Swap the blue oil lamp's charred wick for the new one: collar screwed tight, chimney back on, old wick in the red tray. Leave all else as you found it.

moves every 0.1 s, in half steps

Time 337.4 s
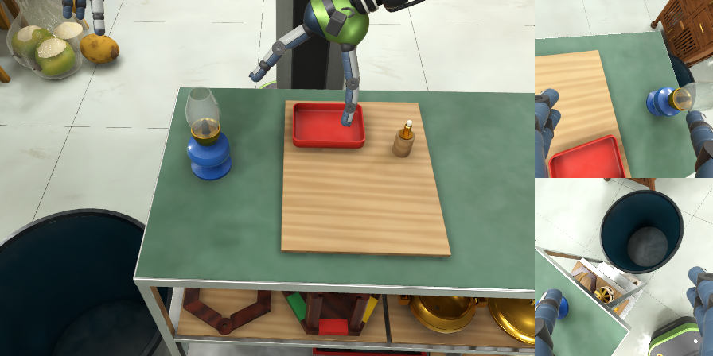C552 R417624437484588455442529576126t500425646i512574647m488574647e455597551 L510624386461582459410476538126t500575645i512426647m488426647e559593488

R500498502 L500498502
B504501503
B515504510
B528508519
B537510525
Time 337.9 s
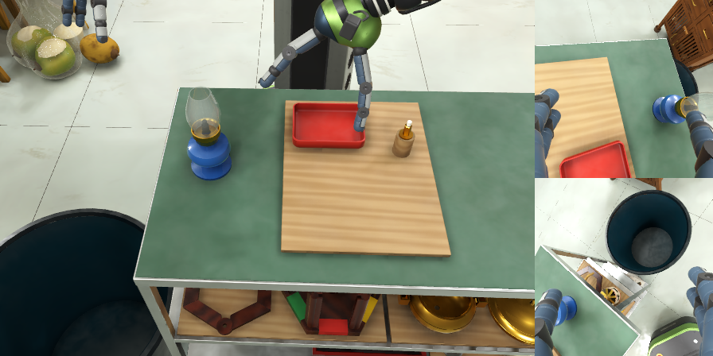C552 R420623427486587454439529574126t500425646i512574647m488574647e455597543 L515622380462582457409477534126t500575645i512426647m488426647e560593483

B541511528
B539511526
B530509520
B515504511
hold
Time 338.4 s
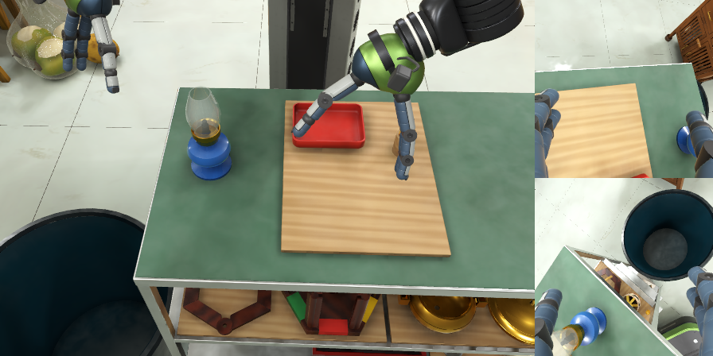C552 R428624402489588454434528570126t500425646i512574647m488574647e454597521 L526625361465583455407476528126t500575645i512426647m488426647e564593470

hold
hold
hold
hold
hold
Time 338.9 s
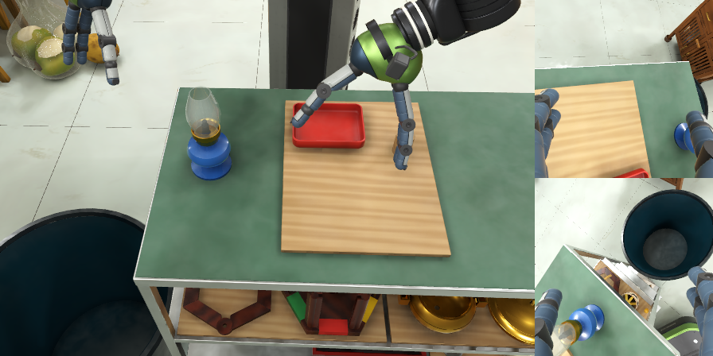C552 R427624404489588454434529570126t500425646i512574647m488574647e454597521 L525624363465582455407476528126t500575645i512426647m488426647e564593470

hold
hold
hold
hold
hold
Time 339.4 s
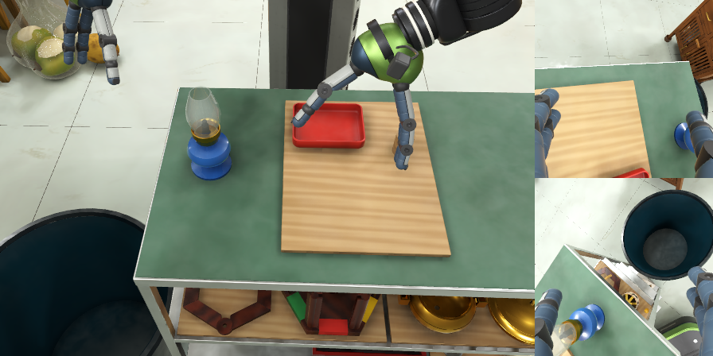C552 R427623405489588453434529570126t500425646i512574647m488574647e454597521 L525623364465582455407476528126t500575645i512426647m488426647e564593470

hold
hold
R508504502494494504500t500506500i500494500m500494500 L485494513498502498500t500494500i500506500m500506500
R516510507488488505500t500512500i500488500m500488500 L468488530494504498500t500488500i500512500m500512500
R527522510479478509500 L441482553490506495500t500488500i500512500m500512500
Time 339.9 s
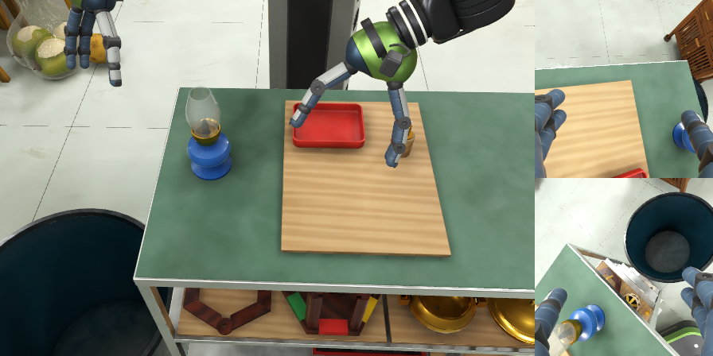C552 R429625404489586450431530566115t500433646i512565647m488565647e454597522 L523623365466582454407477529116t500567646i512434647m488434647e563593471

R533530512473472512500t500502500i500499500m500499500 L420480567488508493500t500489500i500511500m500511500
R539536510469468516500t500512502i500491502m500491502 L403480578487510491500t500489500i500511500m500511500
R543540511467466516500t500503500i500498500m500498500 L395484584485510491500i500506500m500506500
R544538509467464516500t500515501i500488501m500488501 L393490586485512491500t500493501i500505501m500505501
R544540509467464516500t500522500i500483501m500483501 L393494588485512491500t500499500i500502500m500502500
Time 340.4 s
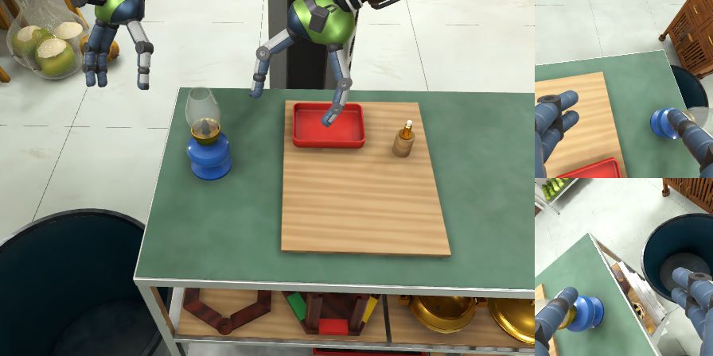C552 R437631405494573432416533543095t500445647i512556648m488556648e458598530 L504620380468579448408486537092t500554646i512446647m488446647e560597483

R544538509465462518500t500500499i500500499m500500499 L393500588485512491500t500497500i500504500m500504500
R544540509465462518500t500490498i500507498m500507498 L393504588483512491500t500498499i500503499m500503499
R545540511465462518500 L395512588485512491500t500497500i500502500m500502500
R544540509465464516500t500491499 L399514584484512493500t500485499i500511500m500511500
R544538509467464516500 L416516571486510493500t500496500i500504500m500504500
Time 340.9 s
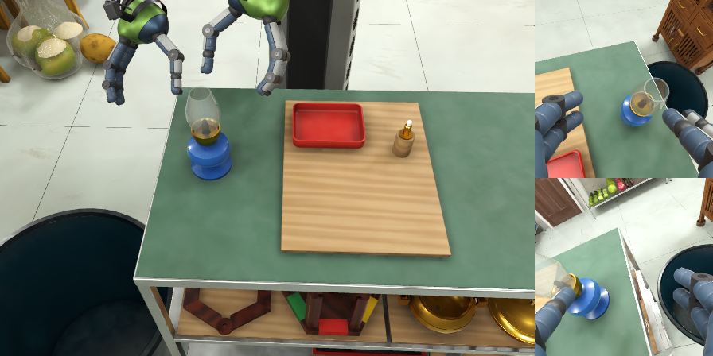C552 R445639406505555417405529513103t500439646i512560646m488560646e459598534 L483622397469576443411497545076t500546646i512453647m488453647e560598493

R544538507467464516500i500501500m500501500 L435514554490508495500t500502500i500499500m500499500
R544538507467464516500 L462510534t500508500
R544540507465462516500 L481504517
R544538507465462518500
R544538507465462518500
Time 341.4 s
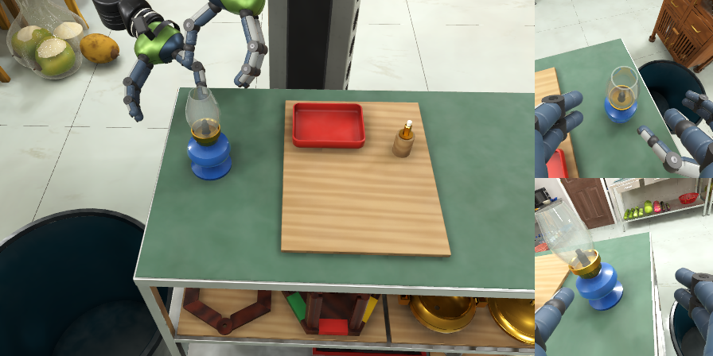C552 R454647407522537410403517483105t500438646i512560646m488560646e457598530 L476623402468574441412500547085t500551646i512450647m488450647e560598495

R544538509467464518500
R542538507469464516500
R538532506473470514500
R530526506477474511500
R520516503486484507500
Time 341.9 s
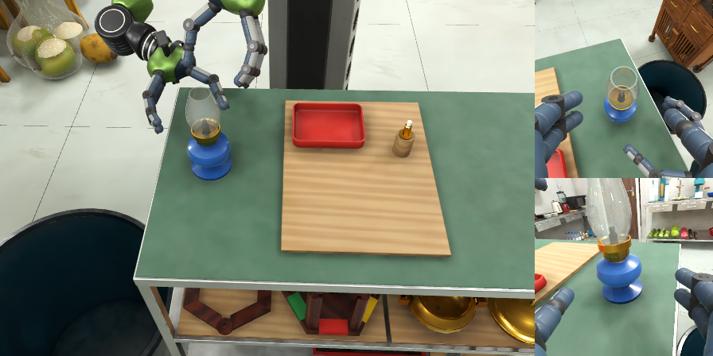C552 R462653408538522410408502461105t500438646i512560646m488560646e453597521 L476623402468574441412500547085t500552646i512450647m488450647e560598495

hold
hold
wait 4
R502498502
R502496504 L502498504
hold
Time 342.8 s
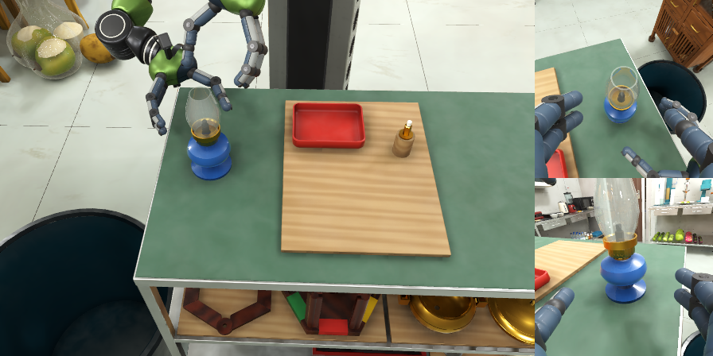C552 R463654408540521411409500459105t500438646i512560646m488560646e453597519 L476623402468574441412500547085t500552646i512450647m488450647e560598495

hold
hold
hold
R507502488t500504500i500495500m500495500 L496508492t500496500i500503500m500503500
R514504475 L491520481498500500500i500504500m500504500
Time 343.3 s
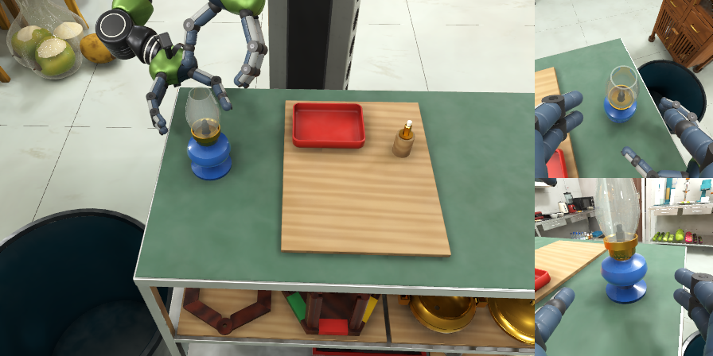C552 R463654408540521411409500459101t500440646i512558646m488558646e453597519 L476624402468574441412500547083t500550646i512450647m488450647e560598495

R521508455t500504500i500495500m500495500 L486534469t500495500
R527510444500498502500t500501500i500499500m500499500 L482544463i500504500m500504500
R530512438t500508501i500493501m500493501 L480550461t500493500i500505500m500505500
R530512440t500503500i500498500m500498500 L480548461t500499500i500502500m500502500
R525510449t500507501i500494501m500494501 L484540469t500492499i500506499m500506499
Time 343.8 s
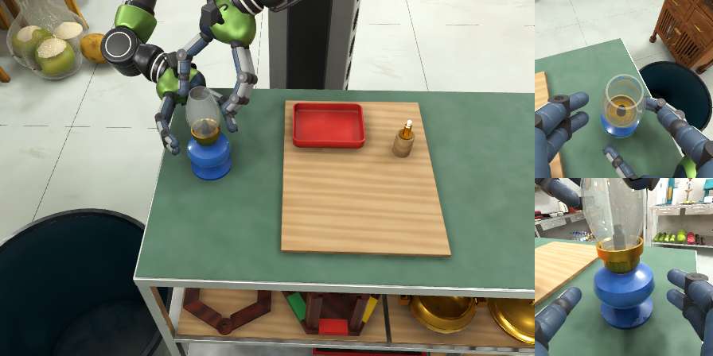C552 R468656396540521411409500459089t500447646i512552647m488552647e450593506 L472632394468574441412500547071t500544646i512456647m488456647e556597490

R518508463t500498500i500501500m500501500 L487530477t500502500i500500499m500500499
R513502479 L493518488i500499500m500499500
R507500490t500497499
hold
hold
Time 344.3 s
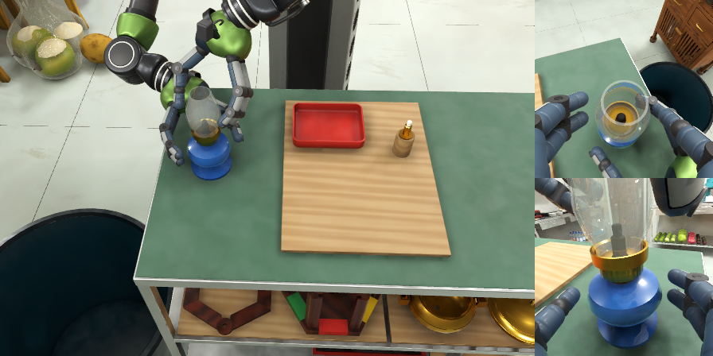C552 R470657392540521411409500459091t500445646i512553647m488553647e449590499 L471636392468574441412500547073t500545646i512455647m488455647e554597487

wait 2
Rt500505500i500496500m500496500 Lt500495500i500505500m500505500
hold
Rt500505500
Rt500505500i500496500m500496500 Lt500495500i500505500m500505500
Rt500505500i500496500m500496500 Lt500495500i500505500m500505500
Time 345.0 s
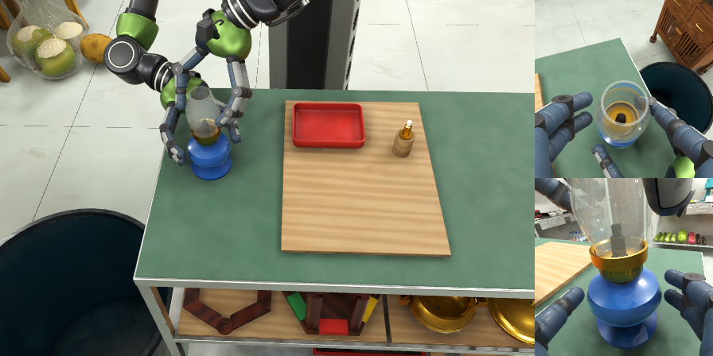C552 R470657392540521411409500459082t500450645i512549647m488549647e449590499 L471636392468574441412500547064t500541646i512460647m488460647e554597487

Rt500505500i500496500m500496500 Lt500495500i500505500m500505500
Rt500505500i500496500m500496500 Lt500495500i500505500m500505500
Rt500505500i500496500m500496500 Lt500495500i500505500m500505500
Rt500500501i500496500m500496500 Lt500495500i500505500m500505500
Rt500499500i500495500m500495500 Lt500495500i500505500m500505500
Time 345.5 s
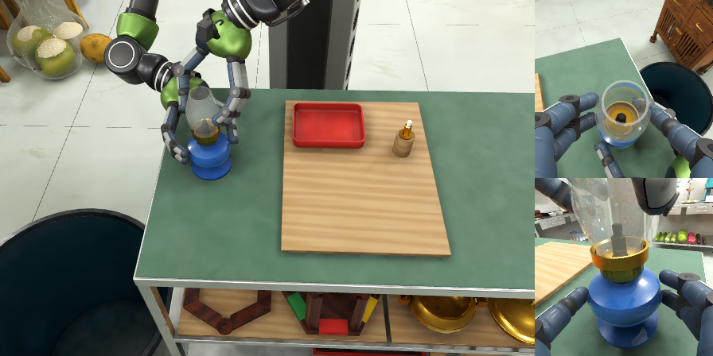C552 R470657392541521411409500458072t500455646i512544647m488544647e449590499 L471636392468574441412500547050t500534646i512467647m488466647e554597487

Rt500499500i500495500m500495500 Lt500499500i500501500m500501500
Ri500495500m500495500 Lt500495499i500503499m500504499
Ri500501500m500495500 Lt500491497i500507498m500507498
Rt500504500i500498500m500498500 Lt500488497i500509498m500509498
Rt500509499i500495499m500495499
Rt500513499i500491499m500493499 L502498502t500489498m500510499
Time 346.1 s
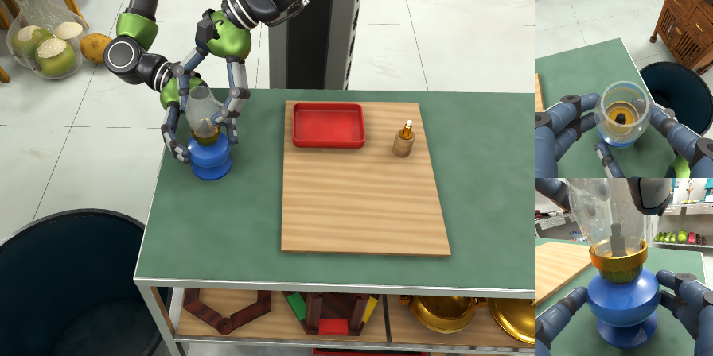C552 R470657392540521411409500459068t500455645i512541647m488540647e449590499 L471636392468574441412500547048t500532645i512468646m488467647e554597487

Rm500492499 L502486502i500509499
Rt500512499i500490499m500490499 L502466502
L505440490500498500500
L510416471500496500500
L518418437500492500500
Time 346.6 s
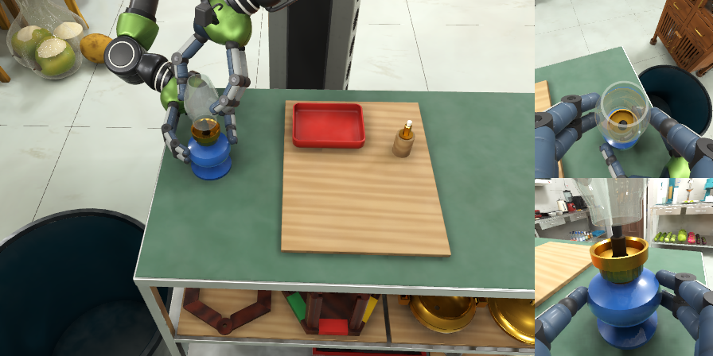C552 R470657392540521411409500459067t500456645i512540647m488540647e449590499 L472627389469574440411500546047t500532645i512468647m488468647e554597486

L528444403500488500500
L533476378500486500500
L538504364500484500500
L538532370500484500500
L535562386500486500500
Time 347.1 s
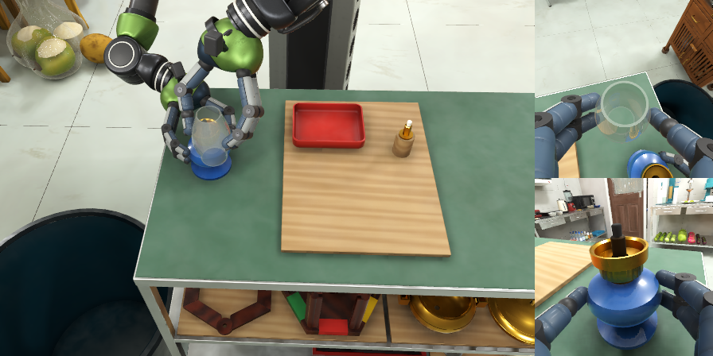C552 R470657392540521411409500459067t500456645i512540647m488540647e449590499 L478625365474574438407500538047t500532645i512468647m488468647e549592471

L525594417498488500500
L515620451
L509632481
L504630496
L504612504
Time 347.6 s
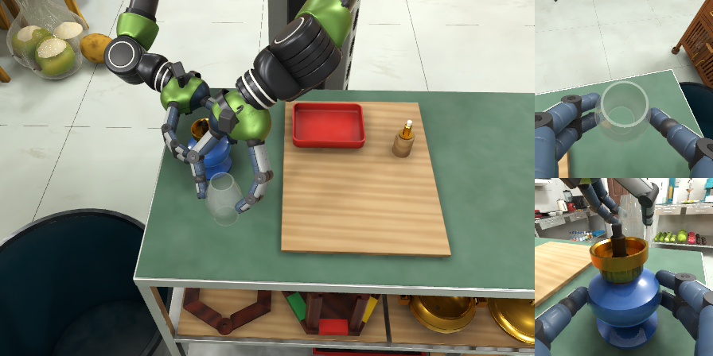C552 R470657392540521411409500459067t500456645i512540647m488540647e449590499 L480648356477574436406500534047t500532645i512468647m488468647e546588463

L502582504
L502552506
L502526504
hold
hold
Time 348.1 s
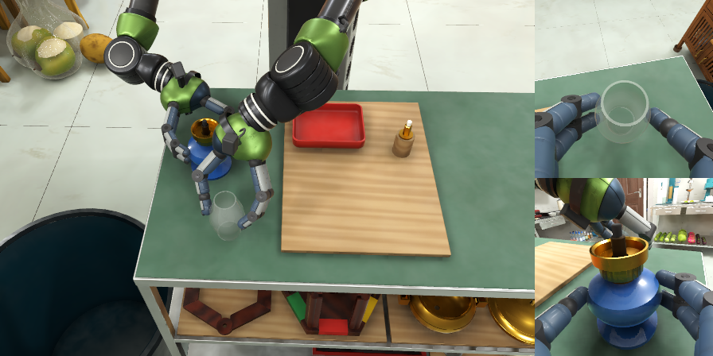C552 R470657392540521411409500459067t500456645i512540647m488540647e449590499 L481657357477573436406500534047t500532645i512468647m488468647e545587460

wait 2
Rt500520498i500484498m500484498 Lt500495499i500504499m500505499
Rt500530494i500476496m500476495 L500498504t500499500i500501500m500500501
Lt500502500i500498500m500498500
Rt500531493i500475495m500475495 L500496506t500503500i500497500m500497500
L502496504t500504500i500496500m500496500
R500500502 L502492504t500508500i500492500m500493500
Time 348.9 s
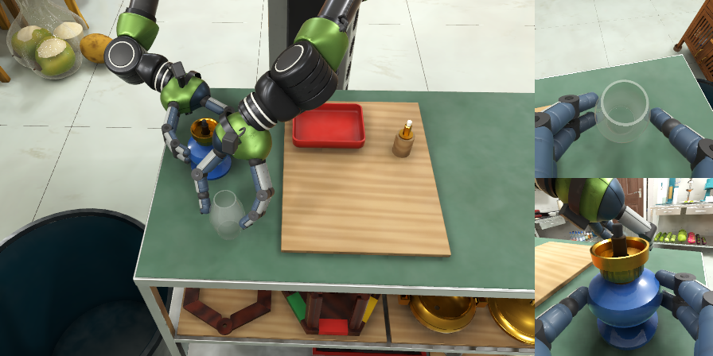C552 R470657392540521411409499459065t500457645i512540647m488539647e449590499 L481657357477574436406500534053t500535645i512465647m488465647e545587461

L504476506500500500500t500513501i500487500m500488500
L505456512t500511500i500489500m500490499
L507426520502502498500
R500500502 L506402530504504496500
L502396540508514492500
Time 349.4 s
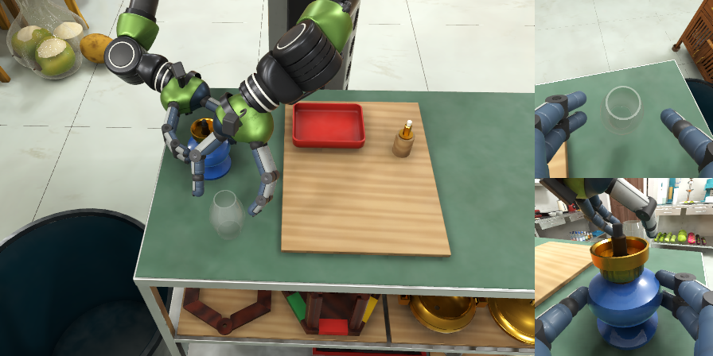C552 R470657392540521411409499459065t500457645i512540647m488539647e449590499 L481647359477574437406500535078t500548645i512453647m488454647e547590465

L495410548515522485500
L491434550519530481500
L487456547523534477500
L485472545524536475500
L483480543526536475500
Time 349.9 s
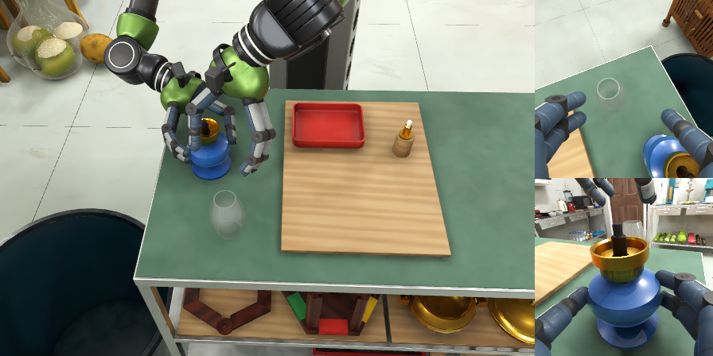C552 R470657392540521411409499459065t500457645i512540647m488539647e449590499 L480635369476584451415506552078t500548645i512453647m488453646e546589465

L481484543526536475500
L481486543526536475500
L481488543526536475500
L481488543523536477500
L482490541523536477500
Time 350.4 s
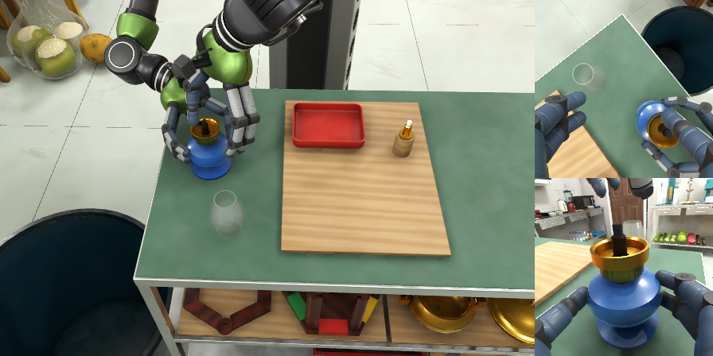C552 R470657392540521411409499459065t500457645i512540647m488539647e449590499 L476633377481594471431508572078t500548645i512453647m488453646e540584457

L481490543523538477500
L482490541526536475500
L481490543526536475500
L479494543526536475500
L482500541523534477500
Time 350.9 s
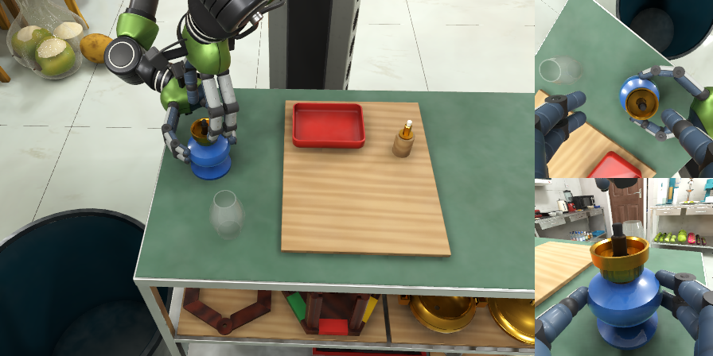C552 R470657392540521411409499459065t500457645i512540647m488539647e449590499 L473631386491599490452505588078t500548645i512453647m488453646e532576449

L486514533519528481500
L490524525513520487500
L495522516
R502500502
hold
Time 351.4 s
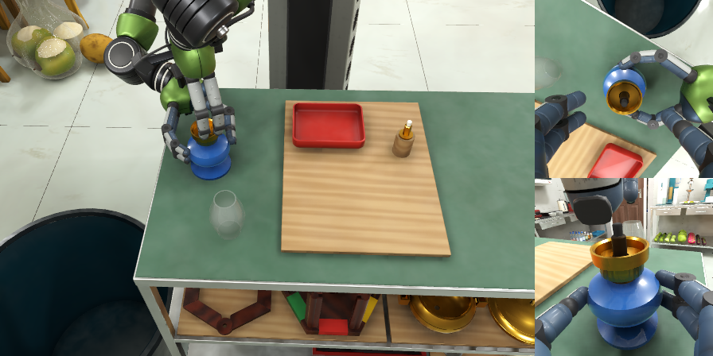C552 R470657392540521411409499459065t500457645i512540647m488539647e449590499 L471635391500600499465501594078t500548645i512453647m488453646e526569446

L502500502
hold
hold
L502512502502500500500t500494500i500508500m500505500
L502526502i500510500
L502540502i500504500m500505500
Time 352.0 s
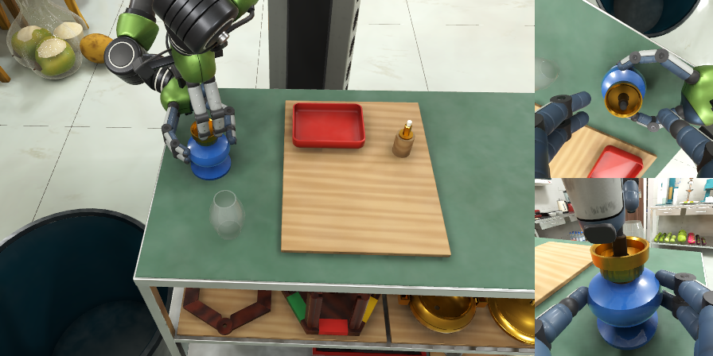C552 R470657392540521411409499459065t500457645i512540647m488539647e449590499 L471637391500600500465500594068t500543645i512460647m488457646e526569445

L502548502t500495500i500505500m500505500
L502546502t500495500m500505500
L502536502t500499500i500501500m500501500
L502522502t500492499i500506499m500506500
Lt500499500i500501500m500502500
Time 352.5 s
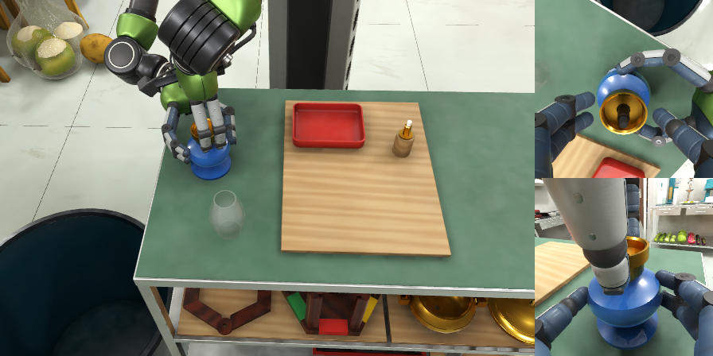C552 R470657392540521411409499459065t500457645i512540647m488539647e449590499 L471645391500600500465500594058t500537645i512464647m488462646e524566443

Lt500493499i500506499m500506499
Lt500502501i500499500m500501500
Lm500499500
Lm500498501
Lt500495500i500504500m500504500
Lt500495500m500505500
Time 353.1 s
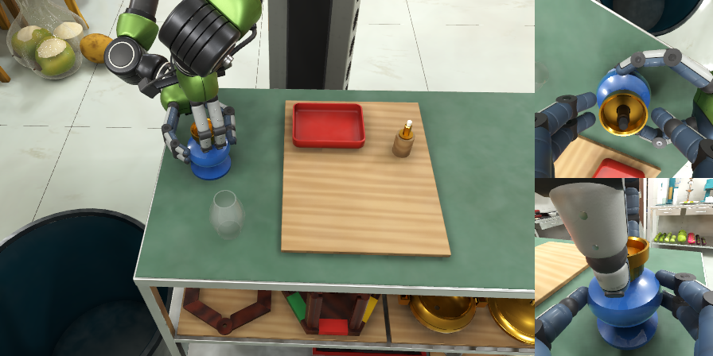C552 R470657392540521411409499459065t500457645i512540647m488539647e449590499 L471645391500600500465500594056t500537646i512464646m488464647e524566443

Lt500495500
Lt500495500i500505500m500505500
Lt500495500i500505500m500505500
Lt500495500i500505500m500505500
Lt500500499i500499500m500505500
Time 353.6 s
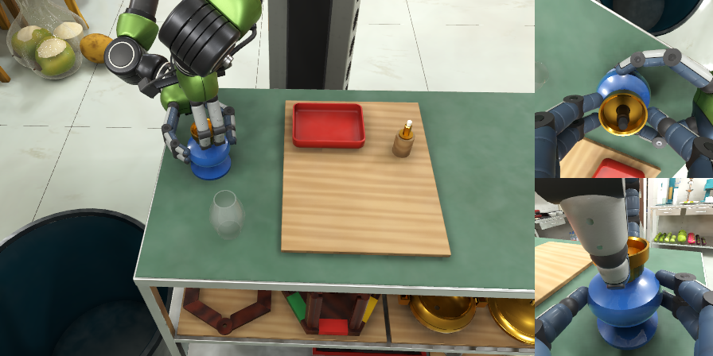C552 R470657392540521411409499459065t500457645i512540647m488539647e449590499 L471645391500600500465500594042t500530645i512471646m488472646e524566443

Lt500494498i500503499m500503499
Lt500484495i500511497m500510497
Lt500475492i500519495m500517495
L500498502500494500500t500473490i500520494m500519494
L500496500500458500500t500475491i500521495
L500496500500416500500i500521494
L502496500500382500500
L502498502500364502500m500519495
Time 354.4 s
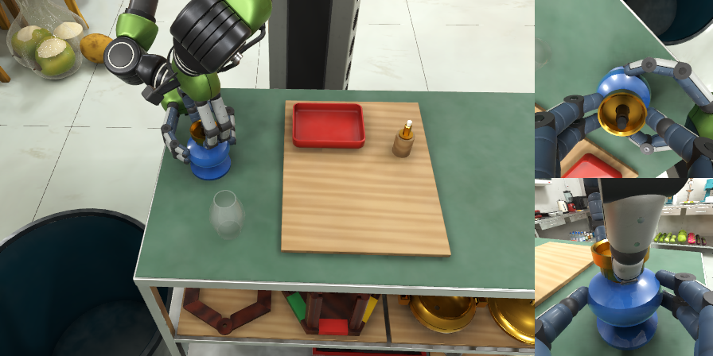C552 R470657392540521411409499459065t500458645i512540647m488539647e449590499 L470645390501600500436501577039t500528644i512471646m488472646e529573448

R502502504 L502496502500358502500
L502496502500356502500
L502496502500356502500
L502496500498356502500
L502496500498356502500
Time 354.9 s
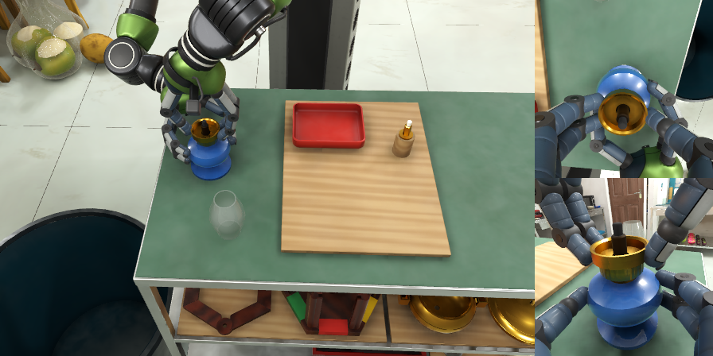C552 R470657392540521411409499458065t500457645i512540647m488539647e449590499 L470645391501600501400501492039t500528645i512472646m488473646e537586462

L502496500496362502500
L502496500496398504500
hold
hold
L502496500
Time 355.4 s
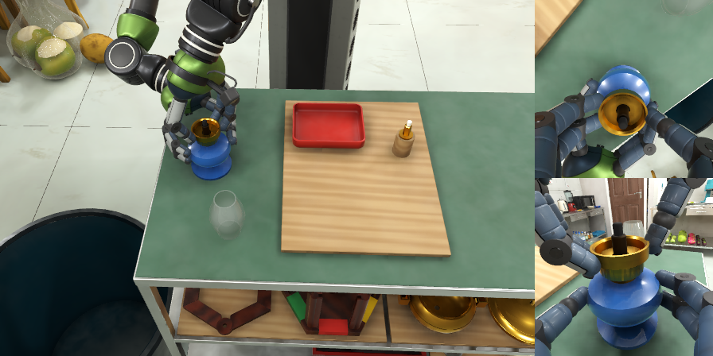C552 R470657392541521411409499458065t500457645i512540647m488539647e449590498 L470645390499600500424499435039t500529645i512472646m488473646e539589469

hold
hold
Lt500481494i500515496m500514496
L502498500500506500500t500493499i500505499m500505499
L502498500500516500500t500501500i500499500m500499500
L502498500500530500500t500502500i500498500m500498500
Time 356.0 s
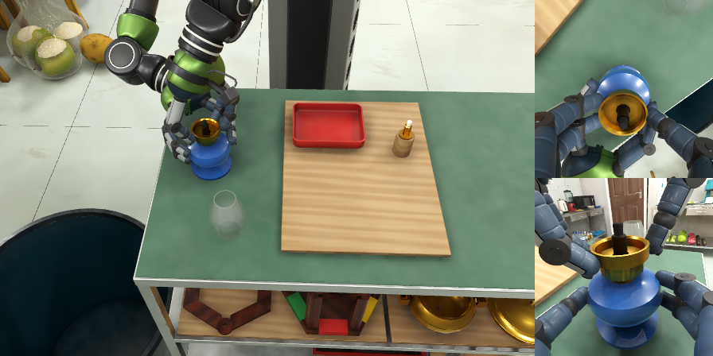C552 R470657392540521411409499458065t500457645i512540647m488539647e449590498 L470645390499600500423500436042t500530645i512471646m488472646e539589469

L502498502500564498500t500503500i500497500m500497500
L502498502500600496500t500503500i500496500m500496500
L500498502500626496500t500503500
L498498502500640496500
L498496502500644498500
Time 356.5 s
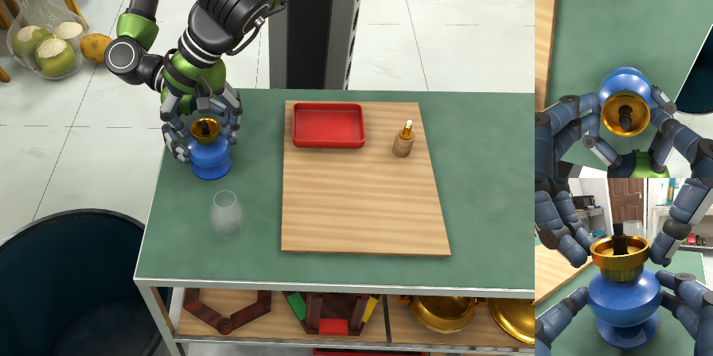C552 R470657392540521411409499458065t500457645i512540647m488539647e449590498 L471645391503600500400503493050t500534645i512467646m488468646e537586463

L498496502500646496500m500498500
L498496502500646496500
L498496502500646496500i500499500
L500496504500646498500t500501500
L500496504500644500500
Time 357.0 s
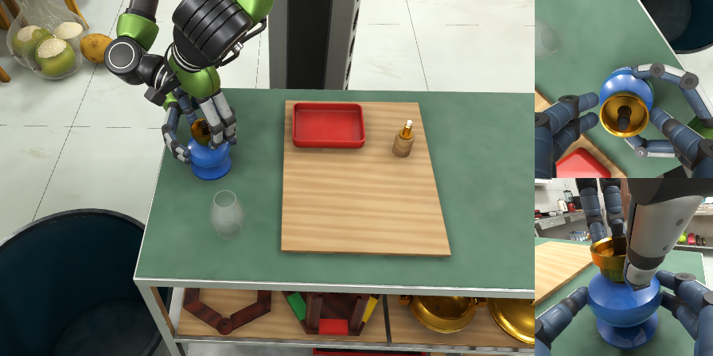C552 R470657392540521411409499458065t500457645i512540647m488539647e449590498 L471645390504600495439506579052t500535645i512466646m488466646e528574449

L502496504502644500500
L502496504502644500500
L502494504502644498500
L504494506502644498500
L504494506502646498500
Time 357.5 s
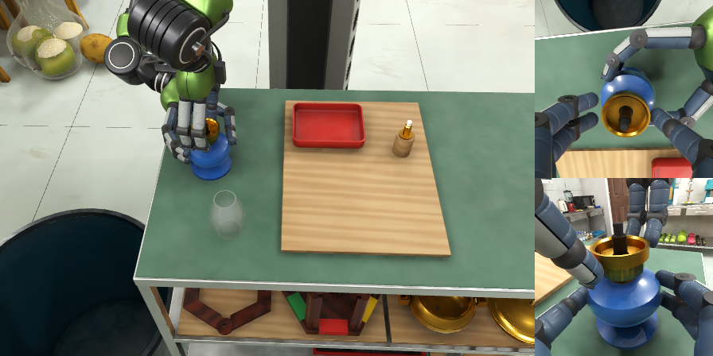C552 R470657392540521411409499458065t500457645i512540647m488539647e449590499 L470645390498600494531506595053t500535645i512466646m488466646e516557440

L504496506502646498500
L504496506500646498500
L504496504500646500500
L506496504500644500500
L506496504498644498500
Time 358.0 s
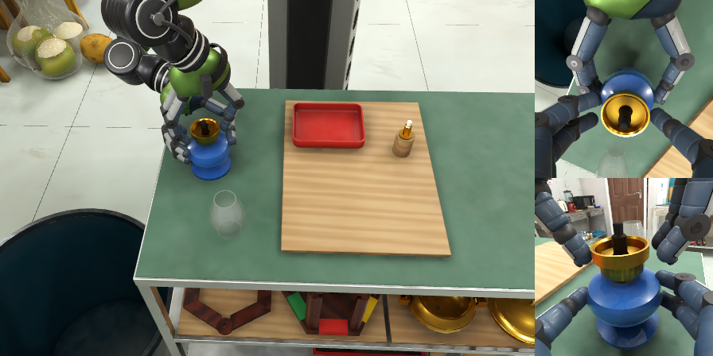C552 R470657392540521411409499458065t500458645i512540647m488539647e449590499 L470645390493600499596507527053t500535645i512466646m488466646e513561446

L506498504498644498500
L504498502498646498500
L504498502498646498500
L502498502498646500500
L504498502498644500500
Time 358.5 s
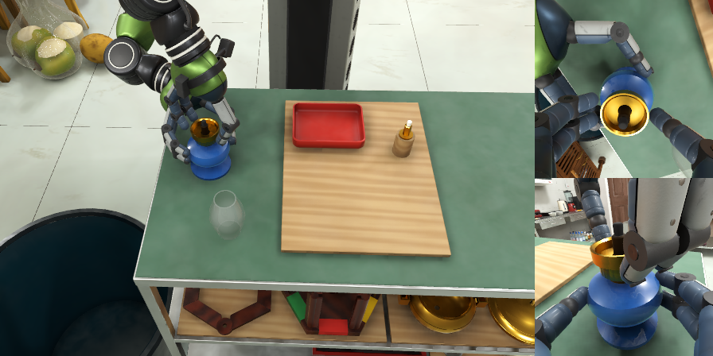C552 R470657392540521411409499458065t500458645i512540647m488539647e449590498 L470645390495600505576507435053t500535645i512466646m488466646e521576459

Rt500529494m500475494 L502498500498644500500
L502498500496644500500
L502498500496646502500
L502498500498646502500
L502498500498638502500
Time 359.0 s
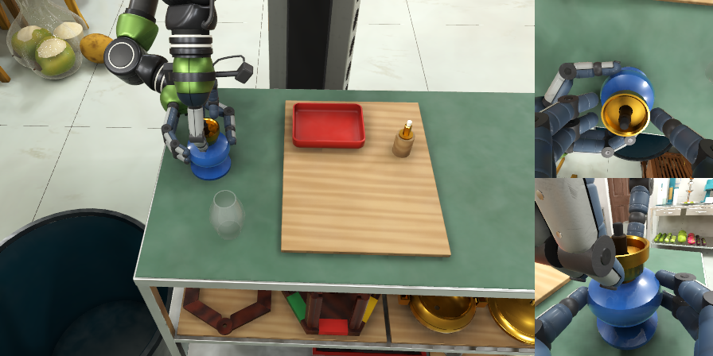C552 R470657392540521411409499458065t500457645i512540647m488539647e449590498 L470645391501600507488507401053t500535645i512466646m488466646e532586467

L500498498496600502500
L500498498496558502500
L500498498498524502500
hold
hold
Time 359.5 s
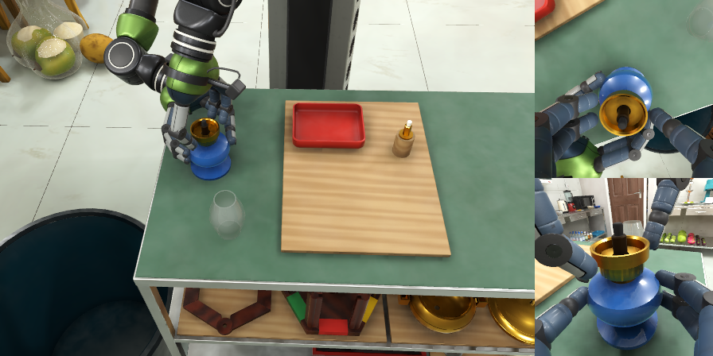C552 R470657392540521411409499459065t500457645i512540647m488539647e449590498 L470645390503600504446505416053t500535645i512466646m488466646e535587468

hold
L502498502502498500500t500496500i500504500m500504500
L502498502502494500500m500505500
L502498502502486500500t500495500i500505500
L502498502500472500500t500496500i500505500m500505500
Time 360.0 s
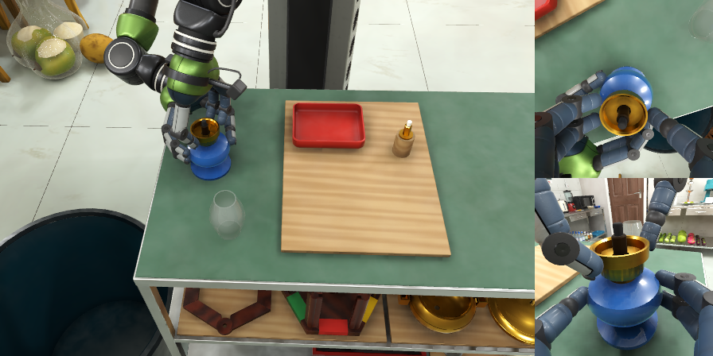C552 R470657392540521411409499458065t500457645i512540647m488539647e449590498 L470645390503600506450506414045t500532645i512470646m488470646e535587468

L502498504500438500500t500501500i500504500m500505500
L504498504500402500500i500504500
L504498502500374500500t500496500i500501500m500501500
L502498500500360500500t500487498i500506499m500504499
L502498500498356500500t500480495i500510497m500509497
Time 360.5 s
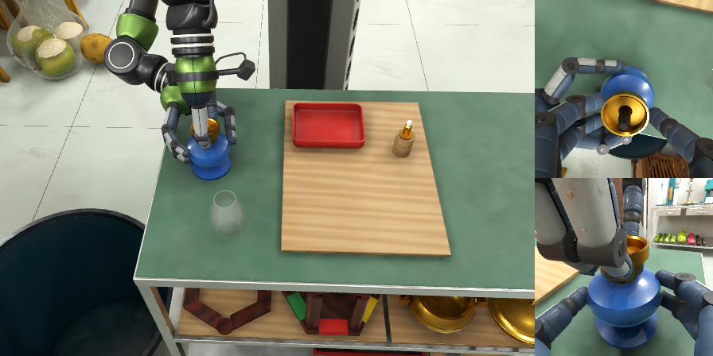C552 R470657392540521411409499458065t500457645i512540647m488539647e449590498 L471645391498600507517508402042t500531645i512473646m488472647e530585466

L502498500498354498500t500480495i500511497m500511497
L502496502498354498500t500481495i500513497m500513497
L502496502500354498500
L502496502500354498500
L502496502500354498500
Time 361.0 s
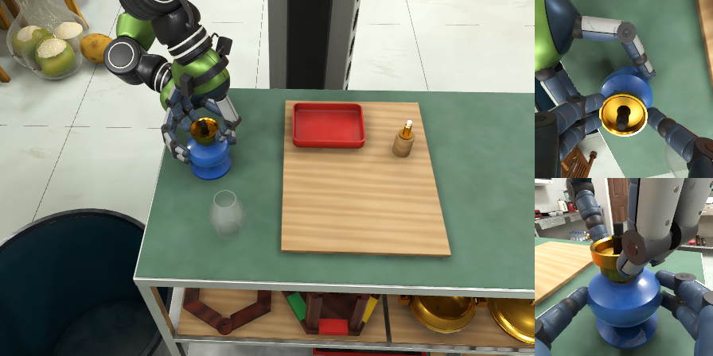C552 R470657392540521411409499458065t500457645i512540647m488539647e449590498 L471645390493600502591507460040t500530645i512473646m488472646e520575458

L504496504502354498500
L504496504502354498500
L504496504502354500500
L502496504502354500500
L504496504502354500500
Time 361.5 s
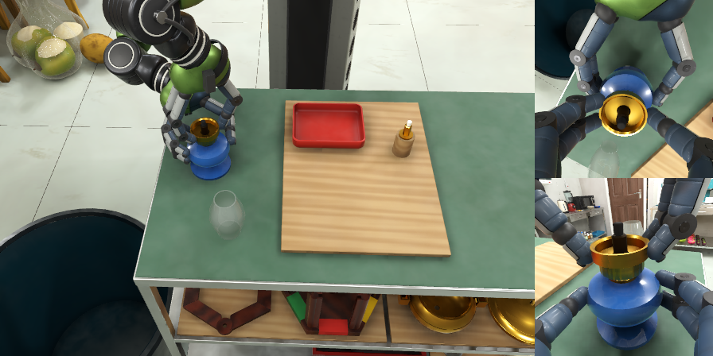C552 R470657392540521411409499459065t500457645i512540647m488539647e449590498 L470645391495600495584507553040t500530645i512473646m488472646e514561446

L502496504504354500500
L502496504504354502500
L502496504502354502500
L502496504502354502500
L502496504502354502500
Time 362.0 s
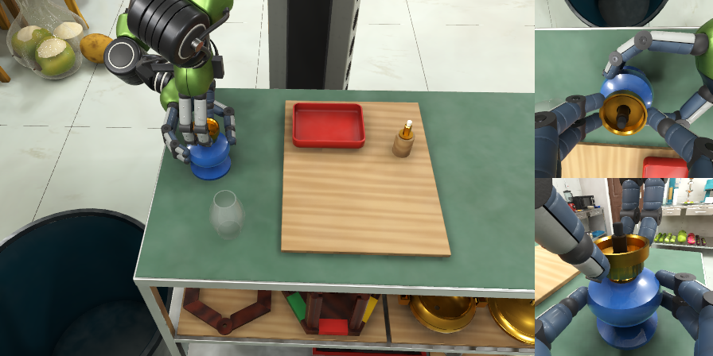C552 R470657392540521411409499459065t500457645i512540647m488539647e449590499 L470644391502600492503508600040t500529645i512473646m488472647e519562443

L502496504502354504500
L500496504502352504500
L500496502500352504500
L500496502500352504500
L502496502500354504500
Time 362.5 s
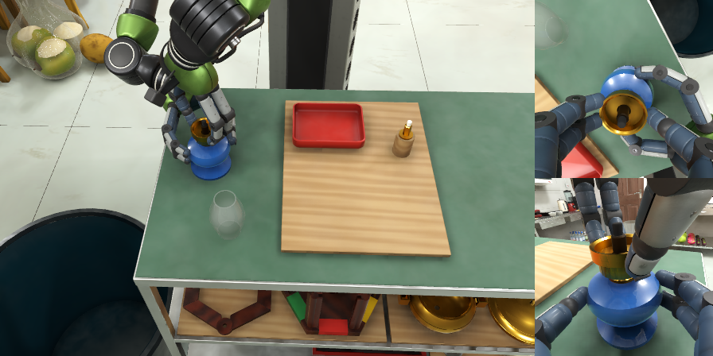C552 R470657392540521411409499458065t500457645i512540647m488539647e449590499 L470644390508600496419508557040t500530645i512473646m488472647e529576452

L502496502500354506500
L502496502498354504500
L500496502498354504500
L500496502498354504500
L500496500498360504500
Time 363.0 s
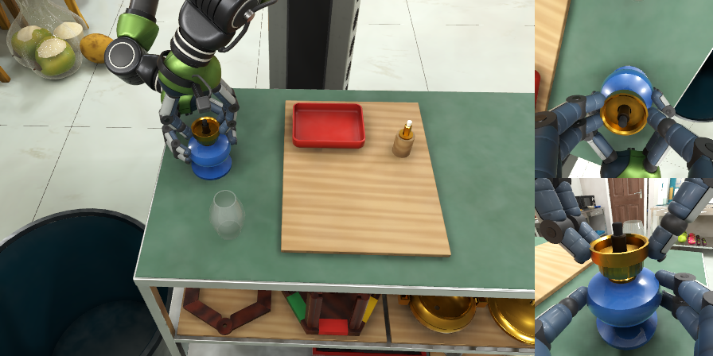C552 R470657392541521411409499458065t500457645i512540647m488539646e449590499 L471644391507600504407508464040t500530645i512473646m488473647e536585463

L500496500496398504500
L498496500496440504500
hold
hold
hold
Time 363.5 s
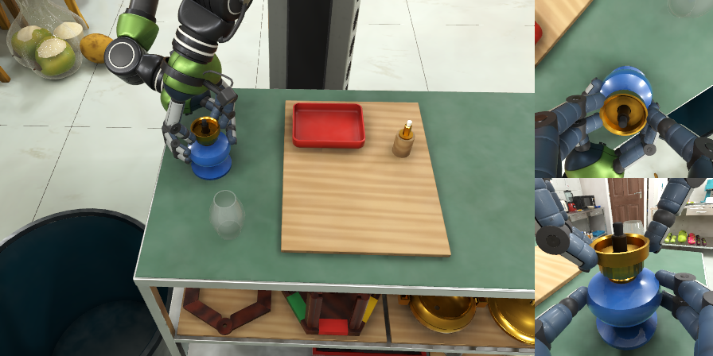C552 R470657392541521411409499458065t500457645i512540647m488539646e449590499 L471644390504600505425506434040t500530645i512473646m488473647e536587467

hold
L500496502500502500500t500487496i500510497m500510497
L500498502500506500500t500495499i500503499m500503499
L500498502500516500500t500501500i500499500m500499500
L500498502500530500500t500502500i500498500m500498500
L502498504500564500500t500503500i500497500m500497500
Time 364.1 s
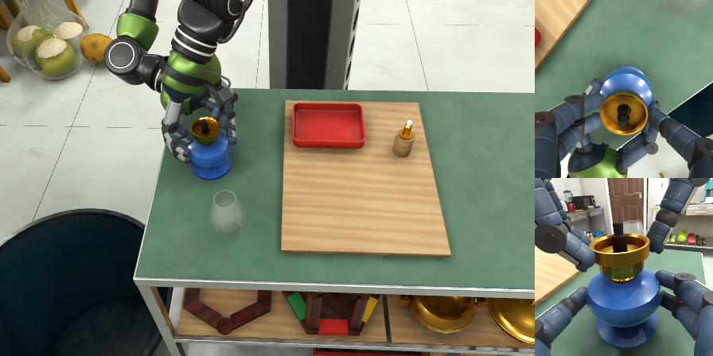C552 R470657392540521411409499459065t500457645i512540647m488539646e449590499 L470644390505600504421506439044t500532645i512471647m488471647e536587466

L502498504500600500500t500504500i500496500m500496500
L502500502500626500500t500504500i500495500m500495500
L500498502500640502500t500504500m500496500
L498498500500644502500t500501500
L498498502502644504500
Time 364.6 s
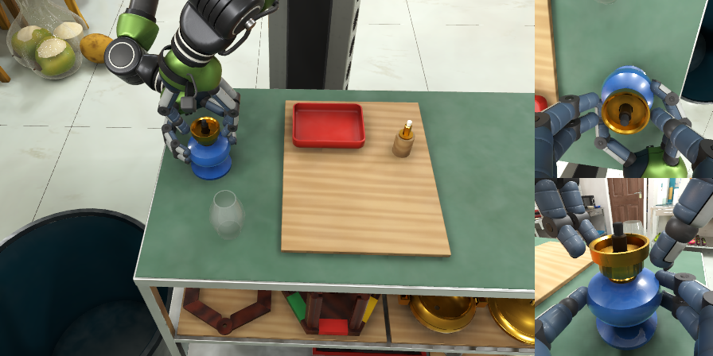C552 R470657392540521411409499459065t500457645i512540647m488539646e449590498 L471644391508600499401508512054t500537645i512466646m488466647e534583459

L498498502502644502500
L500496502502644502500
L502496502502646502500
L502496504502646500500
L502496504502646500500
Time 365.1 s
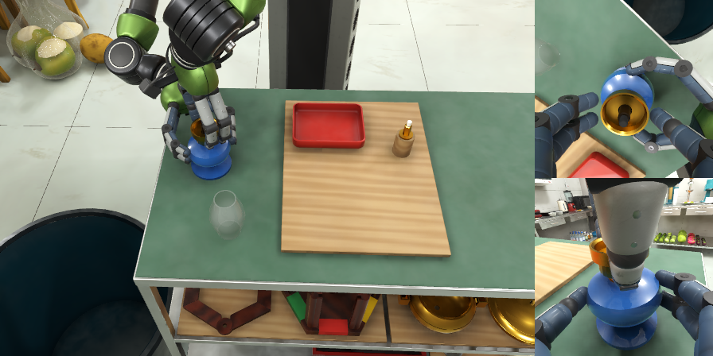C552 R470657392540521411409499459065t500457645i512540647m488539646e449590499 L471644390503600494455507589053t500536645i512466646m488466647e526572448

L500496506502644500500
L502496506502644500500
L502496504502644498500
L504496504502646498500
L504496504500646498500
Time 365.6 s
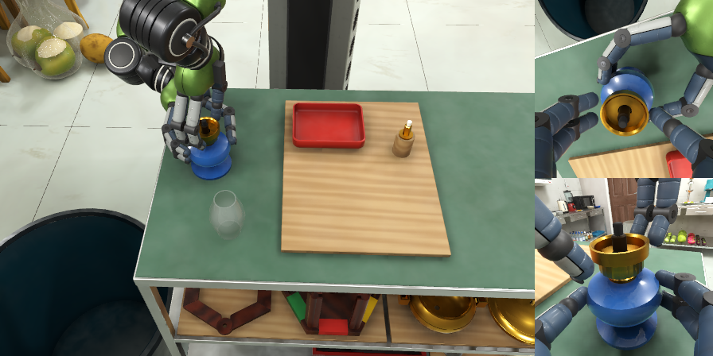C552 R470657392540521411409499459065t500457645i512540647m488539646e449590499 L471644390497600494549507587053t500536645i512466646m488466647e516558442

L504496504500646498500
L504496504500644498500
L504498504500644498500
L504498502500644498500
L502498502498646498500
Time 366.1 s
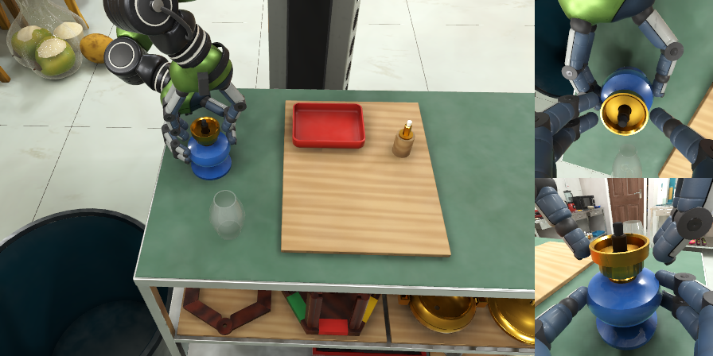C552 R470657392540521411409499458065t500457645i512540647m488539646e449590499 L471644391493600500599507508053t500536645i512466646m488466647e515566450

L502498500498646498500
L504498502498646498500
L504498502498644498500
L504498500498644500500
L502498500498644500500
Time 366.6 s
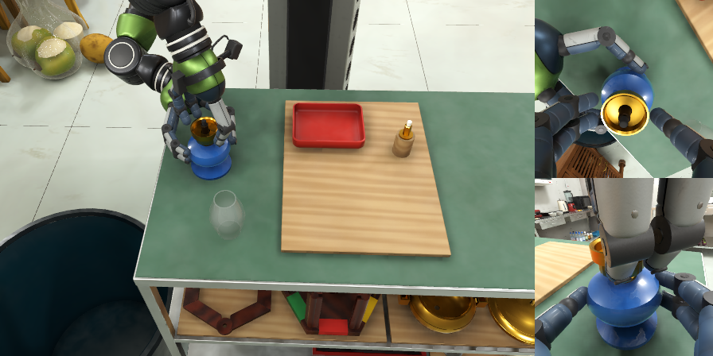C552 R470657392540521411409499458065t500457645i512540647m488539646e449590498 L470644391496600506562507422053t500536645i512466646m488466647e524579462

L502498500498646502500
L502498500498646502500
L502498500498644502500
L500498500496636502500
L500498498496600502500
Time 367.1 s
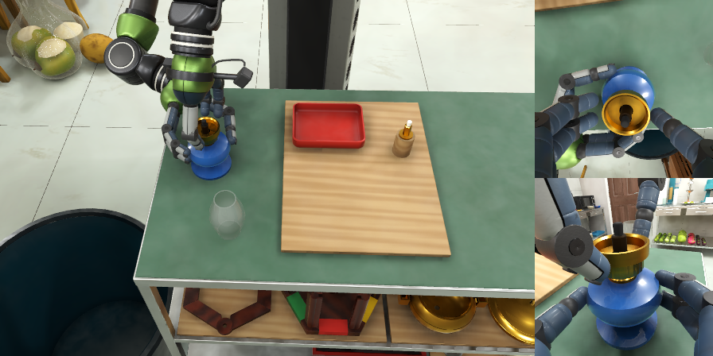C552 R470657392540521411409499458065t500457645i512540647m488539646e449590498 L471644391502600508470508405053t500536645i512466646m488466647e533586467

hold
L502500498498524502500
hold
hold
L500498502
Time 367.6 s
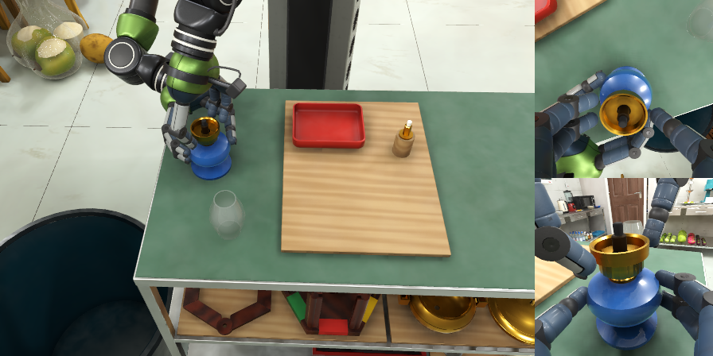C552 R470657392540521411409499458065t500457645i512540647m488539646e449590498 L471644390503600505447506416053t500536645i512466646m488466647e535587468

hold
hold
hold
L500498504
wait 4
L502500500t500495500i500505500m500505500
L502500498500496500500
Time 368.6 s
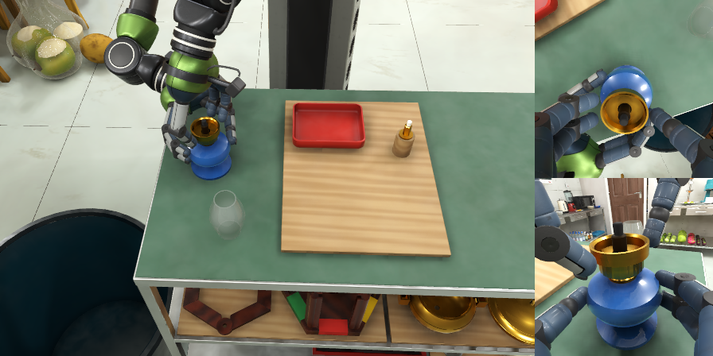C552 R470657392540521411409499458065t500457645i512540647m488539646e449590498 L470644391503600505447506416050t500534645i512467647m488467647e535587468

L502500498500488500500t500495500m500505500
L502500500500474500500t500495500i500505500m500505500
L502500502500440498500t500495500i500505500m500505500
L502498502500402498500t500501500i500501500m500501500
L502498502500374500500t500494499i500504499m500504499
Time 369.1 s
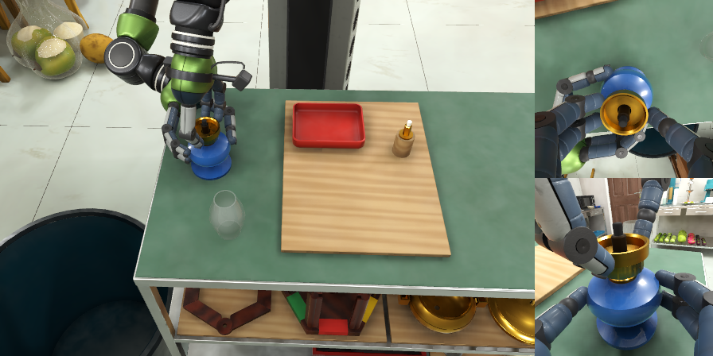C552 R470657392540521411409499458065t500457645i512540647m488539646e449590498 L471644391501600507479507403043t500532646i512472647m488472647e533586467

L502498500500360500500t500487497i500508498m500509498
L502498500498356500500t500480494i500512496m500513496
L502498500498354498500i500511497m500512497
L502498502498354498500i500513497m500513497
L502496502500354498500
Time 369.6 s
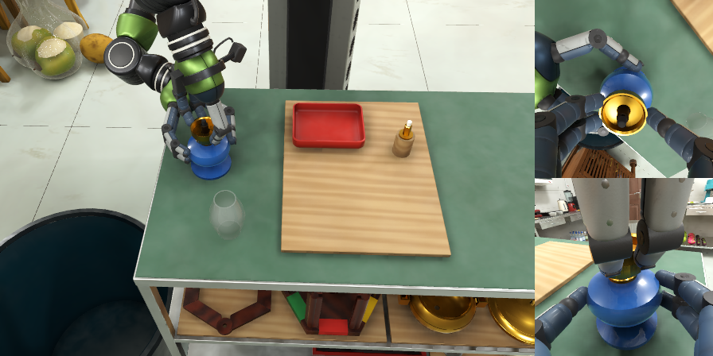C552 R470657392540521411409499458065t500457645i512540647m488539646e449590499 L471644390495600505568507427040t500529645i512473646m488473646e524580462

L502498502500354498500
L502498504500354498500
L504496504502354498500
L504496504502354500500
L502496504502354500500
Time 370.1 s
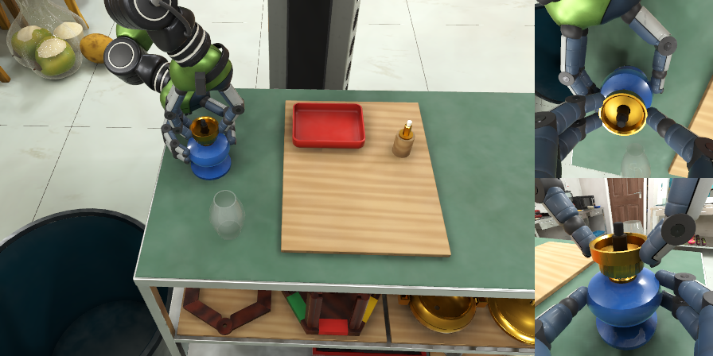C552 R470657392540521411409499459065t500457645i512540647m488539646e449590498 L471644390493600498598507517040t500529645i512472646m488472647e515566451

L502496504502354500500
L502496504502354500500
L502496504502354500500
L502496504504354502500
L500496504502354502500
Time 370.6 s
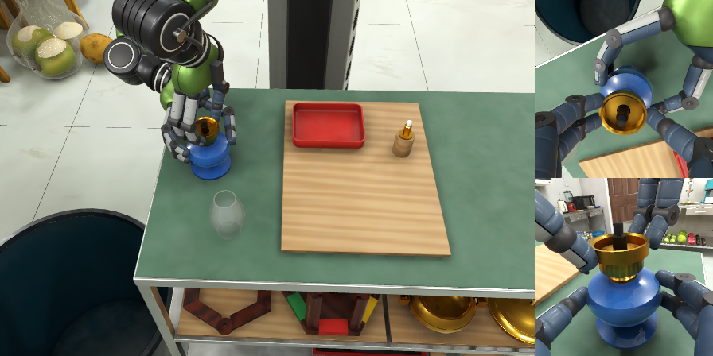C552 R470657392540521411409499459065t500457645i512540647m488539646e449590498 L470644391499600493541507591040t500529645i512472646m488472647e515559442

L500498504502354504500
L500496504502354504500
L500496502502354504500
L500496502502352504500
L500496502500352504500
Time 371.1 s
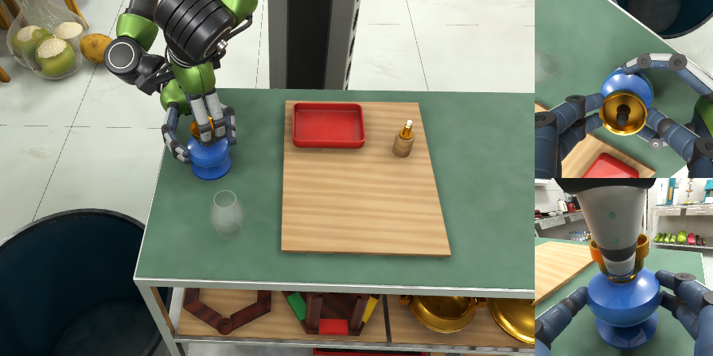C552 R470657392540521411409499459065t500457645i512540647m488539646e449590499 L470644391505600494447508585040t500529645i512472646m488472647e525571447

L500496502500352504500
L500496502500354504500
L500496500500354504500
L500496500498354504500
L502496500498354504500
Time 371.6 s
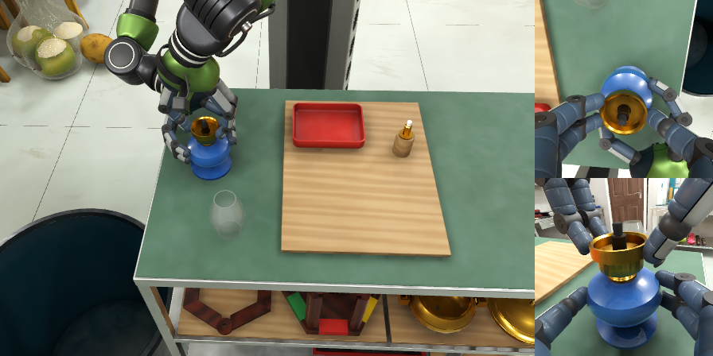C552 R470657392540521411409499458065t500457645i512540647m488539646e449590499 L470644390509600501400509503040t500529645i512473646m488473647e534582459

L502496500496354504500
L500496500496360504500
L500496500496398504500
L498496500496440504500
hold
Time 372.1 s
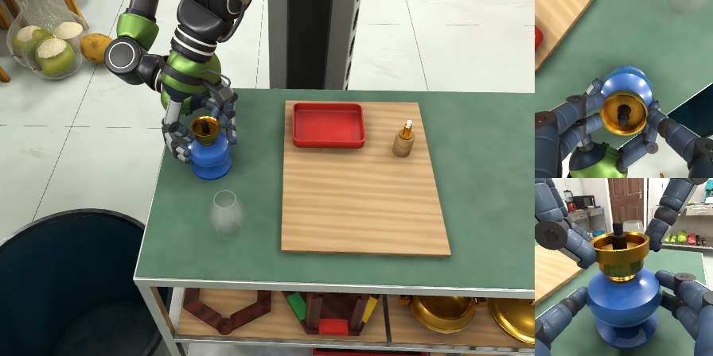C552 R470657392541521411409499458065t500457645i512540647m488539646e449590499 L471644390505600505424507436040t500530645i512473646m488473647e536587466

hold
hold
hold
L500496502500502500500t500487497i500510497m500510497
L500498502500506500500t500495499i500503499m500503499
L500498502500516500500t500501500i500499500m500499500
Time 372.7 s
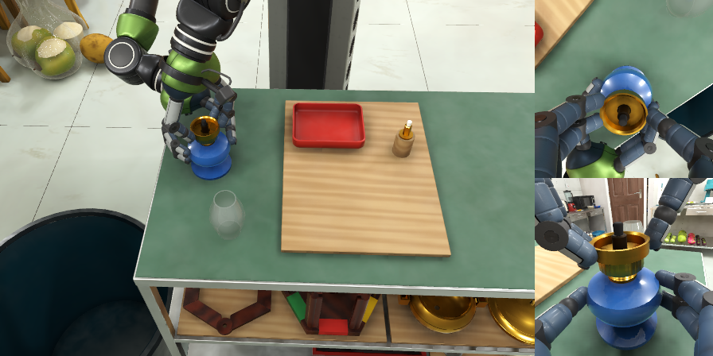C552 R470657392540521411409499458065t500457645i512540647m488539646e449590499 L470644390505600505424507435040t500530645i512473646m488473646e536587466

L502498502500530500500t500502500i500498500m500498500
L502498502500564500500t500503500i500497500m500497500
L502498502500600500500t500504500i500496500m500496500
L502500502500626500500t500505500i500495500m500494500
L500498502500640502500t500505500m500496500
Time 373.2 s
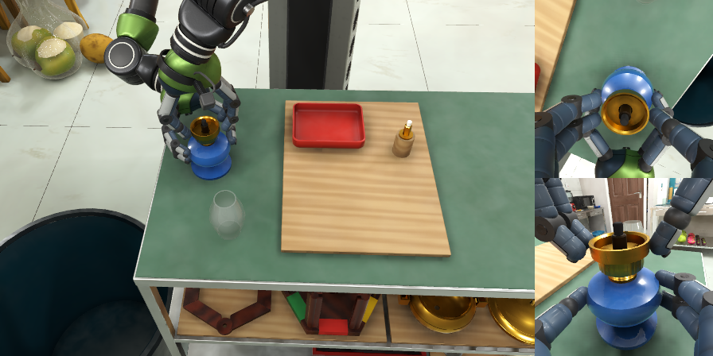C552 R470657392540521411409499459065t500457645i512540647m488539646e449590498 L471644391508600502404508475050t500535645i512468646m488468647e536585463

L498498502500644504500t500502500
L500498502502646504500t500499501
L500498504502646502500
L500496502502644502500
L500496502502644500500
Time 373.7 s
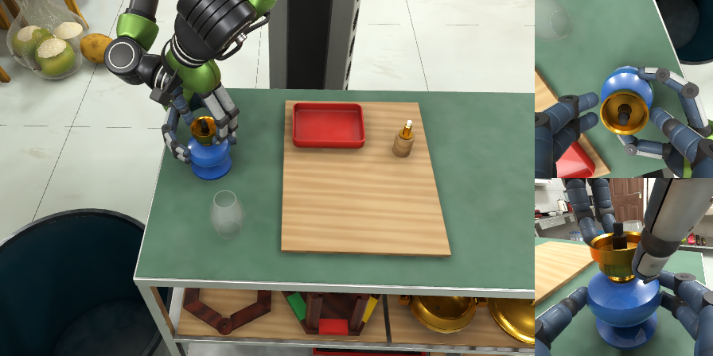C552 R470657392540521411409499459065t500457645i512540647m488539646e449590499 L471644391506600495425507566053t500536646i512466646m488466647e530577452

L500496504502644500500
L502496504502644500500
L502496506502644500500
L502496504502644500500
L502496504502646498500
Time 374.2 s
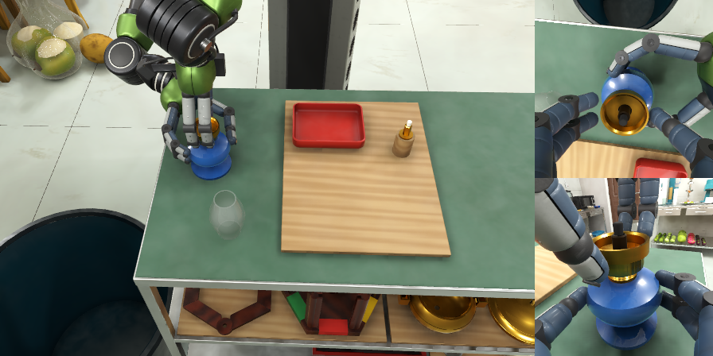C552 R470657392540521411409499459065t500457645i512540647m488539646e449590499 L471644390499600493512508599053t500535646i512466646m488466647e520564443

L502496504502646498500
L504496504502646498500
L504496504500646498500
L504496504500644498500
L504498504500644498500
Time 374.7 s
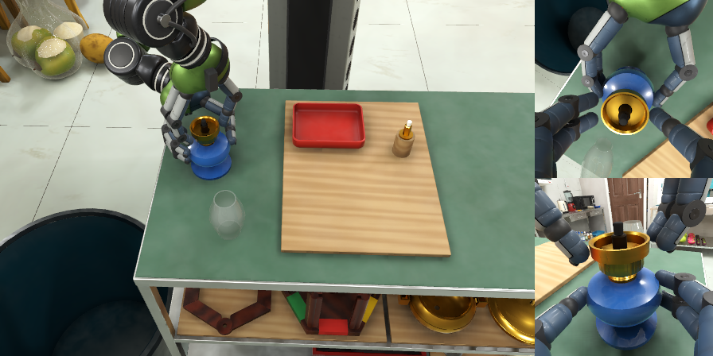C552 R470657392540521411409499459065t500457645i512540647m488539646e449590499 L470644390493600497589507544053t500535646i512466646m488466647e514561446

L504498502500644498500
L504498502498646498500
L504498502498646500500
L504498502498646500500
L504498502498646500500
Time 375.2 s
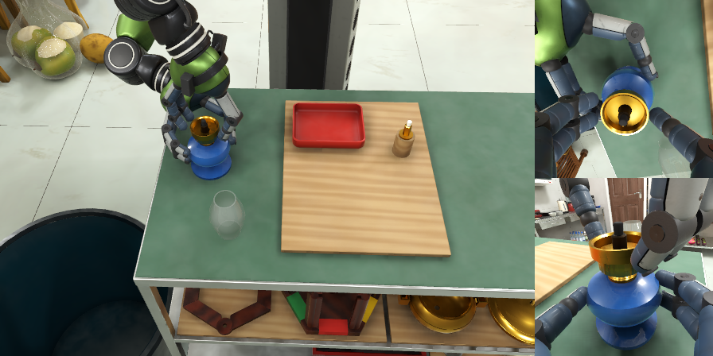C552 R470657392540521411409499458065t500457645i512540647m488539646e449590499 L470644390493600504587508451053t500535646i512466646m488466647e520574457

L502498500498644500500
L502498500496644500500
L502498500496644500500
L502498500496644500500
L502498500498644500500
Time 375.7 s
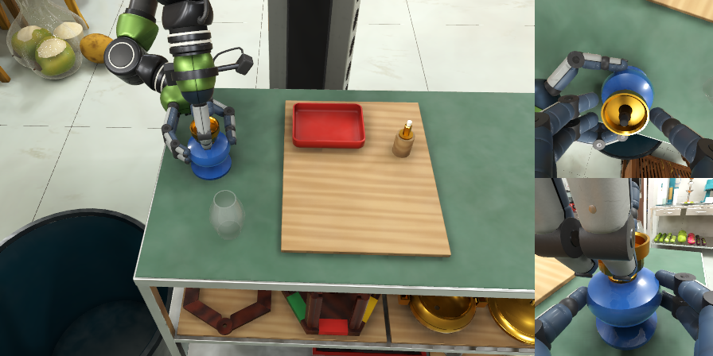C552 R470657392540521411409499458065t500457645i512540647m488539646e449590498 L470644391500600508507508401053t500535646i512466646m488466647e530584466

L500498500498638502500
L500498498498602502500
hold
L502498498498524502500
hold
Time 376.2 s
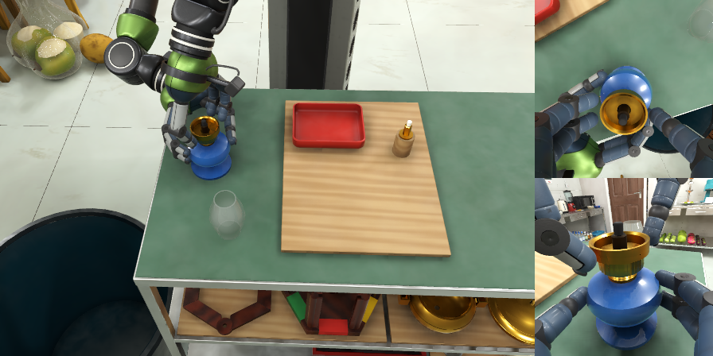C552 R470657392540521411409499459065t500457645i512540647m488539646e449590498 L470643390504600506447507416053t500535646i512466646m488466647e535587467

hold
hold
L502500502500498500500t500495500i500504500m500504500
L502502504500494500500i500505500m500505500
L502502504500486500500t500495500
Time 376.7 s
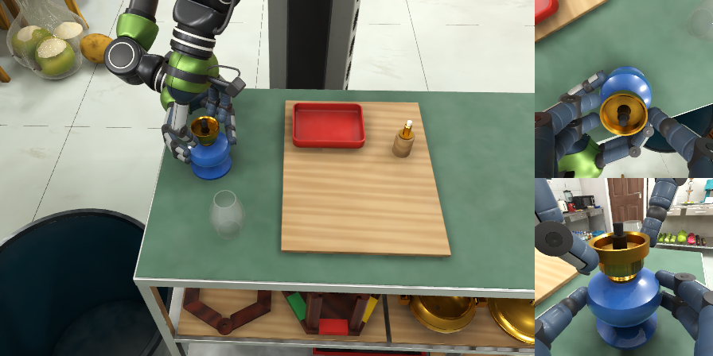C552 R470657392540521411409499459065t500457645i512540647m488539646e449590498 L470644390503600505447506415046t500532646i512469647m488469647e535587467

L500500502500472500500t500494500i500505500m500505500
L502500502500438500500t500499500i500505500m500505500
L502500502500402500500i500505500m500505500
L504500502500374500500t500495498i500502499m500502499
L504498502498362500500t500487496i500506498m500506498
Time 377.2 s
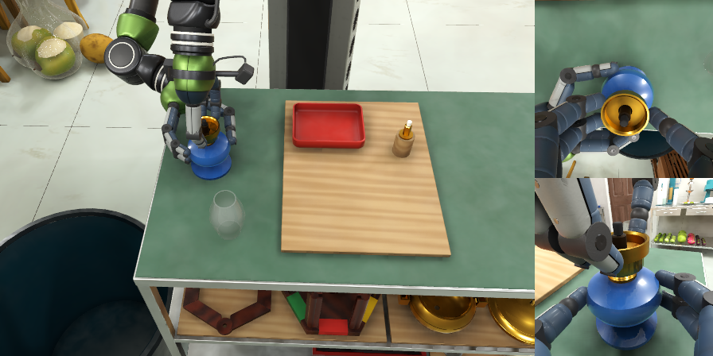C552 R470658392540521411409499458065t500457645i512540647m488539646e449590498 L471644391500600507497507400042t500532646i512473646m488473647e532586467

L502498500498356498500t500480494i500510497m500510497
L502498500498354498500t500479494i500511497m500512497
L502496502498354498500t500481495i500512497
L504496502498354498500
L504496504500354498500
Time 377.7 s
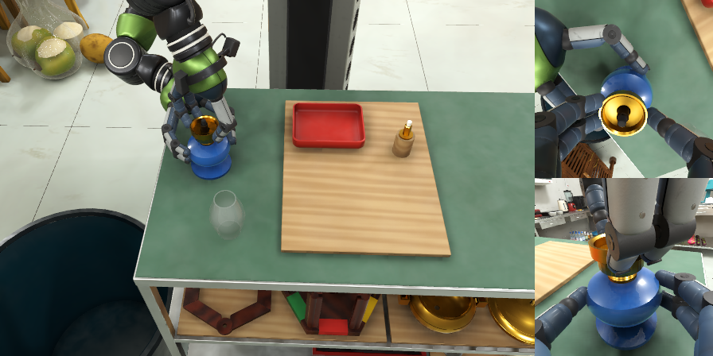C552 R470657392540521411409499458065t500457645i512540647m488538646e449590499 L471644391494600503581507442040t500529645i512473646m488473646e522577460

L502496502500354498500
L502496502502354498500
L502496504502354498500
L504496504502356498500
L504496504502356500500
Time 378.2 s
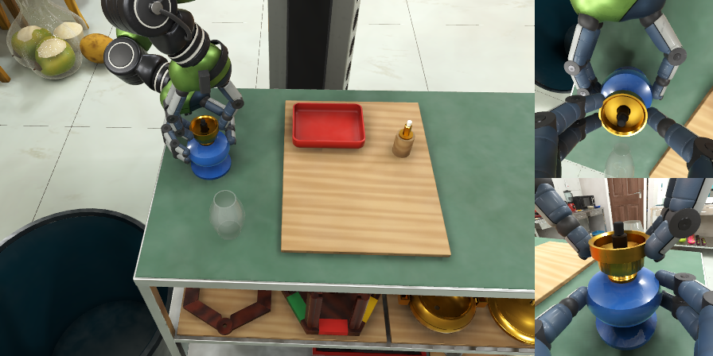C552 R470657392540521411409499458065t500457645i512540647m488538646e449590499 L470644391494600497593506536040t500529645i512473646m488473646e514563448

L502496504502354500500
L502496504502354500500
L502496504502354500500
L502496504500354500500
L502496504500354500500
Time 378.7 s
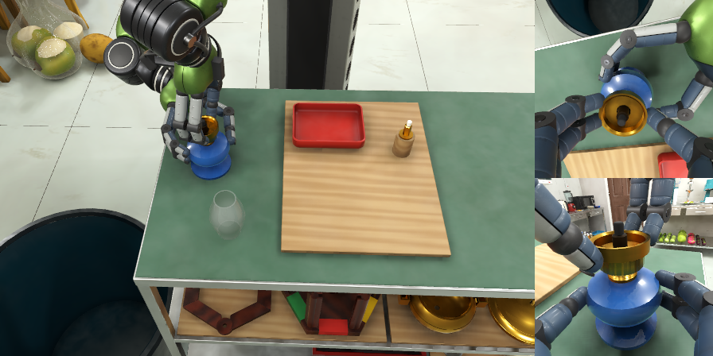C552 R470657392540521411409499459065t500457645i512540647m488538646e449590499 L470644391499600493522507597040t500529645i512473646m488473646e517560442

L502496504502354502500
L502496502502354502500
L502496502502354502500
L502496502502354502500
L502496502500356502500
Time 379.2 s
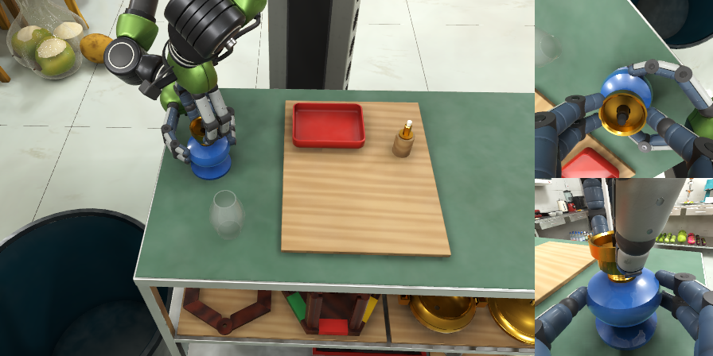C552 R470657392540521411409499459065t500457645i512540647m488538646e449590499 L470643391505600495431507572040t500529645i512472646m488472646e528574450

L502494502500356502500
L502494502500354502500
L502494502500354502500
L502494502498354502500
L502492500498354502500
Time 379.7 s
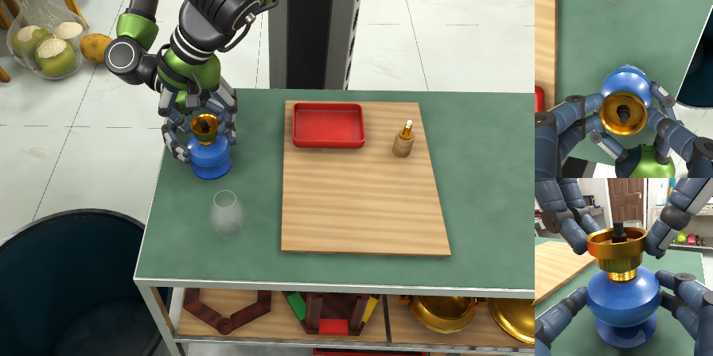C552 R470657392540521411409499459065t500457645i512540647m488538646e449590499 L471643391507600503402507483040t500529645i512472646m488472646e535584461

L502496500496362500500
L500496498496398502500
hold
hold
Lt500483495m500513496
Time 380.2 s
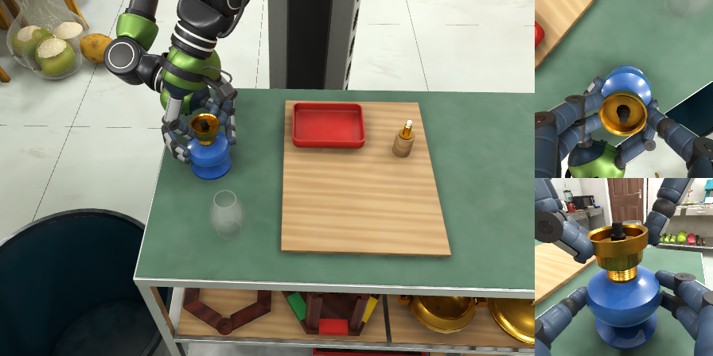C552 R470657392540521411409499459065t500457645i512540647m488538646e449590498 L470642390504600504425506434040t500529645i512472646m488472646e536587467

hold
hold
L500482502
L502462502500502500500
L510440497500510500500
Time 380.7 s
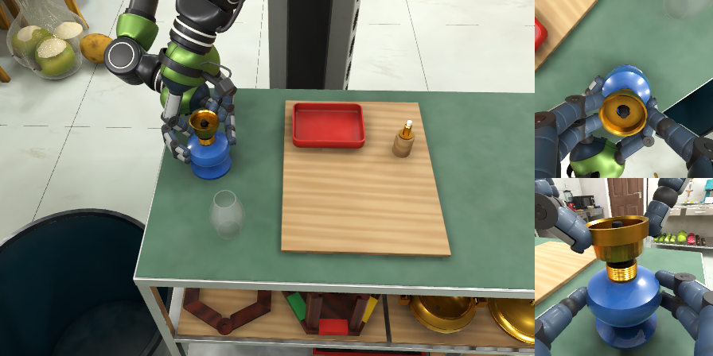C552 R470657392540521411409499459065t500457645i512540647m488538646e449590498 L470639391504600504425506434040t500529645i512472646m488472646e536587467

L523432491500518500500
L545450481500530500500
L568478472500536500500
L592506461502538498500
L607524454500534498500
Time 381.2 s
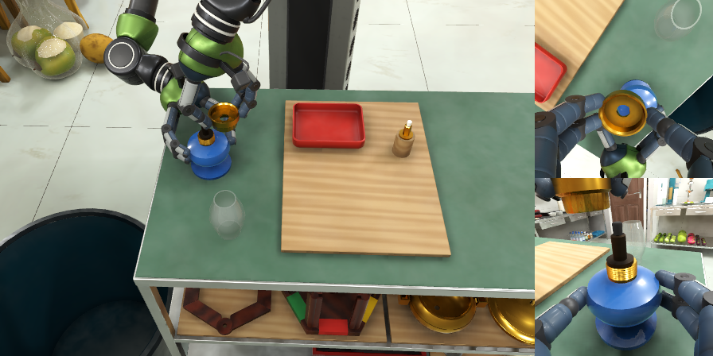C552 R470657392540521411409499459065t500457645i512540647m488538646e449590498 L481633385505600503413506451040t500529645i512472646m488472646e540588465

Rt500529495i500475494 L597550458500524500500
L576576469500514500500
L545602483
L522618493
L510612499
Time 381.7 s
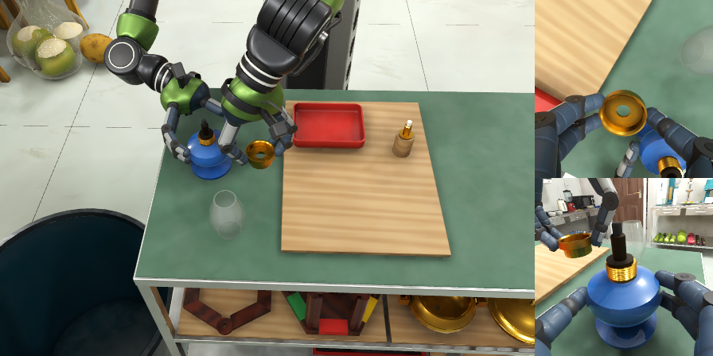C552 R470657392540521411409499459065t500457645i512539646m488538646e449590499 L493650380506600503409507458040t500529645i512472646m488472646e545588463

L504594502
L502570502
L502548502
L500528502
hold
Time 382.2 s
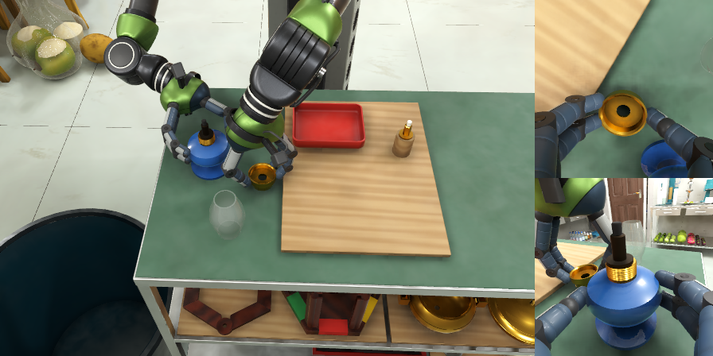C552 R470657392540521411409499459065t500457645i512539646m488538646e449590499 L493663380506600503409507458040t500529645i512472646m488472646e544587461

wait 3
Lt500492498i500507498m500507498
L500498502t500501500i500501500m500500501
Lt500502500i500499500m500499500
L500492500t500503500i500497500m500497500
L502474500t500503500i500496500m500496500
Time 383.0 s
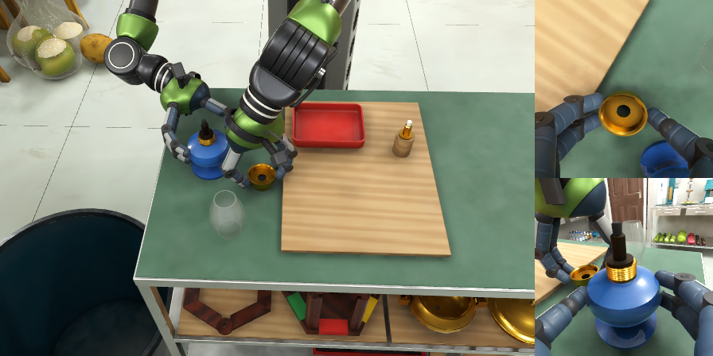C552 R470657392540521411409499459065t500457645i512539646m488538646e449590498 L493663380506600503409507458044t500531645i512471646m488471646e544587461

L500450502498502502500t500506500i500492500m500493500
L495418510494510502500t500506500
L489398517486520503500i500495500
L482398525480530503500
L478410531474536504500
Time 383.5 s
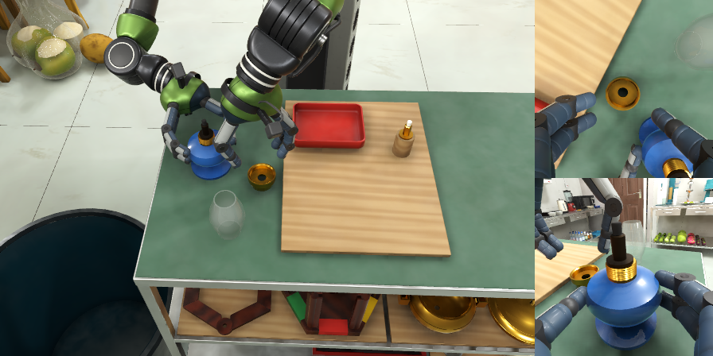C552 R470657392540521411409499459064t500457645i512539646m488538646e449590499 L492648381504600496406503466057t500538645i512463646m488464646e546590466

L474430532472540504500m500499500
L474444534470544504500
L474454534470544504500
L474462532470544504500
L474468534470544504500
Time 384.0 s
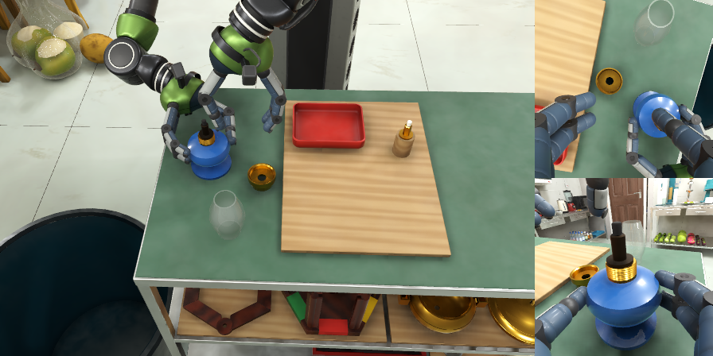C552 R470657392540521411409499459064t500457645i512539646m488538646e449590498 L487637387497597476400496494058t500538645i512463646m488463646e549594476

L474472532470544504500
L474476532470544504500
L474480532470544504500
L474486532470544506500
L476492533470544506500
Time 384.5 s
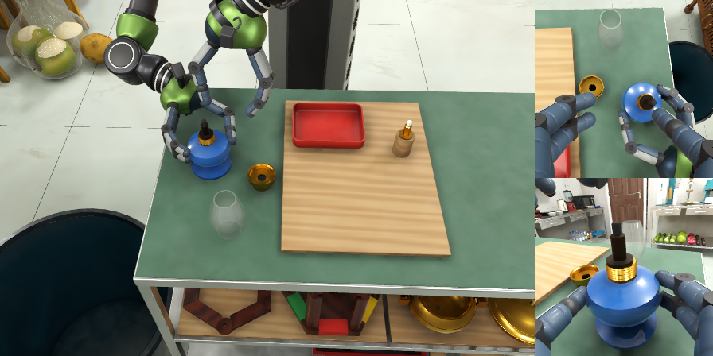C552 R470657392540521411409499459064t500457645i512539646m488538646e449590498 L481632393485590459403495525058t500538645i512463646m488463646e553596483

L476500533470542506500
L476504533472542504500
L480508529476536505500
L483508523480530503500
L489506515486520503500
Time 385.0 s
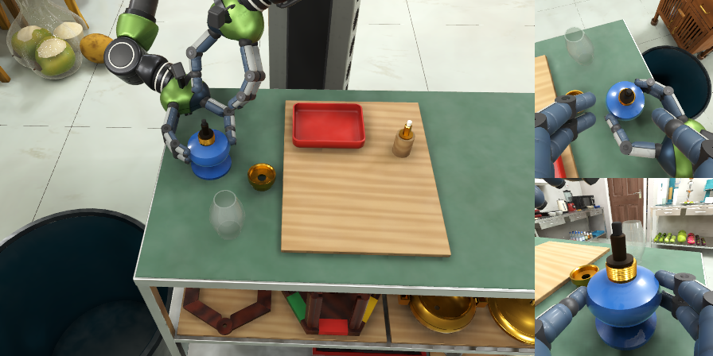C552 R470657392540521411409499459064t500457645i512539646m488538646e449590498 L476633398470581449413499550058t500538645i512463646m488463646e556597489

hold
L498500504
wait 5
L502500500
hold
hold
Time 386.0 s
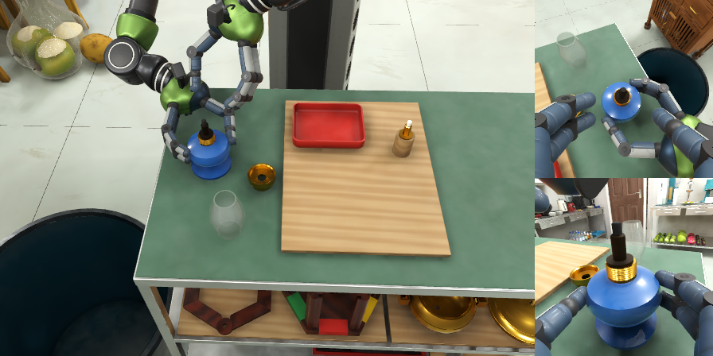C552 R470657392540521411409499459064t500457645i512539646m488538646e449590498 L475633399467579448416500554058t500538645i512463646m488463646e557597490

hold
L496512494t500496500i500504500m500504500
L489526483t500488500i500512500m500512500
L482542473
L478550465t500489500i500512500m500512500
L480548469t500499500i500501500m500501500
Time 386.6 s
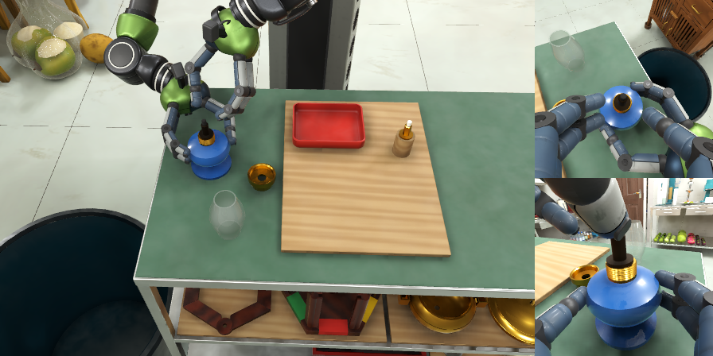C552 R470657392540521411409499459064t500457645i512539646m488538646e449590498 L473639395467579448416500554036t500527645i512474646m488474646e555597487

L483538475t500493499i500505499m500505499
Lt500496500i500504500m500504500
L496510494
Lt500501500i500499500m500499500
Lt500494498i500505499m500505499
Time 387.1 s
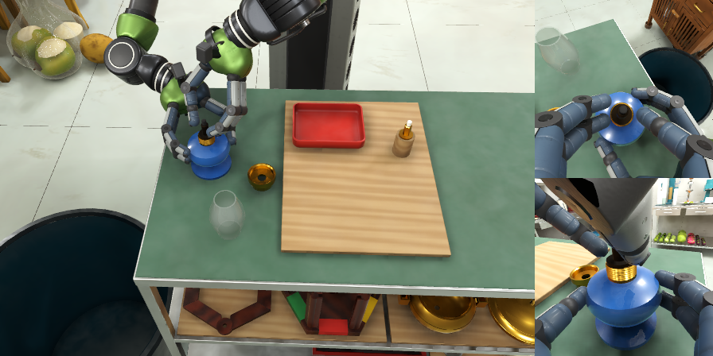C552 R470657392540521411409499459065t500457645i512539646m488538646e449590498 L471644392467579448416500554026t500522645i512479646m488479646e552596483

Lt500499500i500501500m500501500
Lt500495499i500505499m500505499
Lt500501502i500501501m500501501
L500500502t500498501i500503501m500503501
L500500500t500498501i500503501m500503501
Lt500496500i500504500m500504500
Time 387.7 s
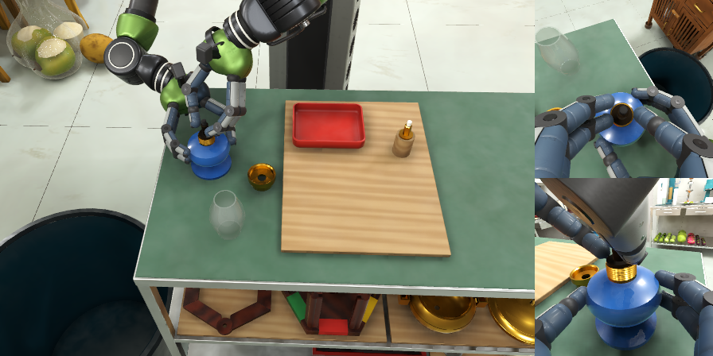C552 R470657392540521411409499459064t500457645i512539646m488538646e449590498 L471644392467579448416500554019t500518645i512483647m488483647e552596483

Lt500496500i500505500m500505500
Lt500496500i500505500m500505500
L500500502t500496500i500505500m500500499
Lt500496500i500505500m500499500
Lt500501500i500505500
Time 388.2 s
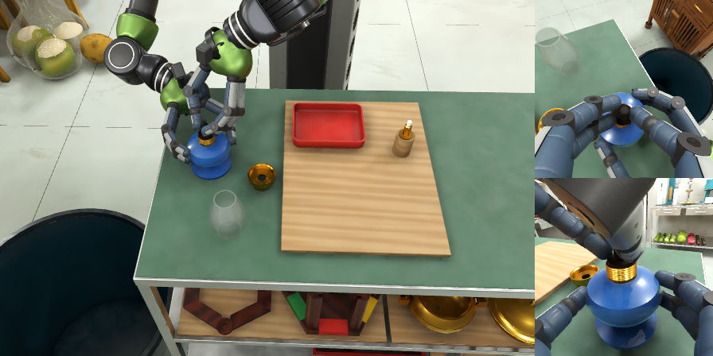C552 R470657392540521411409499459065t500457645i512539646m488538646e449590498 L471644392467579448416500554010t500513645i512489647m488485647e552596483

Li500505500
L500496502t500498499i500501499m500502499
L502482502t500493498i500503498m500505498
L500460502t500492497i500504497
L500432502t500494498i500504498
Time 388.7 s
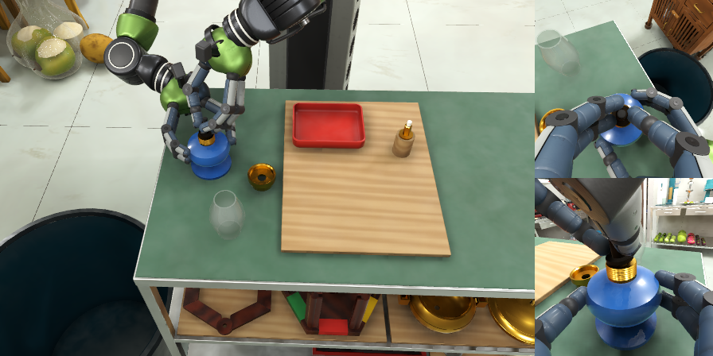C552 R470657392540521411409499459064t500457645i512539646m488538646e449590498 L471642392467579448416500554006t500511645i512492646m488485646e552596483

L506412502500498500500m500505499
L527416512498496498500m500506498
L555434523494494498500
L586470537488492495500
L608498545484490495500t500499500i500500501m500503499
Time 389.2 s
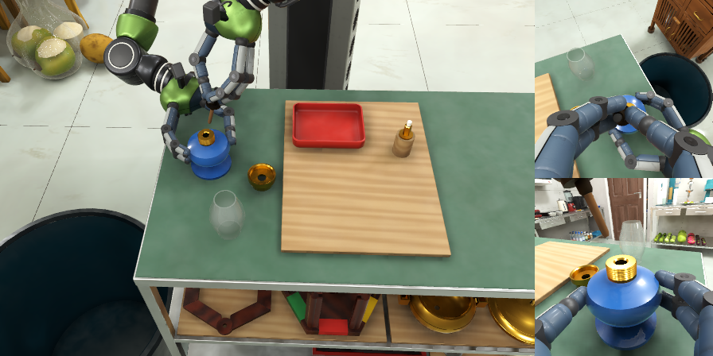C552 R470657392540521411409499459064t500457645i512539646m488538646e449590498 L477628394469578445414502552002t500509644i512494645m488487646e556597488

L621518549482488493500t500498500i500501500m500504499
L625526552482486493500t500497499
L625528552482486493500t500496498i500502499m500505498
L625530552482486493500t500495498i500503499m500506498
L625532552480486493500t500496499i500502499
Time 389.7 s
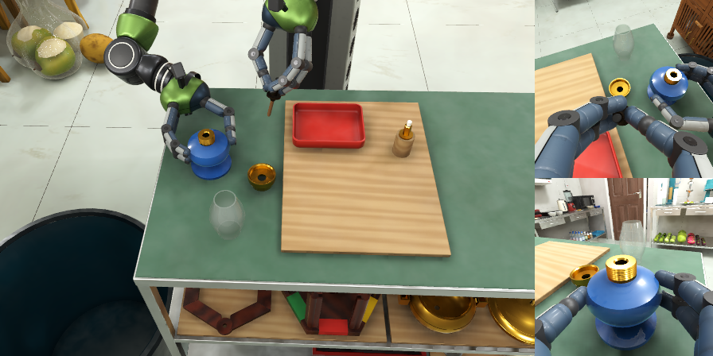C552 R470657392540521411409499459064t500457645i512539646m488538646e449590498 L501633403477572434411512544001t500509644i512495645m488487646e569598509

L623536549480488493500t500496499i500502499
L610552545482488493500
L592570538486490495500m500507498
L561576524t500497499
L535568514i500500501m500506498
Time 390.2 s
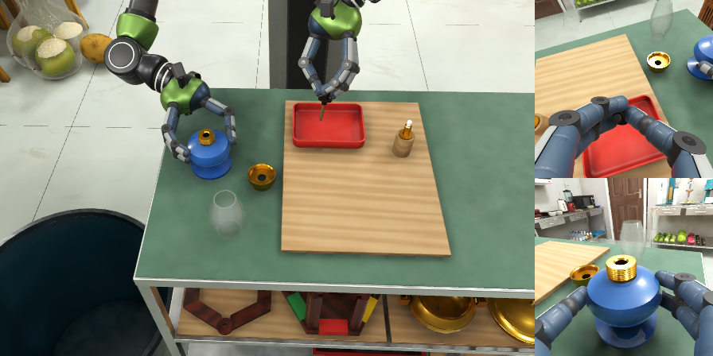C552 R470657392540521411409499459064t500457645i512539646m488538646e449590498 L522643411484565426409519536000t500508644i512496645m488487646e573594528

L516546505
hold
Li500502499m500507498
L500502502t500499500i500500499m500505498
Lt500498499i500501499m500506498
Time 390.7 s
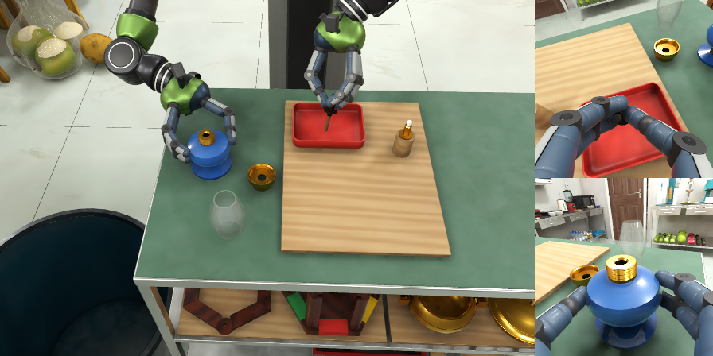C552 R470657392540521411409499459064t500457645i512539646m488538646e449590498 L524649411485565425408519535000t500509645i512496645m488487647e573594528

Lt500497499
L500500502498500500500
L500504502492500500500
L498508502484500501500
L496516502474500504500
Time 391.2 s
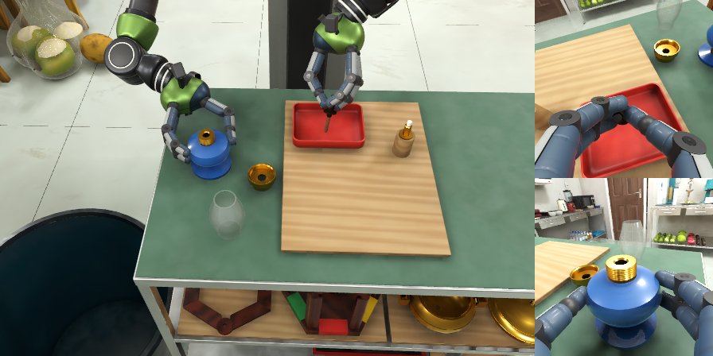C552 R470658392540521411409499459064t500457645i512539646m488538646e449590498 L523650411485562423408521534001t500509645i512495645m488487646e573594529

L496522500466500506500
L498524500466498506500
L500520500470498504500
L502512502
L502506504490500501500
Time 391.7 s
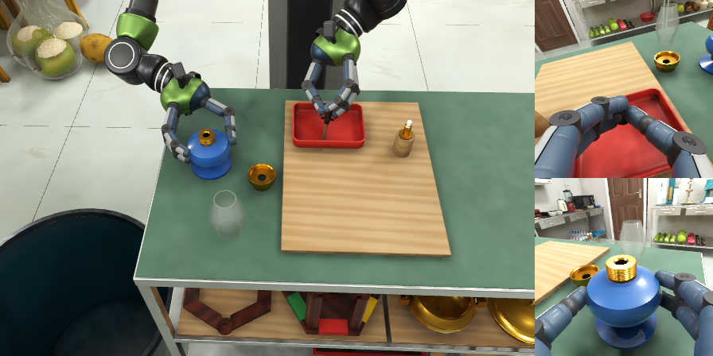C552 R470658392540521411409499459064t500457645i512539646m488538646e449590498 L523653411484545412407524529001t500509645i512495645m488487646e575593531

hold
L500500502
hold
hold
Lm500507497
Lt500503499m500497499
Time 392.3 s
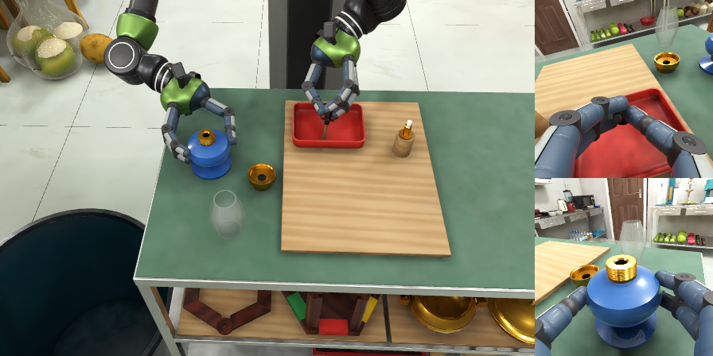C552 R470657392540521411409499459064t500457645i512539646m488538646e449590498 L523654411484544412407524529001t500509645i512495645m488487646e575593531

hold
Lt500503499
Lt500503499m500497499
Lt500505500m500496500
Lt500506501m500495501
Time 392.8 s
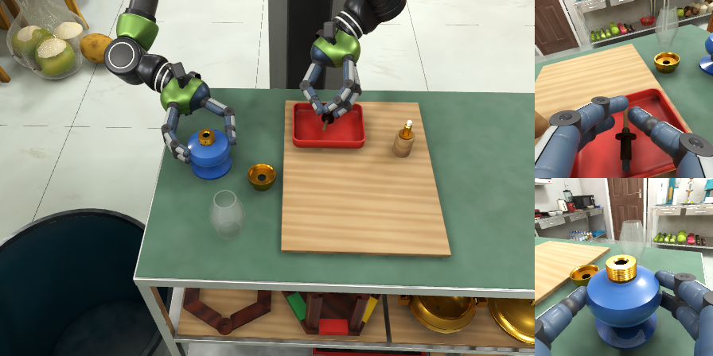C552 R470658392540521411409499459064t500457645i512539646m488538646e449590498 L523654411484544412407524529007t500513643i512496645m488483645e575593531

Lt500508502m500494501
Lt500508502m500494501
hold
Lm500495500
Lt500502500m500495500
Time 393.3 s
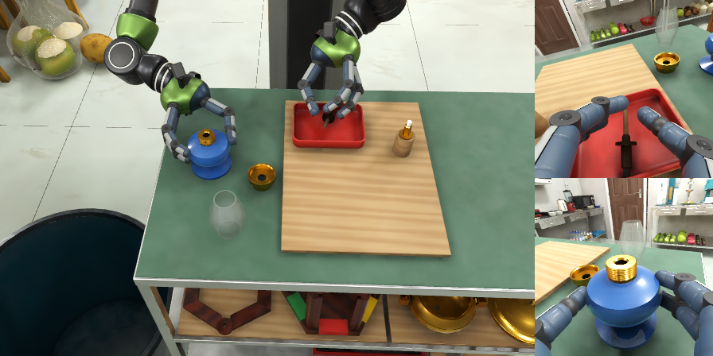C552 R470658392540521411409499459064t500457645i512539646m488538646e449590498 L523654411484544412407524529020t500523646i512496645m488476646e575593531

Lm500495500
Lm500495500
Lm500496500
hold
L502496502t500502500i500483502m500505500
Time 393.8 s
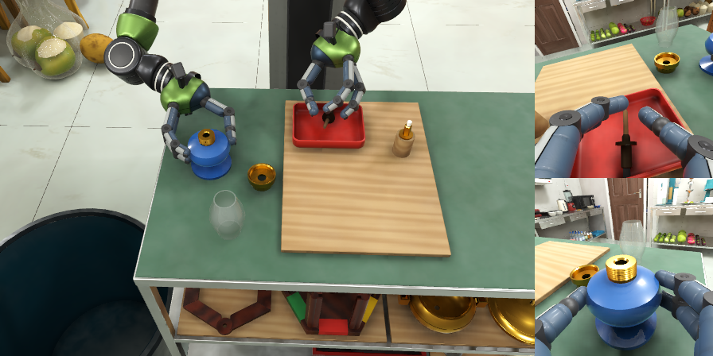C552 R470658392540521411409499459064t500457645i512539646m488538646e449590498 L523654411484544412407524529024t500524645i512496645m488470646e575593531

L502480506t500506500i500477501m500501500
L503462510502500500500i500477501m500501500
L513440511510496501500
L524428507522492501500
L534434496532488502500
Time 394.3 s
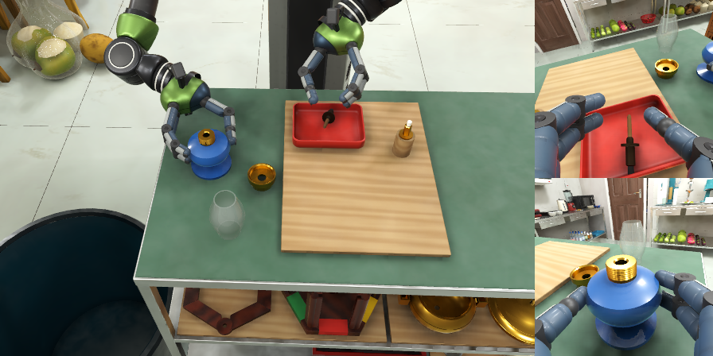C552 R470657392540521411409499459064t500457645i512539646m488538646e449590498 L524646412484547413407522529041t500530645i512472646m488471646e576592534

L541450486540484502500
L543468479544484501500
L544478475546482501500
L544482473546484501500
L544484473546482501500
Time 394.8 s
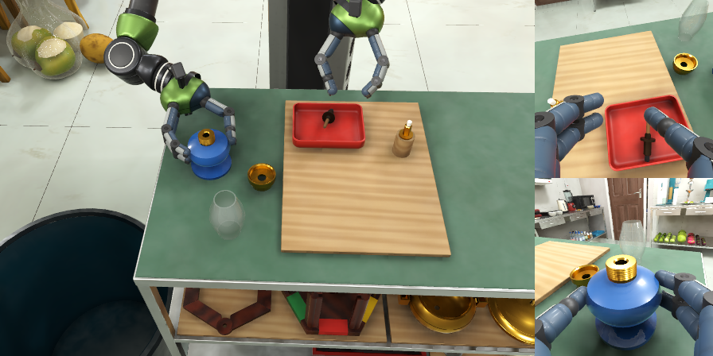C552 R470657392540521411409499459064t500457645i512539646m488538646e449590498 L532640408492570429404513524042t500530645i512471646m488471646e570594528

L544486473546484501500
L544486473546482501500
L544486473546484501500
L544486473546484501500
L544486471548484501500
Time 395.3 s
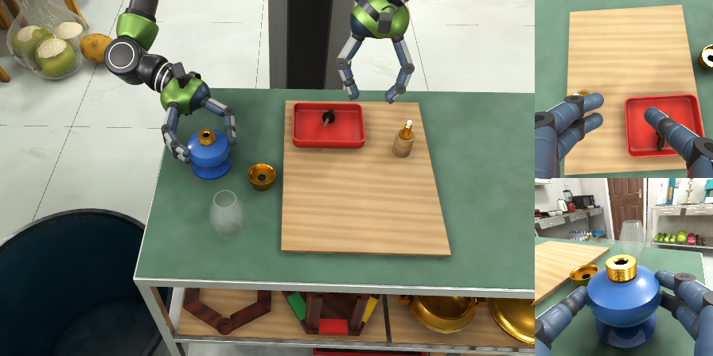C552 R470658392540521411409499459064t500457645i512539646m488538646e449590498 L540638403497588453402506517042t500530645i512471646m488471646e565598512

L544486471548482501500
L544486471548482501500
L544488471546484501500
L544494471546484501500
L542502472542486501500
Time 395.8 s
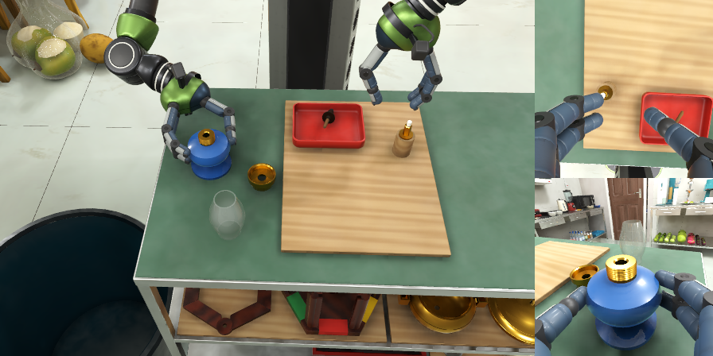C552 R470658392540521411409499459064t500457645i512539646m488538646e449590498 L549636398500599483400501507042t500530645i512471646m488471646e565598491

L533518480534488500500
L523530487524492499500
L512528495
hold
R500500504500500498500 L502506500
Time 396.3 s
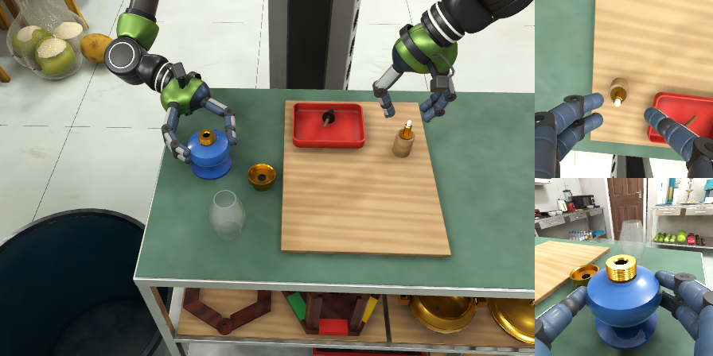C552 R470658392540521411409499459064t500457645i512539646m488538646e449590498 L554641395501600500400501501042t500530645i512471646m488471646e566596481

hold
hold
hold
L502510504t500496500i500504500m500504500
L506524504500498502500t500489500i500511500m500511500
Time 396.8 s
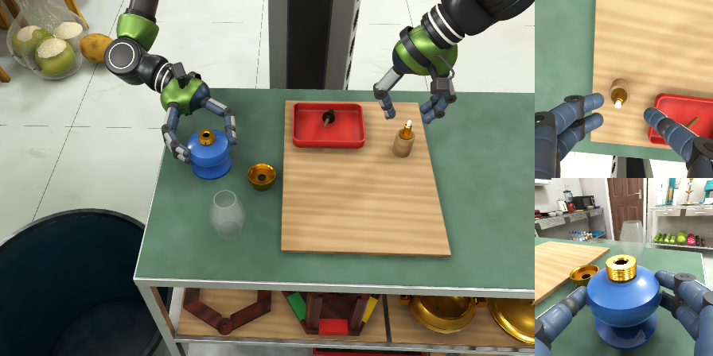C552 R470658392540521411409499459064t500457645i512539646m488538646e449590498 L554642395501600500400501501039t500528645i512472646m488473646e566596481

L506540506t500497500i500502500m500502500
L506548504t500498500i500502500m500502500
L504546504t500496500i500505500m500505500
L502538502i500505500m500505500
hold
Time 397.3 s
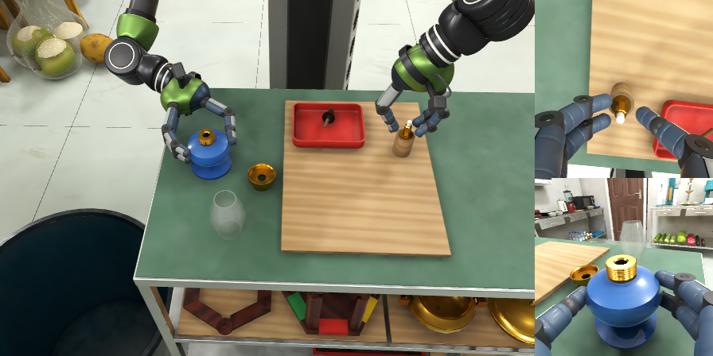C552 R470658392540521411409499459064t500457645i512539646m488538646e449590498 L555650396500600500400500500023t500520646i512480647m488480646e566596482

L500510502i500501500m500501500
Lt500495498i500504499m500504499
Lt500498500i500501500m500501500
Lt500496498i500503499m500503499
Lt500502501i500500501m500500501
Lt500498501i500503501m500503501
Lt500498501i500504500m500504500
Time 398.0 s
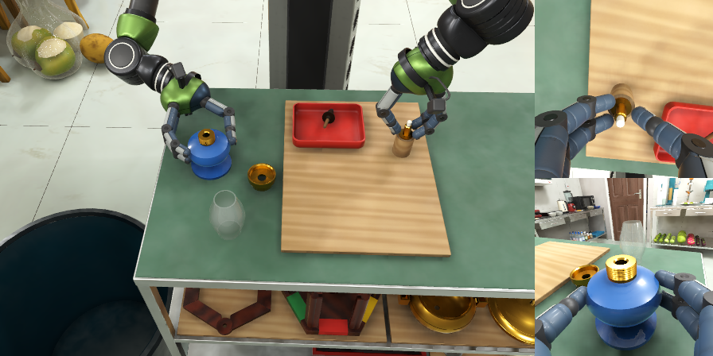C552 R470658392540521411409499459064t500457645i512539646m488538646e449590498 L555651396500600500400500500017t500517645i512483647m488483647e566597482

Lt500496501i500505500m500505500
Lt500495500i500506500m500506500
Lt500495500i500505500m500505500
Lt500494500i500505500m500505500
Lt500495500i500506500m500506500
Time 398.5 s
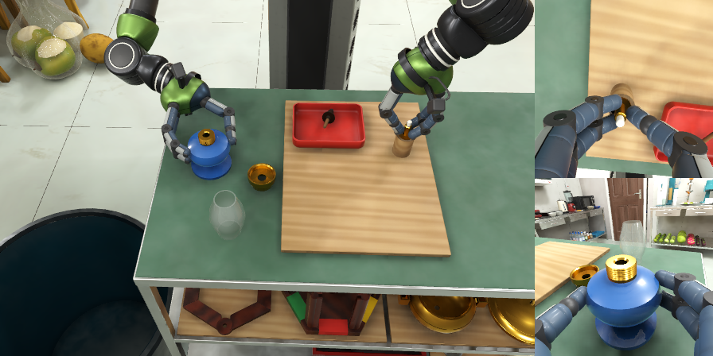C552 R470658392540521411409499459064t500457645i512539646m488538646e449590498 L555651396500600500400500500004t500511646i512490647m488490647e566597482

Lt500500499
L500500502t500498499i500502499m500502499
Lt500494498i500503498m500503498
L500496502t500492497i500503497m500504497
L500478502i500504498m500504498
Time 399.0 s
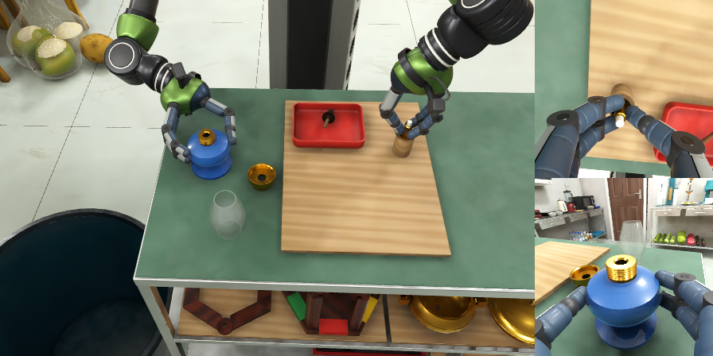C552 R470658392540521411409499459064t500457645i512539646m488538646e449590498 L555651396500600500400500500000t500509646i512492647m488491647e566597482

L500452502
L498420502
L492400502
L458404499
L420424497
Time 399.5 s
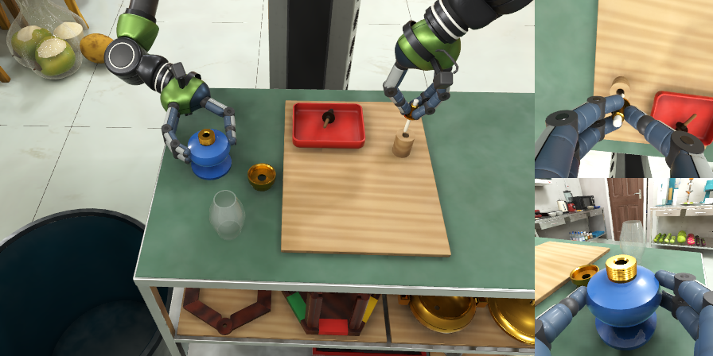C552 R470658392540521411409499459064t500457645i512539646m488538646e449590498 L553637396500600500400500500000t500508645i512491647m488492646e566596481

L384450493
L362470492
L352484493
L346488493
L346490493
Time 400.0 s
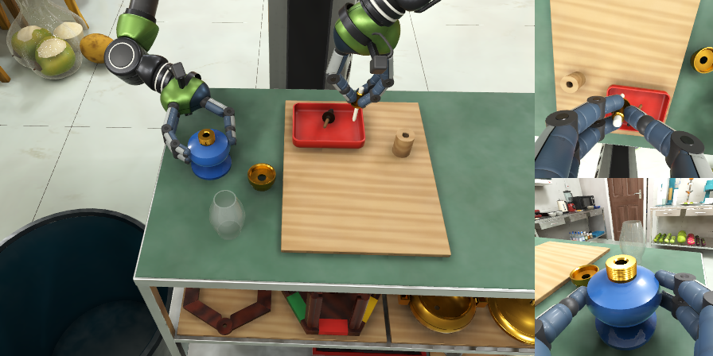C552 R470658392540521411409499459064t500457645i512539646m488538646e449590498 L528631394501600500400501500000t500508645i512491647m488492646e560595477

L346490493
L346490493
L346492493
L346492493
L346490493
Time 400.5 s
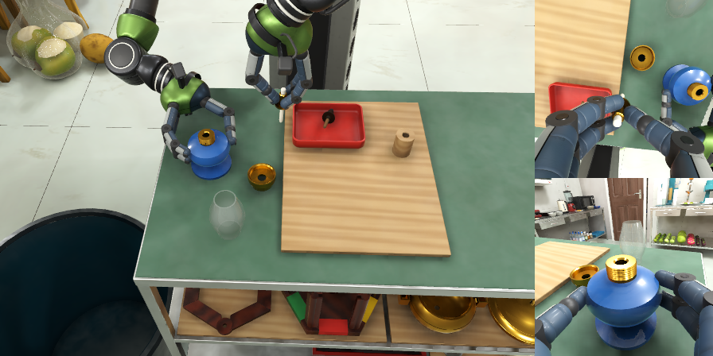C552 R470658392540521411409499459064t500457645i512539646m488538646e449590498 L498629392501600500400501500000t500508645i512491647m488492646e550592469

L346490493
L354492493
L384508495
L420522497
L458524499
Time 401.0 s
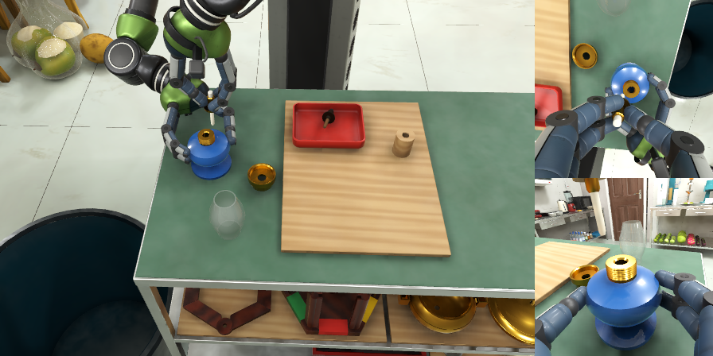C552 R470658392540520411409499459064t500457645i512539646m488538646e449590498 L472630391501600500400501500000t500508645i512491647m488492646e538585462

hold
hold
hold
hold
L500510502498500496500
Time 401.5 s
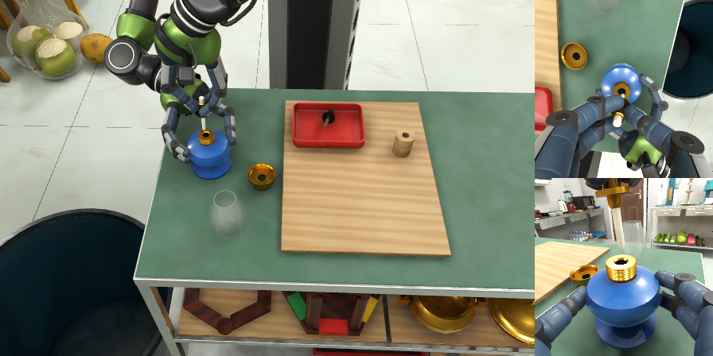C552 R470658392540520411409499459064t500457645i512539646m488538646e449590498 L470632390500600500400500500000t500508645i512491647m488492646e537585461

L498520504498500492500
L498532504499500490500
L498538504498500492500
L498544504
L498546502
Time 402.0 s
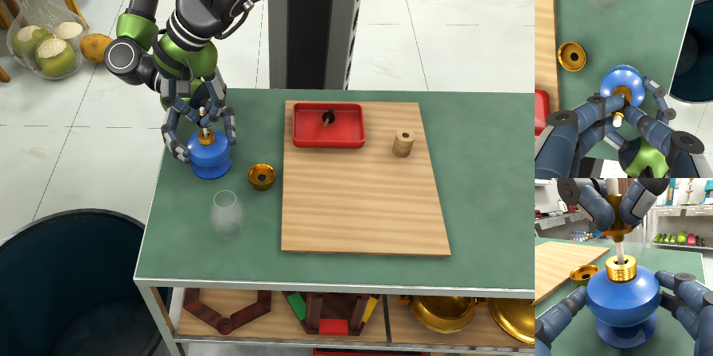C552 R470658392540520411409499459064t500457645i512539646m488538646e449590498 L469639391505600499400505500000t500508645i512491647m488492646e535584461

L500544502500500498500
L502536502
L502522502
hold
L502504502
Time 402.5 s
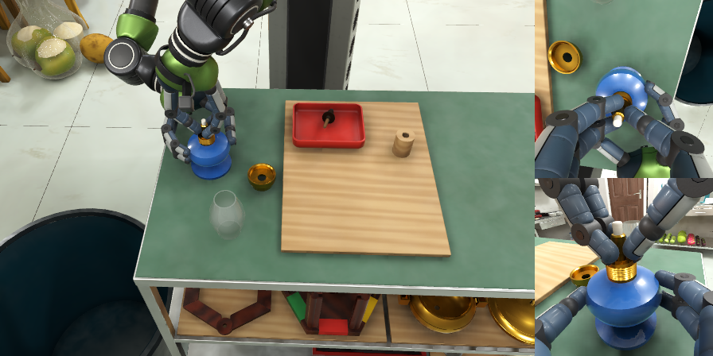C552 R470658392540520411409499459064t500457645i512539646m488538646e449590498 L469644391506600499400506500000t500508645i512491646m488492646e535584461

hold
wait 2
L500498500t500504500i500496500m500495500
Lt500521501i500482501m500479501
L500492502t500530501i500475501m500472501
L502474502t500528500i500471500m500474500
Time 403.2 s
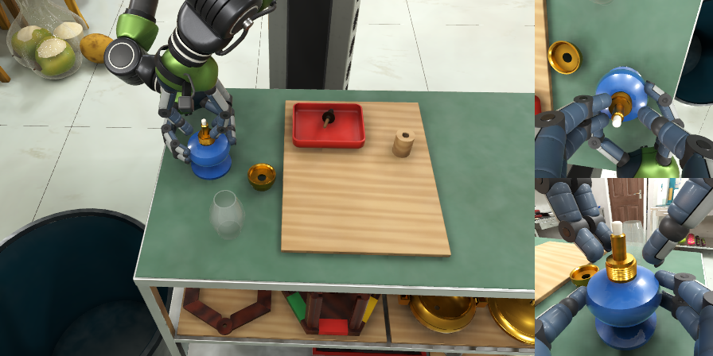C552 R470658392540520411409499459064t500457645i512539646m488538646e449590498 L469644391506600499400506500038t500529646i512474648m488473648e535584461

L506456500500498500500t500519499m500480499
L533448488500488500500m500490499
L564454474500474500500t500504500
L597478460500462500500
L613506453502454500500
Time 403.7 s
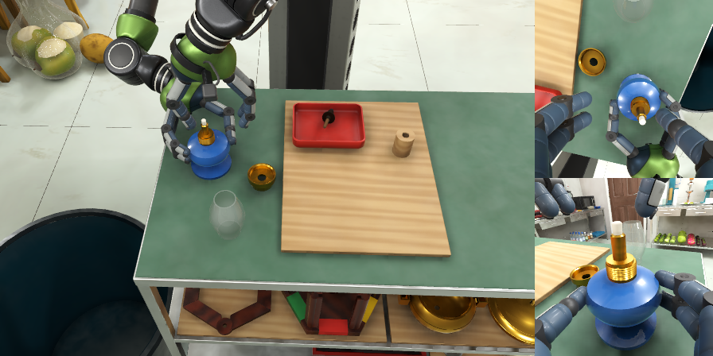C552 R470658392540520411409499458064t500457645i512539646m488538646e449590498 L479637386506600500401506487066t500542646i512459647m488459647e538585462

L609546454502456500500
L592576461500462500500
L561588478
L533580488498486498500
L514554497
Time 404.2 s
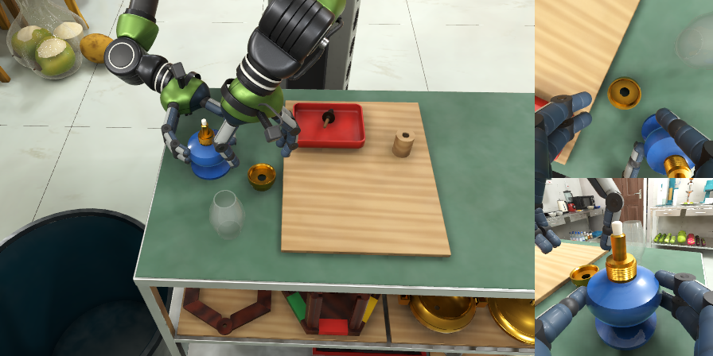C552 R470658392540521411409499459064t500457645i512539646m488538646e449590498 L493650380506600502406506467066t500542646i512459647m488459646e545588462

hold
hold
hold
hold
hold
L498510502500500502500t500499500i500501500m500501500
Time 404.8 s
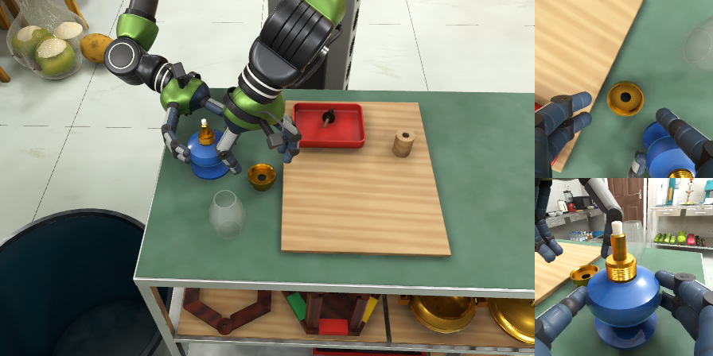C552 R470658392540520411409499459064t500457645i512539646m488538646e449590498 L493653380506600502406506466066t500542646i512459647m488459646e545588462

L498522502t500495500i500504500m500504500
L498538502t500499500i500501500m500501500
L500544502t500496500i500504500m500504500
L500542502t500499500i500502500m500502500
L502534502t500496500i500503500m500503500
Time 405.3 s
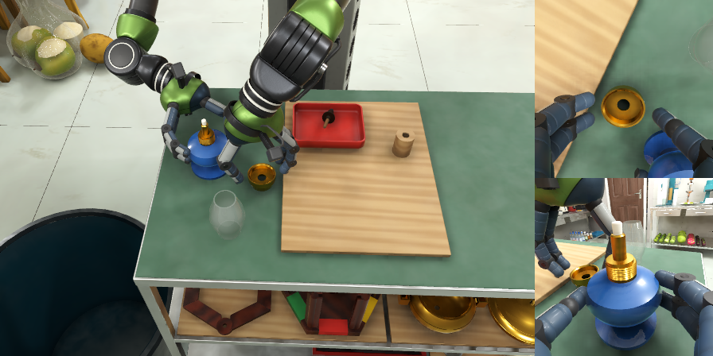C552 R470658392540521411409499459064t500457645i512539646m488538646e449590498 L493660380505600502406506466059t500539646i512462647m488463647e545587461

L502522502t500499500i500501500m500501500
hold
Lt500501500
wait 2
Lt500495500i500505500m500505500
hold
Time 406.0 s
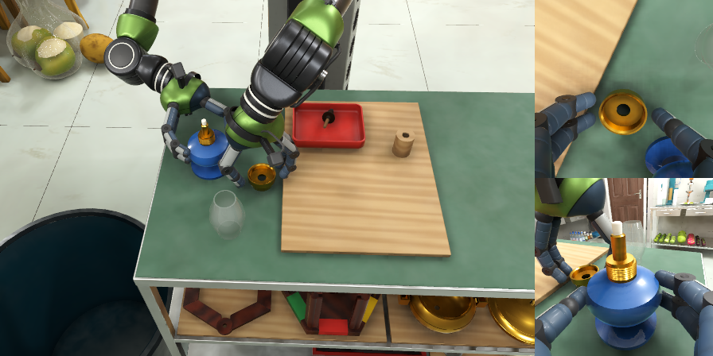C552 R470658392540520411409499459064t500457645i512539646m488538646e449590498 L493662380505600502406506466057t500537646i512463647m488464647e545587461

Lt500495500i500505500m500505500
Lt500495500i500505500m500505500
Lt500495500i500505500m500505500
Lt500495500i500505500m500505500
Lt500494500i500505500m500505500
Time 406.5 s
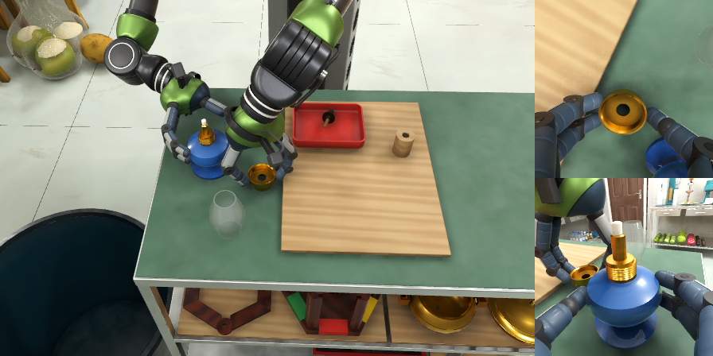C552 R470658392540520411409499459064t500457645i512539646m488538646e449590498 L493662380505600502406506466042t500530646i512471647m488471647e545587461

Lt500497499i500502499m500502499
Lt500491497i500507498m500506498
Lt500486495i500511497m500511497
L500488500t500484495i500512497m500512497
L500468500i500513497m500512497
L500436500
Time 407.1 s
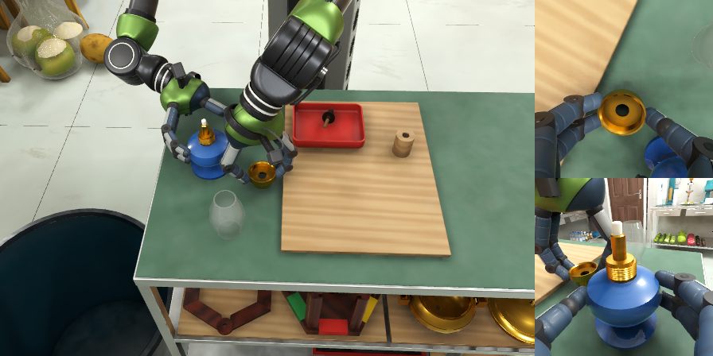C552 R470658392540520411409499459064t500457645i512539646m488538646e449590498 L493660380505600502406505466040t500528645i512471646m488471646e545587461

L498404502
L488382507500494500500
L467374518502484500500
L444386529502472500500
L419410539502462500500
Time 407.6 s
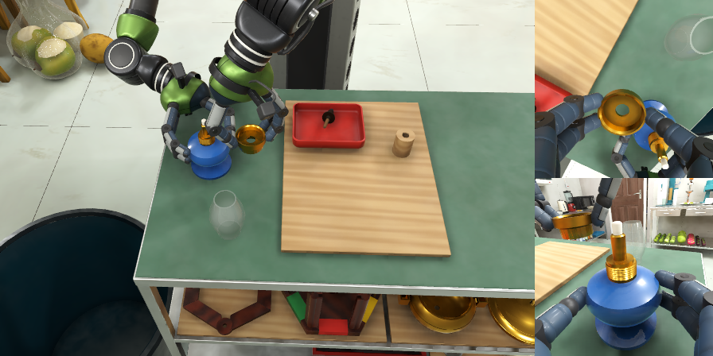C552 R470658392540520411409499459064t500457645i512539646m488538646e449590498 L488639382505600503409505458040t500528645i512471646m488471646e544588464

L405438544500456500500
L399462546500452500500
L411488541500458500500
L438516528500470500500
L467528518
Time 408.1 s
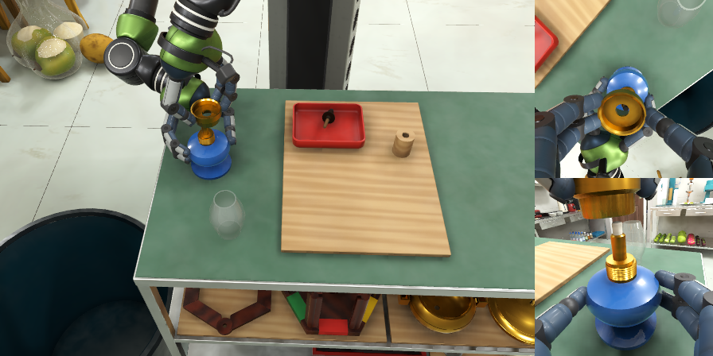C552 R470658392540520411409499459064t500457645i512539646m488538646e449590498 L471634390504600504424506435040t500528645i512471646m488471646e537587466

L487524509
hold
L500504502
hold
hold
hold
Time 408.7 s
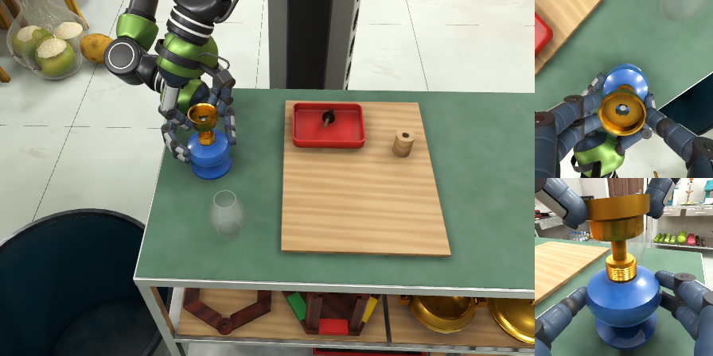C552 R470658392540520411409499459064t500457645i512539646m488538646e449590498 L470637390504600504425506434040t500528645i512471646m488471646e536587467

L500508502
L500520502
L502528502
L502530502
L502528502
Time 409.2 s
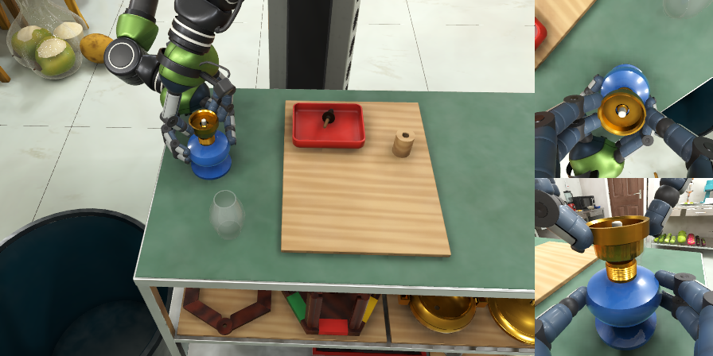C552 R470658392540520411409499459064t500457645i512539646m488538646e449590498 L470641390504600504425506434040t500528645i512471646m488471646e536587467

L502524500498498500500
hold
hold
L500502502500500500500
hold
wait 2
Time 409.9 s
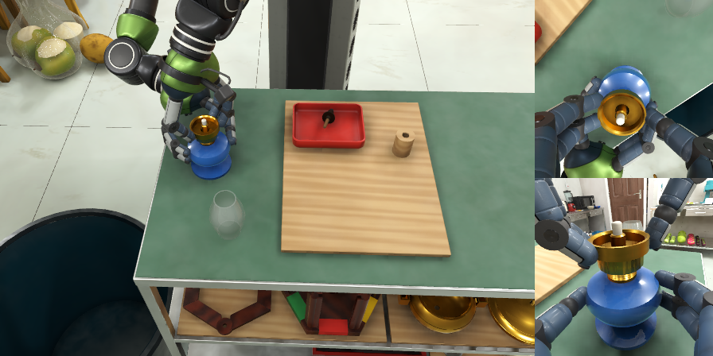C552 R470658392540521411409499459064t500457645i512539646m488538646e449590498 L470644390504600504425506434040t500528645i512471646m488472646e536587467

L502500502500544500500
L502498502500588500500
L502498502500626500500
L502498502500642502500
L502498502500648502500
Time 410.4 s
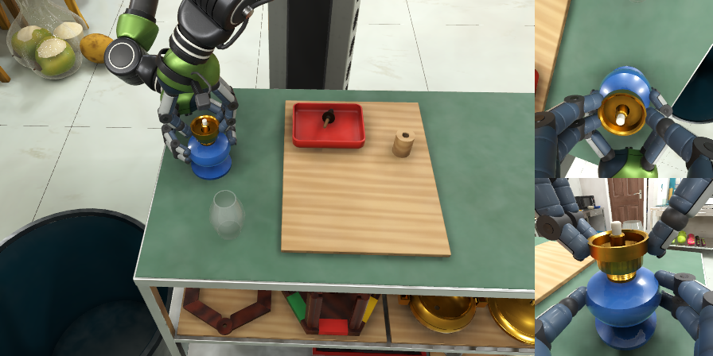C552 R470658392540521411409498459065t500457645i512539646m488538646e449590498 L470644391507600501402507481040t500528645i512471646m488472646e535585463

L502498502500650504500
L502498502502650502500
L502500502502648502500
L502498502502648500500
R502500504 L502498500502648500500
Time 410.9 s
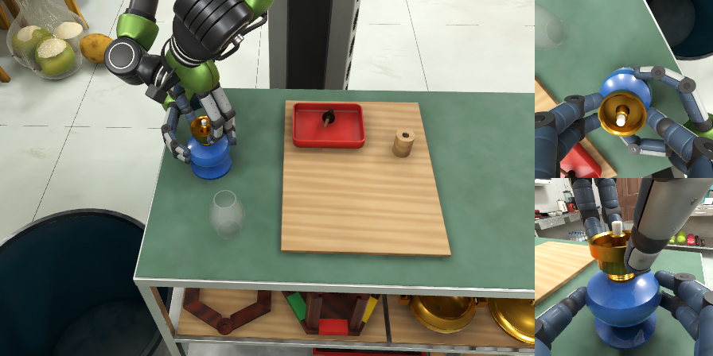C552 R470657392540521411409499459064t500457645i512539646m488538646e449590498 L470644391504600494431507572040t500528645i512472646m488472646e529576451

L502498502502650500500
R502500504 L502500502502650500500
L502500502502650498500
L502498502502648498500
L504498502502648498500
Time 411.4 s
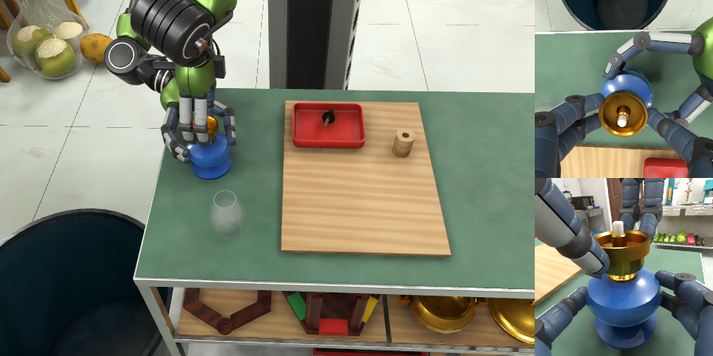C552 R470657392540521411409499459064t500458645i512540646m488538646e449590498 L470644390498600494524507597040t500529645i512472646m488473646e518561442

L504498502500650498500
L504498502500650498500
L502500502498650498500
L502500502498650498500
L502500500498650498500
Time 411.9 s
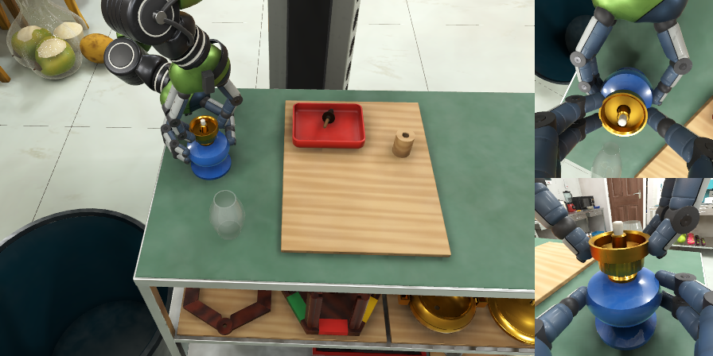C552 R470657392540521411409499459064t500458645i512540646m488538646e449590498 L470644390493600499594507533040t500529645i512472646m488473646e513561446

L502498500498650498500
L502498500496650500500
L502500502496648500500
L502500502496648500500
L500500502496650500500
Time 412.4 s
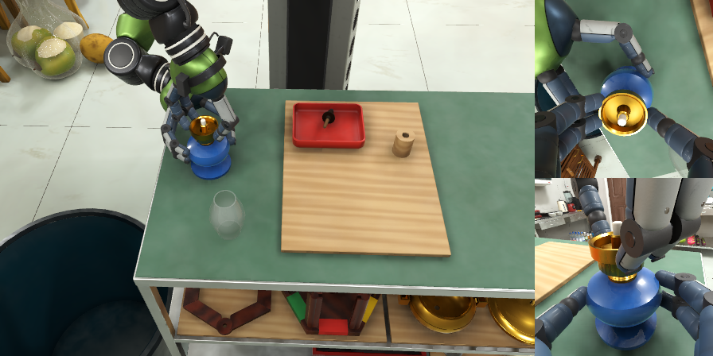C552 R470658392540521411409499459064t500458645i512540646m488538646e449590498 L470644390495600505578507438040t500529645i512472646m488473646e521576459

L500498500496650500500
L500498500498650502500
L502498500498650502500
L502500500498648502500
L500498500496642502500
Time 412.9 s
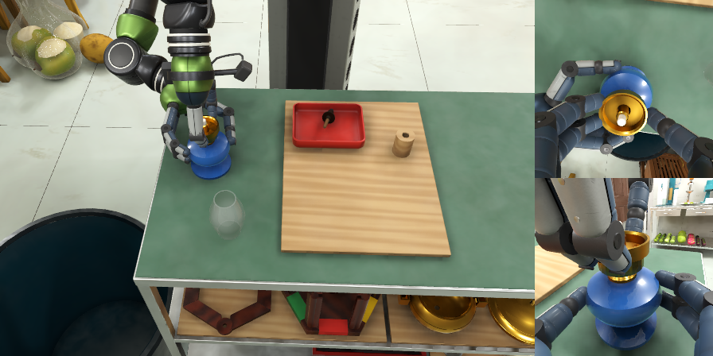C552 R470658392540521411409499458064t500457645i512539646m488538646e449590498 L470644390502600508490508401040t500529645i512472646m488473646e531585466

L500498500496604504500
hold
hold
hold
hold
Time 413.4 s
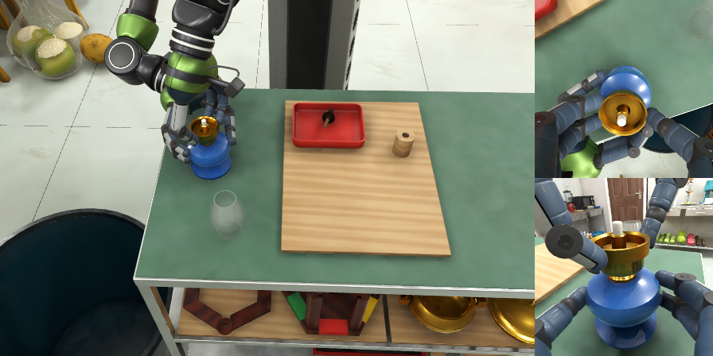C552 R470658392540521411409499459064t500457645i512539646m488538646e449590498 L470644390503600505447506415040t500529645i512472646m488473646e535587468

hold
Lt500489498i500509498m500508499
L502498500500496500500t500496499i500503499m500503499
L502498500500486500500t500501500i500499500m500499500
L502498502500470500500t500502500i500498500m500498500
L502498502500434500500t500503500i500497500m500497500
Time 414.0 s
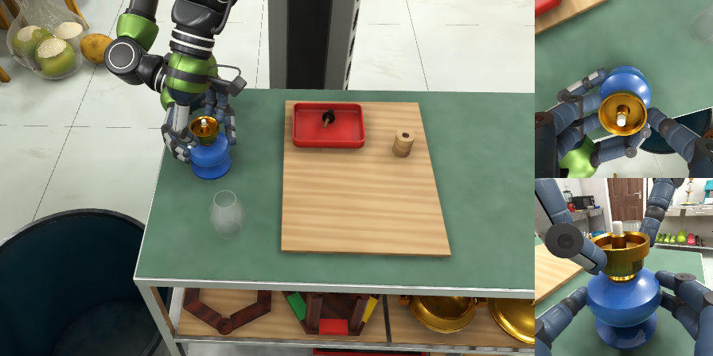C552 R470658392540521411409499459064t500457645i512539646m488538646e449590498 L470644390503600506455506411044t500531645i512470646m488470646e534587468

L502498502500400500500t500504500i500496500m500496500
L502500500500374500500m500497500
L502498500498362498500t500503500
L502498500498356498500i500498500m500498500
L502496500498354498500
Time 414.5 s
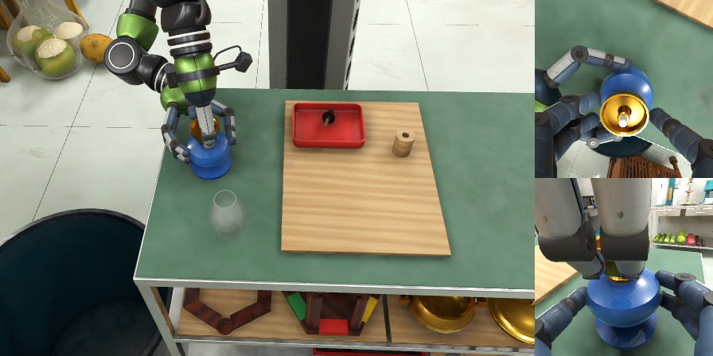C552 R470658392540521411409499459064t500457645i512539646m488538646e449590498 L470644391497600507537507407051t500535645i512467646m488467646e528583465

L502498500498354498500
L504496500498354498500
L504498500498356498500
L504496502500356498500
L504496502500356498500
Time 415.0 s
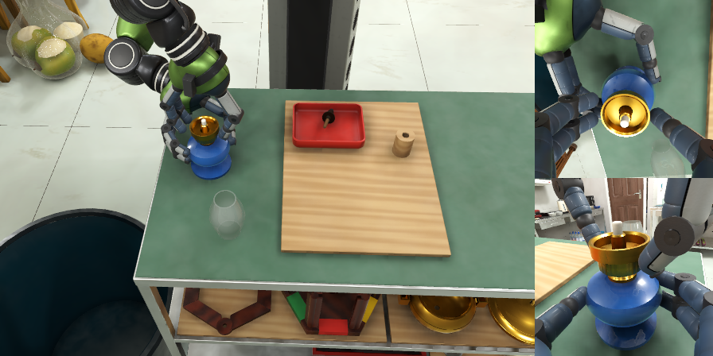C552 R470658392540521411409499459064t500457645i512539646m488538646e449590498 L470644391493600501598507480052t500535645i512466646m488466646e518571455

L504496502500354498500
L504496502502354498500
L506496502502356498500
L506494504502356498500
L506494506502356498500
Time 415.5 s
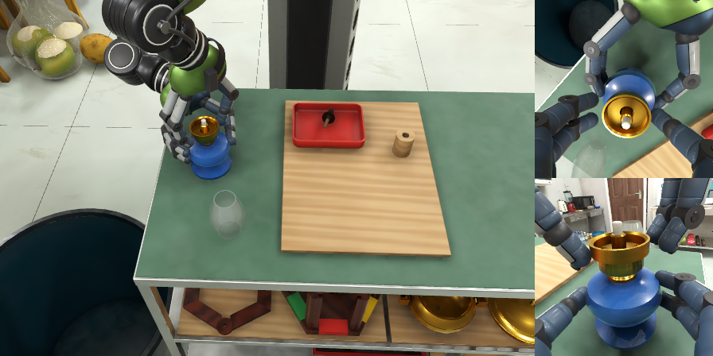C552 R470658392540520411409499459064t500457645i512539646m488538646e449590499 L470644390495600495572506570053t500536645i512466646m488466646e512556442

L506496506502354500500
L504496504502354500500
L504498504502354502500
L502496504500356502500
L502498504500356502500
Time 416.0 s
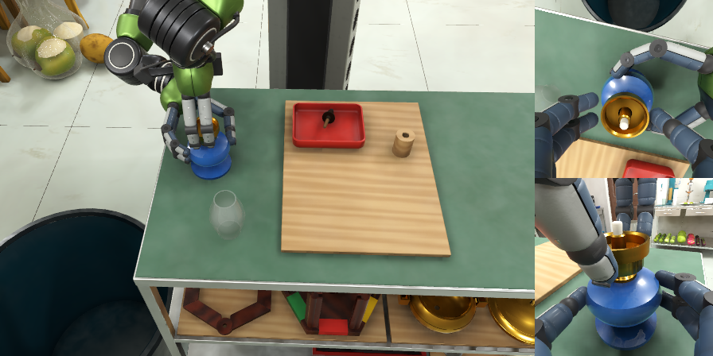C552 R470658392540521411409499459064t500457645i512539646m488538646e449590499 L470644390501600493482507598053t500536645i512466646m488466646e521565444

L502498504502356502500
L502498502502354502500
L502498502502354502500
L502498502500354502500
L502498502500354502500
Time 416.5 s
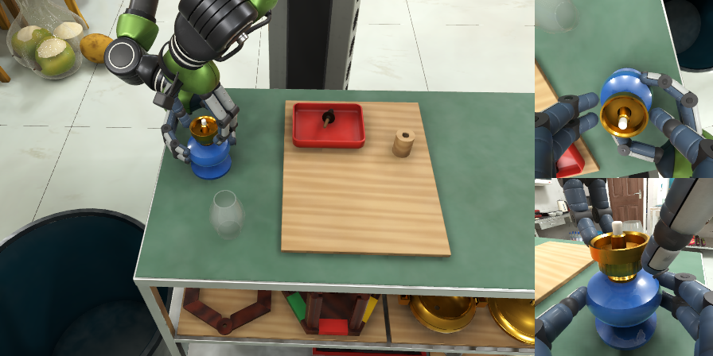C552 R470658392540521411409499459064t500457645i512539646m488538646e449590499 L470644390507600498408507539053t500536645i512466646m488466646e532579454

L500498504500356502500
L500498502498356502500
L500498502498356502500
L498498502498362502500
L498498500498400504500
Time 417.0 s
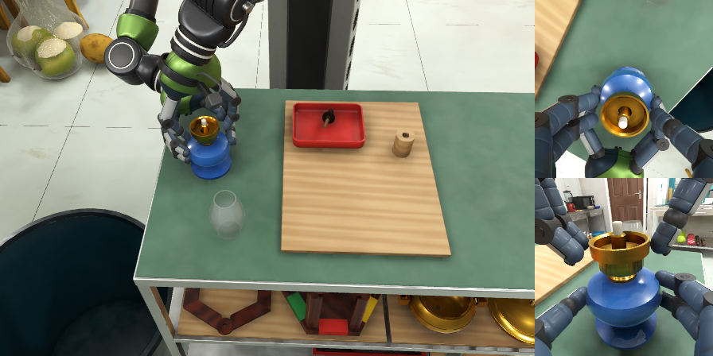C552 R470658392540521411409499459064t500457645i512539646m488538646e449590498 L470644390506600504415507447053t500536645i512466646m488466646e536586465

L496498500496442502500
L500498500
L500498502498492500500
hold
hold
L502498504502502500500t500496500i500504500m500504500
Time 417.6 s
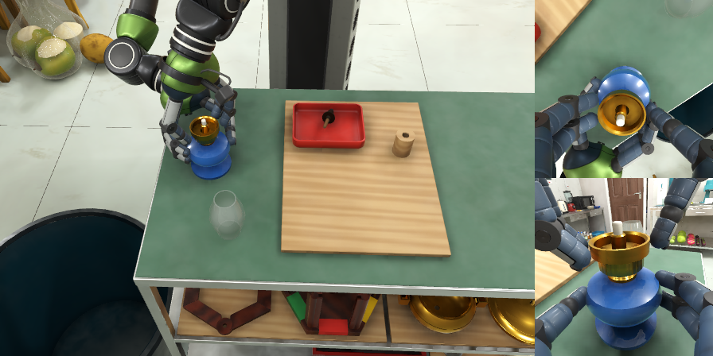C552 R470658392540521411409499459064t500457645i512539646m488538646e449590498 L470644390504600503426505433053t500536645i512466646m488466646e536587467

L504500504502506500500i500505500
L504500502502514500500t500496500m500504500
L504500502500528498500t500496500i500505500m500504500
L502498502500562498500t500496500i500505500m500504500
L502498504500598500500t500499500m500504500
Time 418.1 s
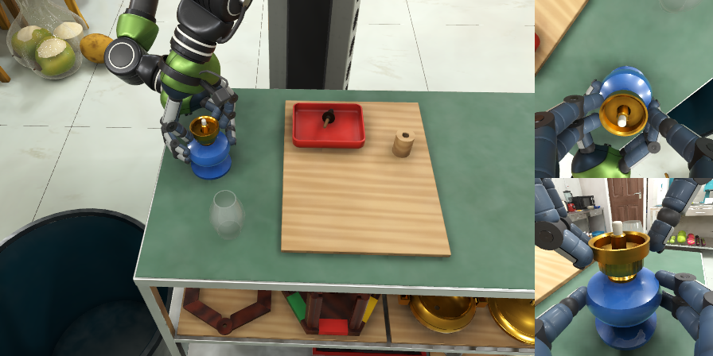C552 R470658392540521411409499459064t500457645i512539646m488538646e449590498 L470644391506600504417507444043t500531645i512471646m488471646e536587466

L502498504500626500500t500501500i500499500m500500501
L502498502500638502500t500494499i500503499m500503499
L500498502500644502500t500487497i500507498m500507498
L500498502502646502500t500483496i500512497m500511497
L500498502502646502500
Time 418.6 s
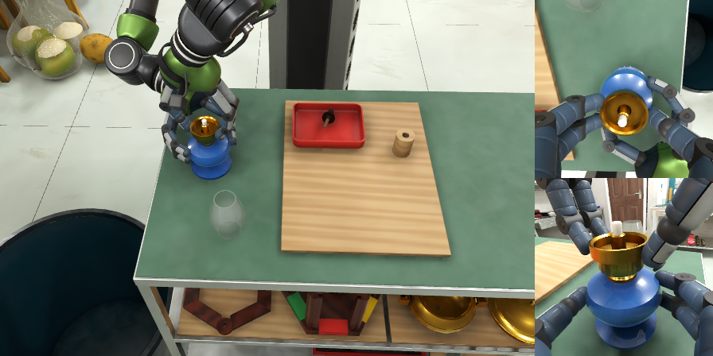C552 R470658392540521411409498459064t500457645i512539646m488538646e449590499 L470644391507600498405508530041t500530645i512472646m488473646e533582458

L500498502502646502500t500485496i500512497
L502498502502646502500m500511497
L502498502502646500500
L502496504502646500500
L502496504502646498500
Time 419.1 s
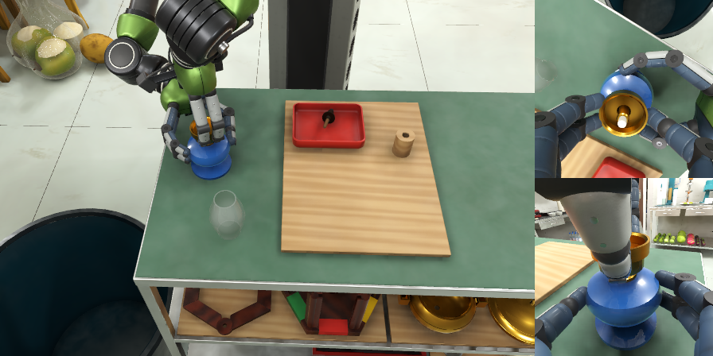C552 R470658392540521411409499459064t500457645i512539646m488538646e449590498 L470644391501600493472507596040t500529645i512473646m488473646e524569446

L504498504500646498500
L504496502500646498500
L504498502500646498500
L504496502500646498500
L504496502498646498500
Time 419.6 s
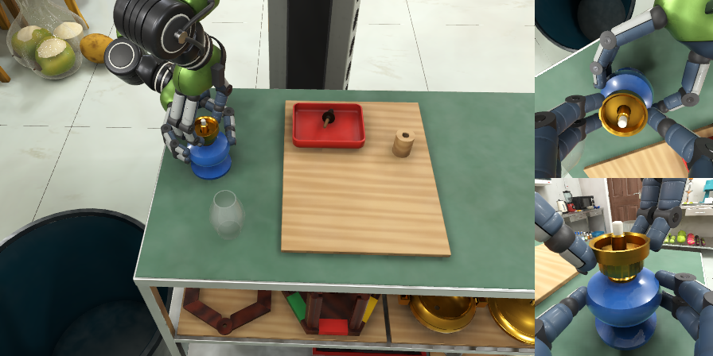C552 R470658392540521411409499459064t500457645i512539646m488538646e449590499 L470644391495600495564507576040t500529645i512473646m488473646e515558442

L504496502498646498500
L504498502496646498500
L504498500496646498500
L502498500496646498500
L502498500496648498500
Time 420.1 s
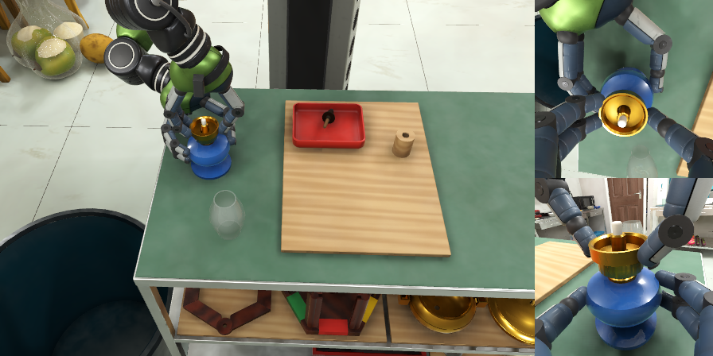C552 R470658392540520411409499459064t500457645i512539646m488538646e449590499 L470644391493600502599508490040t500529645i512473646m488473646e516568452

L502498500496648500500
L502498500496648500500
L502496500496646500500
L502496500496646500500
L500496500496646502500
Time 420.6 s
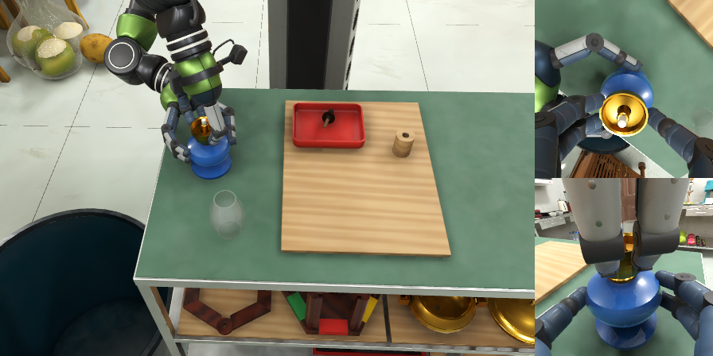C552 R470658392540520411409498458064t500457645i512539646m488538646e449590499 L470644391497600508546508412040t500530645i512473646m488473646e525581463

L500498500496648502500
L500498500496648504500
L500496500496640504500
L500496498496602504500
hold
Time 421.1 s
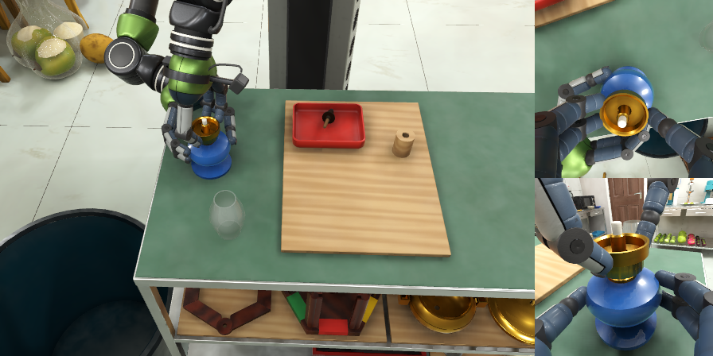C552 R470658392540521411409498458064t500457645i512539646m488538646e449590499 L470645391504600507456508411040t500530645i512473646m488473646e534587467

hold
hold
hold
hold
Lt500489498i500509498m500508499
L502496500500496500500t500496499i500503499m500503499
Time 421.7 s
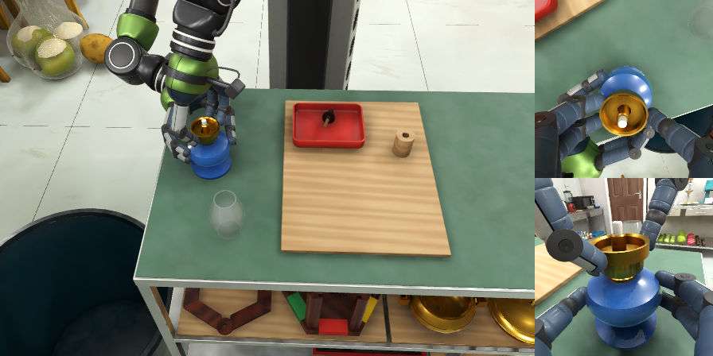C552 R470658392540521411409499459064t500457645i512539646m488538646e449590499 L470644391504600506447507415040t500530645i512473646m488473646e535587468

L502496500500486500500t500501500i500499500m500499500
L502496500500470500500t500502500i500498500m500498500
L502498502500434500500t500503500i500497500m500497500
L502498502500400500500t500504500i500496500m500497500
L502500502500374500500m500497500
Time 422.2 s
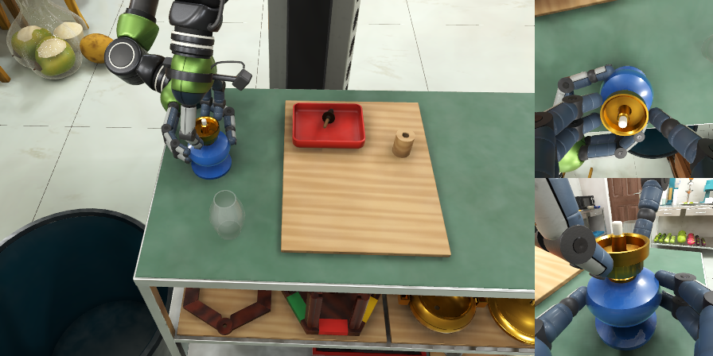C552 R470658392540521411409499459064t500457645i512539646m488538646e449590498 L471644391501600508481508402048t500534645i512469646m488469646e533586467

L502498500498362500500
L502498500496356500500i500497500m500497500
L502498500496354498500
L502498500498354498500
L502496500498354498500
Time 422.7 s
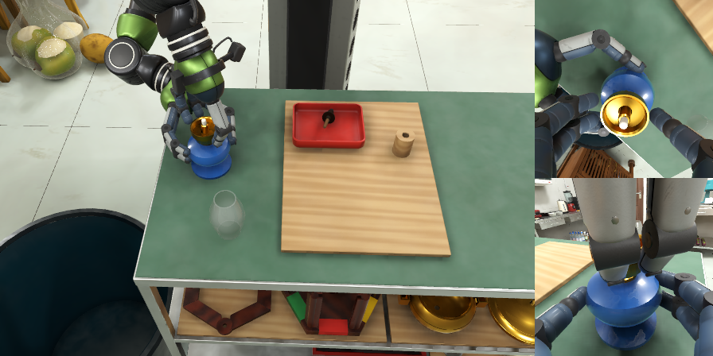C552 R470658392540521411409499459064t500457645i512539646m488538646e449590498 L470644391495600505570507429052t500535645i512466646m488467646e524579462

L504496500500356498500
L504496502500356498500m500499500
L504496502500356498500
L504496502500354498500
L504496502502354498500
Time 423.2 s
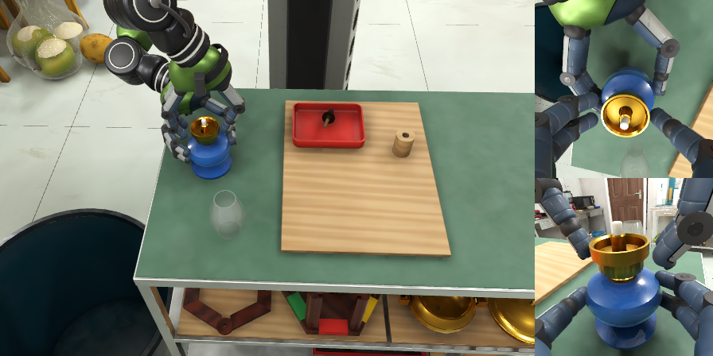C552 R470658392540521411409499459064t500457645i512539646m488538646e449590499 L470644391493600498598507518053t500535645i512466646m488466646e515566450

L506496502502354498500
L506496504502356500500
L504496504502356500500
L504496504502356500500
L502496504502354500500
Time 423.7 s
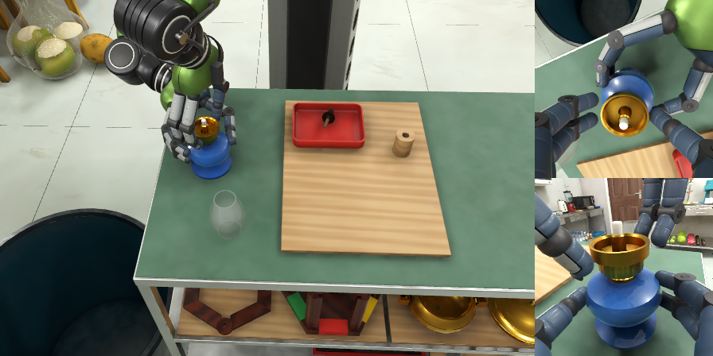C552 R470658392540521411409499459064t500457645i512539646m488538646e449590499 L470644391498600493540507592053t500535645i512466646m488466646e515558442

L504498504502354500500
L502498504502354500500
L502498504502356502500
L502498502500356502500
L502498502500356502500
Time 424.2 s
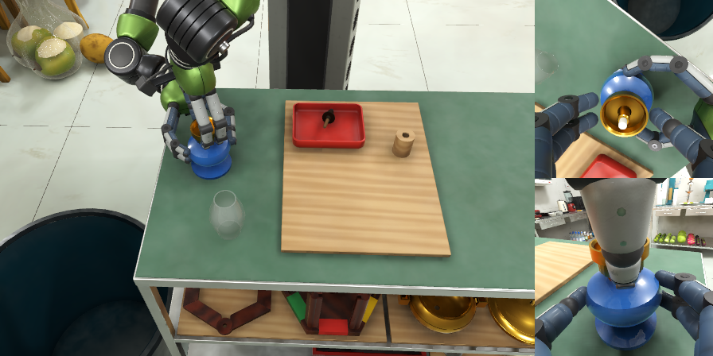C552 R470658392540521411409499459064t500457645i512539646m488538646e449590499 L470644390505600494446507584053t500535645i512466646m488466646e526571448

L502498502500354502500
L502498504500354502500
L502498502500354502500
L500498502500356502500
L500498502500356502500
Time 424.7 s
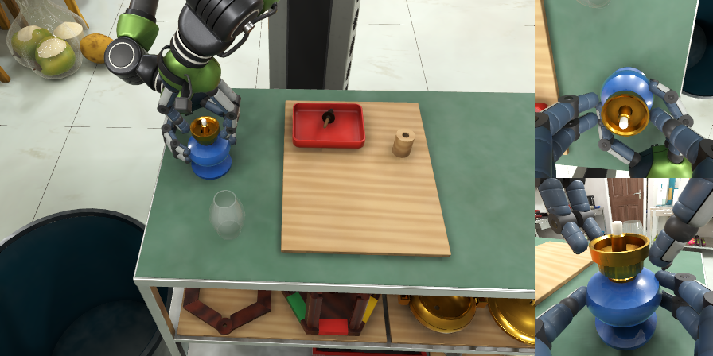C552 R470658392540521411409499459064t500457645i512539646m488538646e449590499 L471644390508600501400508501053t500535645i512466646m488466646e534583459

L498498502498356502500
L498498502498362502500
L498498500496400504500
L498498500496442504500
L500498500498476502500
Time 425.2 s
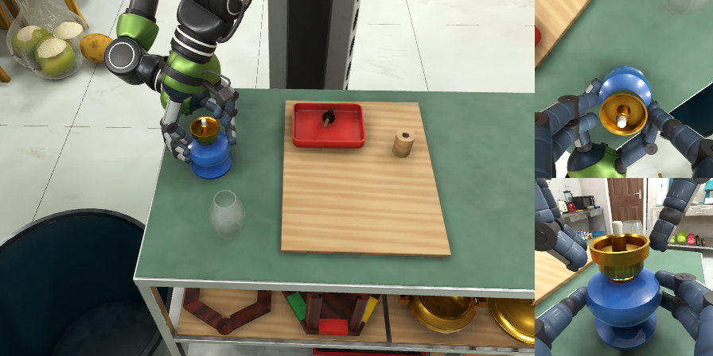C552 R470658392540521411409499459064t500457645i512539646m488538646e449590498 L470644390504600504424506435053t500535645i512466646m488466646e536587466

hold
hold
hold
L502500502500502498500t500496500i500504500m500504500
L502502502498506498500
L500502502498514500500t500496500i500505500m500505500
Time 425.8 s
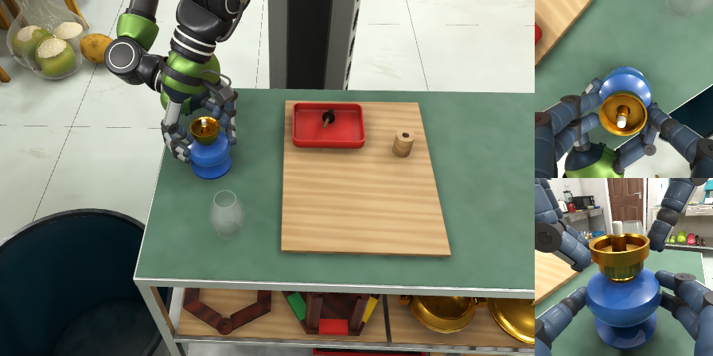C552 R470658392540521411409499459064t500457645i512539646m488538646e449590498 L470644390505600504424506435047t500532645i512469646m488469646e536587467

L500502502500526500500t500496500i500504500m500504500
L502500504500560500500t500496500i500504500m500504500
L502500504500598500500t500496500i500504500m500504500
L502498502500626500500t500498500i500502500m500501500
L500498502500640502500t500492498i500505499m500505499
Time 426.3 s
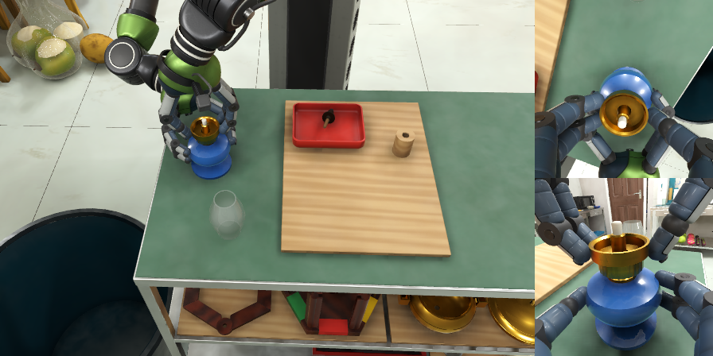C552 R470658392540521411409499459064t500457645i512539646m488538646e449590499 L470645391508600501402508482042t500531645i512472647m488472646e536586464

L500498502500644502500t500486496i500509498m500509498
L500500502502646502500t500484496i500510498m500510498
L502498502502646502500i500512497m500511497
L502498502502646500500
L504498502502646500500
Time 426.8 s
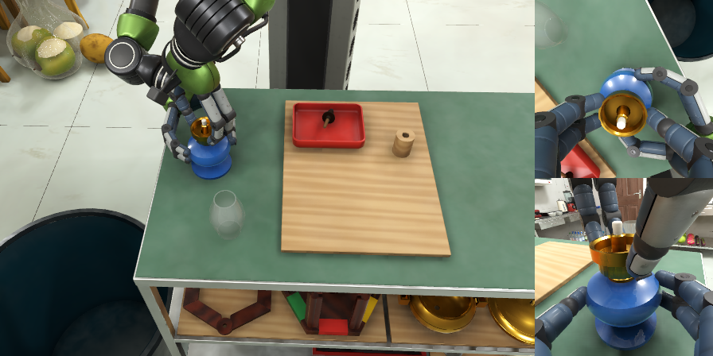C552 R470658392540521411409499459064t500457645i512539646m488538646e449590498 L470645391504600494430507571040t500529645i512472646m488472646e531578453

L504498502502646500500
L504498502502646498500
L504498502502646498500
L504498502500646498500
L504498502500646498500
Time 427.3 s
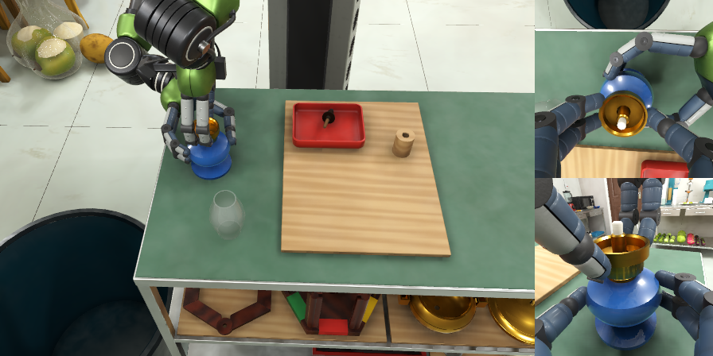C552 R470657392540521411409499459064t500457645i512539646m488538646e449590498 L470645391497600494520507598040t500529645i512473646m488472646e520563443

L504498502500646498500
L504498502498646498500
L504498500498646498500
L504498500498646498500
L502498500498646498500
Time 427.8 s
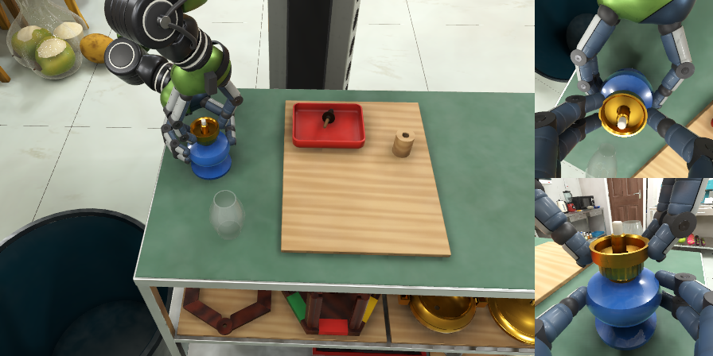C552 R470658392540521411409499459064t500457645i512539646m488538646e449590499 L471645391493600499592507538040t500529645i512473646m488472646e514559445

L502498500496646498500
L502498500496646500500
L502498500496646500500
L502498500496648500500
L500498500496648500500
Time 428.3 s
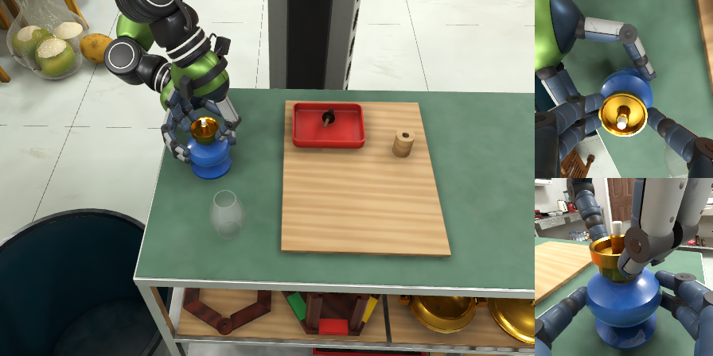C552 R470658392540521411409499459064t500457645i512539646m488538646e449590499 L471645391495600506583508444040t500529645i512473646m488473646e519573456

L500498500496648502500
L500498500496646502500
L500498500496646502500
L500498500496646502500
L500498500498646502500
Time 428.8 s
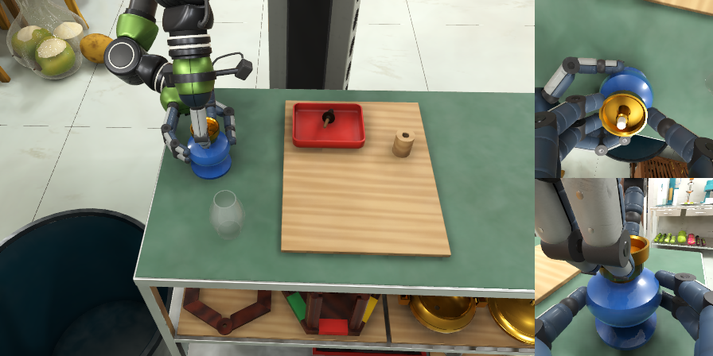C552 R470658392540521411409499458064t500457645i512539646m488538646e449590499 L470645391502600508499508400040t500529645i512473646m488473646e529584466

L500498500498638504500
L500498500498602504500
Ri500476496
hold
L500498500498508502500
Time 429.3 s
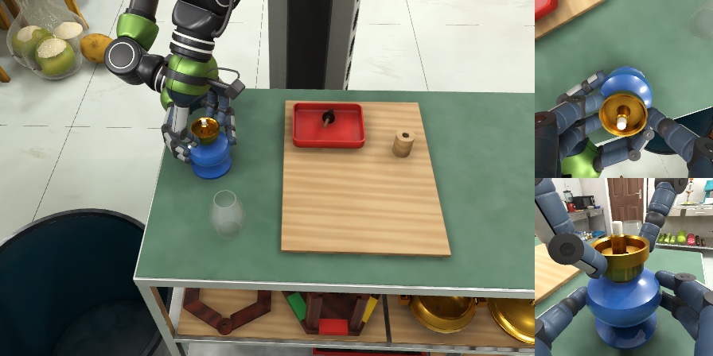C552 R470658392540521411409499459064t500457645i512539646m488538646e449590499 L470645391504600505447507415040t500529645i512473646m488473646e535587468

hold
hold
L502496502500498500500t500489497i500508498m500508498
L502496502500494500500t500496499i500503499m500503499
L502496502500486500500t500501500i500499500m500499500
L502498500500470500500t500502500i500498500m500498500
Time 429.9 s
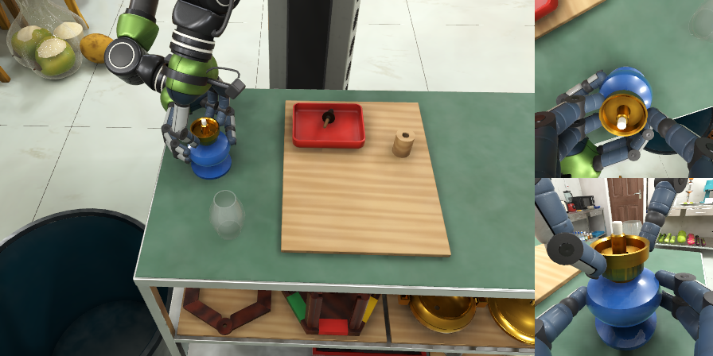C552 R470658392540521411409499459064t500457645i512539646m488538646e449590499 L470645390504600505449506414042t500530645i512472646m488472646e535587468

L502498502500436500500t500503500i500497500m500497500
L502498502500400500500t500504500i500496500m500496500
L502498500500374500500
L502498500498362500500
L502498498498356500500i500497500m500498500
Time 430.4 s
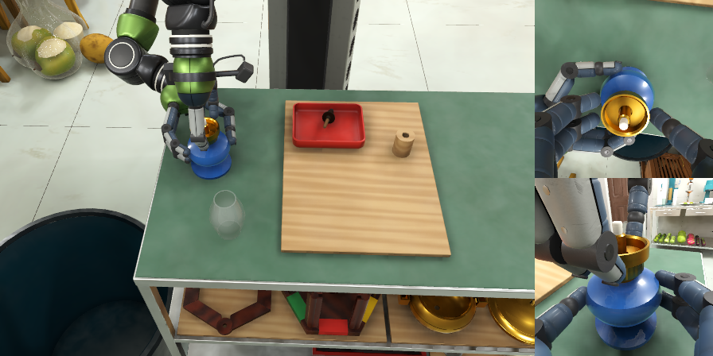C552 R470658392540521411409499459064t500457645i512540646m488538646e449590498 L470645391500600508509508401050t500535645i512468646m488468646e530584466

L502498500498354500500
L502498500498354498500m500498500
L504496500498354498500
L504496500500356498500
L504496500500356498500
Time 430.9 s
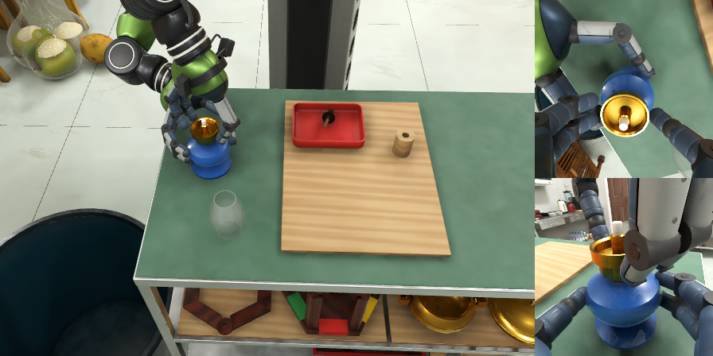C552 R470658392540521411409499459064t500457645i512539646m488538646e449590499 L470645391493600504588507452052t500535645i512466646m488466646e520574457

L504496502500356498500
L504496502500356498500
L504496504502354498500
L506496502502354498500
L506496504502354498500
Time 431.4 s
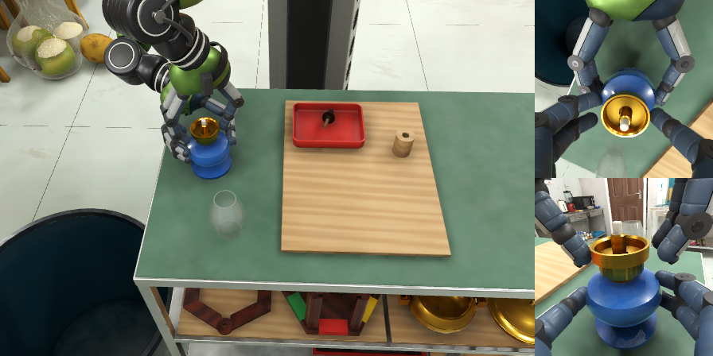C552 R470658392540520411409499459064t500457645i512539646m488538646e449590499 L470645391493600497588507546052t500535645i512466646m488466646e513559445

L506496504502356500500
L504496504502356500500
L504498504502356500500
L502496504502354500500
L504498504502354502500
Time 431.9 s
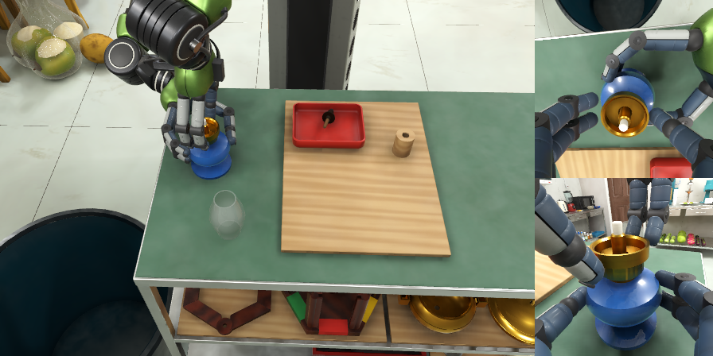C552 R470658392540521411409499459064t500457645i512539646m488538646e449590499 L470645391500600493511507599052t500535645i512466646m488466646e519562443

L502498504502354502500
L502498504502356502500
L502498502502356504500
L502498502504356504500
L502498502504354506500
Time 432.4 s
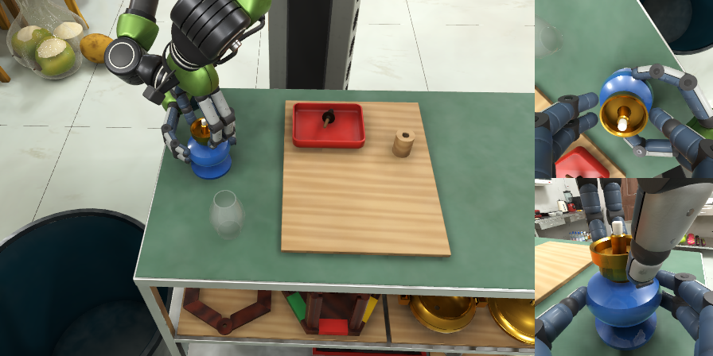C552 R470658392540521411409499459064t500457645i512539646m488538646e449590499 L470645390505600496424506565052t500535645i512466646m488466646e530577452

L502498502502354508500
L502500502500354508500
L502500504498356508500
L500500502498356508500
L500498502496364506500
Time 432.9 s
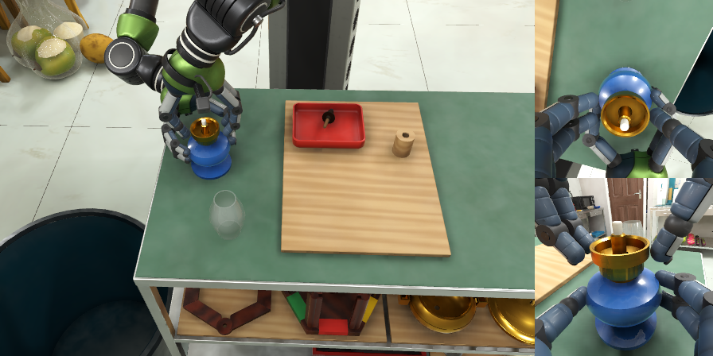C552 R470658392540521411409499459064t500457645i512540646m488538646e449590499 L471645391503600501404503472052t500535645i512466646m488466646e538587465

L498498502496400506500
L498496500496442504500
L498498500
hold
hold
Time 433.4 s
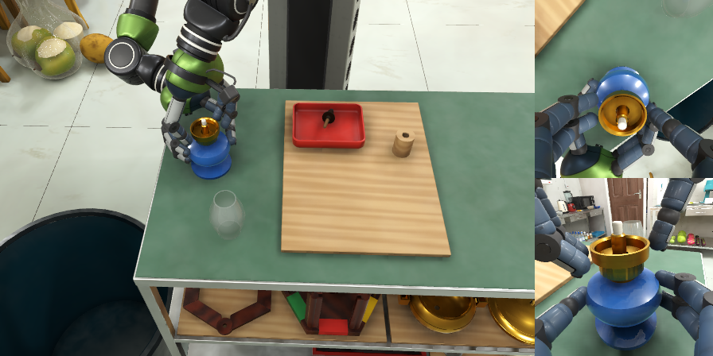C552 R470658392540521411409499459064t500457645i512540646m488538646e449590498 L470645390500600500425500434052t500535645i512466646m488466646e538589469

hold
L502500502500502500500t500496500i500504500m500504500
L504500502500506500500i500505500
L504500502500514500500t500496500m500504500
L502500502500526500500t500496500i500505500m500504500
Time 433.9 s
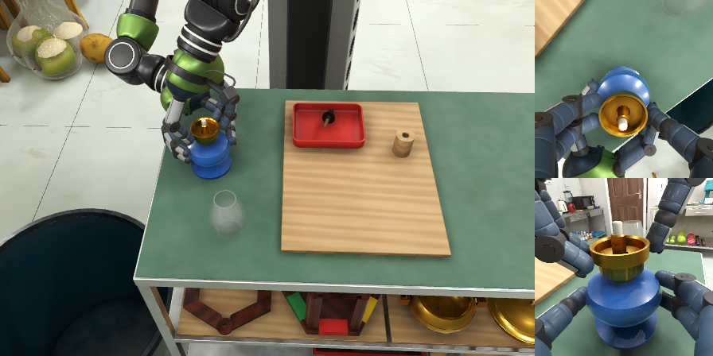C552 R470658392540521411409499459064t500457645i512540646m488538646e449590498 L470645391500600500423500437045t500531645i512470646m488469646e538589469

L502500502502556500500t500496500i500505500m500504500
L502500502502588500500t500501500i500505500m500504500
L502500502500612500500i500499500m500501500
L500500502500624502500t500494499i500503499m500503499
L500498502500628502500t500487497i500506498m500507498
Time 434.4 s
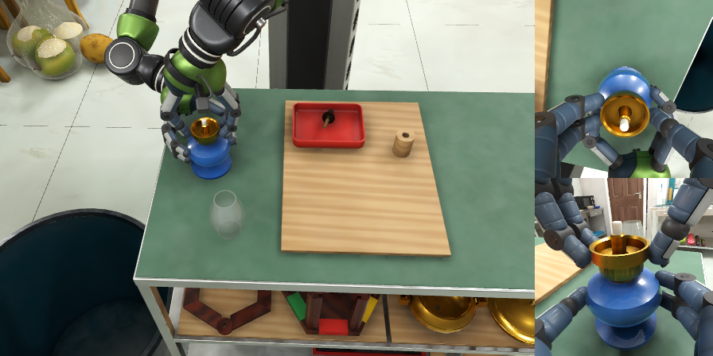C552 R470658392540521411409499459064t500457645i512539646m488538646e449590499 L471645391502600500400502494043t500532645i512472646m488472646e538586464

L498496500502628502500t500483496i500512497m500510498
L500496500502628502500m500510498
L500496502502630502500i500512497m500511497
L500496502502630502500
L502496502502630502500
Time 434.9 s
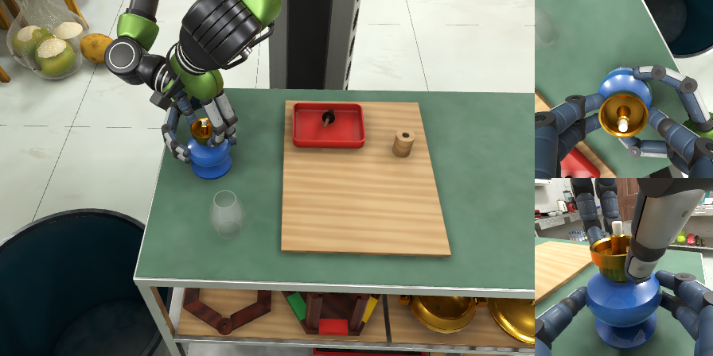C552 R470658392540521411409499459064t500457645i512539646m488538646e449590499 L470646391501600499431501572040t500530645i512473646m488473646e531576451

L500496502502628502500m500511498
L500496502502622500500
L502496504502590500500
L502496504500554500500
L502496506500524500500
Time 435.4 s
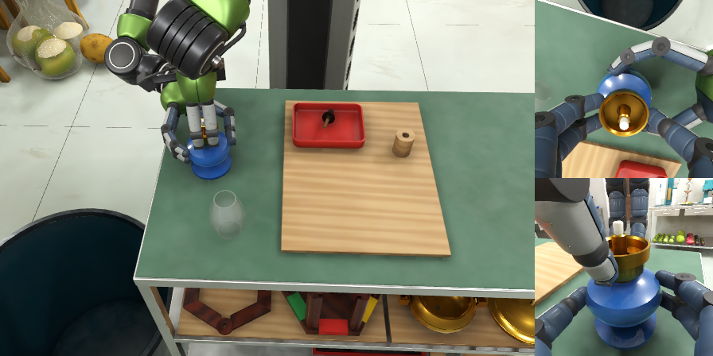C552 R470657392540520411409499459064t500458645i512540646m488538646e449590499 L471645391500600500488500599040t500530645i512472646m488474646e521560440

L500496504
hold
hold
hold
Lt500489498i500510498m500507499
L500496504t500496499i500504499m500502499
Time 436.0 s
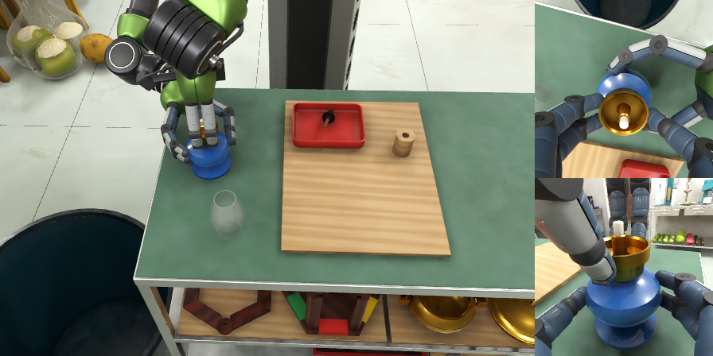C552 R469657392540520410409499460064t500458645i512540646m488538646e449590499 L471645391500600500490500599040t500530645i512472646m488474646e520559439

Lt500501500i500499500m500499500
L500492504t500502500i500498500m500498500
L500484502498494500500t500503500i500497500m500497500
L502474502500484500500t500504500i500496500m500497500
L504458502500472500500t500513500i500488500m500486500
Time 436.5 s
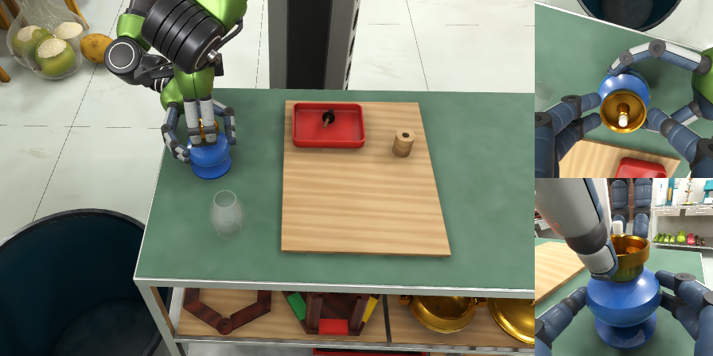C552 R470658392540520411409499459064t500458645i512540646m488538646e449590499 L470643391500600500485500599048t500533645i512468646m488469646e521561441

L506446498498462504500t500516500i500484500m500481500
L515440489493460512500i500486500m500484500
L523442477489460519500t500508500
L534452466484466527500
L540464460482470533500
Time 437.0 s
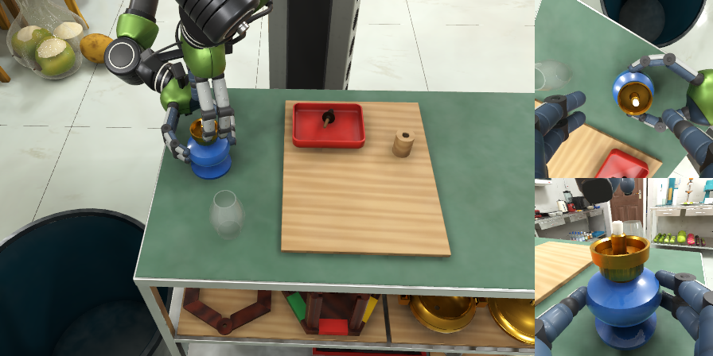C552 R470658392540520411409499459064t500458645i512540646m488538646e449590499 L473633387491599493461503592079t500549645i512453646m488452646e530573447

L545482455480472535500
L545496453478474537500
L543508452476474537500
L543516452476476537500
L543524452476476537500
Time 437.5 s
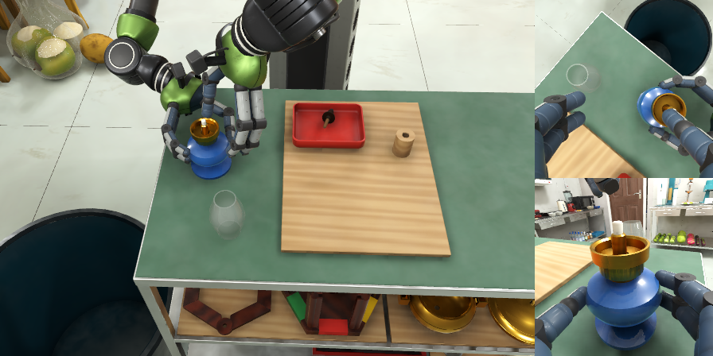C552 R470658392540521411409499459064t500458645i512540646m488538646e449590499 L481633377470592475445504583080t500549645i512453646m488452646e542583454

L543532450476476537500
L543544452476474537500
L543550454476474537500
L536550462480478531500
L530544470482484525500
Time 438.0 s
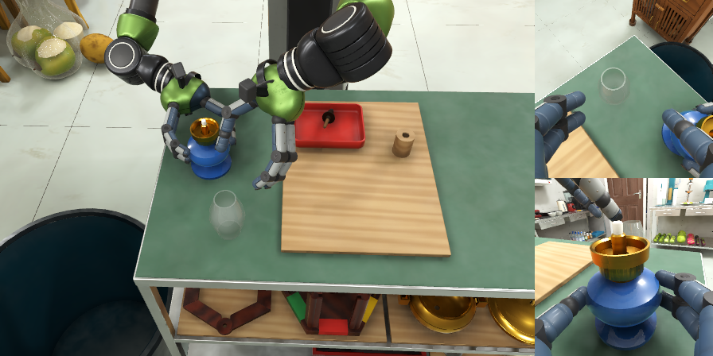C552 R470658392540521411409499459064t500458645i512540646m488538646e449590499 L488641367455578457432501573080t500549645i512453646m488452646e551588460

L519528481489490515500
L511516491494494508500
hold
hold
hold
L500498502
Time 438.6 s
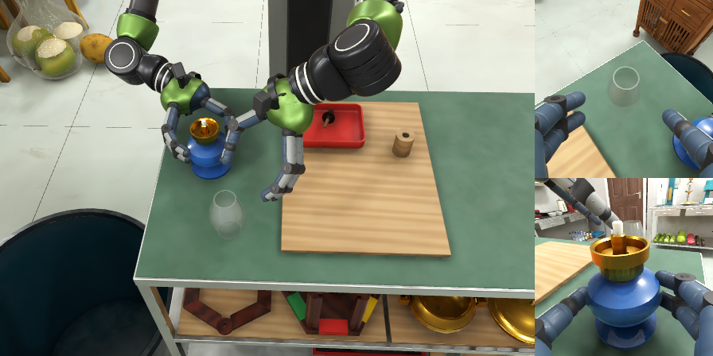C552 R470658392540521411409499459064t500458645i512540646m488538646e449590499 L490644365453574452429500570080t500549645i512453646m488452646e553589461

hold
hold
hold
L498496502
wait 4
L494510496t500498500i500501500m500502500
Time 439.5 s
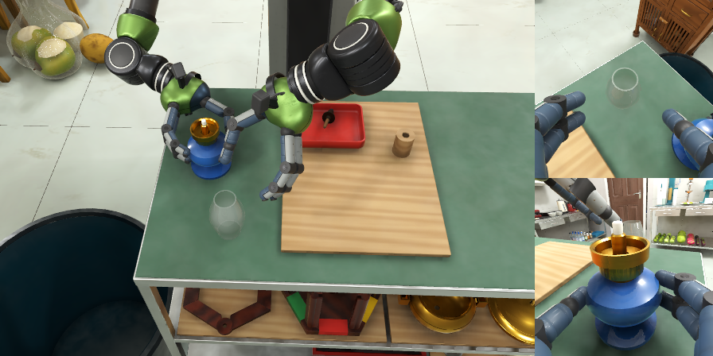C552 R470658392540521411409499459064t500458645i512540646m488538646e449590499 L489644365453574452429500570080t500549645i512453646m488452646e553589461

L487522489t500492500i500505500m500506500
L477536481t500497500i500502500m500502500
L470546472500502500500t500492500i500507500m500506500
L468550470t500500501i500501500m500501500
L468550470t500501500
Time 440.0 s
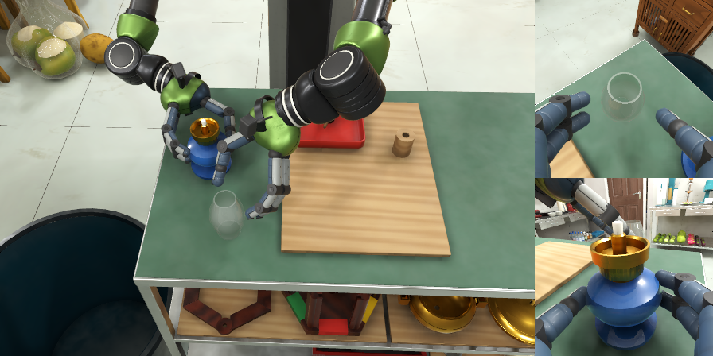C552 R470658392540521411409499459064t500458645i512540646m488538646e449590499 L484651360452574453430500571068t500543646i512457646m488457646e549584454

L473540476
L479530483t500501500
L489516491
hold
hold
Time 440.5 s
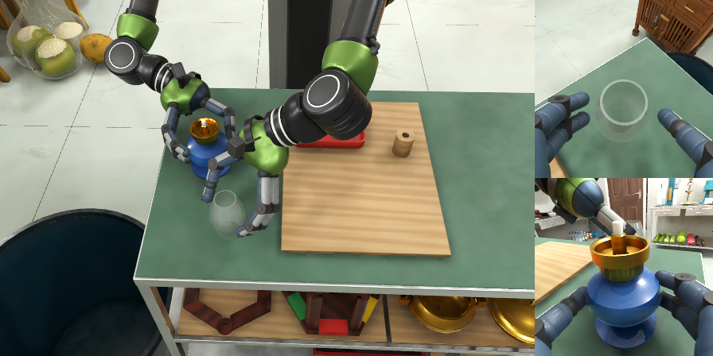C552 R470658392540521411409499459064t500458645i512540646m488538646e449590499 L481657357452574453430500571071t500544646i512457646m488457646e545577445

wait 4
L502498502
hold
hold
Lt500496500i500504500m500504500
Lt500495500i500505500m500505500
Li500505500m500505500
Lt500495500i500505500m500505500
Lt500495500i500505500m500505500
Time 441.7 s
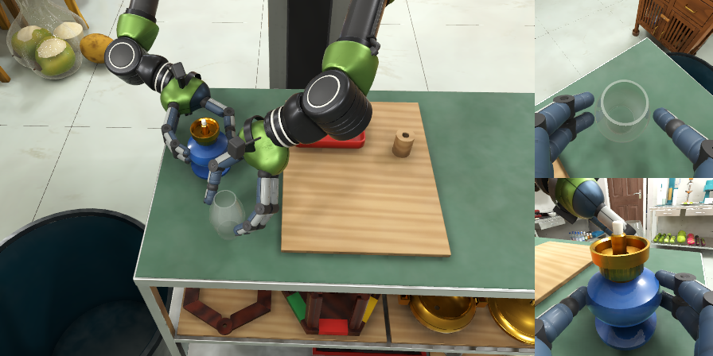C552 R470658392540521411409499459064t500458645i512540646m488538646e449590499 L481657357452574453430500571060t500539646i512462646m488463646e545577444

Lt500495500i500505500m500505500
Lt500495500i500505500m500505500
Lt500495500i500505500m500505500
Lt500495500i500505500m500505500
Lt500500499i500505500m500499500
Lt500496499i500502500m500503500
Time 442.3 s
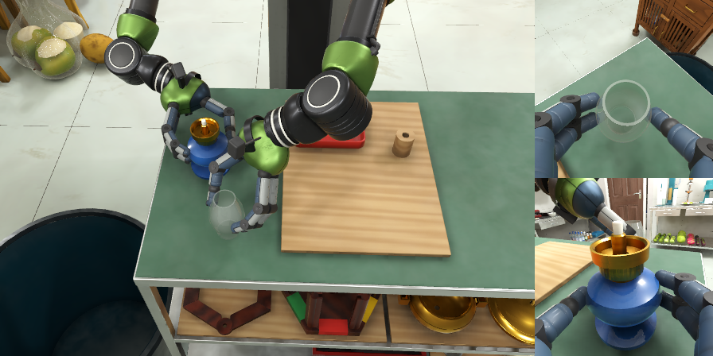C552 R470658392540521411409499459064t500458645i512540646m488538646e449590499 L481657357452574453430500571050t500534646i512468647m488467647e545577444

Lt500491498i500505499m500506499
L502494502t500487497i500507498m500509498
L502478502i500508498
L502454502i500509498m500509498
L502418504t500489498
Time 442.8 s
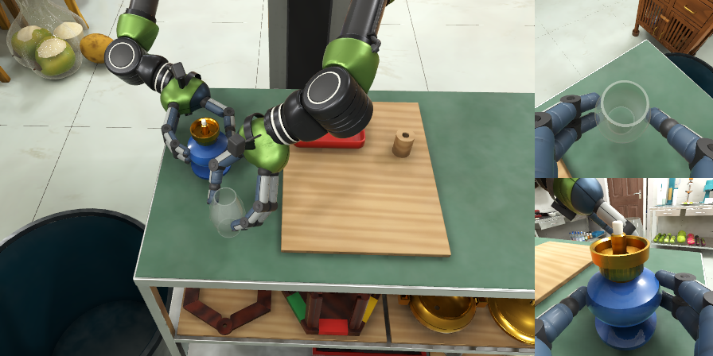C552 R470658392540521411409499459064t500458645i512540646m488538646e449590499 L481654357452574453430500571047t500532645i512468646m488468646e546578446

L500390508500498500500
L495372522500494500500
L489370541500490500500
L479390575500484500500
L470416602498478500500
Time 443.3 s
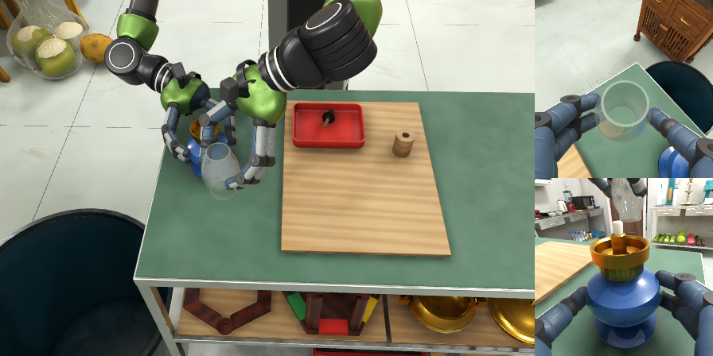C552 R470658392540521411409499459064t500458645i512540646m488538646e449590499 L480632362455574451427500568047t500532645i512468646m488468646e549587458

L462444626498472500500
L458464636500468502500
L460484634500468502500
L465504620500472502500
L475526585500480502500
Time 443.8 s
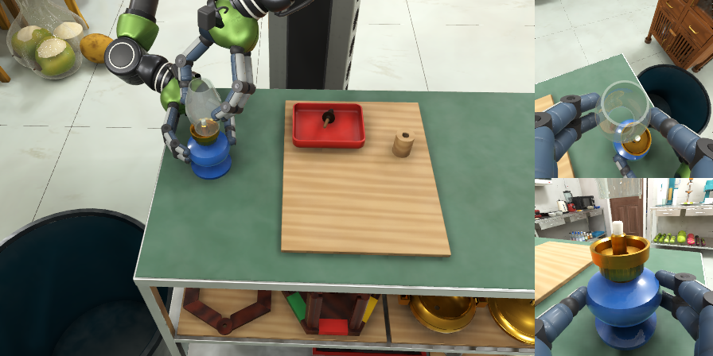C552 R470658392540520411409499459064t500458645i512540646m488538646e449590498 L473625386466574443415500552047t500532645i512468646m488468646e552596482

L487540549
L495536522
L500522508
hold
hold
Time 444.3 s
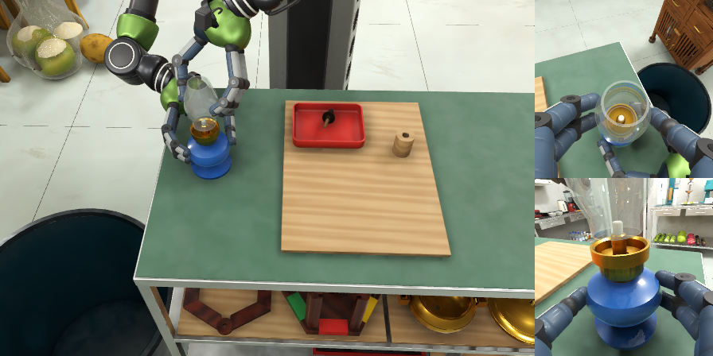C552 R470658392540521411409499459064t500458645i512540646m488538646e449590498 L471631392468574441412500548047t500532645i512468646m488468646e554597487

hold
hold
L500508500
L500518500
L500526500
L500526500
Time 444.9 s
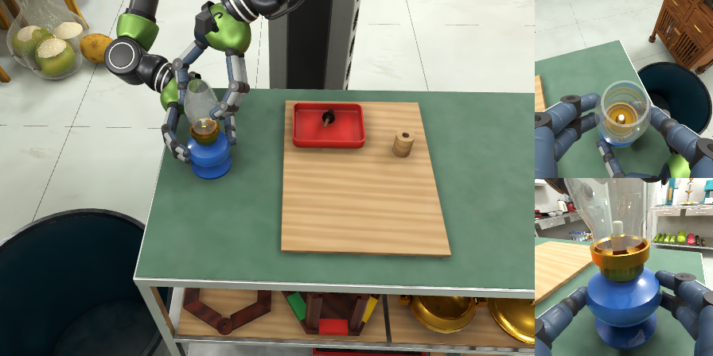C552 R470658392540521411409499459064t500458645i512540646m488538646e449590498 L471633392468574441412500548047t500532645i512468646m488468646e554597487

L502520500
L502510502
hold
hold
hold
Rt500522496i500481497m500482497 Lt500492499i500507499m500507499
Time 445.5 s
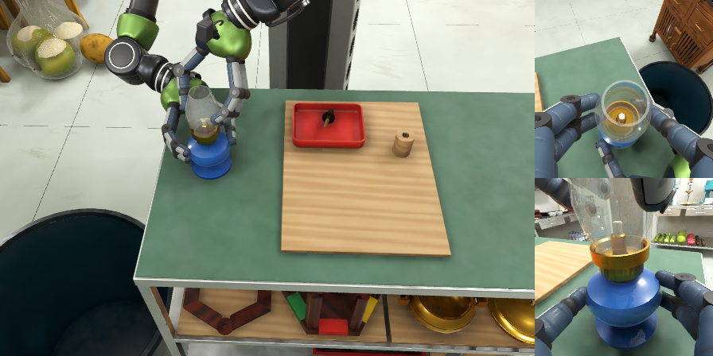C552 R470658392540521411409498459064t500458645i512540646m488538646e449590498 L471636392468574441412500548047t500532645i512468646m488468646e554597487

R500498504t500508499i500494499m500494499 Lt500497500i500502500m500502500
Rt500499500i500501500m500501500 L502498502t500501500i500499500m500499500
R500498506t500498500i500502500m500502500 Lt500502500i500498500m500498500
Rt500497500i500503500m500503500 L502496504t500503500i500496500m500496500
R498496506t500496500i500504500m500504500 L502492506t500504500i500496500m500496500
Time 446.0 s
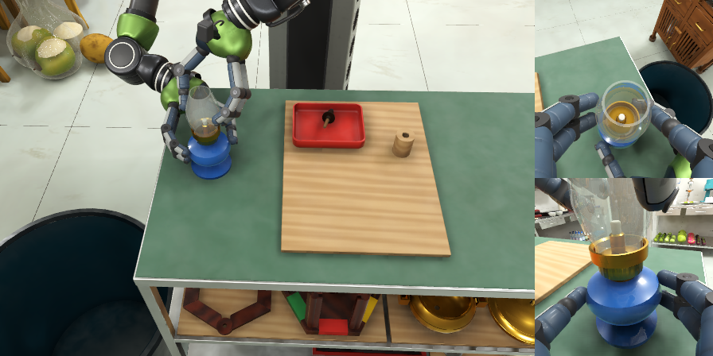C552 R470658393540521411409499459070t500455645i512542646m488541646e449590499 L471636392468574441412500548052t500535645i512466646m488466646e554597487

Rt500488500i500513500m500513500 L507480516t500512500i500488500m500488500
R500496506t500480500i500519500m500520500 L514464529t500518500i500482500m500483500
R500496506t500484500i500517500m500519500 L525436548t500516500m500485500
R500496508t500491500m500512500 L534414562
R493494520 L540394571
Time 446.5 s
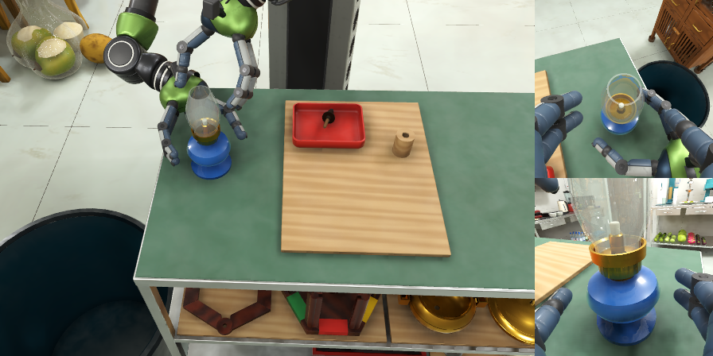C552 R469657393540521411409500459108t500436645i512561647m488561647e449591500 L474628398468574441412500548087t500553645i512448647m488449647e558598492

R486490535 L540388573
R474480559504500502500 L534400562
R467468580510500505500 L525420548
R463454588520502507500 L516450529
R465444582527502510500
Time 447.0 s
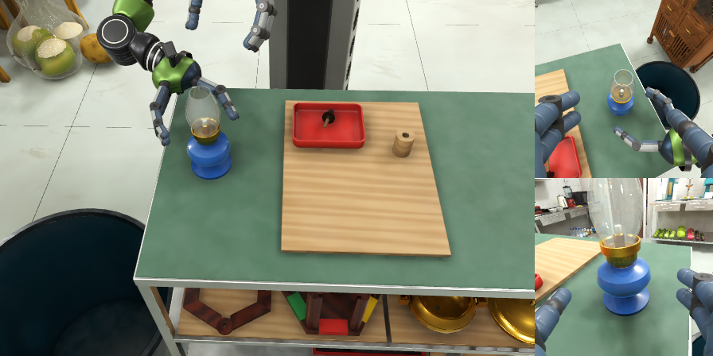C552 R464654404540526412409500459110t500436645i512562646m488563647e452596516 L480610409468574441412500548090t500554645i512447646m488448647e562598498

R472448564529502510500
R479458545523502509500
R488474527516500507500
hold
hold
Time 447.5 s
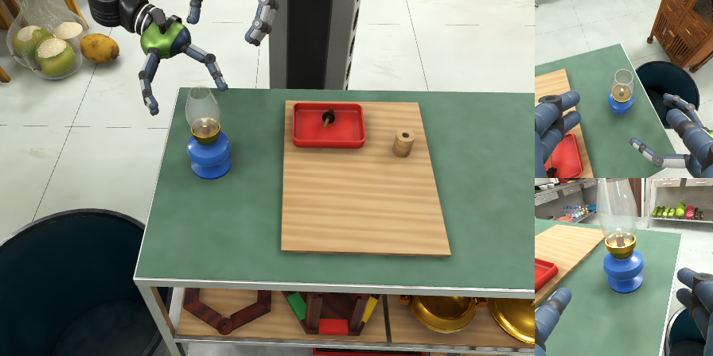C552 R460647413537541417409501459110t500436645i512562646m488563647e456598528 L480609409468574441412500548090t500554645i512447646m488448647e562598498

hold
hold
hold
hold
hold
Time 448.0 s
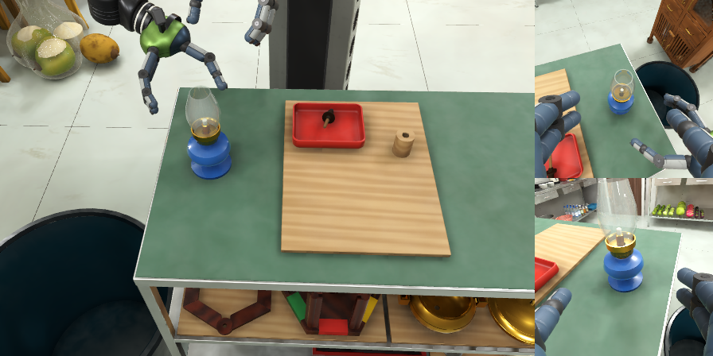C552 R460646413537541417409501459110t500436645i512562646m488563647e456598528 L480609409468574441412500548090t500554645i512447646m488448647e562598498

hold
hold
hold
hold
hold
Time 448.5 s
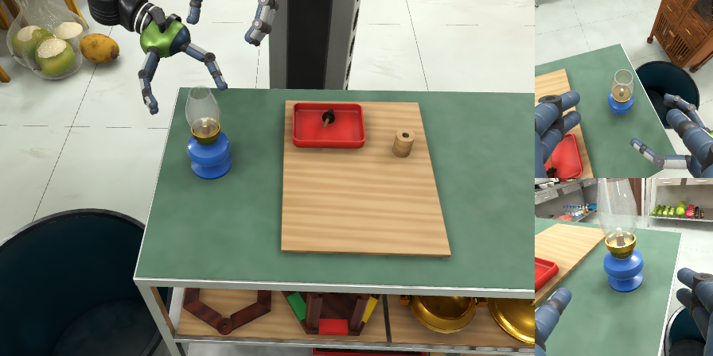C552 R460646413537541417409501459110t500436645i512562646m488563647e456598528 L480609409468574441412500548090t500554645i512447646m488448647e562598498

done
